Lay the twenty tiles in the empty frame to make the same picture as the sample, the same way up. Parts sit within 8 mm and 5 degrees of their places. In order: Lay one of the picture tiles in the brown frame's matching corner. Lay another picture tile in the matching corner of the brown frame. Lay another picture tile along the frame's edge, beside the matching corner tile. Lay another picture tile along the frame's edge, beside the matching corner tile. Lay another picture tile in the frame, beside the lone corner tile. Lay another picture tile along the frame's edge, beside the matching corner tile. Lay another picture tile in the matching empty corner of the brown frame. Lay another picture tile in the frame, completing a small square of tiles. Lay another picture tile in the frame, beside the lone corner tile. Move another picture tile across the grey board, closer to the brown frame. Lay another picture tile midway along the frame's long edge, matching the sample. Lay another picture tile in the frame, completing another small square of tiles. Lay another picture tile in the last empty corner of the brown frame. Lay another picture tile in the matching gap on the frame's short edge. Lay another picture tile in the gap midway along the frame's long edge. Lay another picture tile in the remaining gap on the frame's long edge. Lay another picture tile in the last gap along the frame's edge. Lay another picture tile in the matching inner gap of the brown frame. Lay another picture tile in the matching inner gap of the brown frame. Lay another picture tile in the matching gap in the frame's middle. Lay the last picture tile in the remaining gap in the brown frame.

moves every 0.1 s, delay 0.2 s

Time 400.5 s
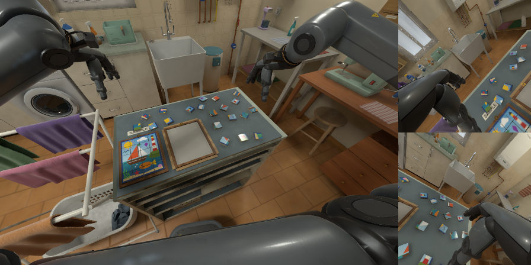C551 R553573360500600501485499599096t517487622i529606624m506607625r482607621e619544275 L424562349500600501514501401096t517513622i529394623m506393625r482393621e375549257 E492551

hold
B500500498
B500500494
B500500486
B500500478
R502500500 B500500471
L502500500 B500500466
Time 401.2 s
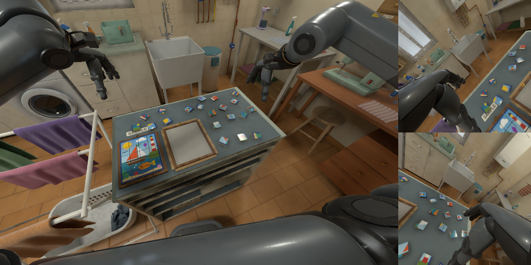C551 R553573360500600501485499599096t517487622i529606624m506607625r482607621e619544275 L424562349500600501514501401096t517513622i529394623m506393625r482393621e375549257 E492551

B500500460
L501499500 B500500455
R500500499 B500500449
R501500499 L501500500 B500500444
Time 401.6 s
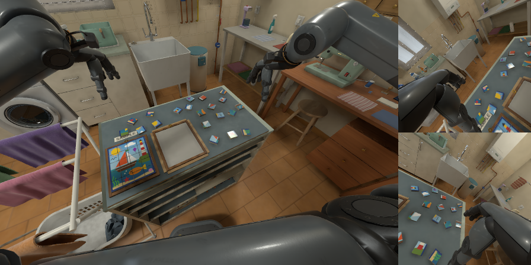C551 R553573360500600501485499599096t517487622i529606624m506607625r482607621e620544272 L424562349500600501514501401096t517513622i529394623m506393625r482393621e376549259 E492551

L501500500 B500500439
B500500434
B500500430
B500500426
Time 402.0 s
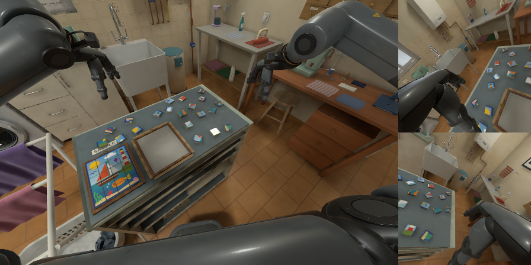C551 R553573360500600501485499599096t517487622i529606624m506607625r482607621e620544271 L424562349500600501514501401096t517513622i529394623m506393625r482393621e376549261 E492551

L501500500 B500500423
R501500499 B500500419
B500500417
B500500415
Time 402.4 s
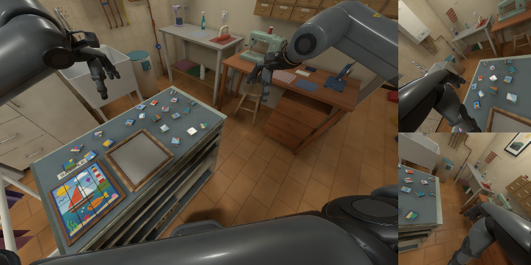C551 R553573360500600501485499599096t517487622i529606623m506607625r482607621e621543270 L425562349500600501514501401096t517513622i529394623m506393625r482393621e377550261 E492551

B500500414
B500500413
B500500413
B500500414
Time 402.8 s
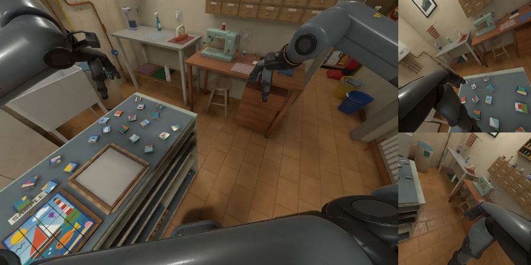C551 R553573360500600501485499599096t517487622i529606623m506607625r482607621e621543270 L425562349500600501514501401096t517513622i529394623m506393625r482393621e377550262 E492551

B500500415
B500500416
B500500418
B500500421
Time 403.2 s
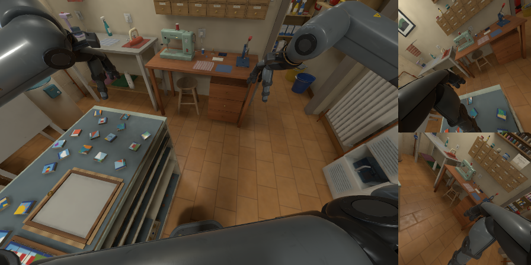C551 R553573360500600501485499599096t517487622i529606623m506607625r482607621e619543274 L425562349500600501514501401096t517513622i529394623m506393625r482393621e375550258 E492551

B500500424
B500500427
B500500431
B500500436
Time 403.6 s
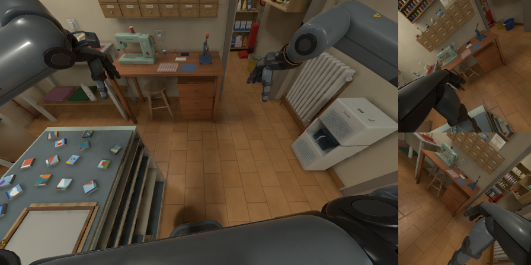C551 R553573360500600501485499599096t517487622i529606623m506607625r482607621e620543270 L425562349500600501514501401096t517513622i529394623m506393625r482393621e376550261 E492551

R499499500 B500500441
L499500499 B500500446
R499500500 B500500451
B500500457
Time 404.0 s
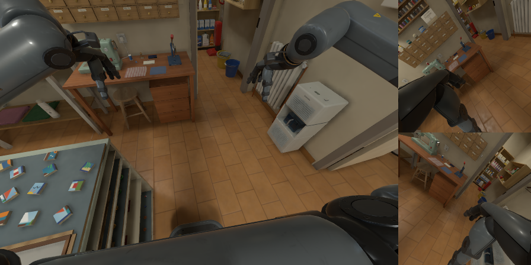C551 R553573360500600501485499599096t517487622i529606624m506607625r482607621e619543274 L425562349500600501514501401096t517513622i529394623m506393625r482393621e375550258 E492551

B500500463
L499499500 B500500470
R499500500 B500500476
L499500499 B500500483
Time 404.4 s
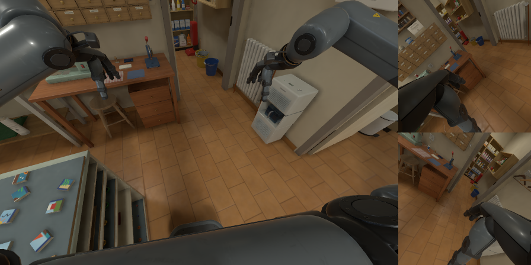C551 R553573360500600501485499599096t517487622i529606624m506607625r482607621e619544273 L424562349500600501514501401096t517513622i529394623m506393625r482393621e375549259 E492551

R498499500 L498500499 B500500489
B501500495
B510500491
B524500480
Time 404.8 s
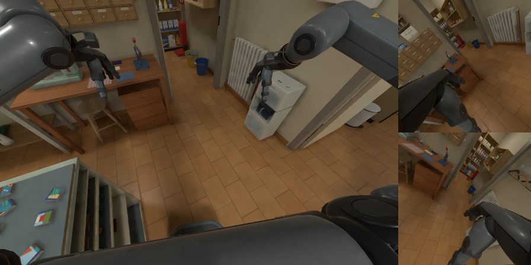C551 R553573360500600501485499599096t517487622i529606624m506607625r482607621e619544274 L424561349500600501514501401096t517513622i529394623m506393625r482393621e375549257 E492551

L501502504 B536499468
R502504507 B538499465
B529499473
R501500499 B514500489
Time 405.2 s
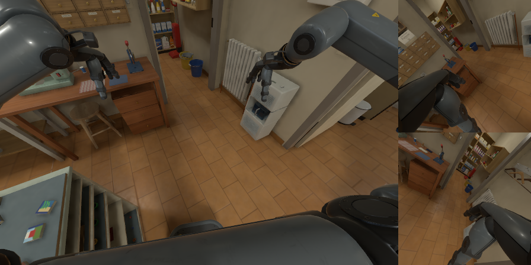C550 R553572360500600501485499599096t517487622i529606624m506607625r482607621e619544276 L424561349500600502514502401096t517513622i529394623m506393625r482393621e375550259 E492551

L499495489 B503500503
B500500512
L498496489 B501500517
B502500522
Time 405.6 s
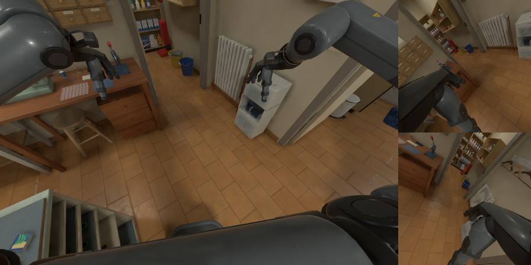C551 R553573359500600500485500599096t517487622i529606623m506607625r482607621e618543271 L424562347500600500514500401096t517513622i529394623m506393625r482393621e374549253 E492551

R499505510 L500505510 B504500527
B506500532
B508500537
L498498494 B508500542
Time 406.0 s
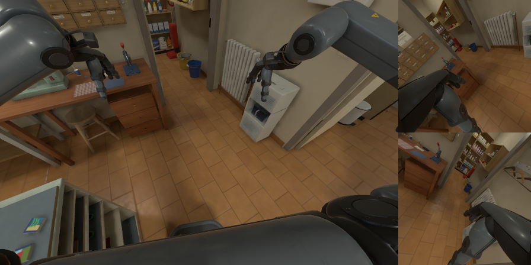C551 R552573360500600500485500599096t517487622i529606623m506607625r482607621e617544276 L424562348500600501514501401096t517513622i529394623m506393625r482393621e374549255 E492551

B508500548
B508500553
R500502502 B510500557
B511500562
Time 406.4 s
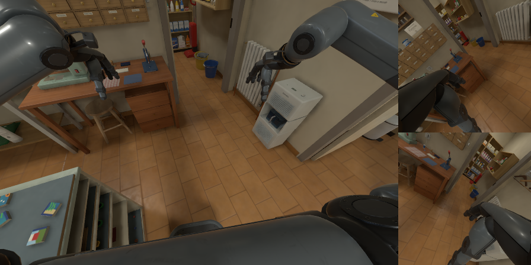C551 R553572360500600501485499599096t517487622i529606623m506607625r482607621e617544279 L424561349500600501514501401096t517513622i529394623m506393625r482393621e374549255 E492551

R499500500 B512500566
B512501571
L498499498 B512501574
R499500500 B513501577
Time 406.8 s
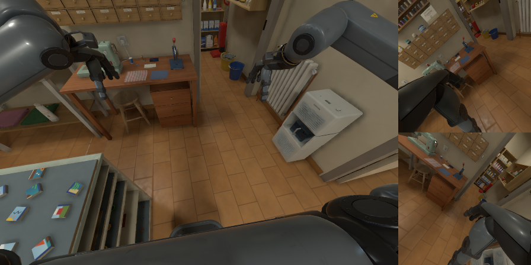C551 R552573360500600500485500599096t517487622i529606623m506607625r482607621e618544275 L424562348500600501514501401096t517513622i529394623m506393625r482393621e374549256 E492551

B514501579
B514501582
B514501585
R499499499 B515501586
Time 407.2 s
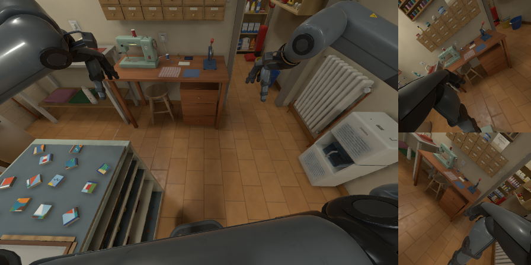C551 R552573360500600501485499599096t517487622i529606623m506607625r482607621e618544275 L423561348500600501514501401096t517513622i529394623m506393625r482393621e375549257 E492551

L499500499 B515501587
B515501588
B515501589
B515501588
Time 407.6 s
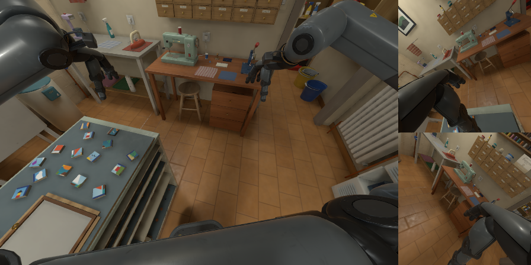C551 R552573360500600501485499599096t517487622i529606623m506607625r482607621e618544275 L423562348500600501514501401096t517513622i529394623m506393625r482393621e375549256 E492551

B515501588
B515501587
B515501586
B515501584
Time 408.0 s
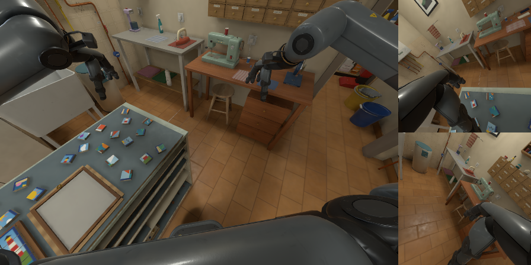C551 R552573360500600500485500599096t517487622i529606623m506607625r482607621e618544275 L423562348500600501514501401096t517513622i529394623m506393625r482393621e375549256 E492551

B514501582
B514501579
B513501576
B513501572
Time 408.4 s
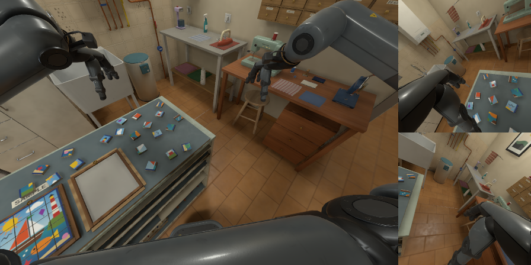C551 R552573360500600500485500599096t517487622i529606623m506607625r482607621e617544279 L423562348500600501514501401096t517513622i529394623m506393625r482393621e373549253 E492551

B512501569
B511501565
B510501561
B510501555
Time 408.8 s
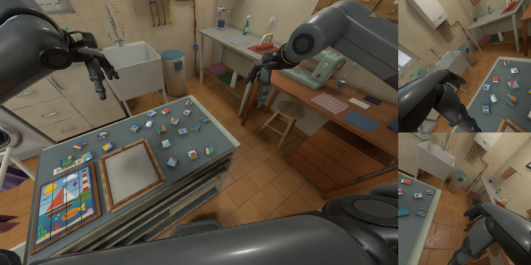C551 R552573360500600501485499599096t517487622i529606623m506607625r482607621e618544275 L423562348500600501514501401096t517513622i529394623m506393625r482393621e375549256 E492551

R501499499 L501499500 B509501550
B508501545
B507501541
R501500499 B506501535
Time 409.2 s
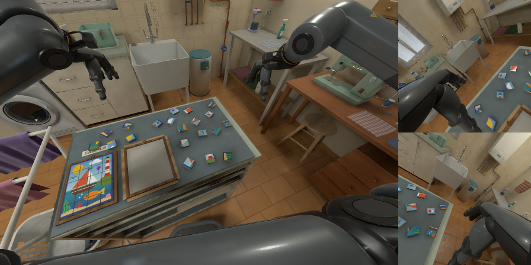C551 R552573360500600501485499599096t517487622i529606623m506607625r482607621e619544275 L424562348500600501514501401096t517513622i529394623m506393625r482393621e375549257 E492551

B505501530
L501500499 B504501524
B504501518
R502500500 L502500500 B503501512
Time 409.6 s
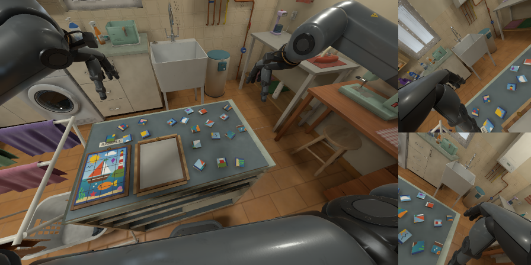C551 R553573360500600501485499599096t517487622i529606623m506607625r482607621e618544276 L424562348500600501514501401096t517513622i529394623m506393625r482393621e375549256 E492551

B501501506
hold
hold
hold
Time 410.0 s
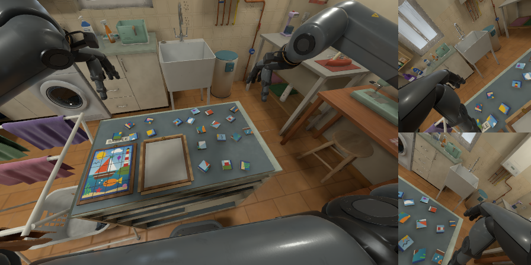C551 R553573360500600500485500599096t517487622i529606623m506607625r482607621e619544274 L424562348500600501514501401096t517513622i529394623m506393625r482393621e375549257 E492551

hold
R499500500
hold
hold
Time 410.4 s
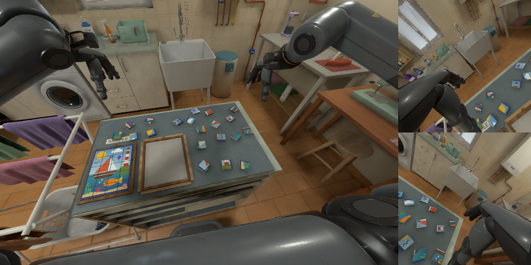C551 R553573360500600501485499599096t517487622i529606623m506607625r482607621e619544275 L424562349500600501514501401096t517513622i529394623m506393625r482393621e375549257 E492551

hold
R500502500 L500502500 B500500500
R500509500e500509500 L500509500e500509500
R500518500e500518500 L500518500e500518500
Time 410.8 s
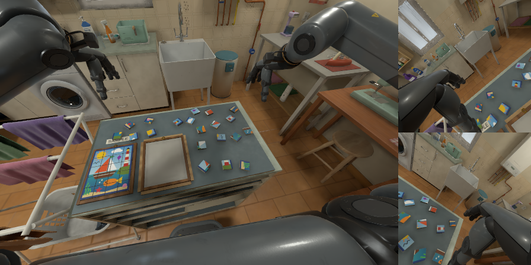C551 R553573360500600501485499599096t517487622i529606623m506607625r482607621e619544275 L424562349500600501514501401096t517513622i529394623m506393625r482393621e375550257 E492551

R500523500e500522500 L500523500e500522500
R500524500e500520499 L500523500e500521499
R500522500e500520500 L500522500e500521499
R500515499e500518500 L500516500e500519500
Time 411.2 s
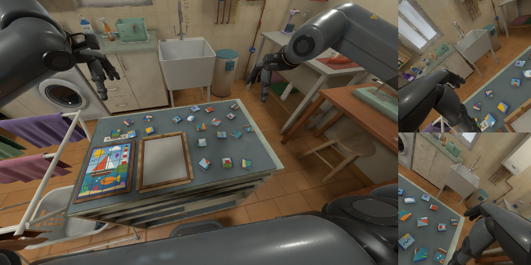C551 R553574360500600501485499599096t517487622i529606623m506607625r482607621e619545274 L424563348500600501514501401096t517513622i529394623m506393625r482393621e375551257 E492551

R500506500e500512500 Le500510503
R500501500
L500499499
hold
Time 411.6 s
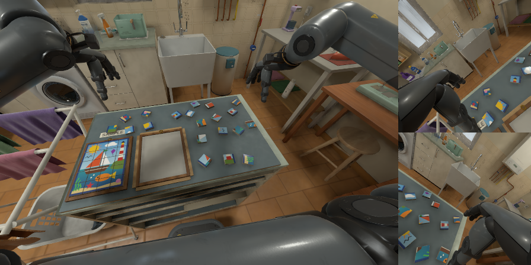C551 R553573360500600501485499599096t517487622i529606623m506607625r482607621e619544274 L424561349500600501514501401096t517513622i529394623m506393625r482393621e375549257 E492551

hold
E502500
E513497
E528493
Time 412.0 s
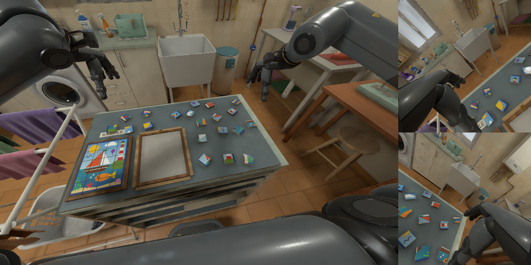C551 R553573360500600501485499599096t517487622i529606623m506607625r482607621e619544274 L424561349500600501514501401096t517513622i529394623m506393625r482393621e375549257 E492551

L500500500 E536491
E528493
hold
hold
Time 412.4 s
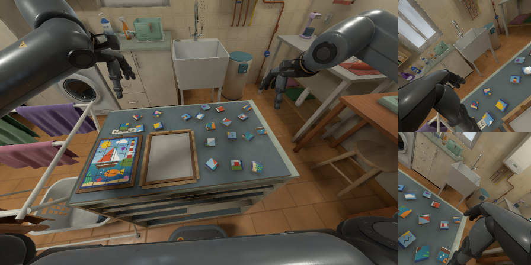C549 R568573352500600501497499600096t517487622i529606623m506607625r482607621e623544259 L439562356500600501502501400096t517513622i529394623m506393625r482393621e379550272 E499550

hold
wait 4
Lm500507500r500502500
Lm500533495r502520501
Lm500555474r504551488
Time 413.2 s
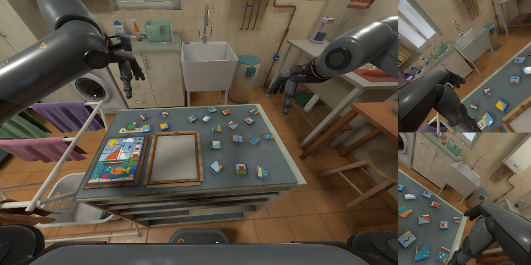C549 R571574351500600501500499600096t517487622i529606623m506607625r482607621e624545257 L442562358500600501500501400096t517513622i529394623m506395625r482393621e380550274 E500549

Li500501500m500551458r505562459
Lm500529461r503543450
Lr501516463
Lm500503492
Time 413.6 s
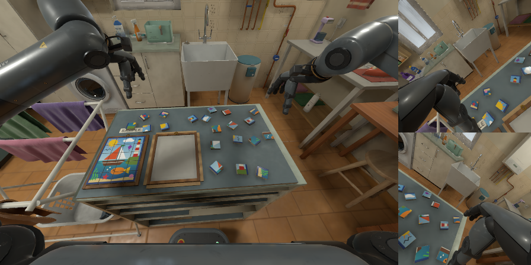C549 R571574351500600501500499600096t517487622i529606623m506607625r482607621e624545257 L442562358500600501500501400072t517513622i529395624m506454586r487458585e380550274 E500549

Lm500501494r500501494
Lm500500496r500500495
Rm500493500r500499500
Rm500467495r502480501 Lr500499498
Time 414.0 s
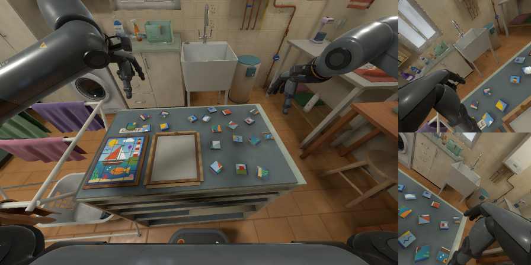C549 R571574351500600501500499600096t517487622i529606623m506607625r482607621e624545257 L442562358500600501500501400071t517513622i529395624m506457576r487461569e380550274 E500549

Rm500445474r504448488
Ri500499500m500449458r505438458
Rm500471461r503458448
Rr501485460
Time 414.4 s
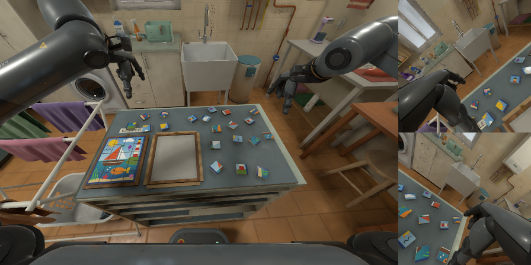C549 R571574351500600501500499600075t517487622i529606624m506553601r486555608e624545257 L442562358500600501500501400071t517513622i529395624m506456575r487460566e380550274 E500549

Rm500497492
Rm500499494r500500495
Rm500500496r500500498
L501500501501500500500
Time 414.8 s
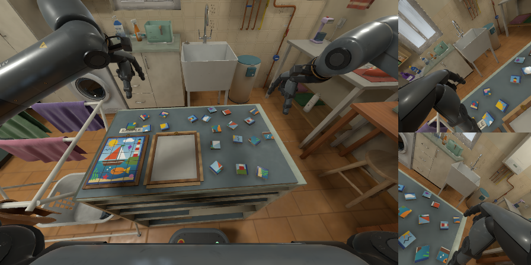C549 R571574351500600501500499600071t517487622i529605624m506543578r487540568e624545257 L442562358500600501500501400071t517513622i529395624m506456575r487460566e380550274 E500549

L502500506503501500500
L504500512506502501500e501499502
L507499517509502502500e502499504
L510498522512503503500e505498507
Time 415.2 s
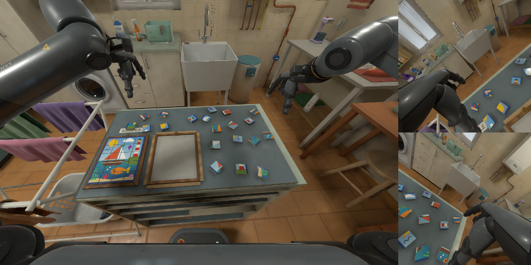C549 R571574351500600501500499600071t517487622i529605624m506544575r487540567e624545257 L443563360500600505498505400071t517513622i529395624m506456575r487460566e380550275 E500549

L514498526514505504500e504499508
L518497529517508505500e505496508
L523497529520511506500e505498508
L528497527521514508500e506498509
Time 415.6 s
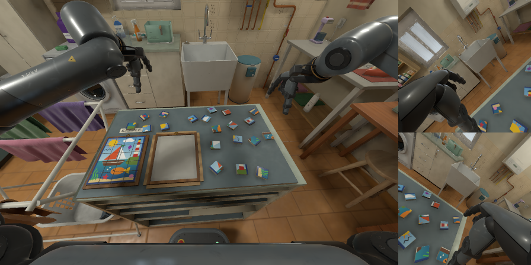C549 R571574351500600501500499600071t517487622i529605624m506544575r487540567e624545257 L448561372495597525490525404071t517513622i529395624m506456575r487460566e382549278 E500549

L535499523522518510500e506497509
L542501518523521512500e508494510
L547504512522524512500e508494510
L548508507519526509500e506492508
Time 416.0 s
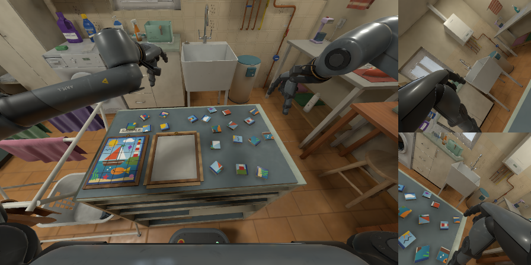C549 R571574351500600501500499600071t517487622i529605624m506544575r487540567e624545257 L463560383492582556462549422071t517513622i529395623m506456575r487460566e386547283 E500549

L542511503514526503500e506490506
L532515500506525498500e505489504
L521520497498523497500e502489501
L511527494492521498500e503488501
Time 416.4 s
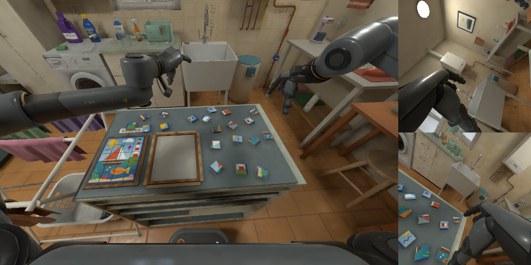C549 R571574351500600501500499600071t517487622i529605624m506544575r487540567e624545257 L481564386510569572435559452071t517513622i529395623m506456575r487460566e388543286 E500549

L502533490487518500500e502489500
L493539486483516503500e501490499
L484542483480513506500e501490499
L476542482478509509500e502491500
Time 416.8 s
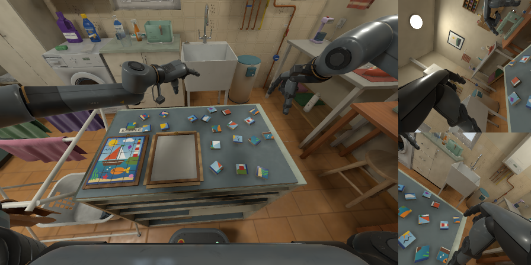C549 R571574351500600501500499600071t517487622i529605624m506544575r487540567e624545256 L484578381526580554423551462071t517513622i529395623m506456575r487460566e389538286 E500549

L469541482478505512500e502489499
L465537483479503512500e502490499
L465531484480501512500e502490499
L467525485483499511500e502493500
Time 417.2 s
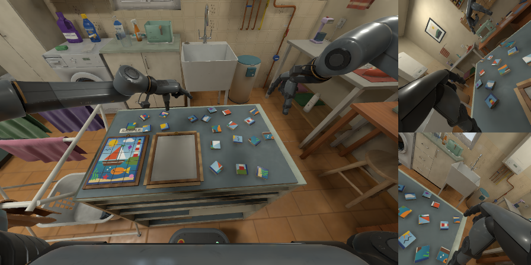C549 R571574351500600501500499600071t517487622i529605624m506544575r487540567e624545257 L471596372517595524413526458071t517513622i529395623m506456575r487460566e390535285 E500549

L470519487486498510500e502493500
L476513490489498508500e501494499
L484508494493498505500e501497500
L492505497496499503500e501499501
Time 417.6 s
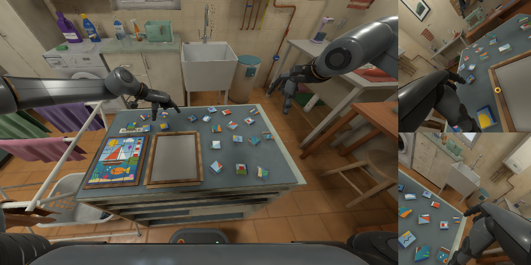C549 R571574351500600501500499600071t517487622i529605624m506544575r487540567e624545257 L458605366503600504412504452071t517513622i529395623m506456575r487460566e390532285 E500549

hold
hold
hold
R499506495500506500500t500502500i499496501 L501504499t500498500i500505501
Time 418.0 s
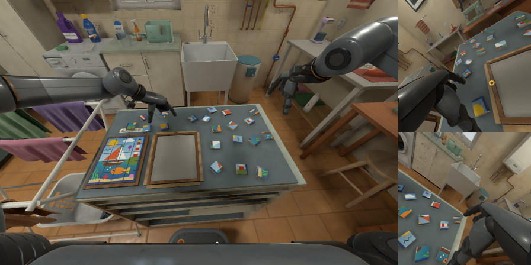C549 R571574351500600501500499600071t517487622i529605624m506544575r487540567e624545257 L456607365500600500413500451071t517513622i529395623m506456575r487460566e390532285 E500549

R497513490500513500500t500507502i499488502 L501510499t500493502i499512502
R494520481500524500500t500512502i499484499 L501520500500501500500t500488502i499516499
R492525472500535500500t500514501i499487496 L501527501t500486501i499513495
R490529466500543500500i499489490 L501524500i499511489
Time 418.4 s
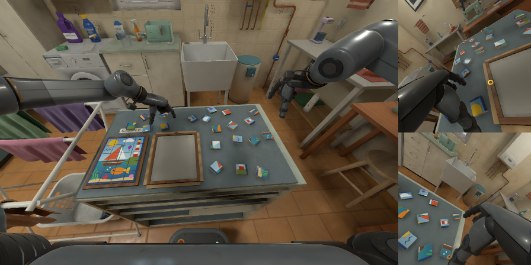C549 R569579346500600500519500598059t517493623i528593625m506544575r487540567e624543256 L456611365500600500412500452059t517507623i528407625m506456575r487460566e391534286 E500549

R489530464499547500500i499489486 L500515500501500500500i499510486
R489530463499549500500t500503496i500496493e488524540 L500506500t500497496i500504493
R489530463499548499500t500507491i500497494e484508540 Lt500493491i500503495e500500500
R490526468499542499500t500511486i500500499e483485533 Lt500489486i500500499
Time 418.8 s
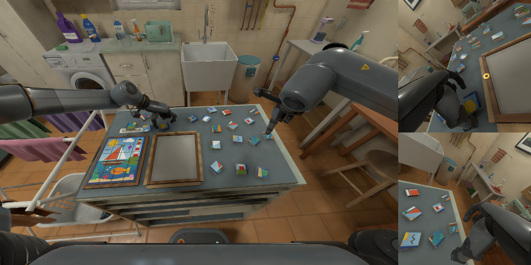C549 R565592331499600501576501565041t517504623i527579612m506544575r487540567e621550266 L456619365500600501412500452041t517496623i527421611m506456575r487460566e391537288 E500549

R492521473499535499500t500511496i500495498m500500499r500500499e484475527 Lt500489496i500505498m500500499r500500499
R494519475499532499500t500496502i500499499r500501500e486478522 Lt500504502i500501499r500500501
R492525471499537500500t500499497r500500501e483488524 Lt500501497
R491532466499543500500t500503495i500497498r500500499e484496523 Lt500498496i500503499r500500499
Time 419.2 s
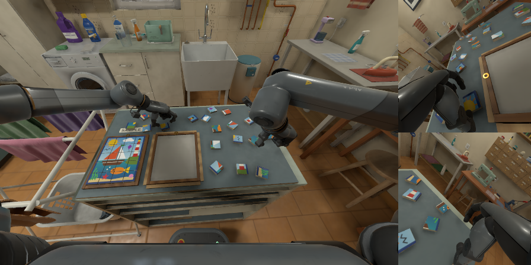C549 R562602319500600501599500514029t517514616i527576610m506544575r487540566e615542277 L457618365500600501412500452029t517486616i527424609m506456575r487460566e391537287 E500549

R491532469499541500500t500499498i500501500m500500501r500499500e487500518 Lt500501498i500499500m500500501r500500499
R493529475499533500500t500501496i500501500e492501511 Lt500498495i500499500r500500499
R495523483499521500500r500500501e495501507 Lt500499496r500500501
R498516491499511500500t500502496e496501505 Lt500498496
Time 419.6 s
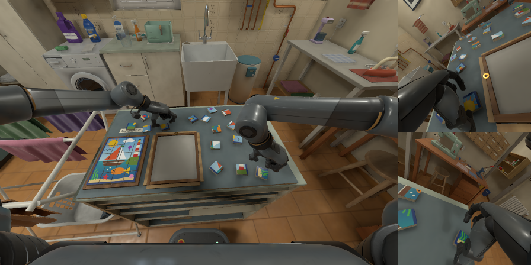C549 R558614307500600501593500463030t517513612i527576609m506544575r487540566e610542284 L457619365500600501412500452030t517487613i527424609m506456575r487460566e391537287 E500549

R499508497e498498503
R500503499500501501500e501499499
hold
L500500500
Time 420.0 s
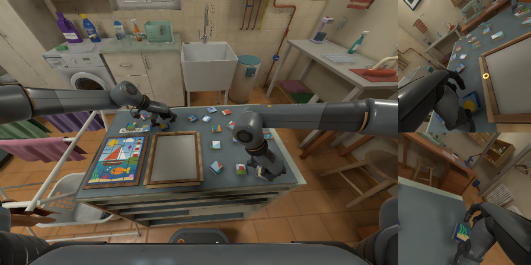C549 R558620304500600500586500450029t517515608i527577609m506544575r487540567e608542286 L457618365500600501412500452029t517485608i527423609m506456575r487460567e391537287 E500549

hold
L500501498
L500502496
L500503495
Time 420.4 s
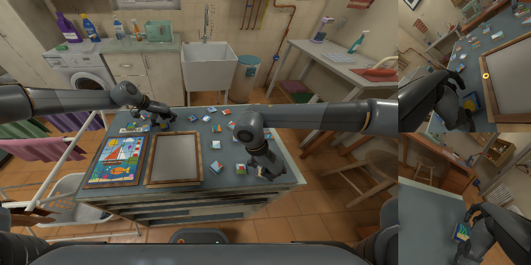C549 R558619304500600500586500450029t517515608i527577609m506544575r487540567e608541286 L457618365500600501412500452029t517485608i527423609m506456575r487460567e391537288 E500549

L500504496
L500505498
L500505500
L500505500
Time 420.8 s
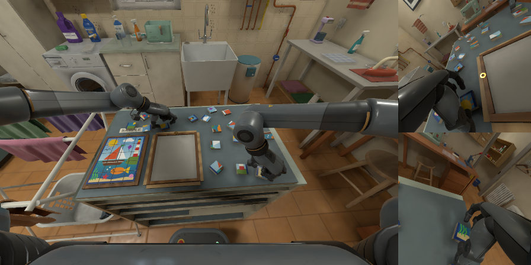C549 R558619304500600500586500450029t517515608i527577609m506544575r487540567e608541286 L456620364500600501412500452029t517485608i527423609m506456575r487460567e390537287 E500549

L500506500
L500506500
L500504500
L501503500
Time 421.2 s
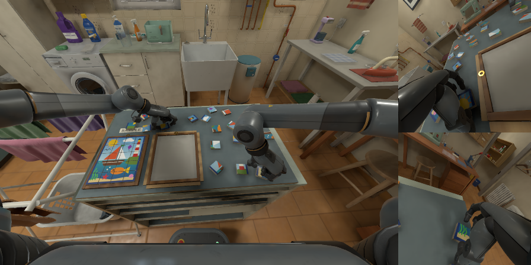C549 R558619304500600500586500450029t517515608i527577609m506544575r487540567e608541286 L456622364500600501412500452029t517485608i527423609m506456575r487460567e391538287 E500549

L501503500
hold
L500500500
hold
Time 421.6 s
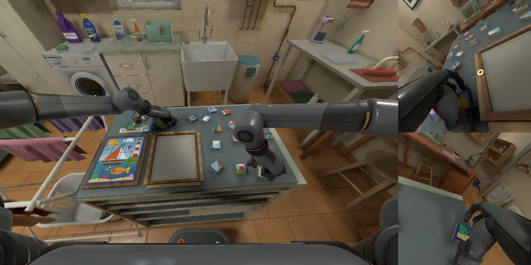C549 R558619304500600500586500450029t517515608i527577609m506544575r487540567e608541286 L457623364500600501412500452029t517485608i527423609m506456575r487460567e391539288 E500549

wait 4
L499496498t500497499i500503500
L499493498501499499500t500495499i500505500
Lt500495500
L499498499500500500500t500496500i500505500
L500500499i500505500
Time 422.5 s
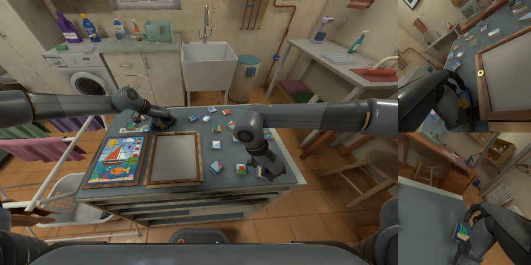C549 R558619304500600500586500450029t517515608i527577609m506544575r487540567e608541286 L456621363501600502413501452024t517482607i526426609m506456575r487460567e390538286 E500549

Lt500498500i500500501
Lt500500499i500501499m500500499r500500499
Lt500499499i500502499m500500497r500500497
L500500500t501498499i500504499
L500497500500501500500m500500497r500500497
L500490499500504500500m500500497r500500497
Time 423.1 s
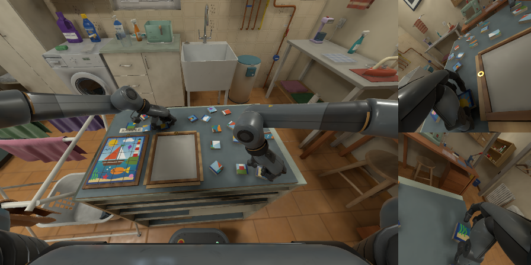C549 R558619304500600500586500450029t517515608i527577609m506544575r487540567e608541286 L456621363501600501412501452021t517480607i526429609m506456574r487460566e390538287 E500549

L500484498500511500500t500498500m500500497
L500482495500524500500m500500497r500499498
L500483492500537500500
L500486490500545501500
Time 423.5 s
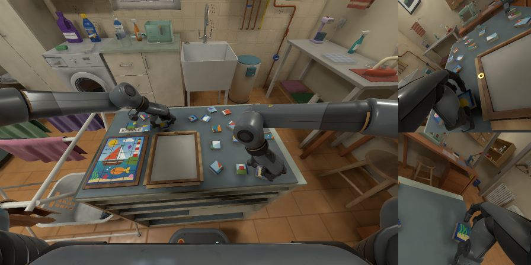C549 R558619304500600500586500450029t517515608i527577609m506544575r487540567e608541286 L456617362501600501407501463021t517480608i526429609m506456570r487460562e390538287 E500549

L500489490500550501500
L501492489500552500500
L501494489499553500500
L501496489500553501500e533501524
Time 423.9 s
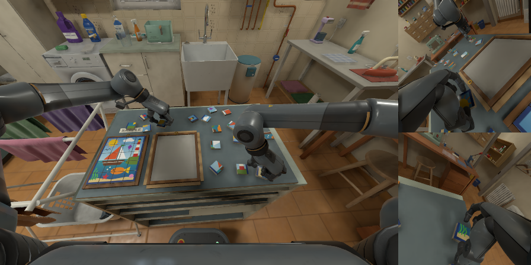C549 R558619304500600500586500450029t517515608i527577609m506544575r487540567e609541286 L456611358501600502405500530021t517480608i526429609m506456568r487459561e398542295 E500549

L501498488500552501500e533496521
L500499488500552502500
L500499489500553502500
L500500489500552501500
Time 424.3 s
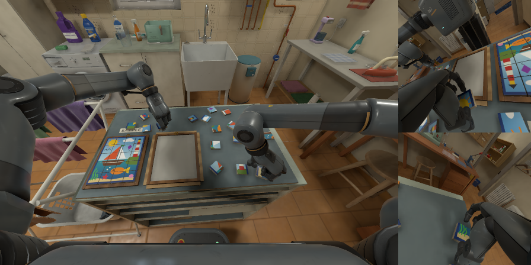C549 R558619304500600500587500450029t517515608i527577609m506544575r487540567e608541286 L456610353502600502453499588021t517480608i526429609m506456568r487459561e410541303 E500549

L500501488500552501500
L500503488500553502500
L500504488500553502500
L500505489500552501500e506480498
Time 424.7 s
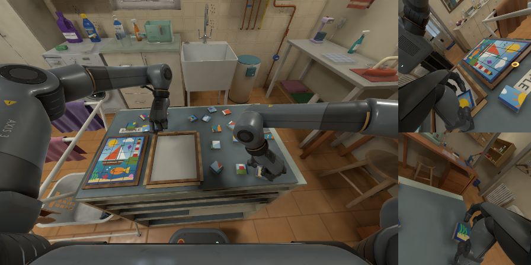C549 R558619304500600500587500450029t517515608i527577609m506544575r487540567e608541286 L456610348502600501528498596021t517480608i526429609m506456568r487459561e418537306 E500549

L500505489501551500500
L500506490500544500500
L500508492500535501500
L500508495500523501500
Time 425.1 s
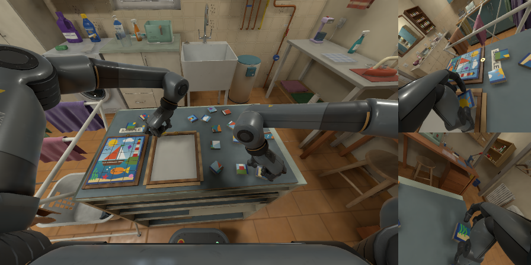C549 R558619304500600500586500450029t517515608i527577609m506544575r487540567e608541286 L456612344501600501582498557021t517480608i526429609m506456568r487459561e418531305 E500549

L500507497500513500500
L500504499500506500500
hold
hold
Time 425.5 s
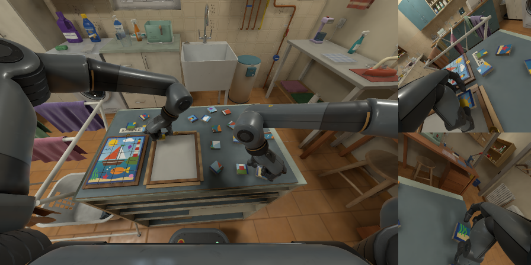C549 R558619304500600500586500450029t517515608i527577609m506544575r487540567e608541286 L457616342501600501598499521021t517480608i526429609m506456568r487459561e417528304 E500549

L501501500500498500500
L501503501
L500507501
L500510500
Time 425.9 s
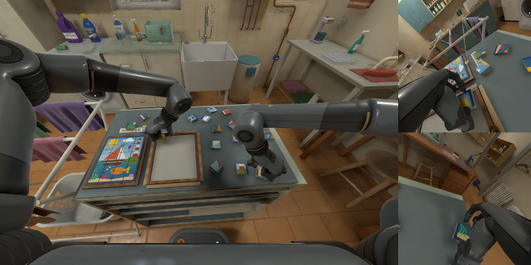C549 R558619304500600500586500450029t517515608i527577609m506544575r487540567e609541286 L457616342500600501598499522021t517480608i526429609m506456568r487459561e418529304 E500549

L499508500
L498503501
L498501501
L499500501
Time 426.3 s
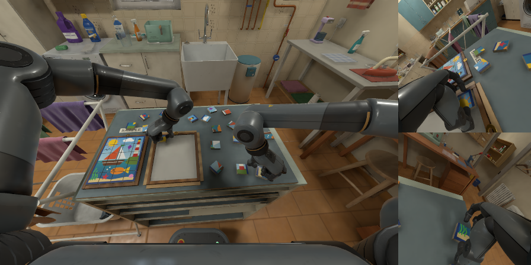C549 R558619304500600500586500450029t517515608i527577609m506544575r487540567e608541286 L457620342500600501598500522021t517480608i526429609m506456568r487459561e418531305 E500549

hold
hold
hold
R500501498
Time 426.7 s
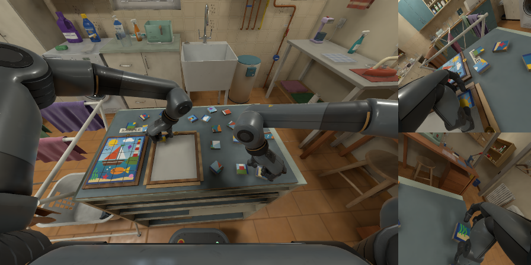C549 R558619304500600500586500450029t517515608i527577609m506544575r487540567e608541286 L456620342500600501598499522021t517480608i526429609m506456568r487459561e418531305 E500549

R501503496
R501504496
R501505498
R500506499
R500506500
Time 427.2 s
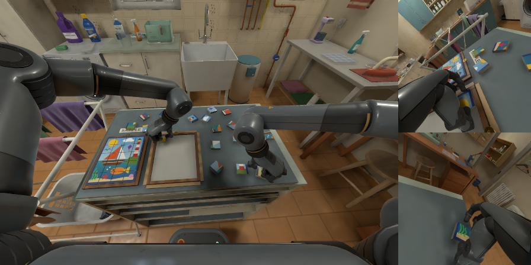C549 R558620303500600500586500450029t517515608i527577609m506544575r487540567e609542286 L456620343500600501598499522021t517480608i526429609m506456568r487459561e418531305 E500549

R500506500
R500505500
R500503500
R500500500
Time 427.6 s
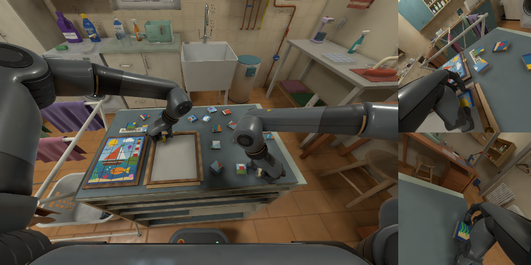C549 R558623302500600500586500450029t517515608i527577609m506544575r487540567e608543286 L456620342500600501598499522021t517480608i526429609m506456568r487459561e418531305 E500549

hold
hold
hold
hold
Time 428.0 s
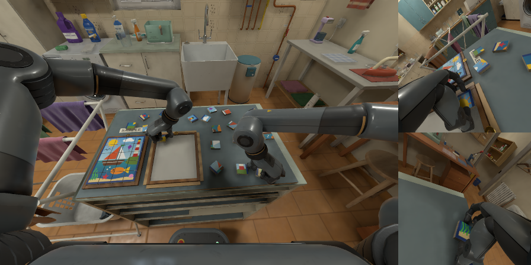C549 R558623303499600500586501450029t517515608i527577609m506544575r487540567e609543286 L456620343500600501598499522021t517480608i526429609m506456568r487459561e418531305 E500549

hold
R499496501t500503499i500497500 L500500500i500502499
R498493502t500505500i499495500 L500501500t500499500i500501500
Rt500505500 Lt500501500i500499500
Rt500504500i499495500 L499499500t500502500i500498500
Rt500503500i499495500 L498493501t500503500i500497500
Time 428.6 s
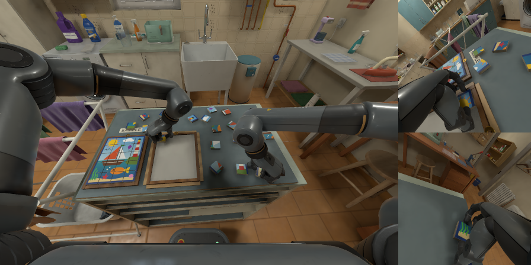C549 R558622303500600500586500450025t517517608i527575609m506544575r487540567e608543286 L456620342500600501598499522021t517480608i526429609m506456568r487459561e418531305 E500549

Ri499495500 L495487504500499500500t500505500i500494500m500500503r500501502
Rt500499499i500499499m500500499r500500499 L485484512500496500500m500500504r500501504
R500500500t501501499i500498498m500500497r500500497 L474484521500494500500t500502500m500500505r500501504
R500499500 L465491527500493500500r500500503
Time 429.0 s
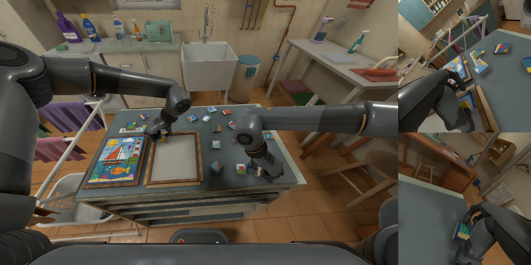C549 R558621303500600500586500450021t517520608i526571610m506544575r487540567e608543287 L454616344500600501597499523027t517484608i527424609m506456570r487459562e416529303 E500549

R499496500t501503499i500497499m500500497r500500497 L462500530500492500500m500500502r500500502
R496490500500498499500t500503499m500500497r500500497e497491503 L468510525500493500500
R491485500500494500500m500500497e492484506 L477516518500495500500m500500501r500500501
R477482500500486500500i500496499m500500497r500501498e479477517 L487516510
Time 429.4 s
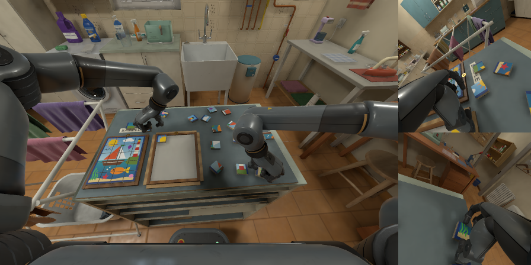C549 R557620303500600500587500450021t518520608i526571609m506544572r487540564e608541287 L440614356500600501594499534029t517485608i527422609m506456574r487460566e413531303 E500549

R462480499500478500500e464471527 L494511504
R450482499500471500500e449468532 L498505501
R443487499500467500500e440470531
R440492499500465500500e437477527
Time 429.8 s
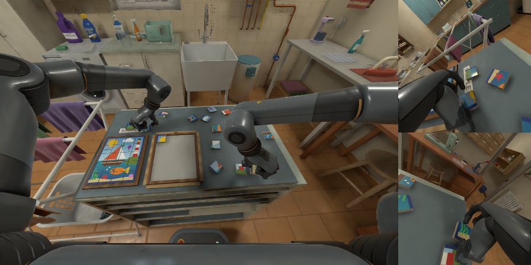C549 R545613303500600500596500473021t517520608i526571609m506544568r487541561e593530297 L435620359500600500593499537029t517485608i527422609m506456575r487460567e413534303 E500549

R441495499499465500500e439486521 L501500500
R441497499499465500500
R440498499500465501500
R440499499500465501500
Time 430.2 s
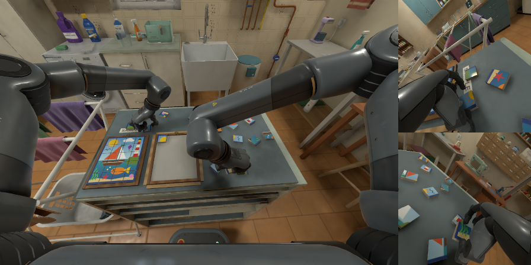C549 R523610303501600500598499518021t517520608i526571609m506544568r487541561e573523305 L435620359500600501593499536029t517485608i527422609m506456575r487460567e414534304 E500549

R440501499500464501500
R439502499500464502500
R439503499500465502500
R440505500500465501500
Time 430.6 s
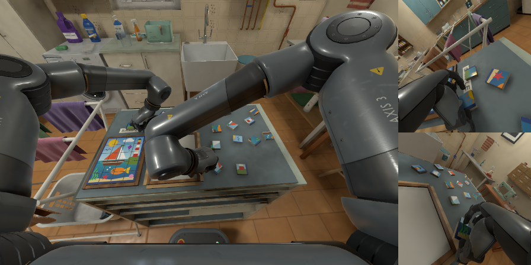C549 R494610302501600500571499570021t517520608i526571609m506544568r487541561e546522308 L435620359500600501593499536029t517485608i527422609m506456575r487460567e414534304 E500549

R442507500500466501500
R450508500500470501500
R460509500500476502500e485510499
R475508501500485502500e492512501
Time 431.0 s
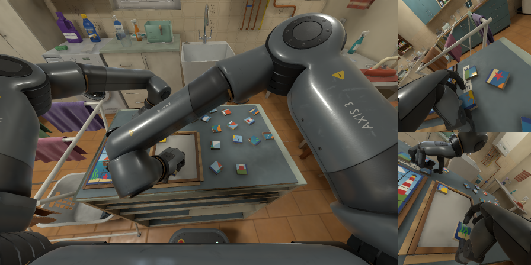C549 R469613301502600500528499596021t517520608i526571609m506544568r487541561e532524305 L435620359500600501593499536029t517485608i527422609m506456575r487460567e414534304 E500549

R487507501500492502500
R495504502
hold
hold
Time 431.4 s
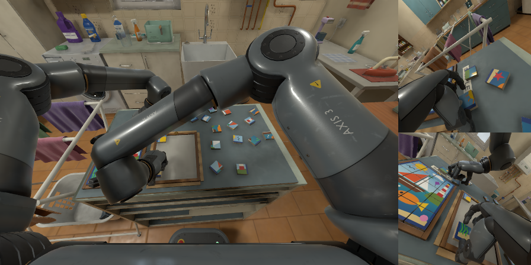C549 R459616301501600500508500600021t517520608i526571609m506544568r487541561e529527305 L435620359500600501593499536029t517485608i527422609m506456575r487460567e413534304 E500549

hold
R501500499500499500500
R501502498
R501506498500499500500
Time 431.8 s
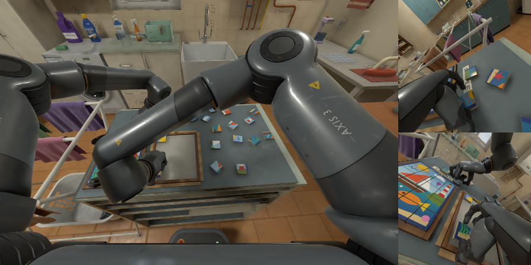C549 R459616301500600500507500600021t517520608i526571609m506544568r487541561e530527306 L435620359500600501593499536029t517485608i527422609m506456575r487460567e413534304 E500549

R500510498
R499508498
R498503498
hold
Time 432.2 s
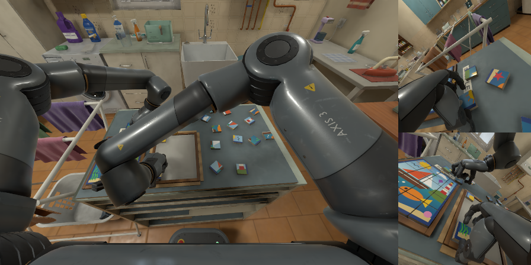C549 R459619300500600500506500600021t517520608i526571609m506544568r487541561e529529306 L435620359500600501593499536029t517485608i527422609m506456575r487460567e413534304 E500549

hold
R500500500
hold
Rt500501500i500497499r500500499 Lt500498500i500502500
R500501500i500499500r500500499 L500503500t500496500i499504500
Rt500499500i500501500r500500501 L500506499500499500500t500495500i499505500
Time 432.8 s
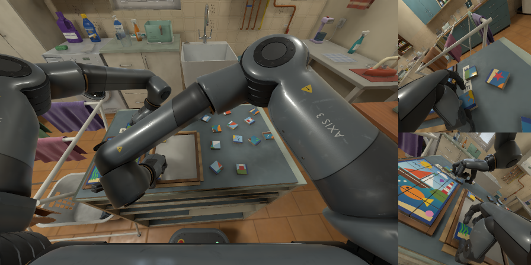C549 R459619300500600500506500600021t517520608i526571609m506544568r487541561e528529306 L435620359500600501593499536029t517485608i527423609m506456575r487460567e413534304 E500549

Rt500498500i500502500r500500501 L500505499t500495500i499505500
R501499500500501500500t500497500i500504500m500500501 Li499505500
R505495502500506500500t500495500i500506500m500500503r500499503 Lt500500499i499505500
R511490505500512500500m500500505r500499504 Li500502499
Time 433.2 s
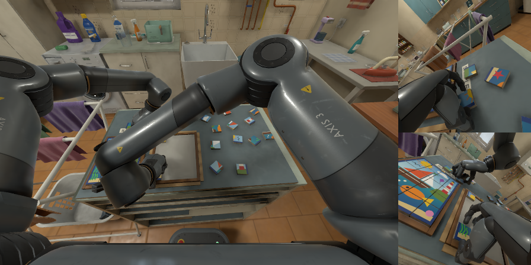C549 R459620300500600500507500600023t517519608i526573609m506544568r487541561e528529306 L435622359500600501593499537021t517480608i526428609m506456575r487460567e414535304 E500549

R521488511500525500500 Lt501499499i500502498m500500497r500500497
R531488517500537500500m500500503r500500502 Lt501496499i500503498
R539491520500545500500m500500502r500500502 L500499500i500503499m500500497r500500497
R543494522500549499500e517502505 L500497500m500500497r500500497
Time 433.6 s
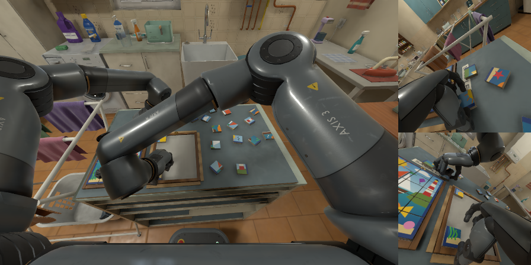C549 R468615305500600500541500591029t517515608i527578609m506544573r487540565e532528307 L435621359501600501593499537021t517480608i526429609m506456572r487460564e414535304 E500549

R544495522500551499500e519498504 L501490500500498500500m500500497
R544496522500552499500e519493502 L505483498500494500500m500500497r500499498
R544498522500552500500e524496503 L516476492500481500500
R544498523500551500500 L528474486500467500500
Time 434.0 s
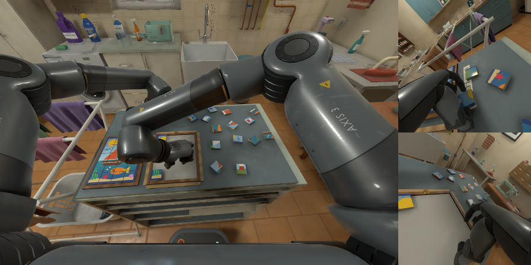C549 R486613314500600500592500540029t517515608i527578609m506544575r487540567e540528308 L436618359501600501591499541021t517480608i526429609m506456569r487459561e414534303 E500549

R544499523500551500500 L537480483500457500500
R544501523499551499500 L542490481500451500500
R544502523499551499500 L543499480499448500500
R543502522500551500500 L541505479499448500500e498513501
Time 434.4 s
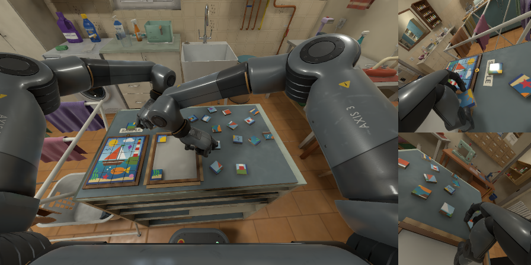C549 R504613324500600500594501465029t517515608i527578609m506544575r487540567e555531311 L450609352500600502553498585021t517480608i526429609m506456568r487459561e417536306 E500549

R543503522500550500500 L535509481499454499500e492510498
R544504521500550500500 L529512484500464499500e489511497
R543505522500551499500 L519513490500477499500
R542507522500549499500 L510511495500488499500
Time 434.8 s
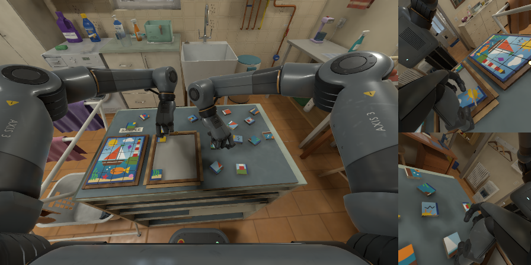C549 R523614334499600500543500410029t517515608i527578609m506544575r487540567e574537308 L465613344499600501490499600021t517480608i526429609m506456568r487459561e415541306 E500549

R537510519500542500500e531507487 L503507498500495499500
R529511514500534500500e525507488
R517509509500522500500e516508492
R509509504501511500500e508505496
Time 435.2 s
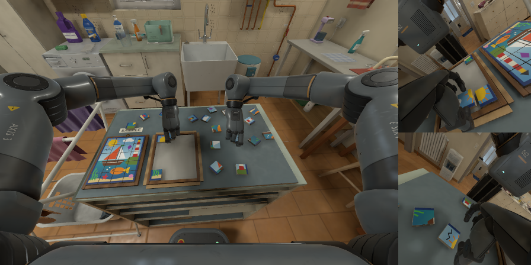C549 R538617341500600500486500401029t517515608i527578609m506544575r487540567e585540304 L468616343500600501479499598021t517480608i526429609m506456568r487459561e414543305 E500549

R503505502501504500500
hold
R500500500 L500500500
hold
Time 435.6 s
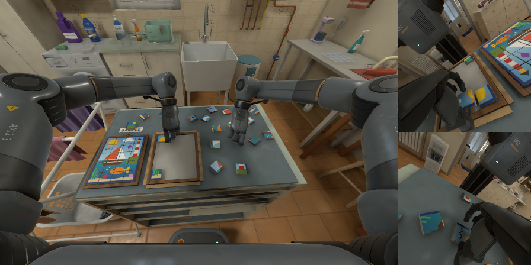C549 R542620343500600500470500405029t517515608i527578609m506544575r487540567e590542302 L468615343501600501479499598021t517480608i526429609m506456568r487459561e414543305 E500549

R500500499
L500501500
L501503500
L501507500
L500510500
L498508500
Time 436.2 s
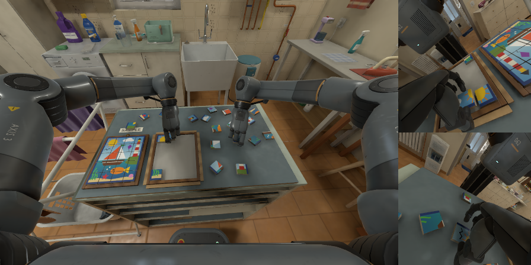C549 R542620343500600500470500405029t517515608i527578609m506544575r487540567e590542302 L468617343501600501479499598021t517480608i526429609m506456568r487459561e414544305 E500549

L498504501500499500500
L498501501
hold
hold
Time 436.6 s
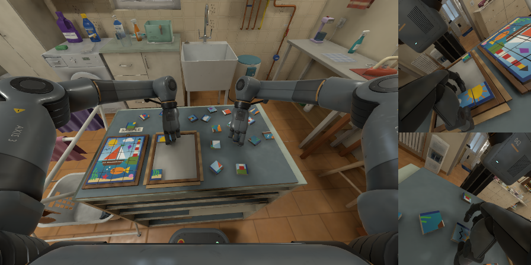C549 R542620343500600500470500404029t517515608i527578609m506544575r487540567e590542302 L468619343500600501478499598021t517480608i526429609m506456568r487459561e414545305 E500549

hold
R501503500t500505500i499495500 L500500500t500499500i500502500
R502506500 L500501500t499500500i500501500
R501505500i499495500 Lt500501500i500499500
Rt500503500i499495500 L500499500500501500500t500502500i500498500
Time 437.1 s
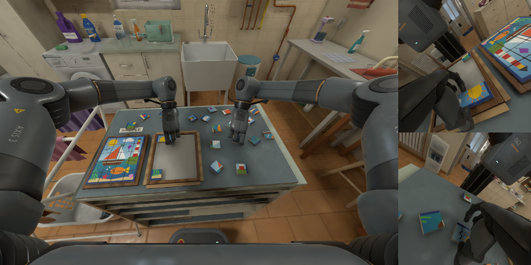C549 R542620343500600500470500404028t517516608i527577609m506544575r487540567e590542302 L467619343500600501478499598021t517480608i526429609m506456568r487459561e414545305 E500549

Rt500503500i499495500 L497493503500506500500t500503500i500497500
Ri499495500 L492488507500513500500t500505500i500494500m500500502r500500502
Rt500500499i500498499 L484486514500527500500t500503500m500500504r500501504
Rt501501499i500497498m500500497r500500497 L476487521500539501500m500500505r500501504
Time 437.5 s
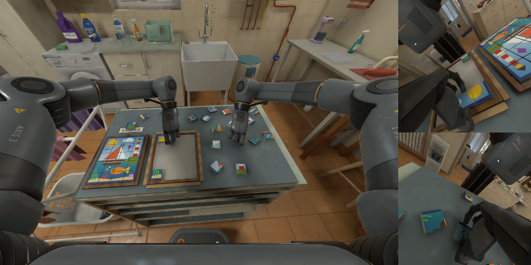C549 R542621343500600500470500404021t517520608i526571610m506544575r487540567e590543302 L466618344501600501485499599024t517482608i526427609m506456568r487459561e416544306 E500549

R501499500i500498498 L471490527500548501500m500500504r500501503
R500497500t501504499i500496499m500500497r500500497 L468493529500553501500m500500503r500500502e517482503
R497490500500502500500m500500497r500500497 L467495529501555501500
R491484499500504500500 L467496530501555501500r500500501
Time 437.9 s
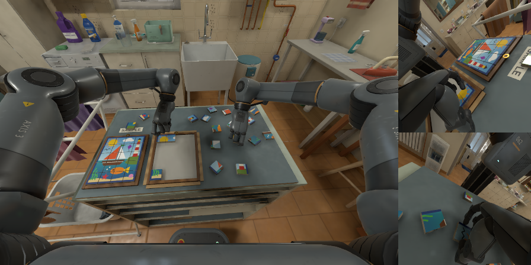C549 R542621343500600500470500404021t517520608i526571609m506544572r487540564e590542302 L456613354501600501543499590029t517485608i527422609m506456573r487460565e423539308 E500549

R477480496500510500500 L465499529500555501500
R462479495500517500500t500503499m500500498r500501498 L465502530500556501500
R450482494501522500500 L465505530501556500500
R443486493500525500500 L467507529501554500500
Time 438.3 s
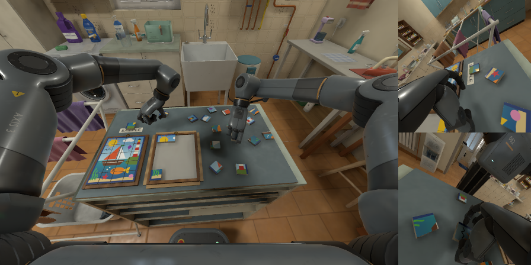C549 R535615342500600500460500408021t517520608i526571610m506544570r487540562e589540302 L441613366500600500595500531029t517485608i527422609m506456575r487460566e419532306 E500549

R440491492500527500500 L471509524501547500500
R439495492500528501500 L478511519501538500500
R439498493500528501500e486494506 L486512512501525500500
R439499492500528501500 L493511506501513500500
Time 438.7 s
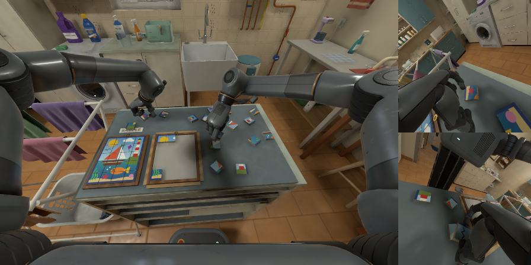C549 R511610340501600500429501429021t517520608i526571610m506544568r487541560e586539304 L429616378500600500591500459029t517485608i527422609m506456575r487460567e408529299 E500549

R440501492501528501500 L497507503501505500500
R440504492501527501500 L499503501
R440506493501527501500 L500500500500500500500
R441508492500527501500
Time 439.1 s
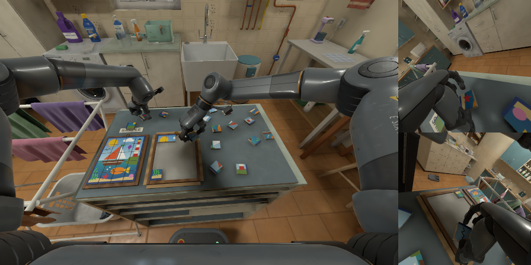C549 R485609336500600500407501464021t517520608i526571610m506544568r487541560e576535307 L426619381500600501582500443029t517485608i527422609m506456575r487460567e405530298 E500549

R449509493500523501500
R461510495501518500500
R476510497501512500500
R487509498501506501500
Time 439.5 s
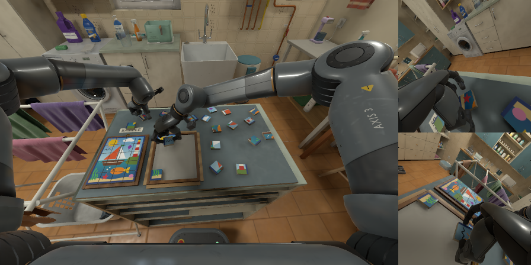C549 R462613333500600499400500499021t517520608i526571610m506544568r487541560e560530310 L426620381500600501583500443029t517485608i527422609m506456575r487460567e406530298 E500549

R495506500501503501500
hold
hold
hold
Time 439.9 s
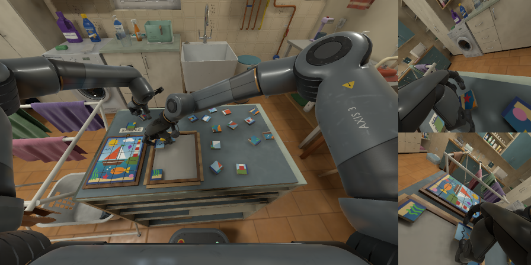C549 R457616333499600500400499508021t517520608i526571610m506544568r487541560e556529310 L426620381500600501583500444029t517485608i527422609m506456575r487460567e405530298 E500549

R501501499
R502503499
R502507499
R500510500
R498508501
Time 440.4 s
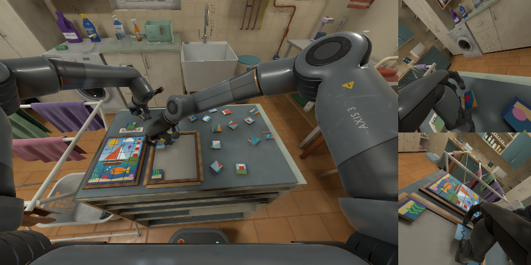C549 R457617333499600500400499508021t517520608i526571610m506544568r487541560e556530310 L426619381500600501583500444029t517485608i527422609m506456575r487460567e405530298 E500549

R498504502
R499501502
hold
R500499500
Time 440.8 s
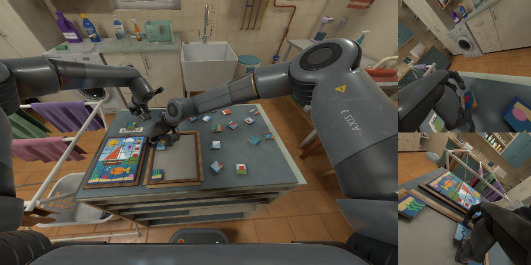C549 R457620333499600500400499508021t517520608i526571610m506544568r487541560e555532311 L426620381500600501583500444029t517485608i527422609m506456575r487460567e406530298 E500549

hold
Rt501502499i500496498 L500501499t501497500i500502500
Rt500501500i500499500 L500504499t500495500i499504500e503498501
R500501500t500499500i500501500 L500506499i499505500
Rt500498500i500502500 L500504500t500496500i500505500
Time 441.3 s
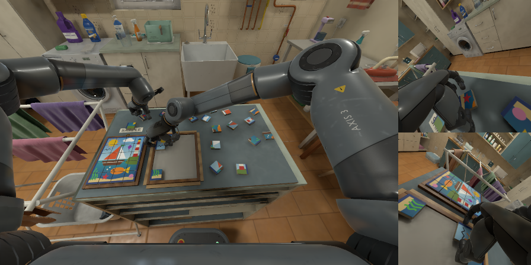C549 R457619333499600500400499508021t517520608i526571610m506544568r487541560e555532311 L426620380500600501583500444027t517483608i527423609m506456575r487460567e406530298 E500549

R501499500t500497500i500503500 L500502500i499505500
R506494500500499500500t500495501i501507500m500500503r500499503 Lt500501500i500501500
R514490501500497500500t500497500m500500505r500499505 Lt500500499i500502499m500500499r500500499
R530488502500495500500i500503499m500500505 Lm500500497r500500497
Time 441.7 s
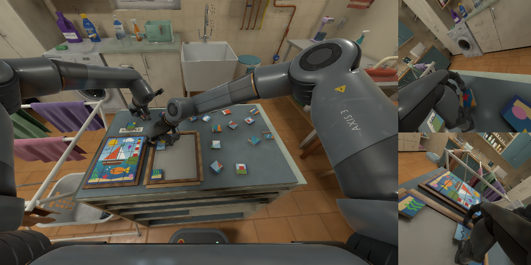C549 R457619333499600500400499508024t517518608i526573610m506544568r487541560e555532311 L426621380500600501583500444021t517480608i526428610m506456575r487460567e406530299 E500549

R544488503500493500500m500500504r500500503 Lt501497499i500503499
R555490505500491500500r500500502 L501499500m500500497r500500497
R561493505499490499500 L501496499m500500497r500500497
R563495506499490499500 L502490497t500498500m500500497
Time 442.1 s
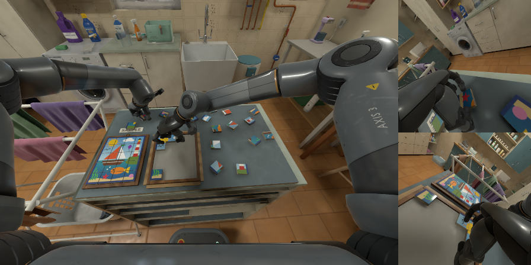C549 R474614335499600501400499498029t517515608i527577609m506544574r487540566e573531308 L426621380500600501583500444021t517480607i526429609m506456572r487460563e406530299 E500549

R563497505500490500500 L504484492500498500500i500503499r500499498
R563498505500490500500 L512480478500493500500
R564499505499489499500 L520478464500489500500
R564500505499489499500 L527482453500487500500
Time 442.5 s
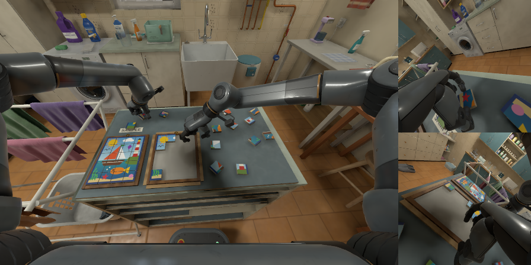C549 R498612337499600501401499485029t517515608i527577609m506544575r487540566e588533301 L427616378500600501584500446021t517480608i526429609m506456569r487459561e406528297 E500549

R564501505499490500500 L529487447500485500500
R563502505500490500500 L531492444499483500500
R563504506500490499500 L531495444499483500500
R563507506499490499500 L532498444499483500500e512493505
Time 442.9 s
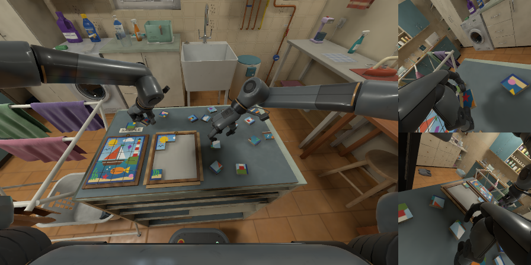C549 R528612339499600501405499468029t517515608i527577609m506544575r487540566e605536289 L440609354500600502594500467021t517480608i526429609m506456569r487459561e405520294 E500549

R561508506499490499500 L532501443499483500500e516495508
R553510505500491499500 L532502443499483500500
R542511503500493499500 L532503443499483500500
R526511502 L531506444499483500500
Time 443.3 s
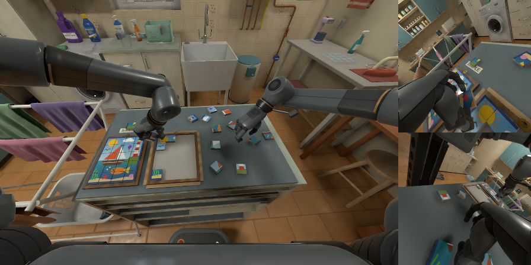C549 R551615341499600501410500456029t517515608i527577609m506544575r487540566e609538285 L452609333500600502599500488021t517480608i526429609m506456569r487459561e409518295 E500549

R513510501500498499500 L530508445499484500500
L526509452499486500500
R501502500 L520510462499489500500e519508511
Re498497502 L513510476499493499500e514505507
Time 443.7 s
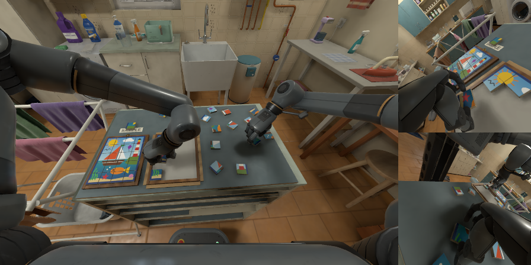C549 R561620342500600501413501451029t517515608i527577609m506544575r487540566e611540283 L466613308499600502599500513021t517480608i526429609m506456569r487459561e419521302 E500549

L507509486499496499500e508506505
L503506494
R499500500
hold
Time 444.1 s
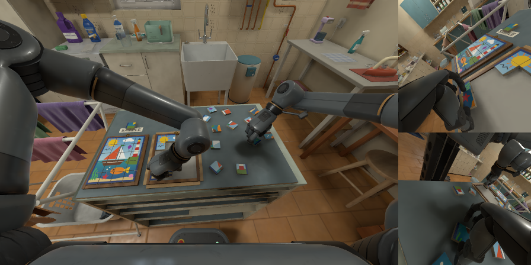C549 R561620342500600501413501451029t517515608i527577609m506544575r487540566e610539284 L470616301500600501598500521021t517480608i526429609m506456569r487459561e423524304 E500549

hold
L500500500
L500502500500499500500
L500506500
L500508500
L499506500
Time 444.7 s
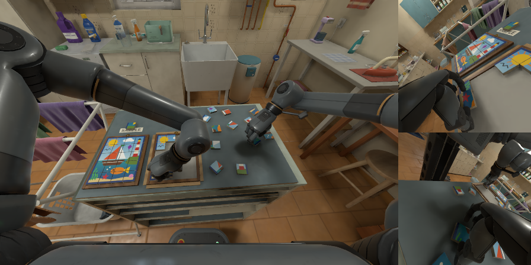C549 R561620342500600501413501451029t517515608i527577609m506544575r487540566e610539284 L470617301500600501598500521021t517480608i526429609m506456569r487459561e423525305 E500549

L498503499
hold
hold
hold
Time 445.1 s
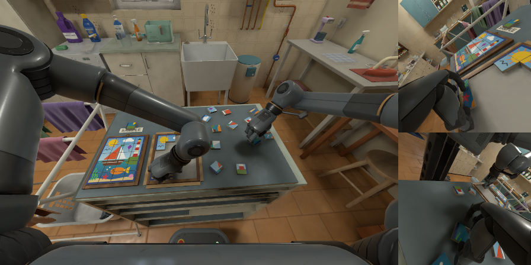C549 R561620342500600501413501451029t517515608i527577609m506544575r487540566e610539284 L470619301500600501598500521021t517480608i526429609m506456569r487459561e423525305 E500549

R500503500t500503499i500497500
R501506500t500505499i499495500 L500501500t500499500i500501500
R501505500t500505500 Lt500501500i500499500
R500502500t500504500i499495500 L500499500t500502500i500498500
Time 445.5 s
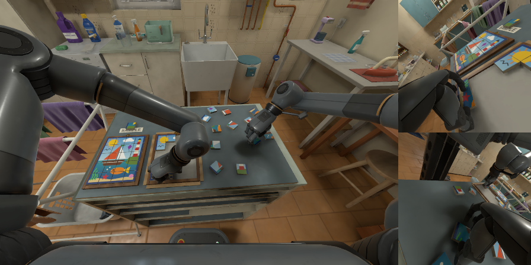C549 R561621342500600501413501451025t517518607i527575609m506544575r487540566e610540284 L469619301500600501598500521021t517480608i526429609m506456569r487459561e423526305 E500549

Ri499495500 L499494505500504500500t500503500i500497500
Rt500502500i499495500 L497489512500509500500t500505500i500494500m500500503r500501503
Rt501499499i500499499 L494487527500518500500m500500504r500501504
Rt501501499i500498499m500500497r500500498 L491488541500528500500t500502500m500500505r500501505
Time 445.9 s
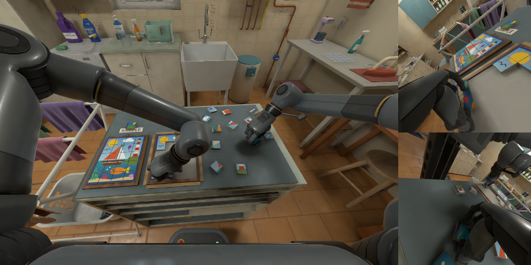C549 R561621342500600501413501451021t517520608i526571609m506544575r487540566e610540284 L469617303500600501599500515025t517483608i526426609m506456569r487459561e422524304 E500549

R500499500t501503499i500497499r500500497 L489491552500535500500r500500503
R499496500m500500497 L488493557500539500500r500500502e485486487
R496490499500496500500m500500497r500500497 L487495559501540500500m500500501e483489486
R491485497500490500500t500503499m500500497 L487497559501541500500e478493485
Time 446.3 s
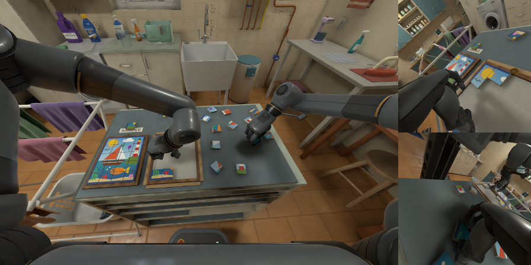C549 R561621342500600501413501451021t518520608i526571609m506544572r487540564e610540284 L465613321501600500597499475029t517485608i527422609m506457574r487460566e418520301 E500549

R480482494499477500500r500501498 L486499560501541500500
R468482491499464500500 L486500560501541500500
R460485489500455500500 L486502560501541500500
R457488489500451500500 L486504559501541499500
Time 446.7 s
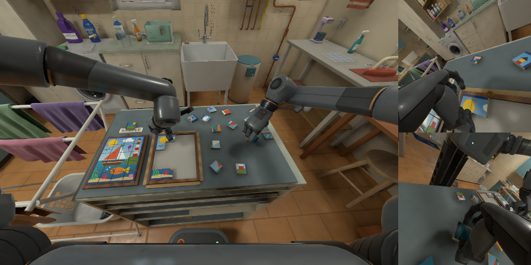C549 R553614340500600501433500426020t517520608i526571610m506544569r487541561e605538290 L459612349500600500559500420029t517485608i527422609m506457575r487460566e407518294 E500549

R459491489499453499500 L487506555500539499500
R462494489499456499500e460492525 L488507551500536499500
R462496488500456500500 L490509546501532499500
R459497487500452500500 L491511541502527499500
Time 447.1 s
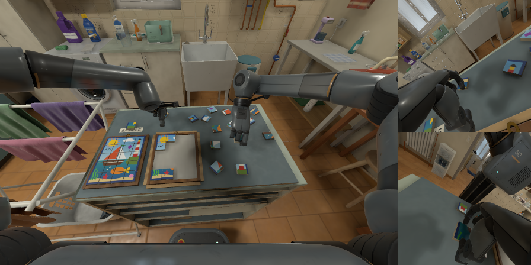C549 R536610335500600501496501400020t517520608i526571610m506544569r487541561e589536302 L454614373499600499506499400029t517485608i527422609m506457575r487460566e401524292 E500549

R457497487499450500500 L493511530502519498500
R456497487499450500500 L495511517502511498500
R456498487500450500500 L498508507501505499500
R456499486500449501500e448480503 L500503502
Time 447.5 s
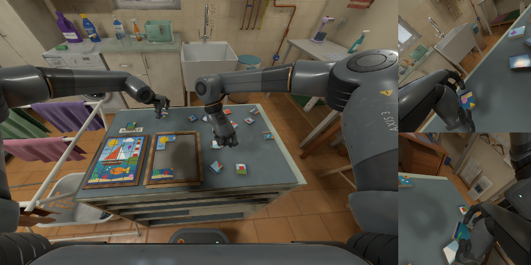C549 R518609329500600500564500424020t517521608i526571610m506544569r487541561e569533309 L451619386500600500477500403029t517485608i527422609m506457575r487460566e400535295 E500549

R457500486500449501500e450476498
R458500487500450500500e457482495
R457501487500450500500e463488494
R456502487500449501500e468489493
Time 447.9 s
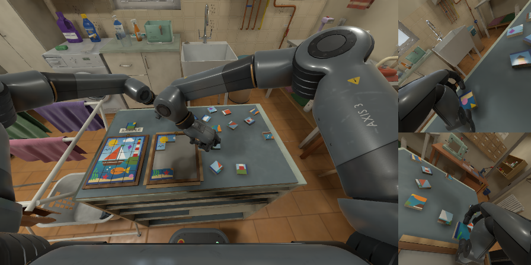C549 R501609324500600500598500480020t517521608i526571610m506544569r487541561e553527310 L451620386500600500475500403029t517485608i527422609m506457575r487460566e400536295 E500549

R457503487500449501500e473489492
R457503487500450501500
R457504487500450501500
R457506487500449501500
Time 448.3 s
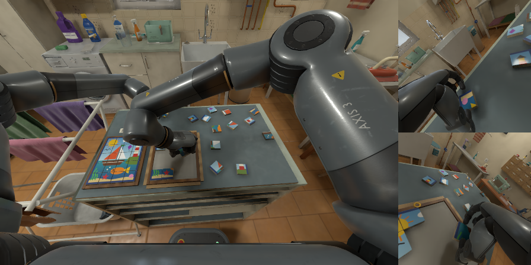C549 R482610319500600500584500554020t517521608i526571610m506544569r487541561e539522306 L451620386500600500476500403029t517485608i527422609m506457575r487460566e400536295 E500549

R461507488500454501500
R468507490500462501500
R477507493500473501500
R486507496500484501500
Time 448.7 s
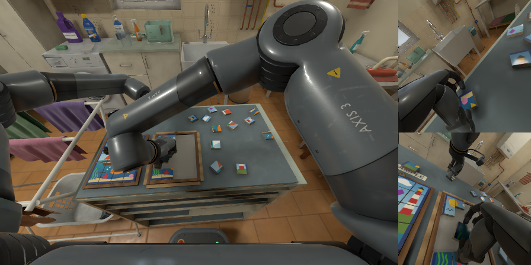C549 R463613313501600500523500597020t517521608i526571610m506544569r487541561e531520304 L451619386500600500476500403029t517485608i527422609m506457575r487460566e400536295 E500549

R493506498499492501500
hold
R500500500500500501500
hold
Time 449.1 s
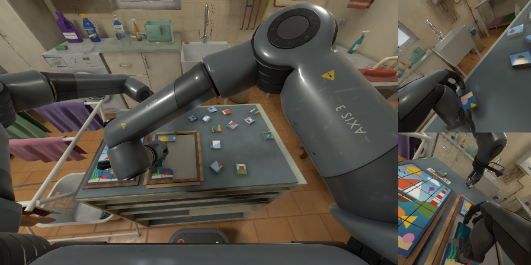C549 R459616312500600500507500600020t517521608i526571610m506544569r487541561e530521304 L451619386500600500476500403029t517485608i527422609m506457575r487460566e400536295 E500549

hold
R501501500500500500500t500502500i500495498m500500499r500500499
R501502500
R501505500500499500500
R500507500t501503499
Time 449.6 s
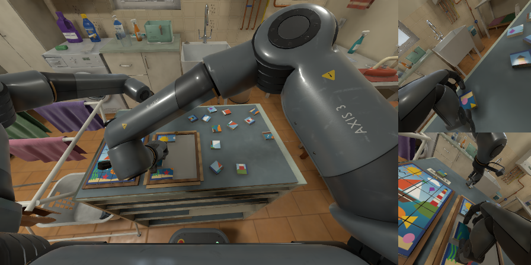C549 R459616312499600500507500600020t517520608i526571610m506544569r487541561e531521304 L451619386500600501476501403029t517485608i527422609m506457575r487460566e399536295 E500549

R500507498i500498500
R499504497t500502500i500499501m500500507r500499506
R500502498t500504500i500497501
Rt500504500i500496501
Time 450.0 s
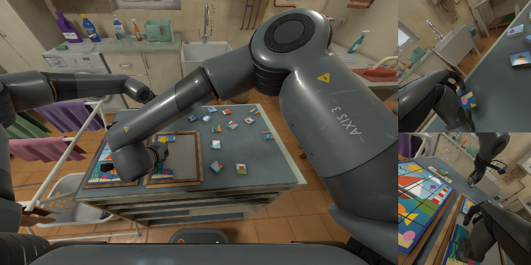C549 R459618311500600500506500600015t518524607i526566608m506544568r487541560e529522304 L451619386500600500476500403029t517485608i527422609m506457575r487460566e399536295 E500549

R500500500t500504500i500495500r500500502
Rt500503500i500495500
Rt500503500i500495500
Rt500503500i500495500
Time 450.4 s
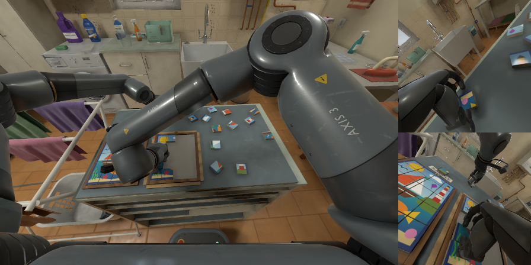C549 R459619311499600500506500600009t518527607i525562609m506544575r487540566e529522304 L451619386500600500476500403029t517485608i527422609m506457575r487460566e399536295 E500549

Rt500503500i500495500
Rt500503500i500495500
Rt500504500i500495500
Rt500504500i500496500
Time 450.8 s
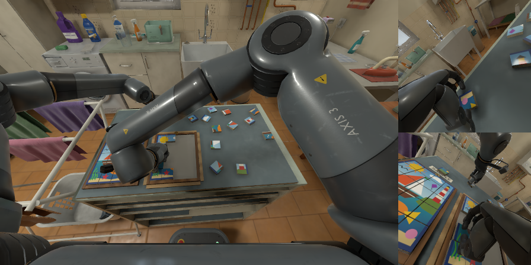C549 R459619311500600500506500600002t518531608i525556609m506544575r487540567e529522304 L451619386500600500476500403029t517485608i527422609m506457575r487460566e399536295 E500549

Rt500504500
Rt500497500i501510500 L500502500t500495500i499505500
Rt500490500i502517500 L500505500
R500501500t500485501i502518500 L500505500i499505500
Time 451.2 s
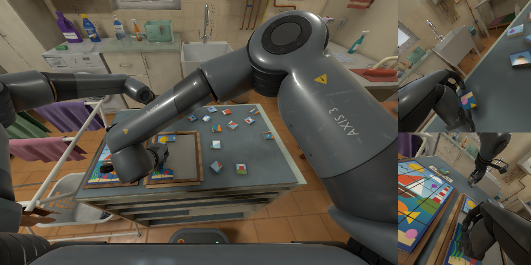C549 R459619311500600500506500600000t518535608i524551609m506544575r487540567e529522304 L451619386500600500476500403029t517485608i527422609m506457575r487460566e399536295 E500549

Rt500485501i502518500 L500503500t500497500i499505500
R503498500t499489501 Li499505500
R509492502t500493500 Lt500502500i500501500
R521489506t500497499 Lt501499499i500502499m500500499r500500499
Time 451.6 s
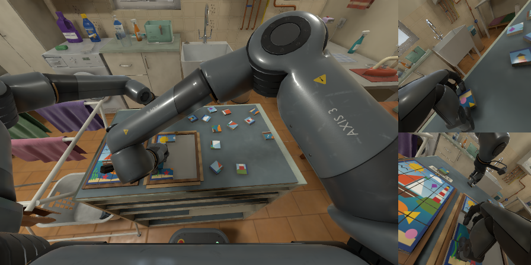C549 R459619311500600500506500600022t518520609i526573609m506544575r487540567e530522304 L451621387500600501476501403021t517480608i526429609m506457575r487460566e400537296 E500549

R535489511 Lm500500497r500500497
R546490515500499500500 L501500500t501497499i500503499
R553492517 L501498500m500500497r500500497
R557494518 L501494498500498500500m500500497r500500497
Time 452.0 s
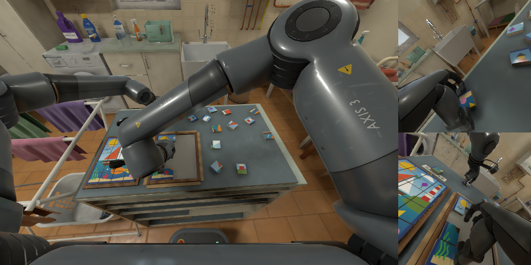C549 R470615315499600500506500600029t518516608i527578609m506544575r487540567e544516305 L451621387500600500476501403021t517480608i526429609m506456573r487460564e400537296 E500549

R558496518 L502487495500494500500m500500497r500499498
R554497516500499499500 L506483489500486500500t500498500r500499498
R546498513 L511483481499477500500
R541498512 L513484476500471500500e512474500
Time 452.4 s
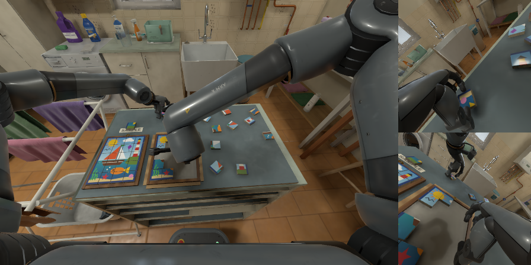C549 R494612322499600500505500600029t518516608i527578609m506544575r487540567e568512301 L451618385500600500482500402021t517480608i526429609m506456569r487459561e400532294 E500549

R543499513 L514487471500464501500
R547499515e542498476 L517489465500456501500
R552500516e543500471 L520491461500450501500
R556500517500499500500e546503465 L522492458500447501500
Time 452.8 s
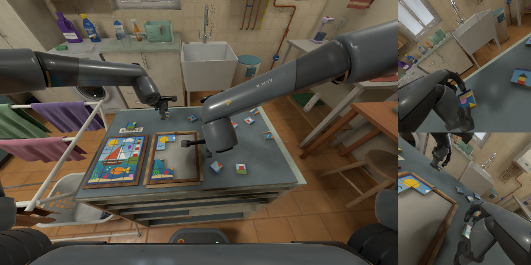C549 R513612328500600500504500600029t518516608i527578609m506544575r487540567e586511293 L457612374501600500529500404021t517480608i526429609m506457569r487459560e408522296 E500549

R558501517e543508463 L523494455499445501500
R557502518 L522497454498445501500
R557503518e538519461 L522498455499445501500
R556504518e536526461 L522500455499445500500
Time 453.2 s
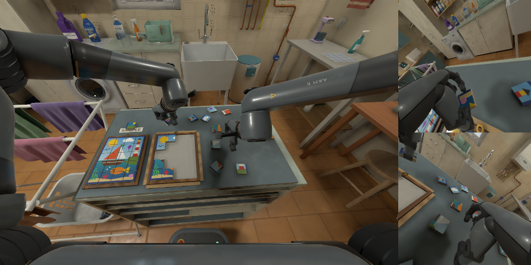C549 R537612335499600500503500600029t518516608i527578609m506544575r487540567e604514277 L466609356501600502588500453021t517480608i526429609m506457569r487459560e422521303 E500549

R557505518500499500500e528524464 L522501454498444500500e519515511
R558506517e520518469 L522501454498444500500
R552508516e514515477 L522502455499445500500
R543509513 L521504455499445499500
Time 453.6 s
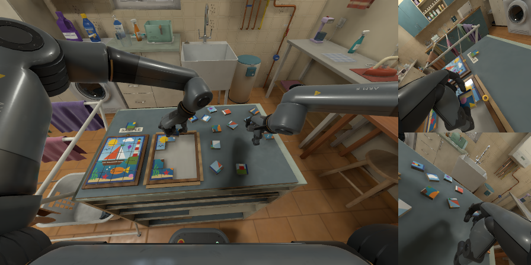C549 R561614343499600500502500600029t518516608i527578609m506544575r487540567e617523262 L475609337500600502595499532021t517480608i526429609m506457569r487459560e430526307 E500549

R531510510 L521505455498444499500
R517509506 L521506455498444499500
R508507502 L520507457499448499500
L517508463499456499500
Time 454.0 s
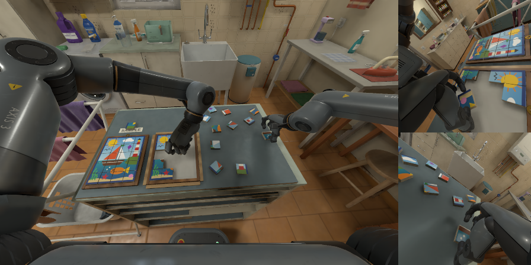C549 R577618348499600501502500600029t518516608i527578609m506544575r487540567e619527258 L483611320500600502551498586021t517480608i526429609m506457569r487459560e426531308 E500549

R500501499500500499500 L514508473499467499500
R500500500 L509508483499479499500
L505507491499489498500
hold
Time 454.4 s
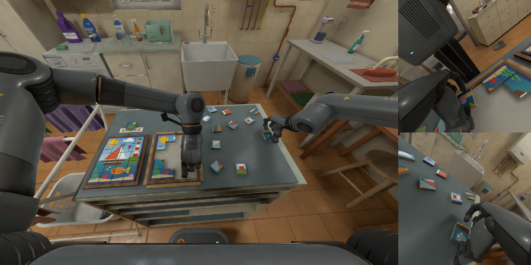C549 R580620349500600501502499600029t518516608i527578609m506544575r487540567e620527259 L491614304499600502485498599021t517480608i526429609m506457569r487459560e415535305 E500549

L501501499499499499500
hold
hold
L500501500500499500500
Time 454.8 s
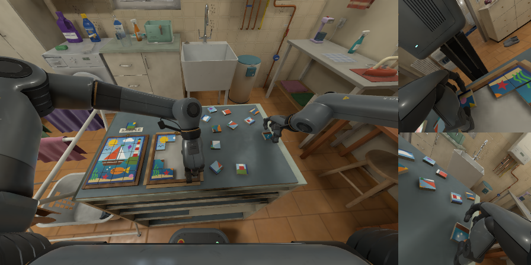C549 R580620349500600501502499600029t518516608i527578609m506544575r487540567e619527259 L491616303500600500479500598021t517480608i526429609m506457569r487459560e414536304 E500549

L500503500
L499507500
L500510499
L501508499
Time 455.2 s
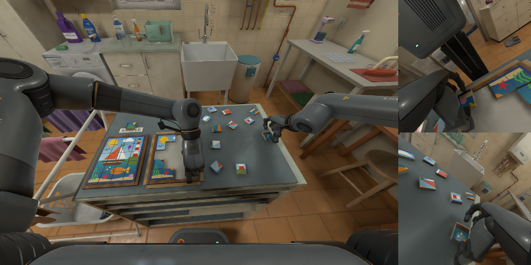C549 R580620349500600501502499600029t518516608i527578609m506544575r487540567e619527259 L491617303500600500478500598021t517480608i526429609m506457569r487459560e414537304 E500549

L502504498
hold
hold
hold
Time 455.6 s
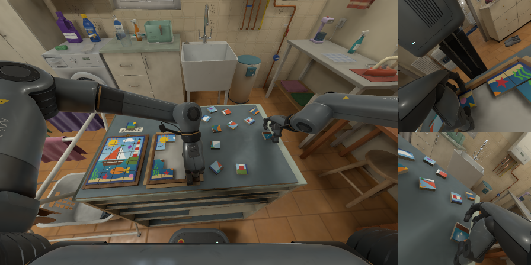C549 R580620349500600501502499600029t518516608i527578609m506544575r487540567e619527259 L492620302500600500478500598021t517480608i526429609m506457569r487459560e414538305 E500549

R499504499t500505500i500495500 L500500500t500499499i500502499
R499507499 Lt500499500i500499500
R499505499500500501500i500495500 Lt500501500
Rt500503500i500495500 Lt500502500i500498500
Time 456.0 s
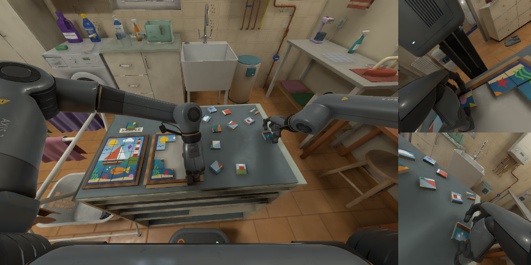C549 R580621349500600501502499600025t518518608i527575609m506544575r487540567e619527259 L492620302500600500478500598021t517480608i526429609m506457569r487459560e414538305 E500549

Ri500495500 L496495503500497500500t500504500i500496500m500500501r500500501
Rt500499500i500499500 L490490508500494500500t500505500i500494500m500500503r500501503
Rt500500499i500498499m500500499r500500499 L478487517500488500500t500503500m500500505r500501505
Rt500501499m500500497r500500497 L467488526500482500500
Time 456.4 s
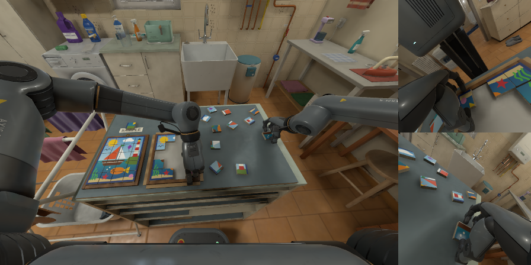C549 R579621349499600501502499600021t517520608i526571609m506544575r487540567e619527260 L490618304500600500474500597026t517484608i527425609m506457570r487459562e412537303 E500549

R499499500t500503499i500497499 L458491533500477500500m500500503r500500503
R499496500m500500497r500500497 L455493536500474500500
R496490499m500500497r500500497 L454495537500473500500r500500501
R491485497m500500497 L453497537500474501500
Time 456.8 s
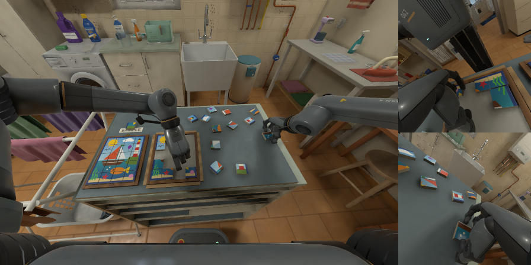C549 R579621349499600501502499600021t517520608i526571609m506544572r487540564e619527259 L474613317501600500445500583029t517485608i527422609m506457574r487460566e397535293 E500549

R477482492m500500497r500501498 L453498537500474501500
R462481487 L453499537500473500500
R450483484500501499500 L453500537501473500500
R444487482e488487523 L453502537501474501500e491500488
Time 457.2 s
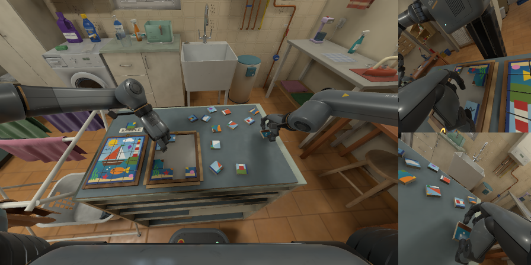C549 R570614345499600501502499600021t517520608i526571609m506544568r487541561e619526258 L453612333501600500416500555029t517485608i527422609m506457574r487460566e388536284 E500549

R441491481500501500500e482485531 L454503537500474501500e494501493
R442494481e478486536 L454504537500474500500e496504495
R442496481e472488541 L454506537501474500500
R441497480e466488543 L455507536501474500500
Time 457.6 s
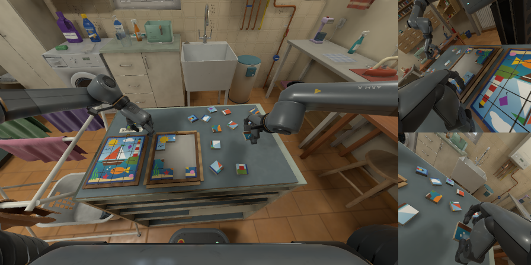C549 R545609337500600501504499600021t517520608i526571609m506544568r487541561e612520271 L433613349501600500402501519029t517485608i527422609m506457574r487460566e385537280 E500549

R441499480500501500500e459490545 L461510531500478501500
R441500480e453493544 L470511524500483501500
R442501481499501501500e448496540 L483511515501490501500
R442502481 L492509507501495500500
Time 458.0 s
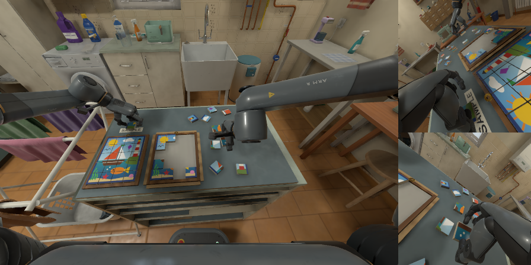C549 R523609330500600501504499600021t517520608i526571609m506544568r487541561e600517285 L418616362500600500401500488029t517485608i527422609m506457574r487460566e385540281 E500549

R442502480500501501500 L498505502
R441504479
R441506480
R443507481500500500500
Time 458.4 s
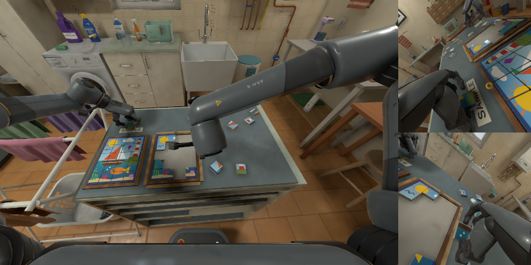C549 R495610320499600500506500600021t517520608i526571609m506544568r487541561e570517303 L414620365501600500402501481029t517485608i527422609m506457574r487460566e386543282 E500549

R452508483
R462509486
R476508491500500501500
R487507495
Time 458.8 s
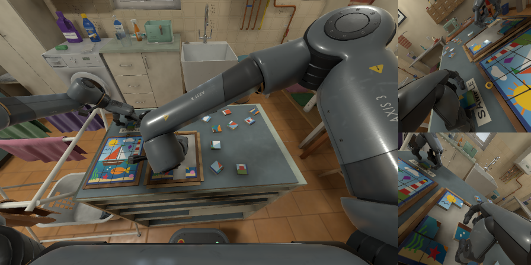C549 R474614313500600500506500600021t517520608i526571609m506544568r487541561e547522308 L414620365501600501402501481029t517485608i527422609m506457574r487460566e386543282 E500549

hold
hold
R500500500
hold
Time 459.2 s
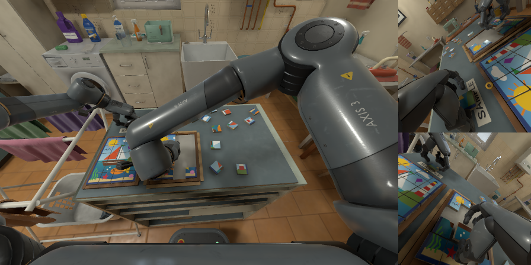C549 R470616312499600500507500600021t517520608i526571609m506544568r487541561e543524308 L414620365501600501402501481029t517485608i527422609m506457574r487460566e386542282 E500549

R500500500500501500500
R500502500
R500504500500502500500
R500507500
R500508500 L500500500
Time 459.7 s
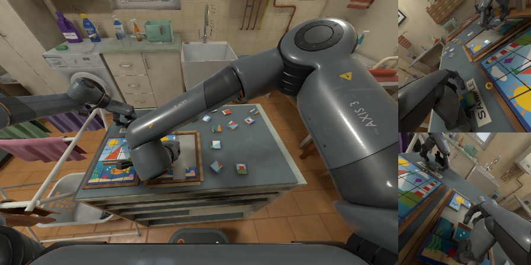C549 R470616312499600500508500600021t517520608i526571609m506544568r487541561e542525308 L414620365501600501402501481029t517485608i527422609m506457574r487460566e386543282 E500549

R497505498
R496502497
R497501497
hold
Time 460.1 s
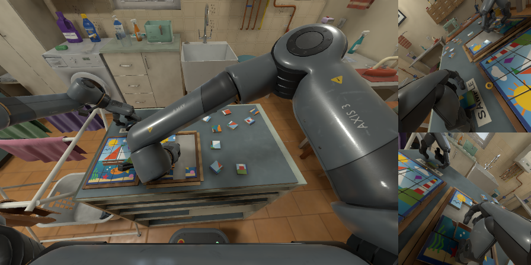C549 R469619312499600500509500600021t517520608i526571609m506544568r487541561e540527308 L414620365501600501402501481029t517485608i527422609m506457574r487460566e386543282 E500549

hold
Rt502502500
Rt501501500 Lt500497500i500502500
R500500500i500499500 L500503500t500495500i499504500
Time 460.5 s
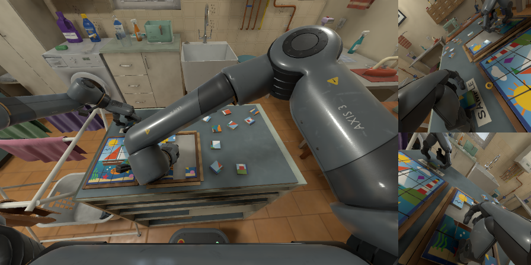C549 R469619311499600500509500600021t517521608i526571609m506544568r487541561e540527308 L414620365501600501402501481029t517485608i527422609m506457574r487460566e386543282 E500549

Rt499500500i500501500 L500506500i499505500
Rt499499500i500502500 L500505500t500496500i499505500
R501499501t499497500i500503500 Li499505500
R505495504500501500500t500495500i501506500m500500503r500500502 Lt500502500i499505500
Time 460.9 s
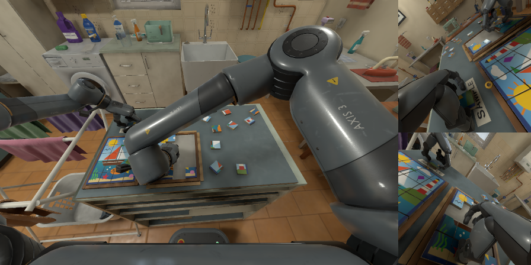C549 R469619311499600500509500600021t517520608i526572609m506544568r487541561e540527308 L414621365501600501402501481022t517481608i526427609m506457574r487460566e386543282 E500549

R512491508500503500500m500500505r500499504 Lt500500499i500502499
R524489518500507500500m500500505r500499505 Lm500500498r500500498
R536490527500510500500m500500504 Lt501495499i500502499m500500497r500500497
R545491533500512500500r500500502 L501499500m500500497
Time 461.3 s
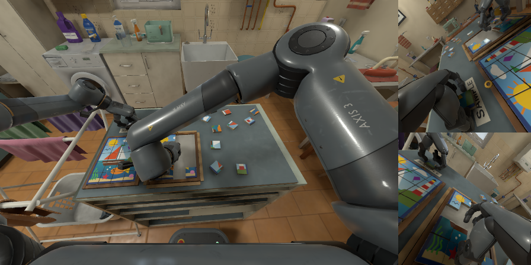C549 R472617314499600500512500599028t517516608i527577609m506544572r487540564e546524308 L414621365501600501402501481022t517481608i526430609m506457574r487460566e386543283 E500549

R549493536500513499500 L502497500m500500497r500500497
R550495538500514499500 L504491498500503501500t500497499i500503499m500500497
R550497538500514500500 L507484495500509501500r500499498
R551497537500514500500 L519480487500523500500i500504499m500499498r500499498
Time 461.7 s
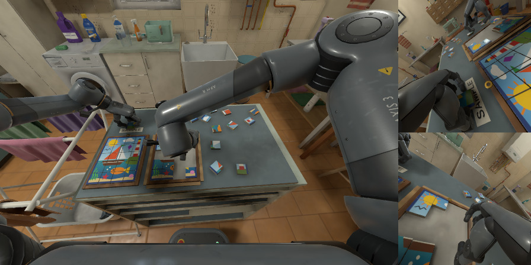C549 R491613328499600500530500595029t517515608i527578609m506544574r487540566e563522307 L414621365500600500402500482020t517480608i526429609m506457570r487460563e386543282 E500549

R551498537500514499500 L532479479500537500500
R551499537500513499500e526499490 L541483473500547500500
R550500538500513500500 L545487470499552500500
R550500538500514500500 L547491469499554500500
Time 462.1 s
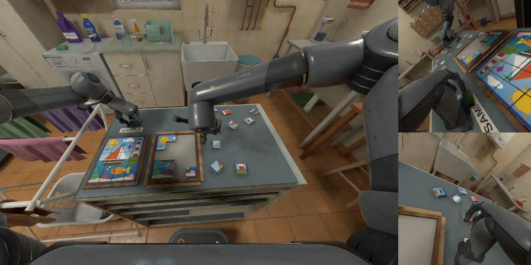C549 R511612343500600500547500588029t517515608i527578609m506544574r487540566e575522304 L422613359500600501401500513021t517480608i526429610m506456568r487459561e388540284 E500549

R550501537500514500500 L547494469499554500500
R550501537501514500500 L547497468499555500500e528491522
R550502537501514499500 L546498468499555500500e531489522
R550503537500513499500 L546499468499554500500e534491522
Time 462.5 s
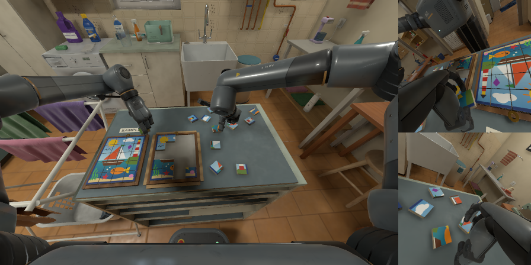C549 R535612361499600500566501575029t517515608i527578609m506544574r487540566e587524299 L444609345500600501447499585021t517480608i526429610m506456568r487459560e399536295 E500549

R549504537500513500500 L546501468499554500500e537492521
R549506537501514500500 L546503469499554500500
R548507536501513500500 L546503469500554500500
R542509531501511500500 L546505469500553500500
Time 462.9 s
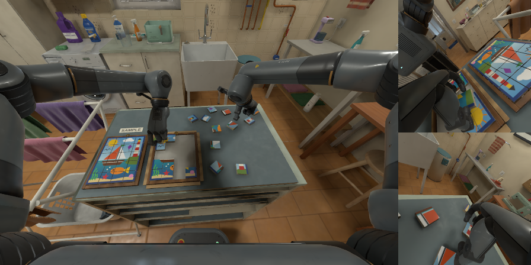C549 R556614377499600500580501560029t517515608i527578609m506544574r487540566e588530300 L463610331500600501526499597021t517480608i526429610m506456568r487459560e414532303 E500549

R532510524501509500500 L544506469500552500500
R519509515501506499500 L538508473500545500500e543493508
R509508507 L530509479500535500500
L519509486500523500500
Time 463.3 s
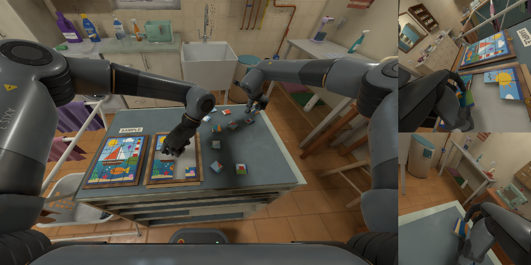C549 R573618390499600500588501547029t517515608i527578609m506544574r487540566e586536303 L482612318500600501587499550021t517480608i526429610m506456568r487459560e432530308 E500549

R499501501501500500500 L510507492500513500500
L504504497
L501502499500501499500
hold
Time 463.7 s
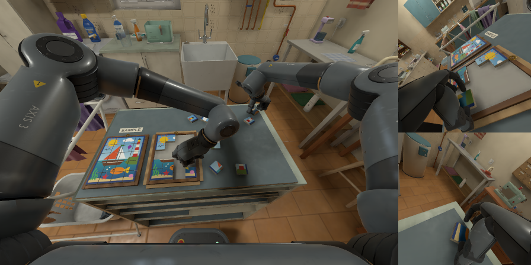C549 R575620391500600501589500546029t517515608i527578609m506544574r487540566e586537304 L490616313500600501598500521021t517480608i526429610m506456568r487459560e440530310 E500549

hold
L499500500
L499503500500499500500
L499507500
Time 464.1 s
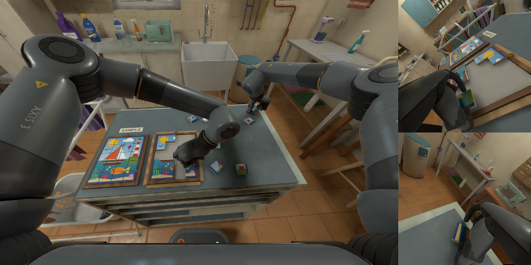C549 R575620391500600501589500546029t517515608i527578609m506544574r487540566e586537304 L490616313500600501598499521021t517480608i526429610m506456568r487459560e439530310 E500549

L500510500
L501508499
L502504498
hold
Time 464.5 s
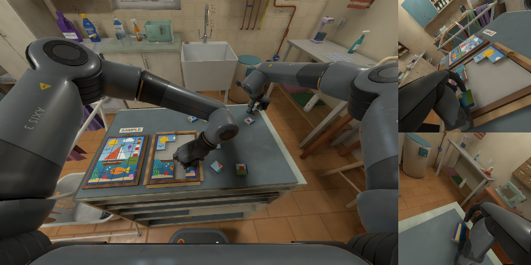C549 R575620391500600501589500546029t517515608i527578609m506544574r487540566e586537304 L490619313500600501598499522021t517480608i526429610m506456568r487459560e440531310 E500549

hold
hold
R500504500t500505500i499495500 L500500499t501499500i500502499
R499506500 Lt501500500i500501500
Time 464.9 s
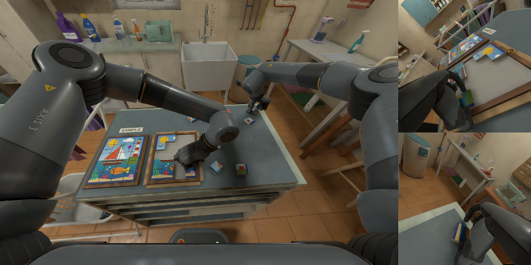C549 R574620391500600501589500546029t517515608i527578609m506544574r487540566e586537304 L490620312500600501598499522021t517480608i526429610m506456568r487459560e441532310 E500549

R499505500 Lt500501500i500499500
Rt500503500i499495500 L500499500t499502500i500498500
Ri499495500 L504494500500504500500t499503500i500497500
Rt500502500i499494500 L510488499500510500500t500505500i501494500m500500503r500501503
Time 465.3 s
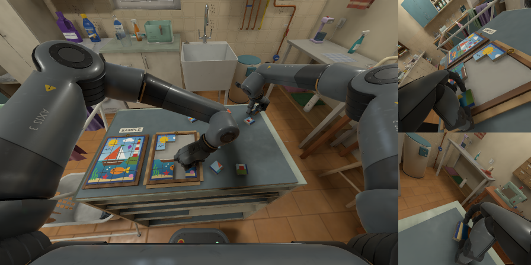C549 R574621391500600501589500546022t517520608i526573609m506544574r487540566e585538304 L490620312500600501598499522021t517480608i526429610m506456568r487459560e441532310 E500549

Rt501500499i500498499 L522485497500522500500m500501505r500501504
Rt501501498m500500497r500500497 L535486496500534500500m500500505r500501505
R501499499 L543490495500542501500i500499499m500500504
R500497500t501504499i500496499m500500497r500500497 L547493494500546501500r500500502
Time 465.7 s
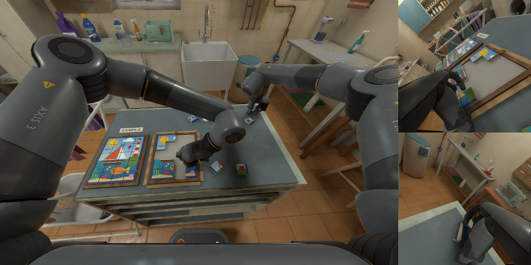C549 R574621391500600501589500546021t517519608i526570610m506544574r487540566e586538304 L497615312501600500600499498029t517485608i527423610m506456572r487460563e449528309 E500549

R498491500500499500500t500503500m500500497r500500497 L548496494500548500500
R494484499500496500500 L548500494500548499500
R483479495500488500500 L548504494500548499500r500500501
R470478492500478500500m500500498r500501499 L547506494500547499500
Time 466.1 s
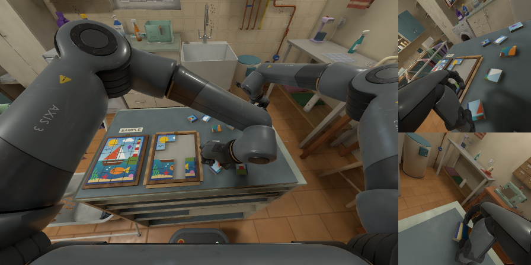C549 R574619391500600501588500547021t517520608i526571610m506544570r487540562e586536303 L517613309499600500576501435030t517485608i527422609m506456574r487460566e462524306 E500549

R459483489500469500500 L540510494500541499500
R451492487499463500500 L532513495500532499500
R448499487499461500500 L519513498500520499500
R448504487500461500500e504496496 L508511500500509498500
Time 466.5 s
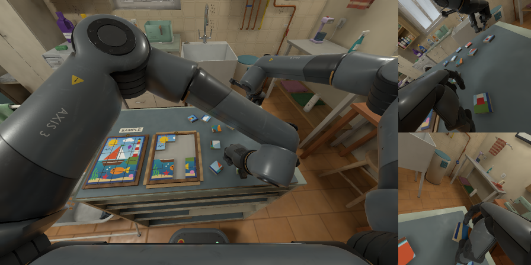C549 R560611387500600501565499576021t517520608i526571610m506544568r487541561e590530299 L536616307499600500522501402030t517485608i527422609m506456574r487460567e469524304 E500549

R449509487500461501500e502501499 L502507500
R450512486500463501500e500506502
R458514488500469501500 L500500500500500500500
R469515492500476501500
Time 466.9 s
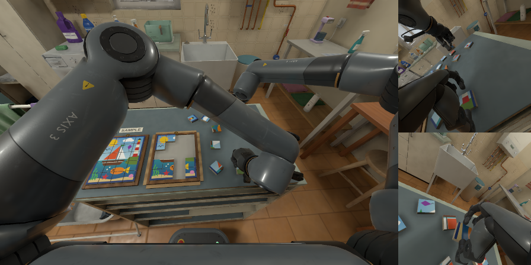C549 R538614381500600500513500599021t517520608i526571610m506544568r487541561e591530299 L540620306500600501509501400030t517485608i527422609m506456574r487460567e470525304 E500549

R482514496500485501500
R491511498500493501500
R496506499
hold
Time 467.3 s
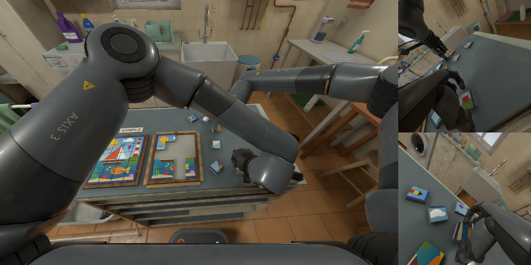C549 R526620378500600501482499598021t517520608i526571610m506544568r487541561e590534300 L540620306500600500509501400030t517485608i527422609m506456574r487460567e470525304 E500549

R500500499500500500500
hold
hold
hold
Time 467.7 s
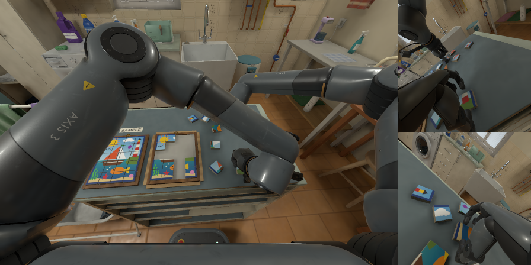C549 R525621378500600501481499598021t517520608i526571610m506544568r487541561e590534301 L540620306500600501509501400030t517485608i527422609m506456574r487460567e470525304 E500549

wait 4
R500501500
L500500500
R500500500
hold
hold
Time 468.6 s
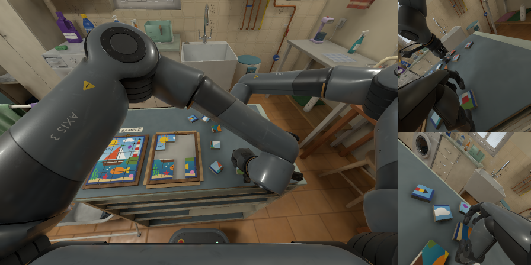C549 R525621378500600501481499598021t517520608i526571610m506544568r487541561e590535301 L540620306500600500509501400030t517485608i527422609m506456574r487460567e470525304 E500549

R500500500t500502499i500498499 L500496500
R500501500t501500500i500499500 L500493500
Rt500499500i500501500 L500498500
R500499499500501500500t500498500i500502500 L500505500
R502492498500505500500t499497500i500503500 L500505500
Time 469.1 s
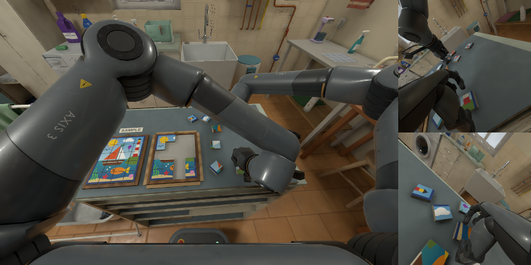C549 R525621378500600501481499598021t517520608i526571610m506544568r487541561e590535301 L540619306500600501509501400030t517485608i527422609m506456574r487460567e470525304 E500549

R506486495500511500500t500495500i501507499m500500503r500499503
R512483489500524500500t500497500m500500505r500499504
R517485484499538500500i500503500m500500505r500499505
R521491481500547500500i500501500m500500504r500500503
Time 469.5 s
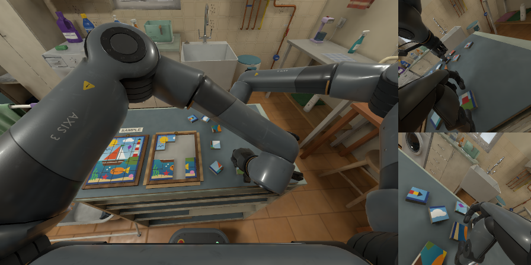C549 R528617376499600501500499600028t517515608i527577609m506544570r487540563e591531299 L540620306500600500509500400030t517485608i527422609m506456574r487460567e470525304 E500549

R523498480500550499500r500500502e485491506
R522505482499545499500
R517510485499536499500
R510514489499523499500
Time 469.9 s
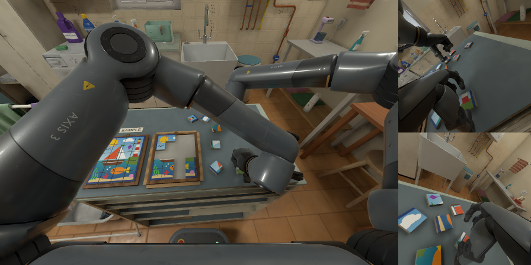C549 R538615368499600501563500578029t517515608i527578609m506543574r487540566e587527301 L540620306500600500509501400030t517485608i527422609m506456574r487460567e470525304 E500549

R505513495500511499500
R502508498500504499500
Rm500500501
hold
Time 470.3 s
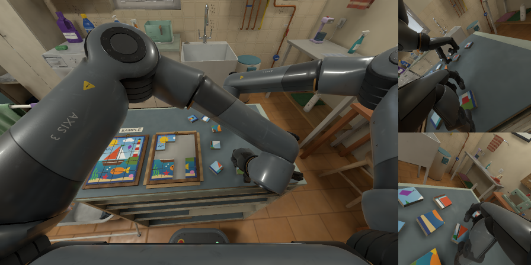C549 R540620365500600501579500562029t517515608i527578609m506543574r487540566e584530303 L540620306500600500509500400030t517485608i527422609m506456574r487460567e470525304 E500549

hold
L499504499t500495500i499505500
L499507499
hold
L500501500t500497500i499505500
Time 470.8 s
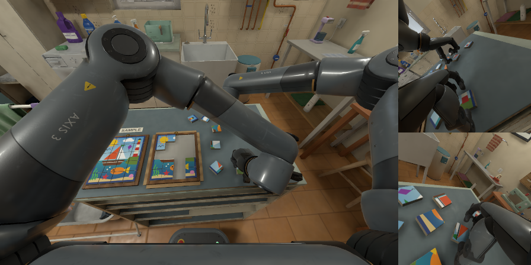C549 R541620365500600501579500562029t517515608i527578609m506543575r487540566e584530303 L540622306500600501509501400025t517482608i526426609m506456574r487460567e470526304 E500549

Lt500497500
Lt500499500i500500501
Lt500500499i500501499r500500499
Li500502499m500500497r500500497
L500500500t501498499i500504499
L500497500m500500497r500500497
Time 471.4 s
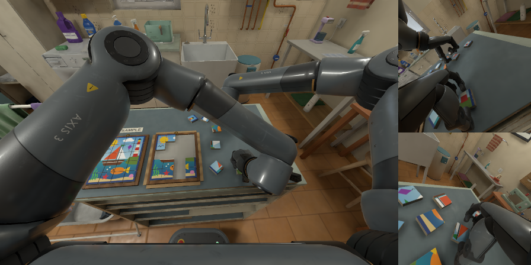C549 R540620365500600501579500562029t517515608i527578609m506543575r487540566e584530303 L540622306500600501509501400022t517480608i526428609m506456574r487460566e471526304 E500549

L498491500m500500497r500500497
L494484501t500498500m500500497
L483479506500499500500m500500497r500499498
L470476511500498500500
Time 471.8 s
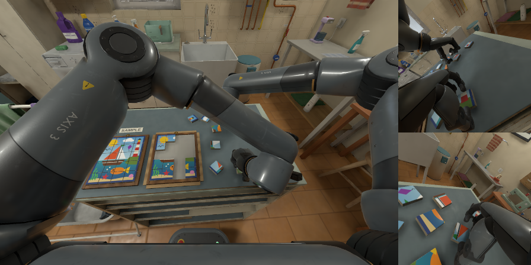C549 R540620365500600501579500562029t517515608i527578609m506543575r487540566e584530303 L538618306500600500509500400021t517480608i526429609m506456570r487460562e468524304 E500549

L457480515500497500500
L450487517500497500500
L447494518500496500500
L446498518500496501500e452489494
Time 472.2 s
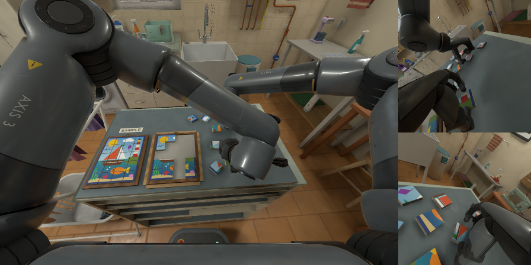C549 R540620365500600501579500562029t517515608i527578609m506543575r487540566e584530303 L522610312500600501512501401021t517480608i526429609m506456568r487459561e451516305 E500549

L447503518500496501500e453492492
L449506517500496500500e455497491
L456510514500497500500
L466512511500497501500
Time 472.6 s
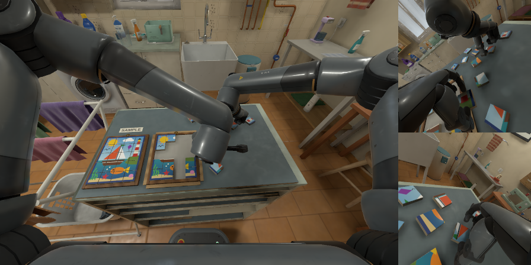C549 R540620365500600501579500562029t517515608i527578609m506543575r487540566e584530303 L499611320501600501518501402021t517480608i526429609m506456568r487459561e430513302 E500549

L480511507
L491509503
L497505501
hold
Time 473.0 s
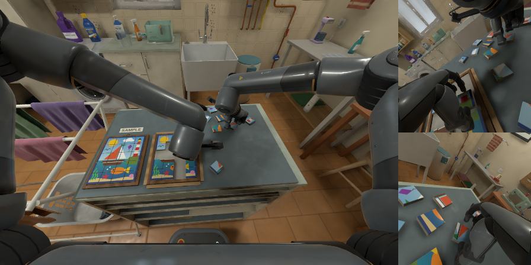C549 R541620365500600501579500562029t517515608i527578609m506543575r487540566e584530303 L489615324500600501521501402021t517480608i526429609m506456568r487459561e423514300 E500549

hold
hold
L500501500500499500500
L500502501500498500500
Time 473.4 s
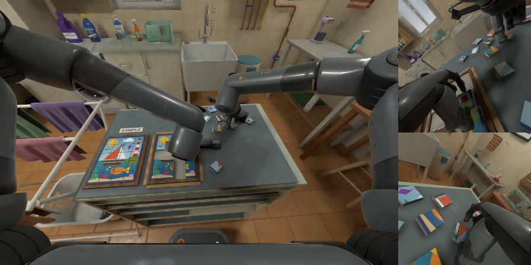C549 R541620365500600501579500562029t517515608i527578609m506543575r487540566e584530303 L489616324500600501521501402021t517480608i526429609m506456568r487459561e423515300 E500549

L500506501500498500500
L500508500
L501507498
L501503497
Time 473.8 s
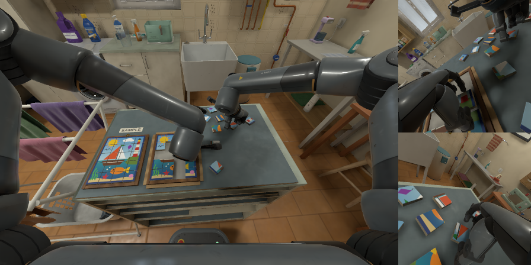C549 R540620365500600501579500562029t517515608i527578609m506543575r487540566e584530303 L489618324500600501523501403021t517480608i526429609m506456568r487459561e423516301 E500549

hold
hold
hold
R500503500t501505499i500495500 L500501500t500499499i500501499
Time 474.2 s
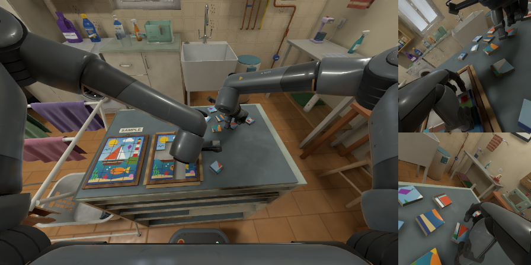C549 R540620365500600501579500562029t517515608i527578609m506543575r487540566e584530303 L489619323500600501523501403021t517480608i526429609m506456568r487459561e424517302 E500549

R499506500 Lt501500500i500501500
R499505500t500505500i499495500 Lt500501500i500499500
R500502500t500503500i500495500 L500499500t500502500i500498500
Rt500502500i500495500 L496494500t499503500i500496500
Rt500499500i500499500 L489487501500499500500t500505500i501494500m500500503r500500503
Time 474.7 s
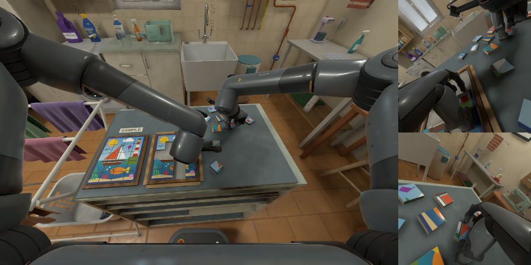C549 R540622365500600501579500562021t517520608i526573609m506543575r487540566e583531303 L489619323500600501523501403022t517480608i526429609m506456568r487459561e424517302 E500549

Rt500500499i500498499m500500499r500500499 L475482504500496500500t500503500m500500505r500501504
Rt500501499m500500497r500500497 L462481507500495500500m500500505r500501504
R499498499t501503499i500497499 L451482509500494500500m500500504r500500503
R499496499500501500500m500500497r500500497 L445484510500493500500r500500502
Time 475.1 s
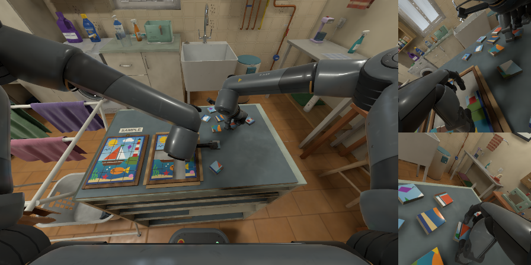C549 R540622365500600501579500562021t517519608i526571609m506544575r487540566e583531303 L481613325500600501526501404029t517485608i527423609m506456572r487460564e413513295 E500549

R497490499500503500500m500500497r500500497 L443486510499492500500e453499457
R493485497500506500500m500500497r500501498 L443488510499492500500e458503455
R481481492500517500500m500500497r500501498 L442490511500492501500
R468479487500529500500 L442492511500493501500
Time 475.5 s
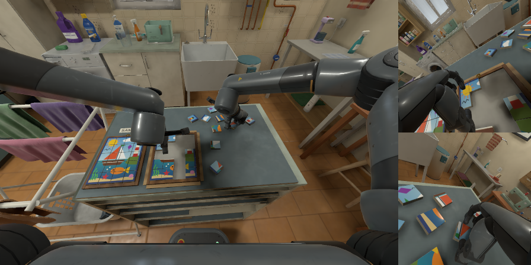C549 R540620365500600501580500560021t517520608i526571609m506544571r487540562e583530303 L461608328500600501535501406029t517485608i527422609m506456574r487460566e397512282 E500549

R456481482500538500500 L441495511500492500500
R450487479500544500500 L442499511500492500500
R448492477499547500500e443511512 L450503509500494501500
R448495476499547500500e441508507 L462506507500495501500
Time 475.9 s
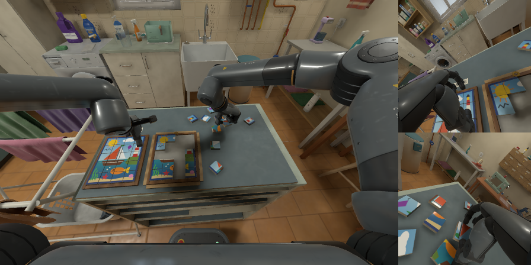C549 R525611359499600501598500518021t518520608i526571609m506544568r487541561e566532310 L433604334501600501547500412029t517485608i527422609m506456574r487460566e380520258 E500549

R448497477500547500500e445508502 L477507504
R448500477500547500500e454514499 L489508502501498500500
R448502477500547500500e465525499 L496505501
R449504477500548501500e476527499
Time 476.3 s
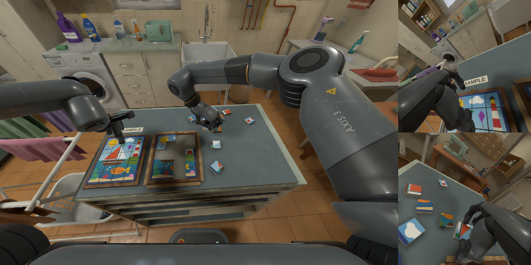C549 R503609348500600501586500450021t518520608i526571609m506544568r487541560e543536311 L419607336500600500552500414029t517485608i527422609m506456574r487460566e378524252 E500549

R449506478500548501500 L501500500
R450507478500546501500
R457509481500539501500
R467510485500531501500
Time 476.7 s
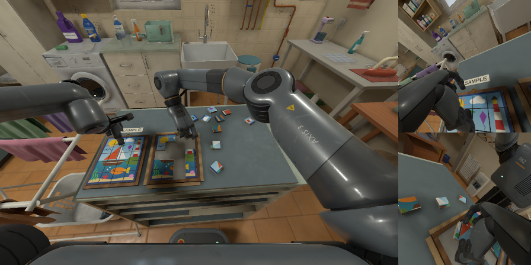C549 R483611340500600501541500409021t518520608i526571609m506544568r487541560e535545310 L418608337500600501553501415029t517485608i527422609m506456574r487460566e377524252 E500549

R479511491500520501500
R489509496500511501500
R496506499
hold
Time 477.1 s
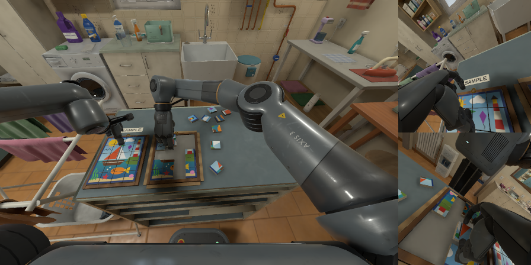C549 R468614333501600500496500400021t518520608i526571609m506544568r487541560e533551310 L418608337500600501553501415029t517485608i527422609m506456574r487460566e377524252 E500549

hold
hold
R501502500
R501504500t500502500
R501506500
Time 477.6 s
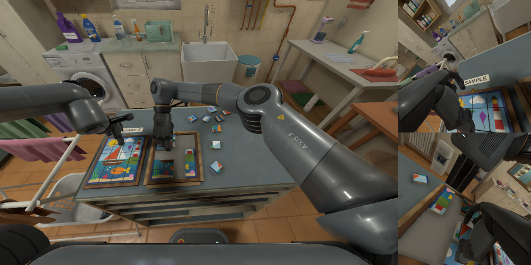C549 R467616333500600500492500400021t518520608i526571609m506544568r487541560e534552310 L418608337500600501553501415029t517485608i527422609m506456574r487460566e377524252 E500549

R500507500
R499506501
R498503502
hold
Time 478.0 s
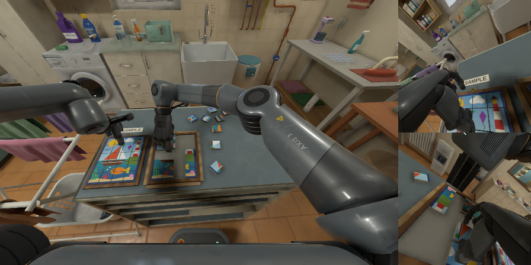C549 R467619333500600500492500400021t517520608i526571609m506544568r487541560e533553310 L418608337500600501553501415029t517485608i527422609m506456574r487460566e377524252 E500549

hold
R500500500
hold
Rt500502499i500498499
R500500500t500501500i500499500
Rt500499500i500501500
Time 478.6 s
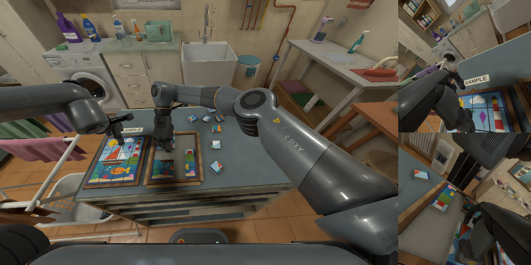C549 R467619334500600500492500400021t517520608i526571609m506544568r487541560e532554309 L418608337500600501553501415029t517485608i527422609m506456574r487460566e377524252 E500549

R500501500t500498500i500502500
R501500500t500497500i500503500
R506494499t500495500i500506500m500500503r500499503
R513488498m500500505r500499504 L501499501
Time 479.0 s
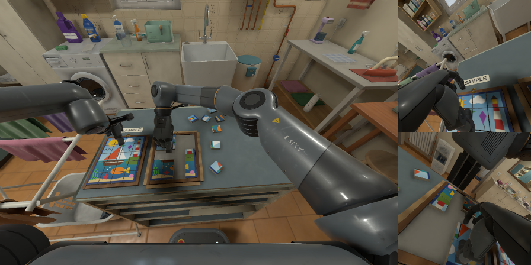C549 R467620334500600500492500400023t517519608i526572609m506544568r487541560e532554309 L418608337500600501553501415029t517485608i527422609m506456574r487460566e377524252 E500549

R527484496500499500500t500498500m500500505r500499505 L506495503
R540483495 L512490506500499501500
R551483493500499500500m500500502r500500502 L525490513499498501500
R557485492500498500500 L537494520499497500500
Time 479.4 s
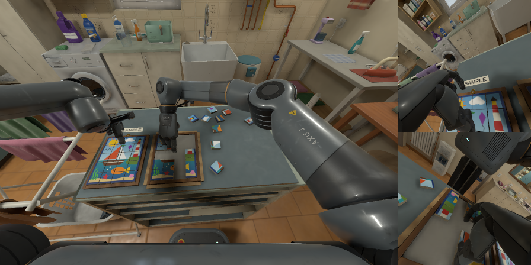C549 R478614332500600501493501400029t517515608i527577609m506543573r487540565e546548312 L421606338500600501553501415029t517485608i527422609m506456574r487460566e379523255 E500549

R560487492499498500500 L545498526500496500500
R560489492499498500500 L549501528500495500500
R559489492499498500500e550484485 L550504528500495500500
R559490491499498499500 L550505528501496500500
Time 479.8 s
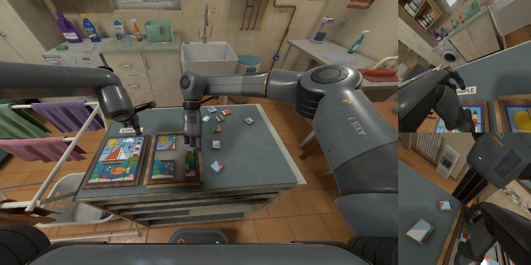C549 R502608328499600501496501400029t517515608i527577609m506543575r487540566e570540310 L438605348500600500558500419029t517485608i527422609m506456574r487460566e391516276 E500549

R559490491499498499500 L550507527501496500500
R560492491499498499500 L550508527500496500500
R560493491500498500500 L550510528500496500500
R560493491499498500500 L550512528501496500500
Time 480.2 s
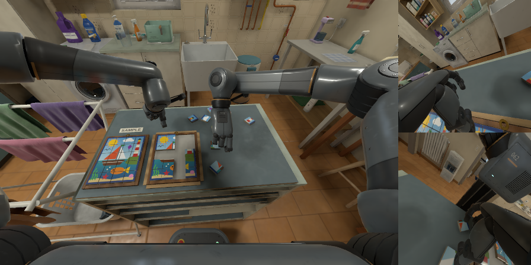C549 R527604325500600501499501400029t517515608i527577609m506543575r487540566e590535301 L460607360500600500563500423029t517485608i527422609m506456574r487460566e410518296 E500549

R560494491499498499500e534492468 L549514527501496499500
R560496491499498499500e530492467 L546516526501496499500
R560497491499498499500e527493466 L539517522501496500500
R558499492500498499500 L530516517
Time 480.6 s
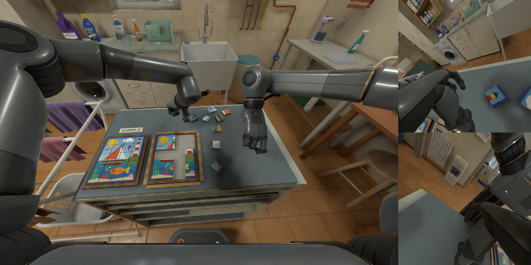C549 R553601321499600501501501400029t517515608i527577609m506543575r487540566e605531287 L481613372500600500568500427029t517485608i527422609m506456574r487460566e431527308 E500549

R551502493 L518513510501499500500
R540505493499499499500 L507510505
R525507496 L501506502
R512507498
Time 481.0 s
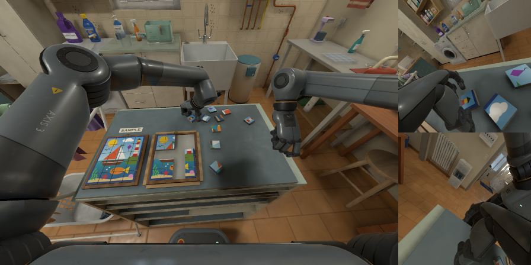C549 R574602318499600501503501400029t517515608i527577609m506543575r487540566e614531274 L490619377500600500570500429029t517485608i527422609m506456574r487460566e442534311 E500549

R504505500500499500500
R501502500
L500499500
hold
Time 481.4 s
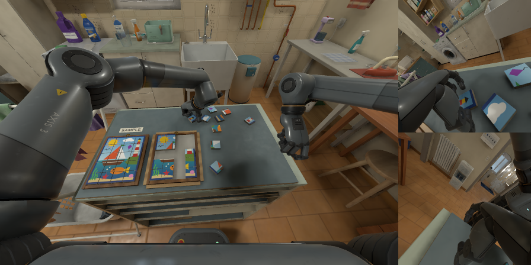C549 R578604318500600501504501400029t517515608i527577609m506543575r487540566e615531273 L490620377500600501570500429029t517485608i527422609m506456574r487460566e442535311 E500549

hold
hold
L500504500t500495500i499504500
L500506500
L500505500i499505500
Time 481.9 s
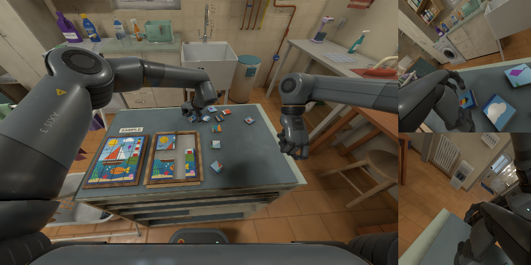C549 R578604318500600501505501400029t517515608i527577609m506543575r487540566e615531273 L490620377500600501570501429028t517484608i527423609m506456574r487460566e443535311 E500549

Lt500497500i499505500
Lt500502500i499505500
L499500500t500502499i500501499
Lt501499499i500502499m500500498r500500498
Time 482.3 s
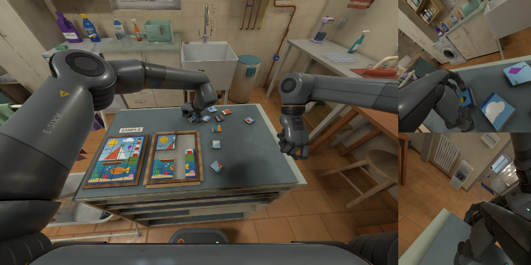C549 R578604318500600501505501400029t517515608i527577609m506543575r487540566e615531273 L490621377500600501570501429022t517480608i526428609m506456574r487460566e443536311 E500549

Lm500500497r500500497
L500498500t500497500i500502500
L500496500i500503499m500500497r500500497
L500492499500499499500t500498500i500503499m500500497
L500486497500497499500t500497499i500504499m500500497r500499498
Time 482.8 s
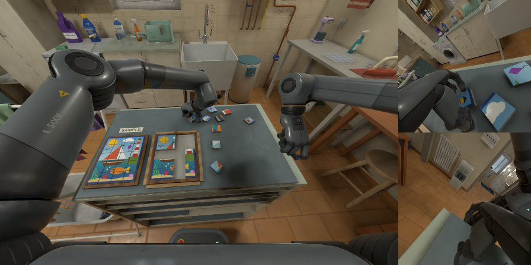C549 R578604318500600501505501400029t517515608i527577609m506543575r487540566e615531273 L490621377500600501570501429021t517480608i526429609m506456572r487460564e443535311 E500549

L499478488500489500500r500499498
L498474477500480500500i500503499
L498478465500470500500
L498486456499463500500
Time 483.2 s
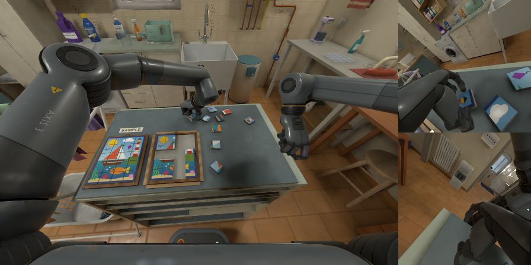C549 R578604318500600501505501400029t517515608i527577609m506543575r487540566e615531273 L490614374501600501578500437021t517480608i526429609m506456568r487459561e442531310 E500549

L497496452499459501500e506500500
R500500500 L496504453499459501500e503507502
L497510460499465501500e500512503
L497514469499474500500e498512503
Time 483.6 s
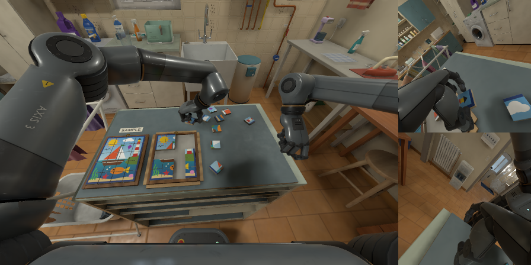C549 R578604318500600501505501400029t517515608i527577609m506543575r487540566e615531273 L489610355501600501599500487021t517480608i526429609m506456568r487459560e443530310 E500549

L499513482499484500500
L499511491499492500500
hold
L500502499
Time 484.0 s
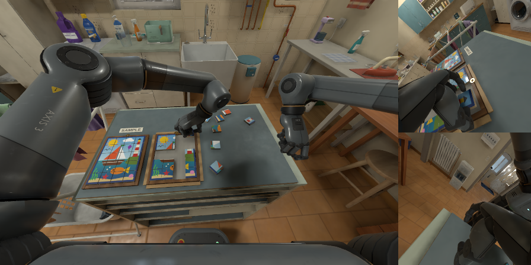C549 R578604318500600501505501400029t517515608i527577609m506543575r487540566e615531273 L488615344500600501598500520021t517480608i526429609m506456568r487459560e443534311 E500549

hold
hold
L500501500500499500500
L500503500500498500500
L500508500
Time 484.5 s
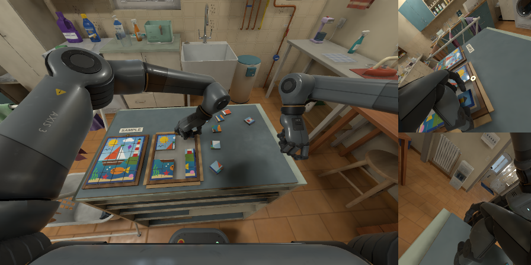C549 R578604318500600501505501400029t517515608i527577609m506543575r487540566e615531273 L488616344500600500598500521021t517480608i526429609m506456568r487459560e443535311 E500549

L500510500
L500508501
L501503502
L501501501
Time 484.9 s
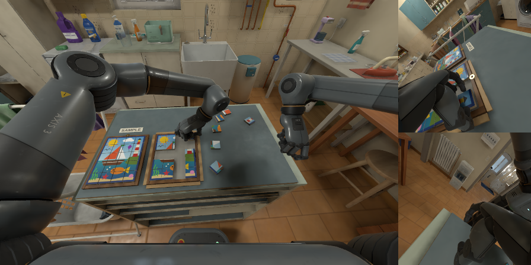C549 R578604318500600501505501400029t517515608i527577609m506543575r487540566e615531273 L488619344500600500597500523021t517480608i526429609m506456568r487459560e443537311 E500549

hold
hold
hold
L500500500t500499500i500502500
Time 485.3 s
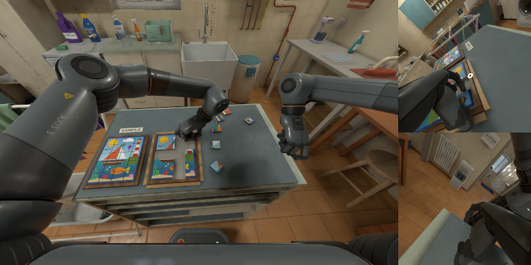C549 R578604318500600501505501400029t517515608i527577609m506543575r487540566e615531273 L488620344500600500597500523021t517480608i526429609m506456568r487459560e444537311 E500549

L500501500t499500500i500501500
Lt500501500i500499500
L500499500t500502500i500498500
L503493503500504500500t500503500i500497500
L509487508500509500500t500505500i500494500m500500502r500500502
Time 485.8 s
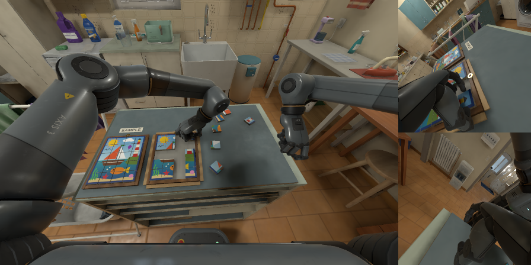C549 R578604318500600501505501400029t517515608i527577609m506543575r487540566e615531273 L488620345500600500597500523021t516480608i526429609m506456568r487459560e444538311 E500549

L521484518500521500500m500500504r500501504
L532485528500533500500t501502500m500500505r500501505
L541489536501541500500m500500504
L546494541501547499500r500500502
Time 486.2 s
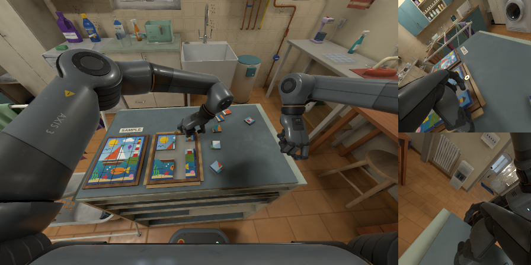C549 R578604318500600501505501400029t517515608i527577609m506543575r487540566e615531273 L495615350500600500600500500029t517485608i527423609m506456571r487460563e451534310 E500549

L548500542501549499500r500500501
L546505541501548500500m500500501r500500501
L539510535501541500500
L530514527501531499500
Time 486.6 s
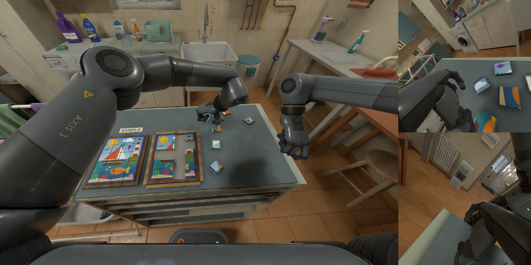C549 R578604318500600501505501400029t517515608i527577609m506543575r487540566e615531273 L511613365500600500583499445029t517485608i527422609m506456574r487460566e460534309 E500549

L518514516501519499500
L508512508501510499500
L502507503
hold
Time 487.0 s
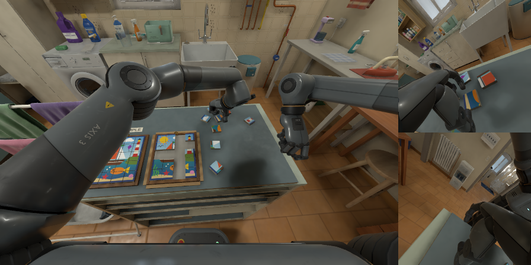C549 R578604317500600501505501400029t517515608i527577609m506543575r487540566e615531273 L524618376500600499549500413029t517485608i527422609m506456575r487460567e466540308 E500549

hold
L500504500t500497500i500502500
L500507500t500495500i500504500
L500506499
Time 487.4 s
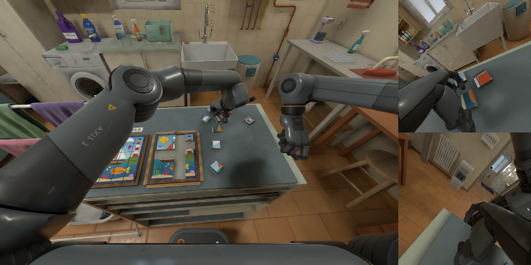C549 R578604318500600501505501400029t517515608i527577609m506543575r487540566e615531273 L525620377500600500546500411029t517485608i527422609m506456575r487460567e466542309 E500549

Lt500496500i500505500
Lt500497500i500506500
Lt500502500
L500500500t500501499i500502498m500500499
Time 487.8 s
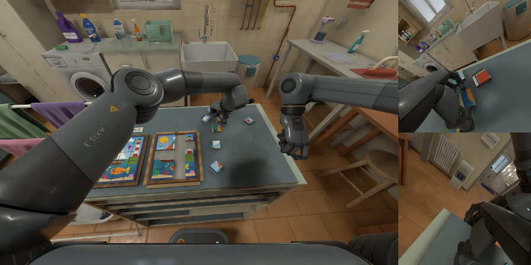C549 R578604318500600501505501400029t517515608i527577609m506543575r487540566e615531273 L525622377500600500546500411022t517480608i526427610m506456575r487460567e466543309 E500549

Lt500499499m500500497r500500497
L500499500t500495499i500502499
L500497499m500500497r500500497
L498491497500499500500m500500497r500500497
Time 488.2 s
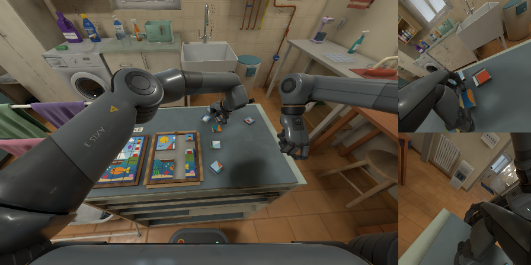C549 R578604318500600501505501400029t517515608i527577609m506543575r487540566e615531273 L525622377500600500546500411022t517481607i526429608m506456573r487460565e466543309 E500549

L495484493500496500500i500503499m500500497
L487479480500490500500m500500497r500499498
L480478466500484500500
L474482456500478500500
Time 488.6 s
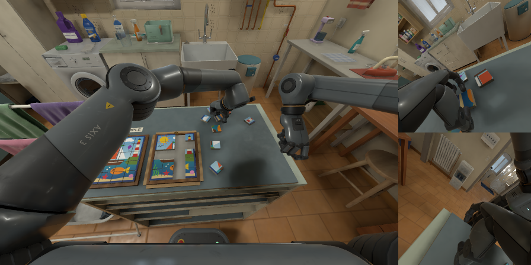C549 R578604317500600501505501400029t517515608i527577609m506543575r487540566e615531273 L524617375500600500550500414021t517480608i526429609m506456569r487460562e463537309 E500549

L470487449500475500500
L468492447499473500500
L468495447499473501500e482483497
L468497446499473501500e482488498
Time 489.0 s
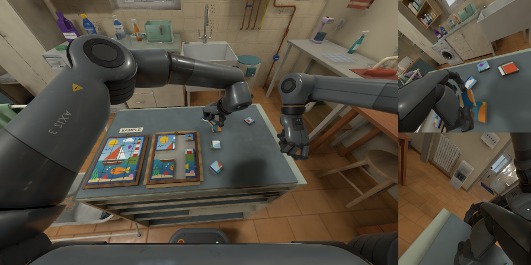C549 R578604318500600501505501400029t517515608i527577609m506543575r487540566e615531273 L512610355501600502575500434021t517480608i526429609m506456568r487459561e453527308 E500549

L468499445499473501500e480493499
L468502445498473501500e478498500
L467504446498473501500e477501500
L468506446499473500500e476501499
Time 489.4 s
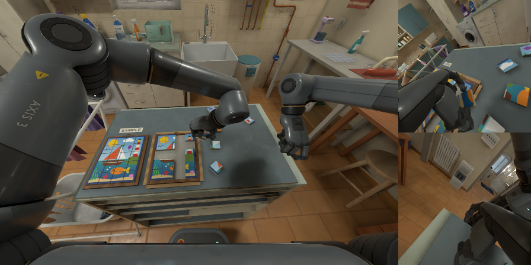C549 R578604318500600501505501400029t517515608i527577609m506543575r487540566e615531273 L499609332501600502595500468021t517480608i526429609m506456568r487459561e444523308 E500549

L469508448499474500500
L473509455499477501500
L479510464499482501500
L487510477499488500500
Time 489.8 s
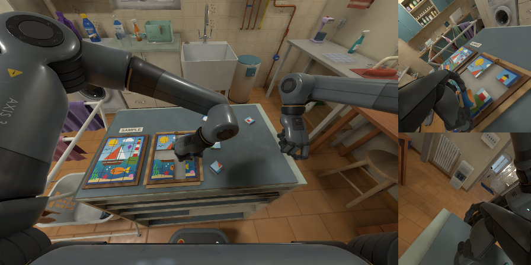C549 R578604318500600501505501400029t517515608i527577609m506543575r487540566e615531273 L486612310501600502600499505021t517480608i526429609m506456568r487459561e435524307 E500549

L493509488499493500500
L497505495
hold
L500500499499500500500
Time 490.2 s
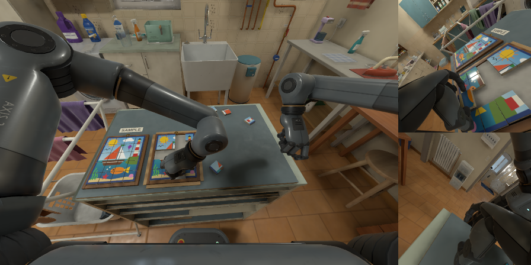C549 R578604318500600501505501400029t517515608i527577609m506543575r487540566e615531273 L480616302501600501598499521021t517480608i526429609m506456568r487459561e432526307 E500549

hold
L500500500
L500501501
L500503501500499500500
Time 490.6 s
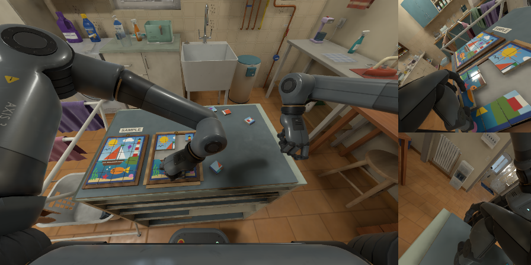C549 R578604318500600501505501400029t517515608i527577609m506543575r487540566e615531273 L480616301501600501598499521021t517480608i526429609m506456568r487459561e431526308 E500549

L500506500
L500508500
L500506500
L500503499
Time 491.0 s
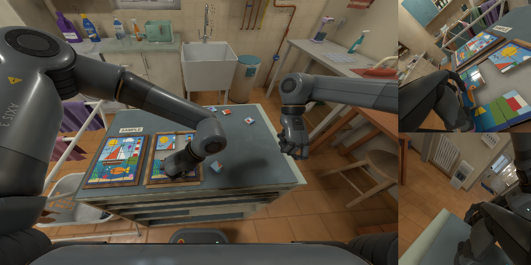C549 R578604318500600501505501400029t517515608i527577609m506543575r487540566e615531273 L480618302501600500598499522021t517480608i526429609m506456568r487459561e432528308 E500549

hold
hold
hold
R499495504500496500500 Lt501499500i500502500
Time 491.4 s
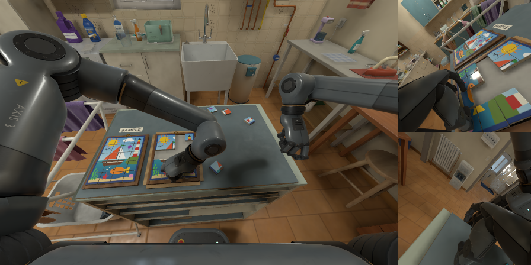C549 R578604318500600501505501400029t517515608i527577609m506543575r487540566e615531273 L480619301501600500598499522021t517480608i526429609m506456568r487459561e432528308 E500549

R497490511500489500500 L500501500t501500500i500501500
R494491522500478500500 Lt500501500i500499500
R491496532500467500500 L500499501t499502500i500498500
R489502540500459499500e474497534 L503492502500503500500t499503500i500497500
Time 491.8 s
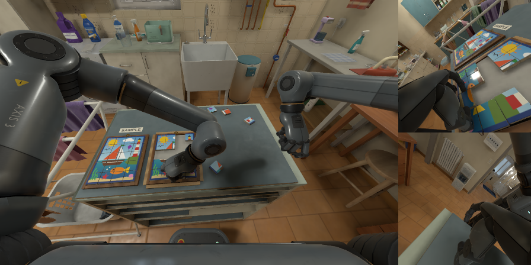C549 R577601321499600501516501401029t517515608i527578609m506543575r487540566e612531278 L480620301501600501598499522021t517480608i526429609m506456568r487459561e432528308 E500549

R489506544501455499500e470491532 L510486502500508500500t500505500i501494500m500500503r500501503
R489509545501454500500e470489527 L527484504500519500500m500500505r500501504
R489510544501453500500e475493521 L543486507500531500500m500500505r500501504
R490513544501453500500e480497516 L556493510501540500500m500500504r500500503
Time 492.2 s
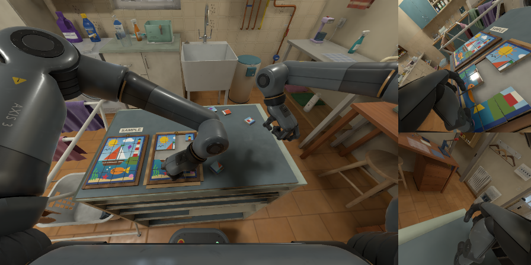C549 R573602335500600500564500423029t517515608i527578609m506543575r487540566e604529288 L483617302501600500599499517026t517483608i526425609m506456568r487459561e434527308 E500549

R490516545501453500500 L560501510501543500500
R489519545501453500500 L552509509500538500500
R489520544501454500500 L539515507500529500500m500500501
R490521537501461500500 L522516504501517499500
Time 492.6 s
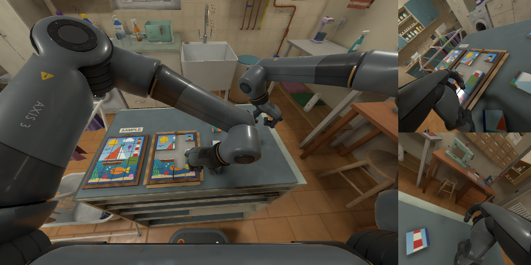C549 R568608355499600500598501481029t517515608i527578609m506543575r487540566e594528296 L504613306500600500593500464030t517485608i527422609m506456574r487460566e453524308 E500549

R493521528501470500500 L509513502501508499500
R496517517501482500500 L503508501500503499500
R498513508501491500500
R499507503
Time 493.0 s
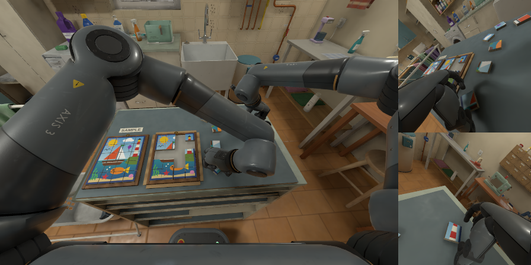C549 R564617371500600499592500540029t517515608i527578609m506543575r487540566e591532299 L515620308500600500578500438030t517485608i527422609m506456575r487460566e462527307 E500549

R500502500501499501500
hold
hold
L500503499t500497500i500502500
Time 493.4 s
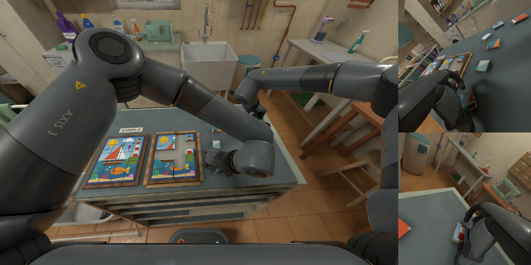C549 R564620373500600500589500545029t517515608i527578609m506543575r487540566e592532299 L516620308500600500578500438030t517485608i527422609m506456575r487460566e462527307 E500549

L499506499t500495500i499505500
hold
L500501500t500496500i499505500
Lt500497500i499505500
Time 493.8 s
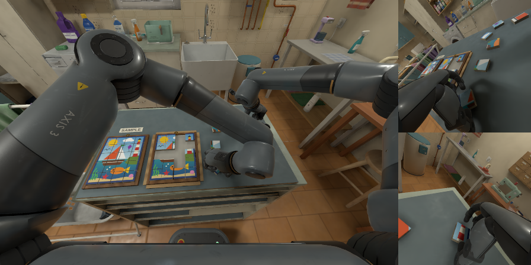C549 R564620373499600501589500545029t517515608i527578609m506543575r487540566e592532299 L515622308500600500578500438025t517482608i527425609m506456575r487460566e463528307 E500549

Li499505500
Lt500501499i500502499
Lt501500499i500502498m500500497r500500498
L500500500r500500497
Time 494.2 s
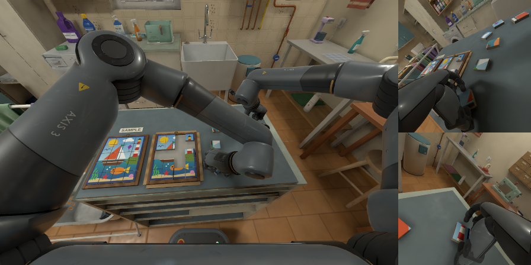C549 R564620373499600501589500545029t517515608i527578609m506543575r487540566e592532299 L515622308500600500578500438021t517480608i526429610m506456575r487460566e463528307 E500549

R500500500 L500497500t501497499i500503499m500500497
L498490500500501500500t500497500i500503500m500500497r500500497
L493483502500503500500m500500497
L479478505500507500500m500500497r500499498
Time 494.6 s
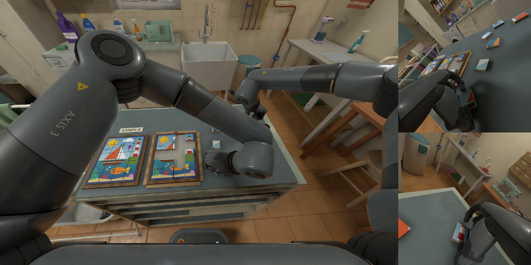C549 R564620373499600501589500545029t517515608i527578609m506543575r487540566e592532299 L515620308500600500578500437021t518480608i526429609m506456571r487460563e462527307 E500549

L464476509500512500500
L451481511500516500500
L443488513500519500500
L440494514500520501500e431480480
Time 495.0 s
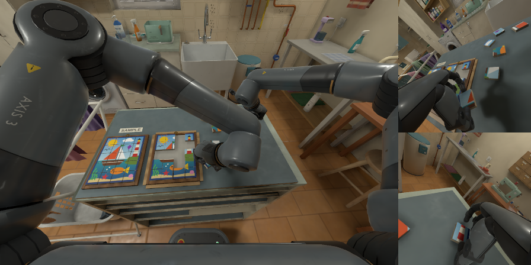C549 R564620373499600501589500545029t517515608i527578609m506543575r487540566e591532299 L501611311501600501566500425021t517480608i526429609m506456568r487459561e444517305 E500549

L440498515500520501500e429485472
L441502514500520500500e427494464
L442506513501519500500e429499457
L451509511501516500500e443506459
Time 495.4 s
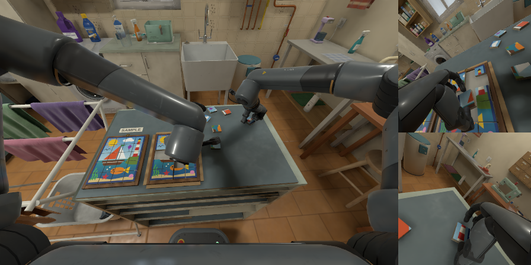C549 R564620373499600501589500545029t517515608i527578609m506543575r487540566e592532299 L476610318501600500541500409021t517480608i526429609m506456568r487459561e413511294 E500549

L462511509500513501500
L476511505500508501500
L489509503
L496505502500501500500
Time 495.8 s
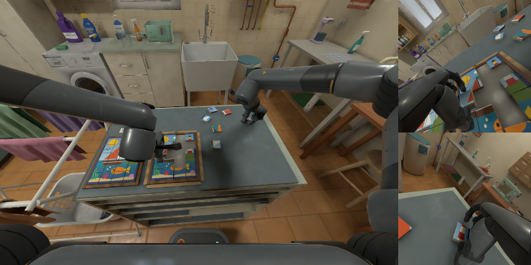C549 R564620373499600501589500545029t517515608i527578609m506543575r487540566e592532299 L459614321500600501522501402021t517480608i526429609m506456568r487459561e394514279 E500549

hold
hold
hold
L500501501500499500500
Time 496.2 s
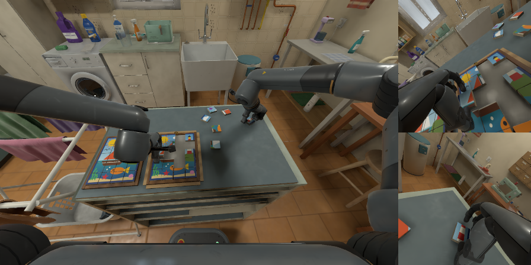C549 R564620373499600501589500545029t517515608i527578609m506543575r487540566e592532299 L458616322500600501521501402021t517480608i526429609m506456568r487459561e393515278 E500549

L500503501500498500500
L500506501
L500508500
L499506500
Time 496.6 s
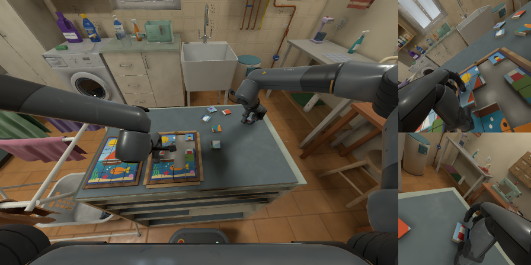C549 R564620373499600501589500545029t517515608i527578609m506543575r487540566e592532299 L458617322500600501522501403021t517480608i526429609m506456568r487459561e394516280 E500549

hold
hold
L500500499
hold
hold
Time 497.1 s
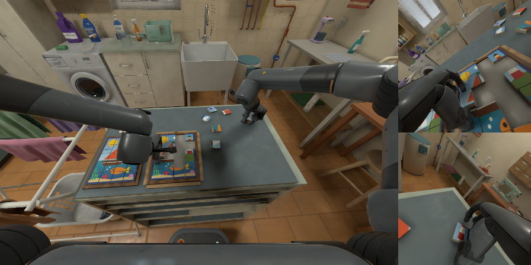C549 R564620373499600501589500545029t517515608i527578609m506543575r487540566e592532299 L457619322500600501522501403021t517480608i526429609m506456568r487459561e394516281 E500549

R500504500t500502500i500498500 L500501500t500498499i500502499
R499506500t500504500i499496500 Lt500499500i500501500
R499505500t500505500i499495500 Lt500501500i500499500
Rt500505500i499495500 L500499500500499500500t500502500i500499500
Ri499495500 L497493502500495500500t500503500i500497500
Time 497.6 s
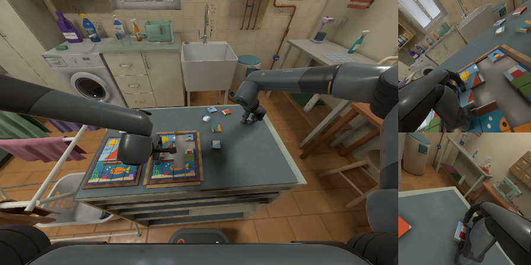C549 R564621373499600501589500545025t517517608i527575609m506543575r487540566e591533299 L457619322500600501522501403021t517480608i526429610m506456568r487459561e394517281 E500549

Ri499495500 L494487505500488500500t500505500i500493500m500500503r500501503
Rt500499499i500498499 L489484510500476500500m500500505r500501504
Rt501500499i500498499m500500497r500501498 L483484515500465501500t500502500m500500505r500501504e511495509
R501500500t501503499i500497499r500500497 L480485518500457501500r500500503e515496514
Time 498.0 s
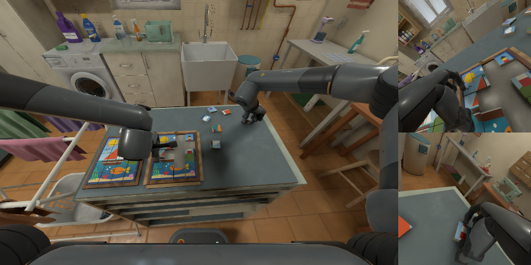C549 R564621373499600501589500545021t517519608i526570610m506543575r487540566e591533300 L455615325501600501541500409029t517485608i527423610m506456571r487460563e395516281 E500549

R500497500m500500497 L478486520500453500500m500500502e515499515
R498491499500499500500m500500497r500500497 L477488521500451500500i500501500
R492484496500497500500t500503499m500500497 L476490520500451500500
R480479490500492500500r500501498 L476492520500451500500
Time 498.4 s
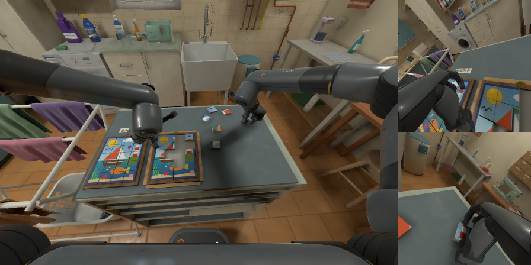C549 R563620373499600501589500545021t517520608i526571610m506543571r487540563e591532299 L445609333501600501589500455029t517485608i527422610m506456574r487460566e400515286 E500549

R467478484500487500500 L477493520500452500500
R456482478500483500500 L477493520500452501500e509511513
R450487475500481500500 L476494520499452500500e509512513
R447491473500480500500 L476496520500451500500
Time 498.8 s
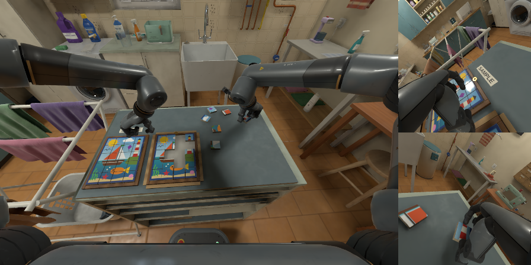C549 R550612366499600501580500560020t517520608i526571610m506543569r487541561e592527297 L435605341500600501596500526029t517485608i527423610m506456575r487460566e404520292 E500549

R447495473500479500500 L476497520500451500500
R446498473499479500500 L476499521500452500500
R447500473499479500500 L476501520501453500500
R447501473500479500500 L480504517501459500500
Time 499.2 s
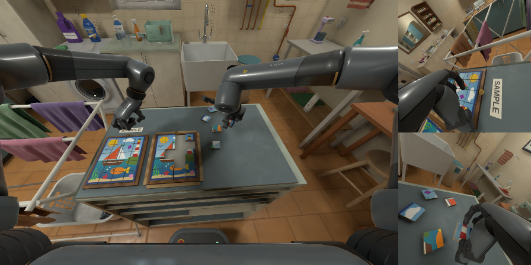C549 R531609356499600501561499579020t517520608i526571610m506543569r487541561e588524298 L427604349500600500561500579029t517485608i527423610m506456575r487460566e405525296 E500549

R447502473500479500500 L484506514501468500500
R447505473500479500500 L490507509500480500500
R449507474500480501500 L494508505500489500500
R457509477500483501500 L498505502501495501500
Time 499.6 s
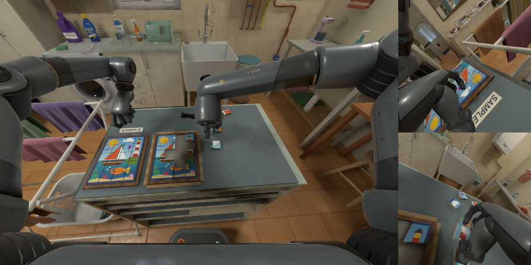C549 R505611343500600501529499596020t517520608i526571610m506543569r487541561e576524304 L419606356501600500508500600029t517485608i527423610m506456575r487460566e407536300 E500549

R466510482500487501500
R479510488500491500500
R489508494499495500500
R496504498
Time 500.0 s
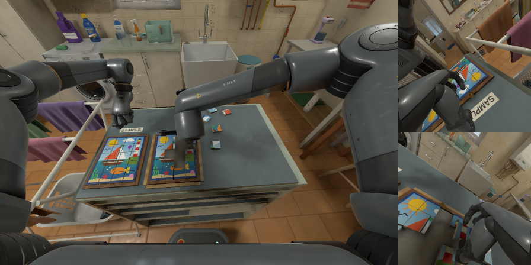C549 R490615335500600501509499600020t517520608i526571610m506543569r487541561e567526308 L418607356500600501503499600029t517485608i527423610m506456575r487460566e407537300 E500549

R500501500500500501500
hold
L500500499
R500500500
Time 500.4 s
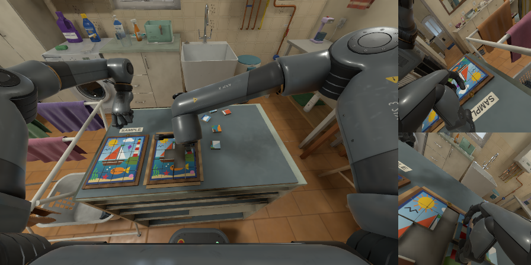C549 R488616334499600500508500600020t517520608i526571610m506543569r487541561e566527308 L418607356500600501503499600029t517485608i527423610m506456575r487460566e406537300 E500549

R500501500
R500503499500501500500
R500506499
R500508500
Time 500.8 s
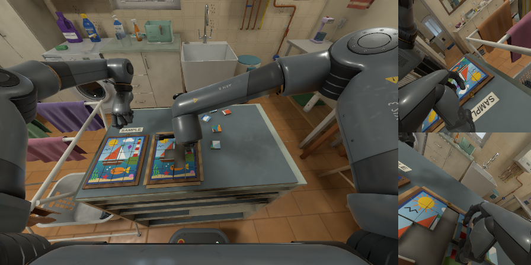C549 R488617334499600500508500600020t517520608i526571610m506543569r487541561e566527308 L418608356500600501503499600029t517485608i527423610m506456575r487460566e406537300 E500549

R500506500
R501503500
hold
hold
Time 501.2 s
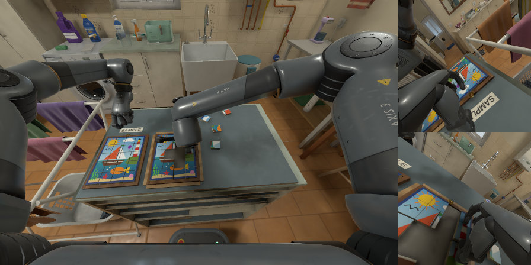C549 R489619334499600500509500600020t517520608i526571610m506543569r487541561e565528309 L418608356500600501503499600029t517485608i527423610m506456575r487460566e406537300 E500549

hold
Rt500501500i500498499
R500501500t501500500i500499500
Rt500499500i500501500
R500499500500501500500t500498500i500502500
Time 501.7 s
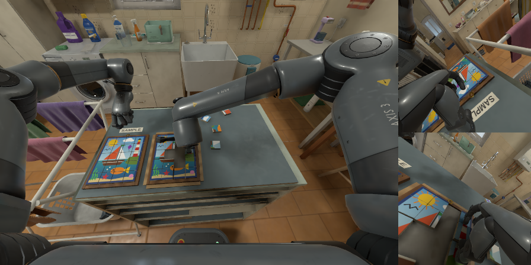C549 R489619335499600500509500600021t517520608i526571610m506543569r487541561e565529309 L418608356500600501503499600029t517485608i527423610m506456575r487460566e406537300 E500549

R502493503500502500500t499497500i500504500
R505487510500504500500t500495500i501507500m500500503r500499503
R511485524500510500500t500497500m500500504r500499504
R517486537500516500500i500503499m500500505r500499504
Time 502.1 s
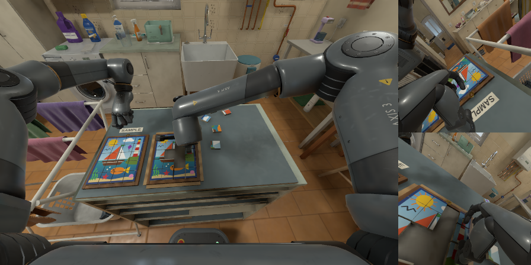C549 R489618336499600500511500599024t517518608i526574610m506543569r487541561e565528309 L418608356500600501503499600029t517485608i527423610m506456575r487460566e406537300 E500549

R521490548500520500500r500500503
R523495553500522500500
R525502555500522500500
R525507553500522500500
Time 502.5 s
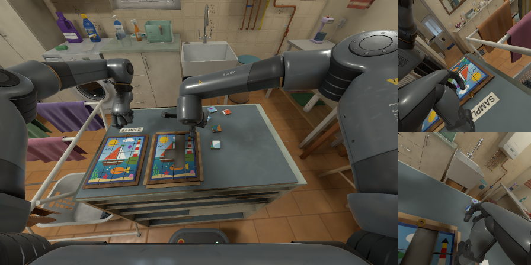C549 R498612356499600500539500592029t517515608i527578609m506543574r487540566e567529308 L418608356500600501503499600029t517485608i527423610m506456575r487460566e406537300 E500549

R521511544500519499500
R515514533501514500500m500500501
R509515520501508500500
R504512509501504500500
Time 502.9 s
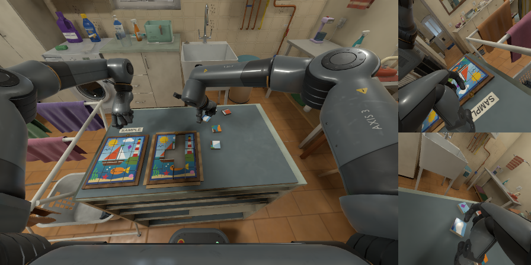C549 R506616373500600499561501579029t517515608i527578609m506543574r487540566e563534310 L418608356500600501503499600029t517485608i527423610m506456575r487460566e406537300 E500549

R501506502
R500501500
hold
hold
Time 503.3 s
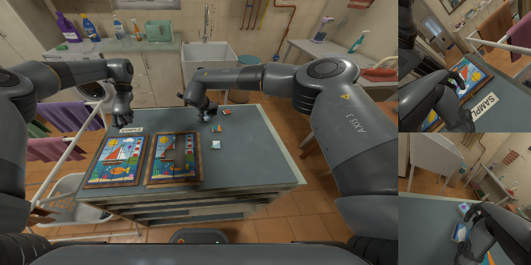C549 R508620377499600500565500576029t517515608i527578609m506543575r487540566e560539312 L418608356500600501503499600029t517485608i527423610m506456575r487460566e406537300 E500549

R499503500t500505499i499495500
R499506500
R499505500t500505500i499495500
Rt500503500i499495500
Rt500502500i499495500
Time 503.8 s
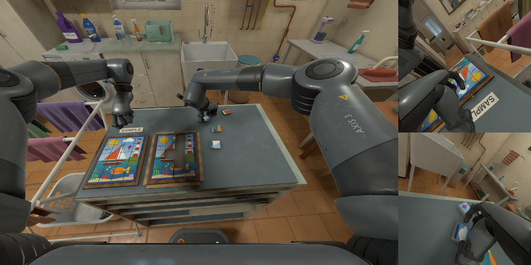C549 R508621378499600501565500576023t517519607i526573609m506543575r487540566e560540312 L418608356500600501503499600029t517485608i527423610m506456575r487460566e406537300 E500549

Rt500501500i500498500
Rt501500499i500498499m500500499r500500499
Rt501501499m500500497r500500497
R500499500t501503499i500496499
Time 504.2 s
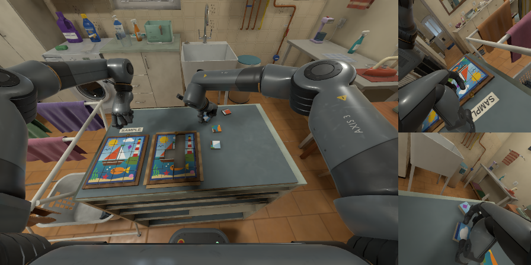C549 R508621378499600501565500576021t517520608i526571609m506543575r487540566e560540312 L418608356500600501503499600029t517485608i527423610m506456575r487460566e406537300 E500549

R500497500m500500497r500500497
R499490499500501500500m500500497r500500497
R496483495500503500500t500502499m500500497
R486476485500512500500m500500497r500501498
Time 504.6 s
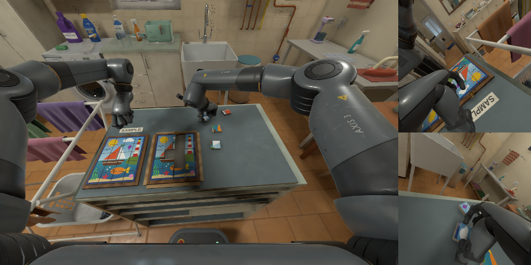C549 R508621377499600500565500576021t517520608i526571610m506543572r487540563e560539312 L418608356500600501503499600029t517485608i527423610m506456575r487460566e406537300 E500549

R476474474500521500500
R466480463500529499500
R460489457500534499500
R458498454500536500500
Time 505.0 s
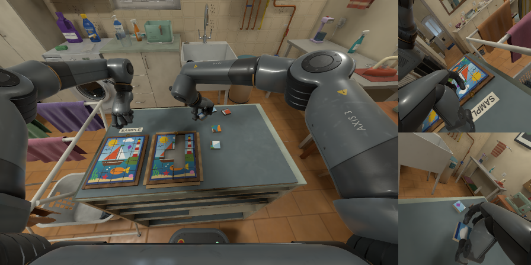C549 R498610367499600501584500554020t517520608i526571610m506543568r487541561e551536312 L418607356500600501503499600029t517485608i527423610m506456575r487460566e406537300 E500549

R459504455500536500500e452514493
R466510461499531500500e458512491
R474512470499524500500e468510491
R484513482500514500500e479509494
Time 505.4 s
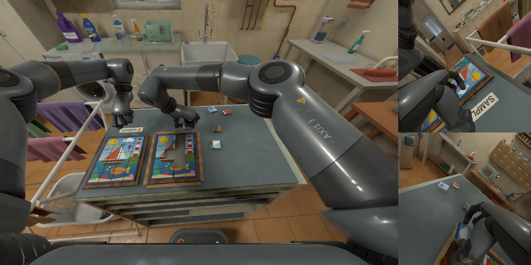C549 R482611349499600501600501507020t517520608i526571610m506543568r487541561e532540309 L418607356500600501503499600029t517485608i527423610m506456575r487460566e406537300 E500549

R492511491500507500500e488506496
R498506497
R500502499
hold
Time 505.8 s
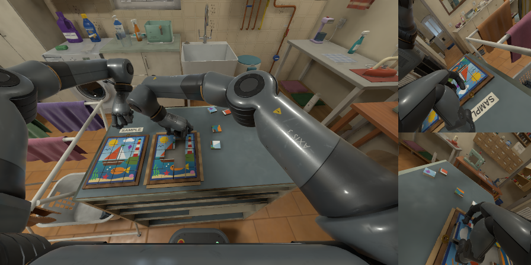C549 R477616344500600501600500492020t517520608i526571610m506543568r487541561e525543307 L418608356500600501503499600029t517485608i527423610m506456575r487460566e406537300 E500549

hold
R500501500
R500502500500501500500
R500502500
hold
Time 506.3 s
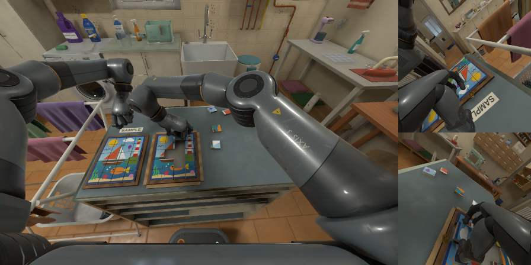C549 R477616344499600501600501492020t517520608i526571610m506543568r487541561e525544307 L418607356500600501503499600029t517485608i527423610m506456575r487460566e406537300 E500549

R501504500
R501507500
R500506500
R500503500
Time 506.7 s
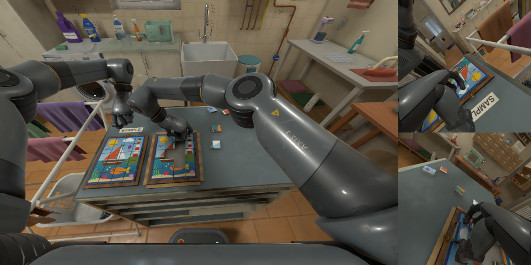C549 R477618344500600501600501492020t517520608i526571610m506543568r487541561e525545307 L418607356500600501503499600029t517485608i527423610m506456575r487460566e406537300 E500549

hold
hold
hold
R500500500t500501500i500498499
Rt500499500i500499500
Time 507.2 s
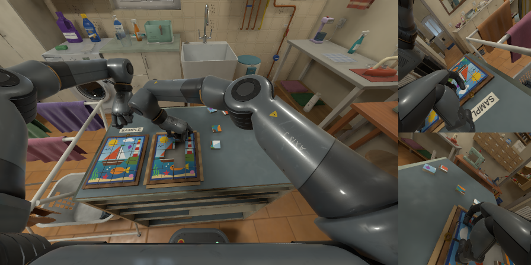C549 R477619344500600501600501492020t517520608i526571610m506543568r487541561e525545307 L418607356500600501503499600029t517485608i527423610m506456575r487460566e406537300 E500549

R500501500i500501500
R501499501t500498500i500502500
R503494503500496500500t500496500i500506500m500500502r500500502
R506489508500491500500t500496500i500506500m500500504r500499504
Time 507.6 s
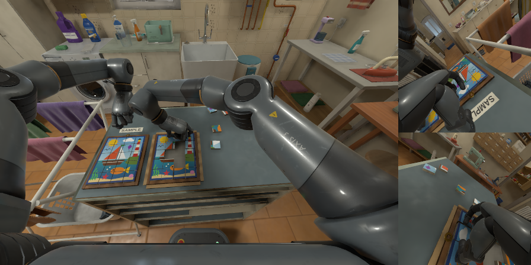C549 R477619344500600501600501492022t517519608i526572610m506543568r487541561e525545307 L418607356500600501503499600029t517485608i527423610m506456575r487460566e406537300 E500549

R515487518500480500500m500500505r500499504
R523487529500469500500i500502499m500500504r500499504
R529489537500460500500
R532493540500456500500m500500502
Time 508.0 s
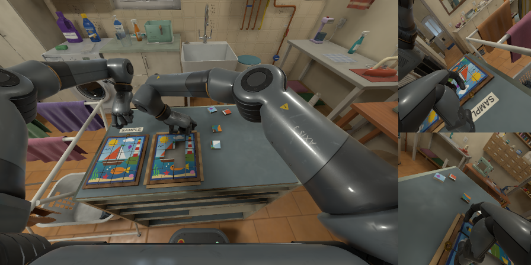C549 R483614352499600501598500520029t517515608i527577609m506543573r487540565e532538309 L418608356500600501503499600029t517485608i527423610m506456575r487460566e407537300 E500549

R533496542500455500500
R533498542500454500500
R533500542500454500500
R533502542500454500500
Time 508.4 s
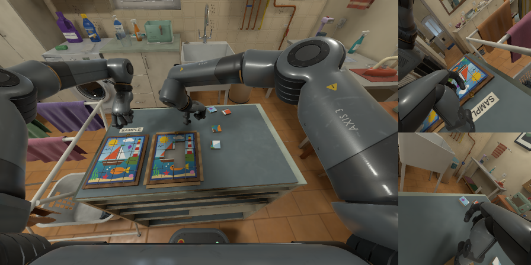C549 R497612370499600500564500577029t517515608i527578609m506543575r487540566e552530310 L418607356500600501503499600029t517485608i527423610m506456575r487460566e406537300 E500549

R531505540500456500500
R530508538500458501500
R526511534500463501500
R522513529501470501500
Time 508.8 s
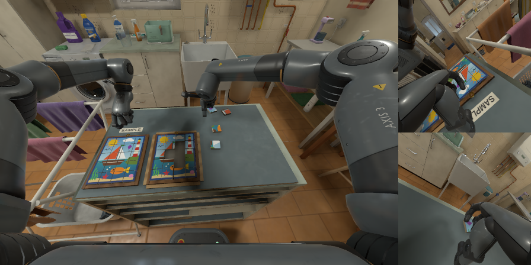C549 R510614387501600500503500600029t517515608i527578609m506543575r487540566e572534308 L418607356500600501503499600029t517485608i527423610m506456575r487460566e406537300 E500549

R514512519501481501500
R508511510501491501500
R502507504500496501500
hold
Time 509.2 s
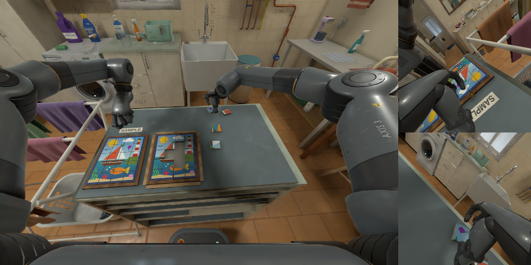C549 R517619395500600501472499596029t517515608i527578609m506543575r487540566e578544308 L418607356500600501503499600029t517485608i527423610m506456575r487460566e406537300 E500549

hold
hold
R500504499t500502500i500499500
R500507499t500505500i499495500
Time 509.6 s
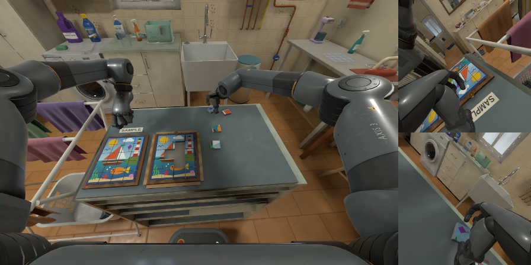C549 R517620396500600501471499596029t517515608i527578609m506543575r487540566e579545308 L418607356500600501503499600029t517485608i527423610m506456575r487460566e406537300 E500549

hold
Rt500504500i499495500
R500500500t500503500i499495500
Ri499495500
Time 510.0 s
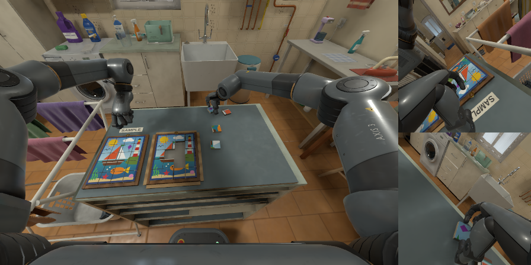C549 R517621396500600501471499596022t517520608i526573609m506543575r487540566e578546308 L418607356500600501503499600029t517485608i527423610m506456575r487460566e406537300 E500549

Rt500498500i500499500
Rt501501499i500498499m500500498r500500499
R501499499m500500497r500500497
R500497499500501500500t501503499i500497499m500500497
R499490498500503500500m500500497r500500497
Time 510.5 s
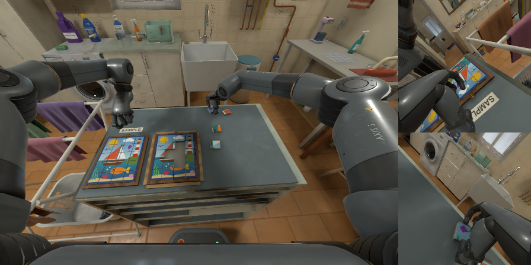C549 R517621396500600501471499596021t517519608i526571609m506543574r487540566e578546308 L418607356500600501503499600029t517485608i527423610m506456575r487460566e406537300 E500549

R496484493500506500500t500502499m500500497r500501498
R488479482500515500500m500500497r500501498
R481478470500525500500r500501498
R474481460500535500500
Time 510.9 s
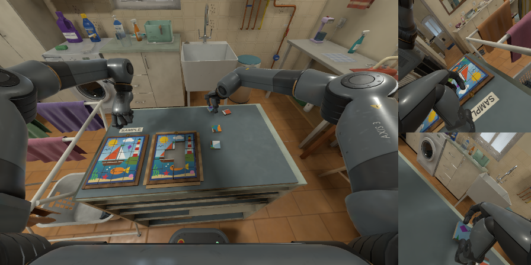C549 R516617393500600500478499598021t517520608i526571609m506543570r487541562e578539307 L418607356500600501503499600029t517485608i527423610m506456575r487460566e406537300 E500549

R470486453500543499500
R467491449500547499500
R467495448500547499500
R467499447499547499500
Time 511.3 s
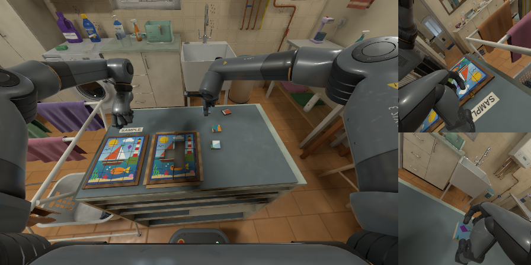C549 R504610376499600501532500595021t517520608i526571609m506543569r487541561e564527308 L418607356500600501503499600029t517485608i527423610m506456575r487460566e406537300 E500549

R466501446499548499500
R466505445499547500500
R466508446499546500500
R470510453499541499500
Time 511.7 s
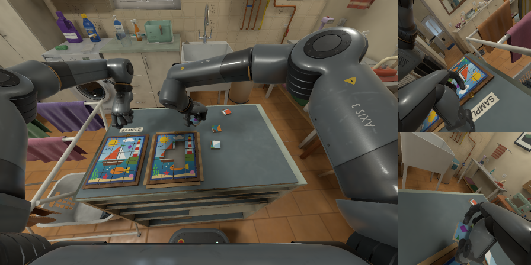C549 R492609356499600501581500559021t517520608i526571609m506543569r487541561e548528310 L418607356500600501503499600029t517485608i527423610m506456575r487460566e406537300 E500549

R476511462499533499500
R485511475499522500500e481512496
R492510486499512501500e491508498
R497506494499505501500e496506500
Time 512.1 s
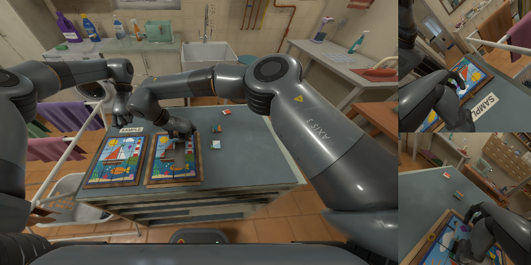C549 R479614335500600501600500499021t517520608i526571609m506543569r487541561e530539308 L418608356500600501503499600029t517485608i527423610m506456575r487460566e406537300 E500549

hold
hold
hold
R499501500500500500500
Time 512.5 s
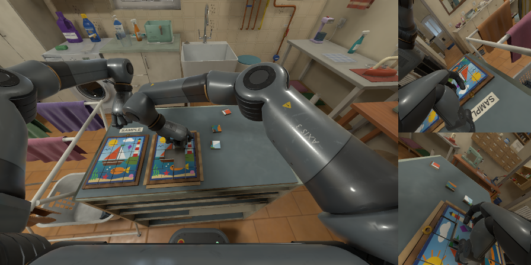C549 R478616333499600500600501492021t517520608i526571609m506543569r487541561e529540308 L418608356500600501503499600029t517485608i527423610m506456575r487460566e406537300 E500549

R499502500
R500502499
R500501499
R500504500
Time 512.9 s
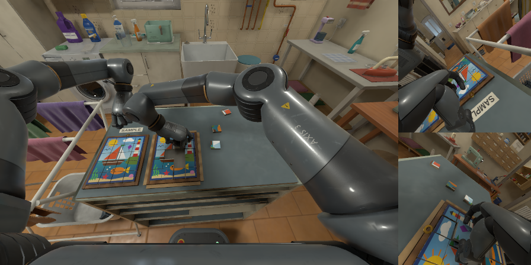C549 R478617333500600500600501492021t517520608i526571609m506543569r487541561e529541308 L418608356500600501503499600029t517485608i527423610m506456575r487460566e406537300 E500549

R500507500
R500506502
R500503503
hold
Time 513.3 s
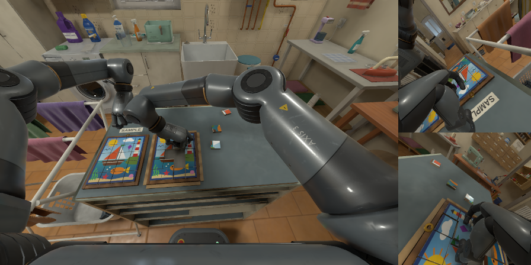C549 R477619333500600500600500492021t517520608i526571609m506543569r487541561e528542308 L418608356500600501503499600029t517485608i527423610m506456575r487460566e406537300 E500549

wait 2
R501500500t500501500i500498500
Rt499500500i500499500
Rt500499500i500501500
R500499500t500498500i500502500
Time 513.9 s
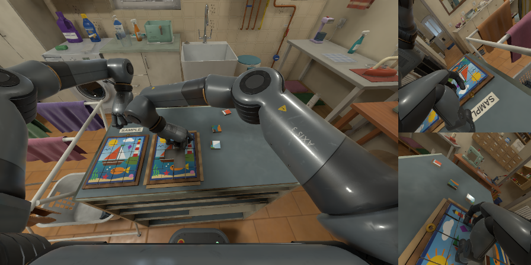C549 R478619334500600500600501492021t517520608i526571609m506543569r487541561e528542308 L418608356500600501503499600029t517485608i527423610m506456575r487460566e406537300 E500549

R503494502500497500500t500496500i500504500m500500501r500500501
R508488505500491500500t500496500i500506500m500500503r500499503
R519486511500479500500m500500504r500499504
R530486517500468500500m500500504r500499504
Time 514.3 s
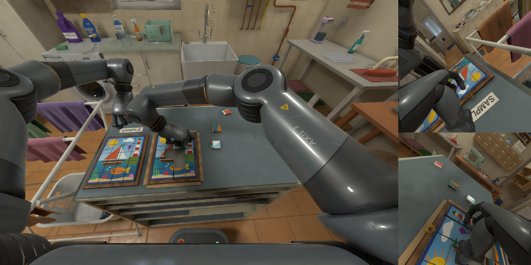C549 R479617335500600500600500498026t517517608i527575609m506543570r487541562e531540308 L418608356500600501503499600029t517485608i527423610m506456575r487460566e406537300 E500549

R538489522500460500500m500501503r500500503
R542493524500455500500
R543497525500454500500r500500501
R542500525500454500500m500500501
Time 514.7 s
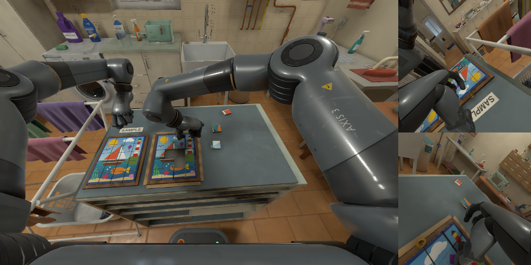C549 R494612344499600500585501552029t517515608i527578609m506544574r487540566e549527309 L418608356500600501503499600029t517485608i527423610m506456575r487460566e406537300 E500549

R541504524500453500500
R541508523500455499500
R536512520501462500500e550499481
R528513516501470500500
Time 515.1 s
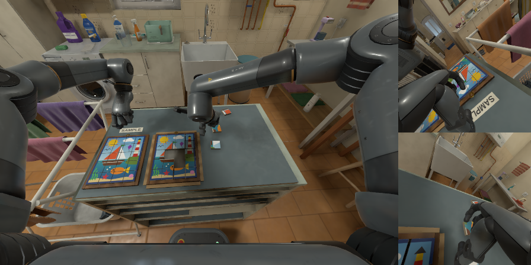C549 R512614354500600500532500595029t517515608i527578609m506544575r487540566e576522303 L418608356500600501503499600029t517485608i527423610m506456575r487460566e406537300 E500549

R516513510500481500500
R507511505500491500500
R502506502
R500502500
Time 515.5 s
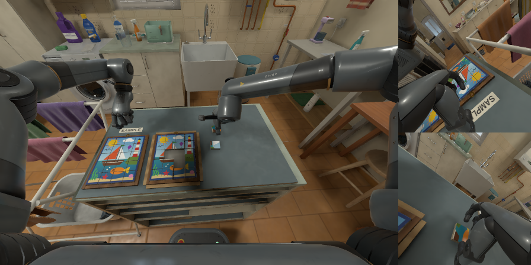C549 R520619359500600501502499600029t517515608i527578609m506544575r487540566e586524299 L418608356500600501503499600029t517485608i527423610m506456575r487460566e406537300 E500549

hold
hold
R500503500t501503500i500498500
R500506500t501505500i500496500
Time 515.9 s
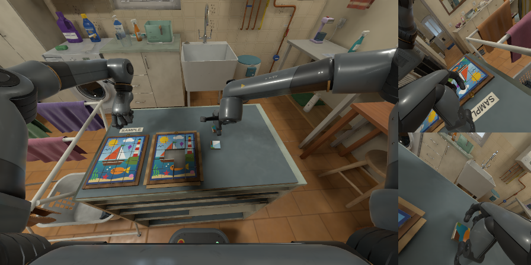C549 R520620359500600501502499600029t517515608i527578609m506544575r487540566e586524300 L418608356500600501503499600029t517485608i527423610m506456575r487460566e406537300 E500549

R500505500
Rt500504500i500495500
Ri500495500
Ri500495500
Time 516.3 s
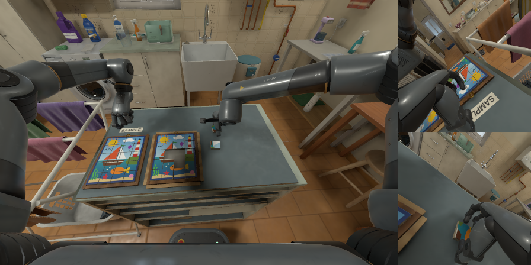C549 R520622359500600501502499600022t518520608i526573609m506544575r487540566e586525300 L418608356500600501503499600029t517485608i527423610m506456575r487460566e406537300 E500549

Rt500498499i500499499
Rt500501499i500498499m500500498r500500498
R500499500m500500497r500500497
R500497500i500497499
R498490498499502500500t500502499i500496499m500500497r500500497
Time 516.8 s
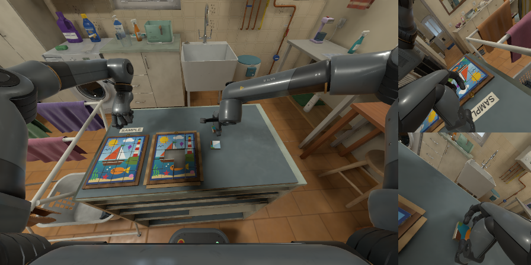C549 R520622359500600501502499600021t517520608i526571609m506544574r487540565e586525300 L418608356500600501503499600029t517485608i527423610m506456575r487460566e406537300 E500549

R495483494500506500500t500502499m500500497
R485477482500517500500m500500497r500501498
R474476470500529500500
R464481460500539500500
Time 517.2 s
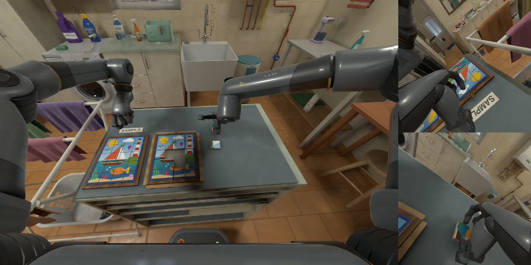C549 R517615356499600500514500599021t517520608i526571609m506544570r487540562e584522300 L418608356500600501503499600029t517485608i527423610m506456575r487460566e406537300 E500549

R459488454500545500500e438496518
R457494451499548499500e431505517
R457498451499549499500e432514513
R457504450499549500500
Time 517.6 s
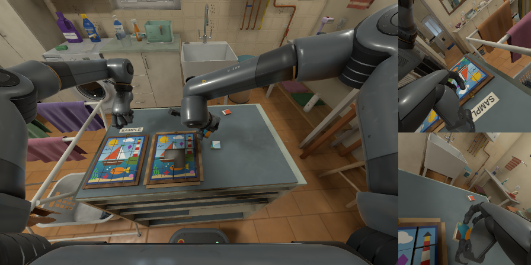C549 R501609338499600501570500572021t517520608i526571609m506544569r487541561e561520306 L418608356500600501503499600029t517485608i527423610m506456575r487460566e406537300 E500549

R459507451500547500500e442522503
R465510458499541500500e451517498
R472512467499532500500e465517497
R483512479499520500500
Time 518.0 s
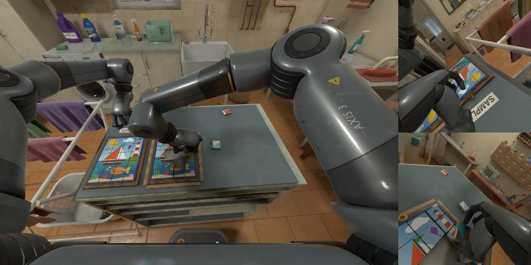C549 R484612318499600501599501513021t517520608i526571609m506544569r487541561e537528308 L418608356500600501503499600029t517485608i527423610m506456575r487460566e406537300 E500549

R492510489500511500500
R497506496
hold
hold
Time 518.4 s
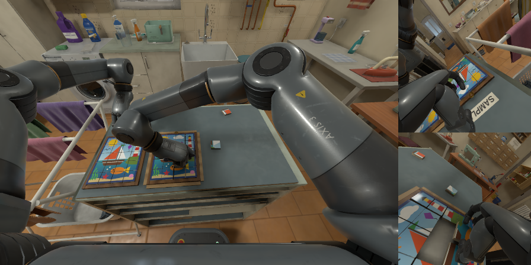C549 R479616312500600501600500492021t517520608i526571609m506544569r487541561e531533307 L418607356500600501503499600029t517485608i527423610m506456575r487460566e406537300 E500549

R500500500
hold
R500502501500501500500
R500503501
hold
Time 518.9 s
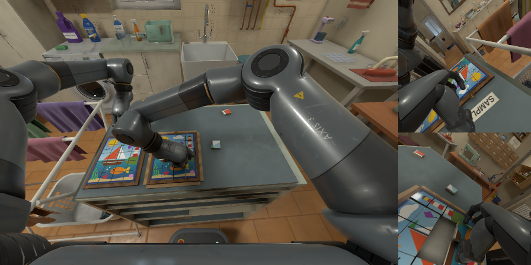C549 R479616312500600501600500492021t517520608i526571609m506544569r487541561e531533308 L418607356500600501503499600029t517485608i527423610m506456575r487460566e406537300 E500549

R500501500
R500504500
R501507500
R501505499
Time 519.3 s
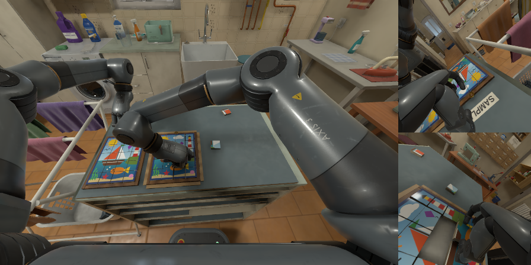C549 R479618312500600501600500491021t517520608i526571609m506544569r487541561e530534308 L418607356500600501503499600029t517485608i527423610m506456575r487460566e406537300 E500549

R501502499
R501501499
hold
hold
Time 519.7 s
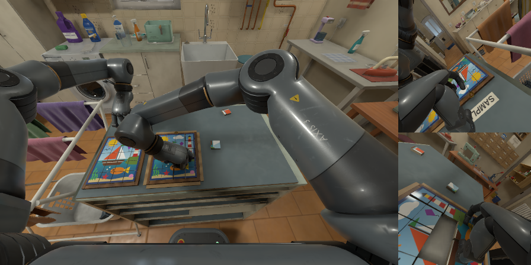C549 R479619312500600501600500491021t517520608i526571609m506544569r487541561e530535308 L418607356500600501503499600029t517485608i527423610m506456575r487460566e406537300 E500549

hold
R500500500t500501500i500498500
R500501500t499500500i500499500
Rt500499500i500501500
R501499501t500498500i500502500
R503494504500497500500t500496500i500505500m500500501r500500501
R507490510500493500500t500496500i500506500m500500503r500499503
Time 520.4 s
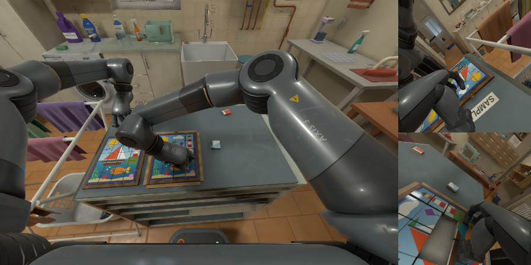C549 R479620312500600501600500491021t517520608i526571609m506544569r487541561e530535308 L418607356500600501503499600029t517485608i527423610m506456575r487460566e406537300 E500549

R516488522500485500500m500500504r500499504
R525488533500477500500m500500504r500500504
R531490541500472500500i500501499m500500503
R533493545500469500500
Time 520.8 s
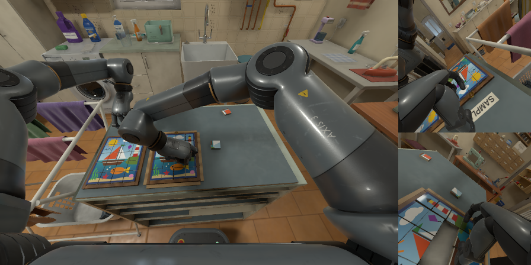C549 R484615319500600501600500508028t517516608i527577610m506544572r487540564e537529308 L418607356500600501503499600029t517485608i527423610m506456575r487460566e407537300 E500549

R534495547500468500500m500500501r500500501
R534497548500467500500 L501499500500501500500
R534498548501467500500 L506495499500505500500
R535499547501467500500 L514491497500512500500
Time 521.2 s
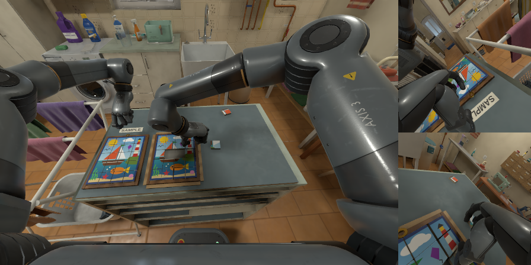C549 R498613338499600500586501551029t517515608i527578609m506544574r487541566e554522308 L418607356500600501503499600029t517485608i527423610m506456575r487460566e406537300 E500549

R535500547500467500500e542494490 L529490494500525500500e510482502
R535501547500467500500 L544493491500537500500e515479503
R536503547501467500500 L554496488500545500500e519479505
R536505547501467501500 L558500487500549500500e523481506
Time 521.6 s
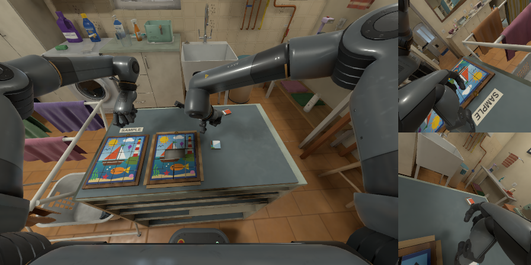C549 R511612356499600500556500583029t517515608i527578609m506544574r487541567e568520305 L424605355500600501523499597029t517485608i527423610m506456575r487460566e408533300 E500549

R533506547500468501500 L558502488500550500500
R532509545500469501500 L557503488499549500500
R527510539500473501500 L557504488499549500500
R522511532501479501500 L558506488500550500500
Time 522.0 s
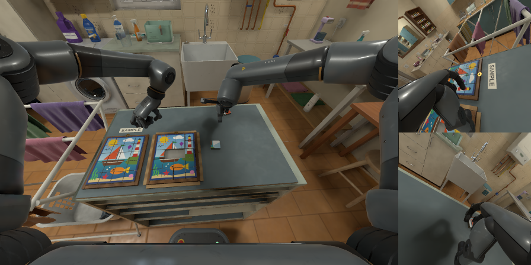C549 R527614379500600499505501600029t517515608i527578609m506544574r487541567e586527301 L451604349500600501586499551029t517485608i527423610m506456575r487460566e420524303 E500549

R515511521501487501500 L558508487501550500500
R508510511501493501500 L558508486500550500500e528490502
R501506504501497501500 L558509487500550500500e527491501
R499502501 L558510487500550499500e524494501
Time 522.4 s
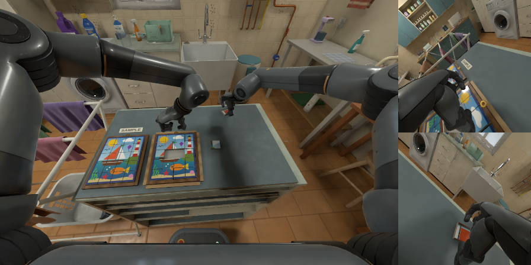C549 R536618390500600500479500598029t517515608i527578609m506544575r487541567e590536301 L473607345500600501599500487029t517485608i527423610m506456575r487460566e429520305 E500549

L557513487500550499500
L556514488500549499500
L548515490500542499500
L538515492500533499500
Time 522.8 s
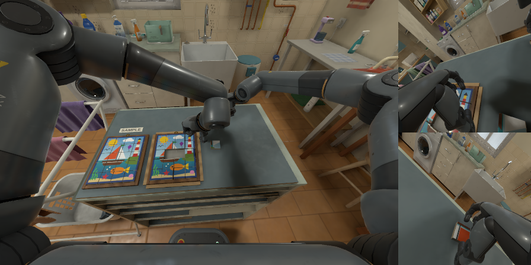C549 R536620391500600501476499597029t517515608i527578609m506544575r487541567e590538301 L498612339500600501563501423029t517485608i527423610m506456575r487460566e440518306 E500549

L524514495500521499500
L511511498500510499500
L503506500500503499500
hold
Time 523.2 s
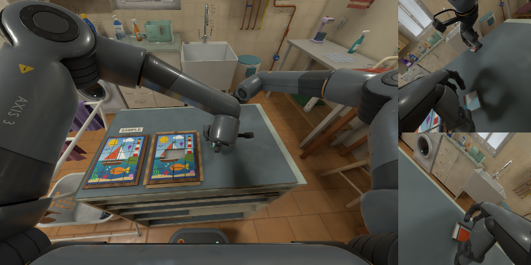C549 R536620391500600501476499597029t517515608i527578609m506544575r487541567e590538301 L515618335499600501517501402029t517485608i527423610m506456575r487460566e446521307 E500549

hold
L500504500t500498499i500501499
L500507500t500495499i499504499
L500505500i499505500
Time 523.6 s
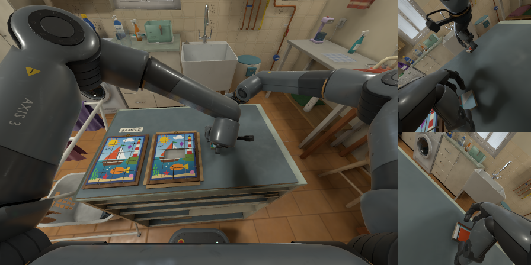C549 R536620391500600501476499597029t517515608i527578609m506544575r487541567e590538301 L516620335500600501514501401029t517485608i527423609m506456575r487460566e447522307 E500549

Lt500495500i499505500
Li499505500
Lt500500501i500501500
Lt501500500i500502499m500500499r500500499
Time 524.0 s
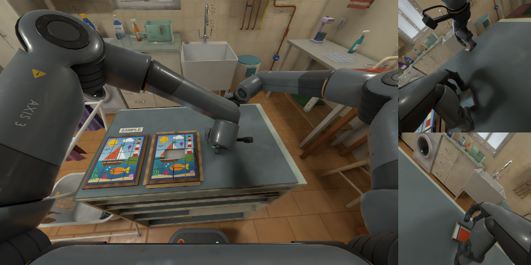C549 R536620391500600501476499597029t517515608i527578609m506544575r487541567e590538301 L516622335500600501515501401021t517480608i526428609m506456575r487460566e447523308 E500549

Li500502499m500500497r500500497
L499499500t501498499i500504499
L499497500t500497499m500500497r500500497
L499491499500499500500m500500497r500500497
L496484498500495500500m500500497
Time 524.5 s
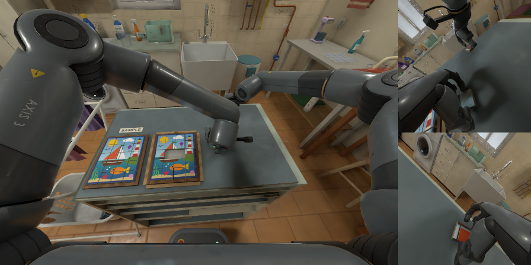C549 R536620391500600501476499597029t517515608i527578609m506544575r487541567e590538301 L516621335500600501515501401021t518480608i526429609m506456572r487460563e447522307 E500549

L486478495500482500500r500499498
L475476492500469500500m500500498
L468480489500460500500
L463487488500455500500e496496498
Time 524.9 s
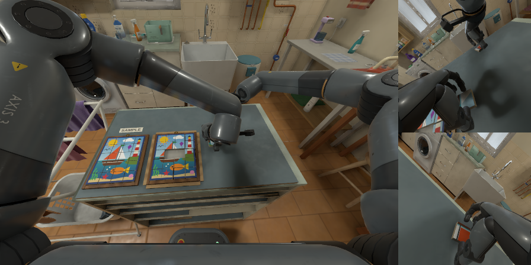C549 R536620391499600501476499597029t517515608i527578609m506544575r487541567e590538301 L510613333501600501539501408021t517480608i526429609m506456569r487459561e444518306 E500549

L461494487500452500500e495501500
L461499487499452501500e491505502
L461503487499452501500
L462507487499452500500
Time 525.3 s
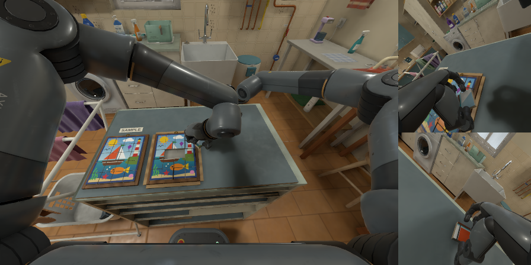C549 R536620391499600501476499597029t517515608i527578609m506544575r487541567e590538301 L497609328501600501584500445020t517480608i526429609m506456568r487459560e442517305 E500549

L467510489499459500500
L473513491499467501500
L483512494500479501500
L491510497500489501500
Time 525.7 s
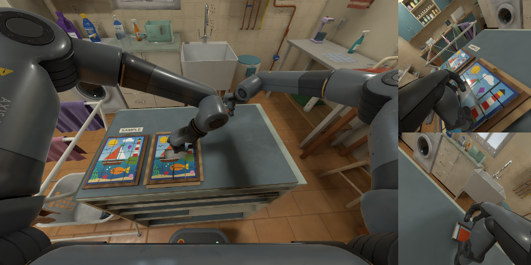C549 R536620391500600501476499597029t517515608i527578609m506544575r487541567e591538301 L481613323501600501599499511020t517480608i526429609m506456568r487459560e433523307 E500549

L497506498
hold
L500500500500500500500
hold
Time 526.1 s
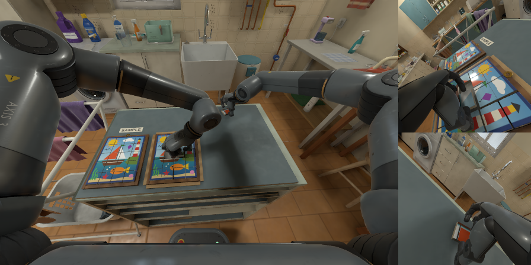C549 R536620391500600501476499597029t517515608i527578609m506544575r487541567e590538301 L478616322500600501598500521020t517480608i526429609m506456568r487459560e432525307 E500549

hold
L500501500
L500503500
L500506500
L500507500
L502505500
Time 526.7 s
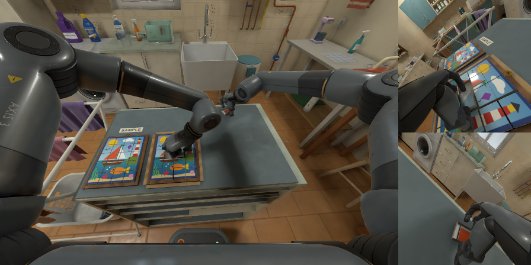C549 R536620391500600501476499597029t517515608i527578609m506544575r487541567e590538301 L478617322500600501598500521020t517480608i526429609m506456568r487459560e432526307 E500549

L504502500
L504501500
hold
hold
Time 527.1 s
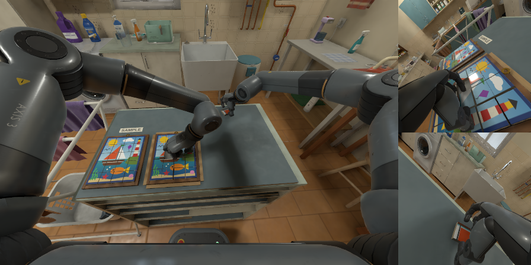C549 R536620391500600501476499597029t517515608i527578609m506544575r487541567e590538301 L479619323500600501598500521020t517480608i526429609m506456568r487459560e433527308 E500549

hold
R500503500t501505500i500495500 Lt500499500i500502500
R499505500 L500501499t500499500i500501500
R499504500 Lt500501500i500499500
Rt500503500i500495500 L499499500t500502500i500498500
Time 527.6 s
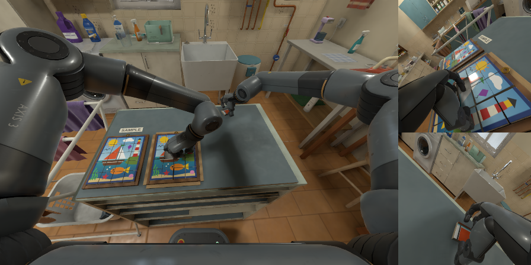C549 R536621391499600501476499597024t517519608i526574609m506544575r487541567e590539302 L480619323500600501598500521020t517480608i526429610m506456568r487459560e434528308 E500549

Ri500495500 L495493500500497500500t500503500i500497500
Rt500497500i500495500 L489486499500493500500t500505500i500494500m500500503r500501503
Rt500500499i500499499r500500499 L475481497500485500500m500500505r500501504
Rt500502499m500500497r500500497 L460479496500476500500t500502500m500500506r500501505
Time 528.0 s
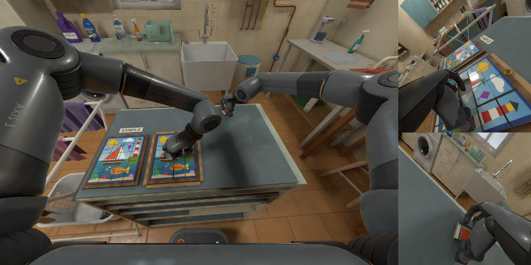C549 R536621391499600501476499597021t517519608i526570609m506544575r487541567e590539302 L477616322500600501597500526025t517483608i526425610m506456568r487459561e431526307 E500549

R500499500t500505499i500499499 L448480495500468499500e451489478
R499496500m500500497r500500497 L442482494500464500500r500500502
R497490498500503500500t501502500i500497500m500500497r500500497 L439485493499463500500m500500501
R494485494500508500500m500500497 L440489493499463500500
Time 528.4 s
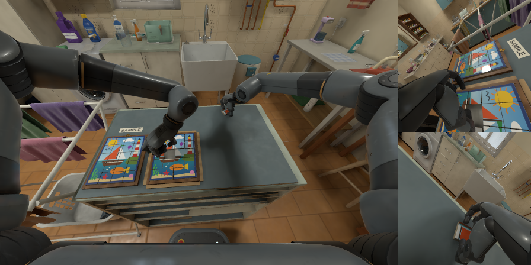C549 R536621391500600501476499597021t517520608i526571609m506544572r487541564e590539301 L460609321501600502581498559029t517485608i527422610m506456574r487460566e416523301 E500549

R486483486500518500500m500500497r500501498 L445493494499466500500
R480483480499528500500i500497499 L451495495500470500500
R476484477500535499500 L455498495500472501500
R472487472500542499500e458474509 L460503495499475501500
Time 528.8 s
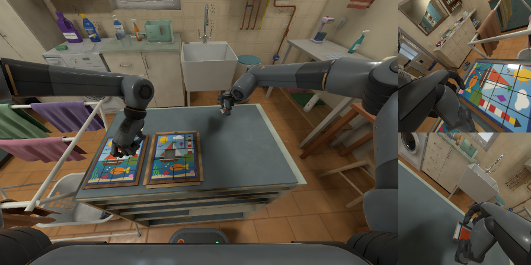C549 R531615386499600500501500600021t518520608i526571609m506544568r487541561e585529302 L433604318501600501535498594029t517485608i527422610m506457574r487460566e391523282 E500549

R467490467500548499500 L466507497499480500500e486503480
R464492464500552499500 L478509498500487500500
R463494463499553499500 L490508499500494501500
R463497463499553500500 L498505500500498501500
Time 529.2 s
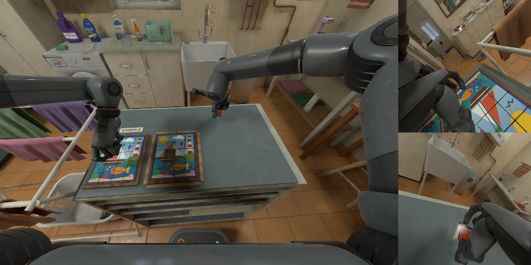C549 R518610373499600501564500577021t518520608i526571609m506544568r487542561e566521306 L419607317501600501505499600029t517485608i527422610m506457574r487460566e385525273 E500549

R464499462499554500500
R463500461499554500500
R462500461499553500500
R462501462498553500500
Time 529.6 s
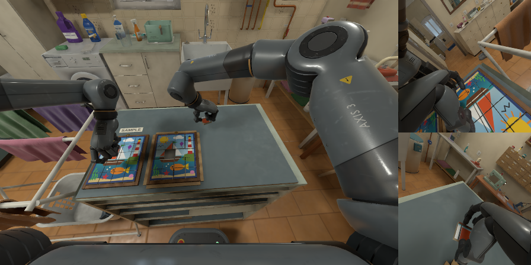C549 R502609357499600502600501508021t518520608i526571609m506544568r487542561e545528309 L418608316500600501504499600029t517485608i527422610m506457575r487460566e384525273 E500549

R462502462498553500500
R463504462499553500500
R463505462499553501500
R463506462499554501500e505517502
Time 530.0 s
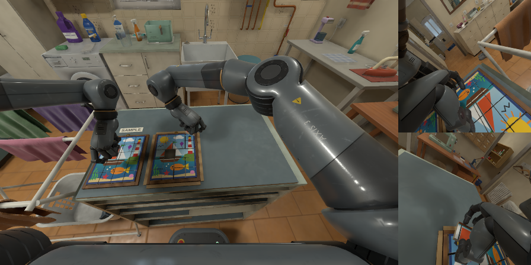C549 R489609343500600501583501444021t518520608i526571609m506544568r487542561e536538310 L418608316500600501504499600029t517485608i527422610m506457575r487460566e385525273 E500549

R465507464499551501500
R470508470499544501500
R477508476499534501500
R485508485499522501500
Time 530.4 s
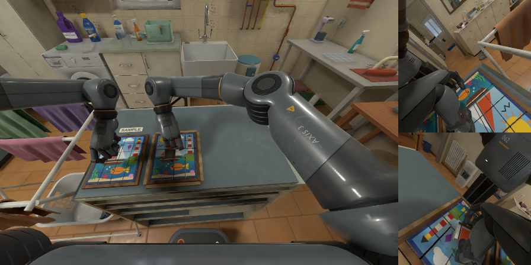C549 R472612327501600501515501401021t518520608i526571609m506544568r487542561e538546311 L418607316500600501504499600029t517485608i527422610m506457575r487460566e385525273 E500549

R491507491499513502500
R496504496
hold
hold
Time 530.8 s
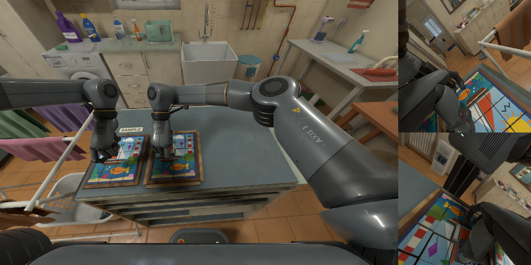C549 R468615323500600501492501400021t518520608i526571609m506544568r487542561e541548312 L418607316500600501504499600029t517485608i527422610m506457575r487460566e385525273 E500549

R500502500
R500505500500501500500
R500507499
R500508499
R500506500
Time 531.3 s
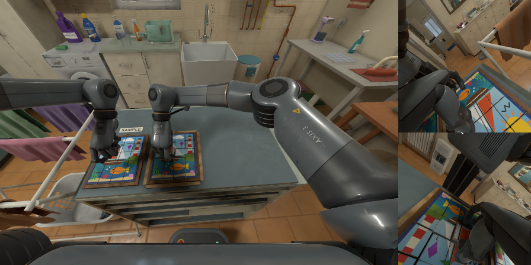C549 R468617323500600501491501400021t518520608i526571609m506544568r487542561e541549312 L418607316500600501504499600029t517485608i527422610m506457575r487460566e385525273 E500549

R500503500
hold
hold
hold
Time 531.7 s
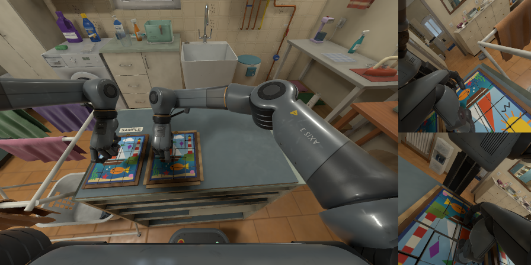C549 R468619322500600500491500400021t518520608i526571609m506544568r487542561e541550312 L418607316500600501504499600029t517485608i527422610m506457575r487460566e385525273 E500549

R501500500t500501499i500498499
Rt500499500i500499500
Ri500501500
Rt500498500i500502500
R505495500500498500500t500496500i500505500m500500501r500500501
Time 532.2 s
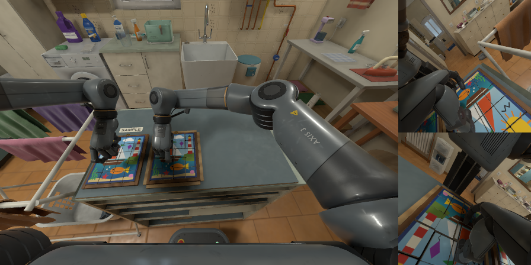C549 R468619322500600501491501400021t518520608i526571609m506544568r487542561e541550312 L418607316500600501504499600029t517485608i527422610m506457575r487460566e385525273 E500549

R512489501500496500500t500496500i501506500m500500504r500499503
R526484502500491500500m500500505r500499504
R540483503500486500500m500500505r500499504
R550484504500482500500
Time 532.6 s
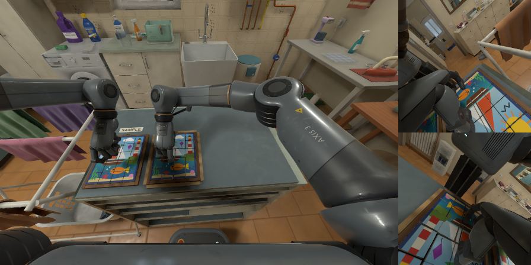C549 R474615323500600501498501400028t517515608i527577609m506544571r487541563e546547312 L418607316500600501504499600029t517485608i527422610m506457575r487460566e385525273 E500549

R555485504500480500500m500500502r500500502
R557486504500479499500
R558488504499478499500
R558489504499478499500
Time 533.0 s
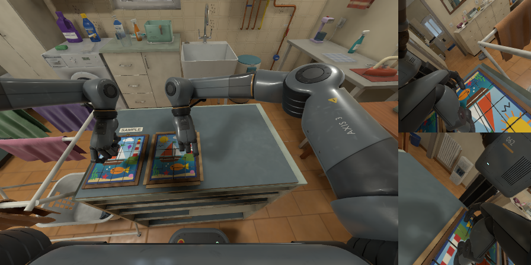C549 R496609325499600501526502404029t517515608i527578609m506544575r487540566e561540312 L418607316500600501504499600029t517485608i527422610m506457575r487460566e384525273 E500549

R558490504500479499500e534481489
R558491504500479499500
R558492504500478499500
R559493504499478499500e530476480
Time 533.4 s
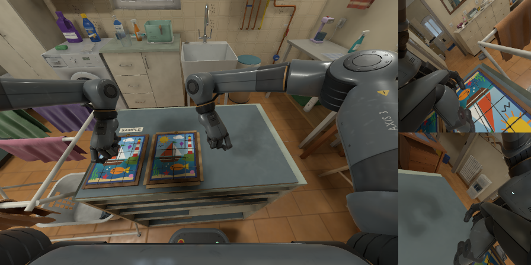C549 R521605326499600501555502417029t517515608i527578609m506544575r487540567e576533307 L418608316500600501504499600029t517485608i527422610m506457575r487460566e385525273 E500549

R559493504499478499500e531475476
R559494504500478499500e533483474
R559496503500479499500e534489472
R559498504500479499500
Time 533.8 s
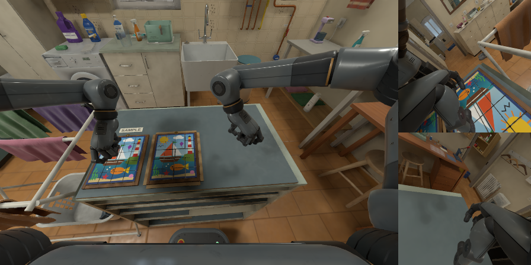C549 R546602328499600501579502439029t517515608i527578609m506544575r487540567e591524297 L418608316500600501504499600029t517485608i527422610m506457575r487460566e385525273 E500549

R558499504500479499500
R550502503500481499500
R539505502500485499500
R525507502500491499500
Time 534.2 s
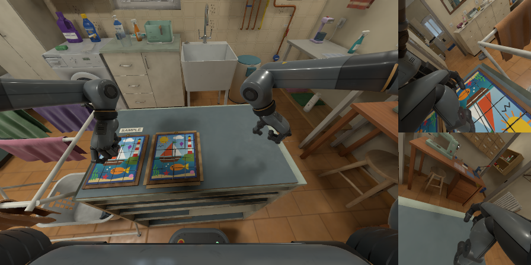C549 R567601329499600501593502462029t517515608i527578609m506544575r487540567e602522287 L418608316500600501504499600029t517485608i527422610m506457575r487460566e384525273 E500549

R513508501500495499500 L499500500
R505505501
hold
R500500500
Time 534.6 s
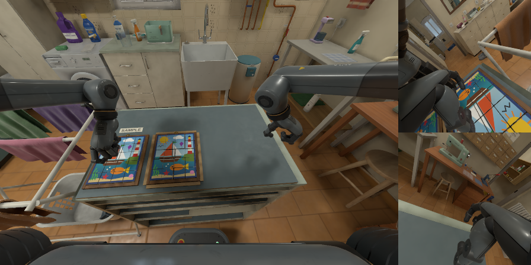C549 R576604330499600500597501474029t517515608i527578609m506544575r487540567e608523279 L418608316500600501504499600029t517485608i527422610m506457575r487460566e384525273 E500549

hold
hold
hold
hold
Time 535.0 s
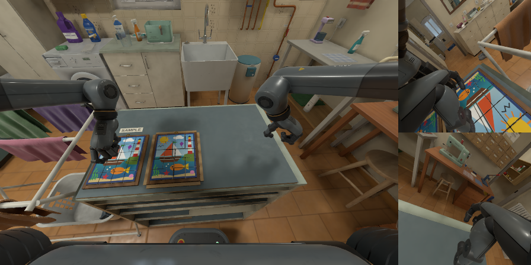C549 R576604330500600501597501474029t517515608i527578609m506544575r487540567e608523279 L418608316500600501504499600029t517485608i527422610m506457575r487460566e384525273 E500549

hold
hold
hold
hold
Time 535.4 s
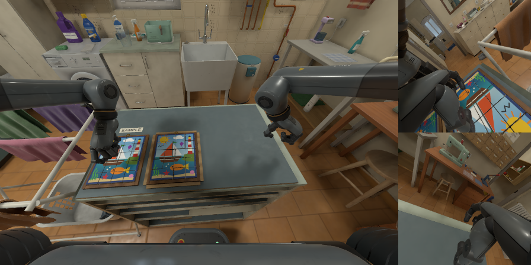C549 R576605330500600501597501474029t517515608i527578609m506544575r487540567e608523279 L418608316500600501504499600029t517485608i527422610m506457575r487460566e384525273 E500549

done
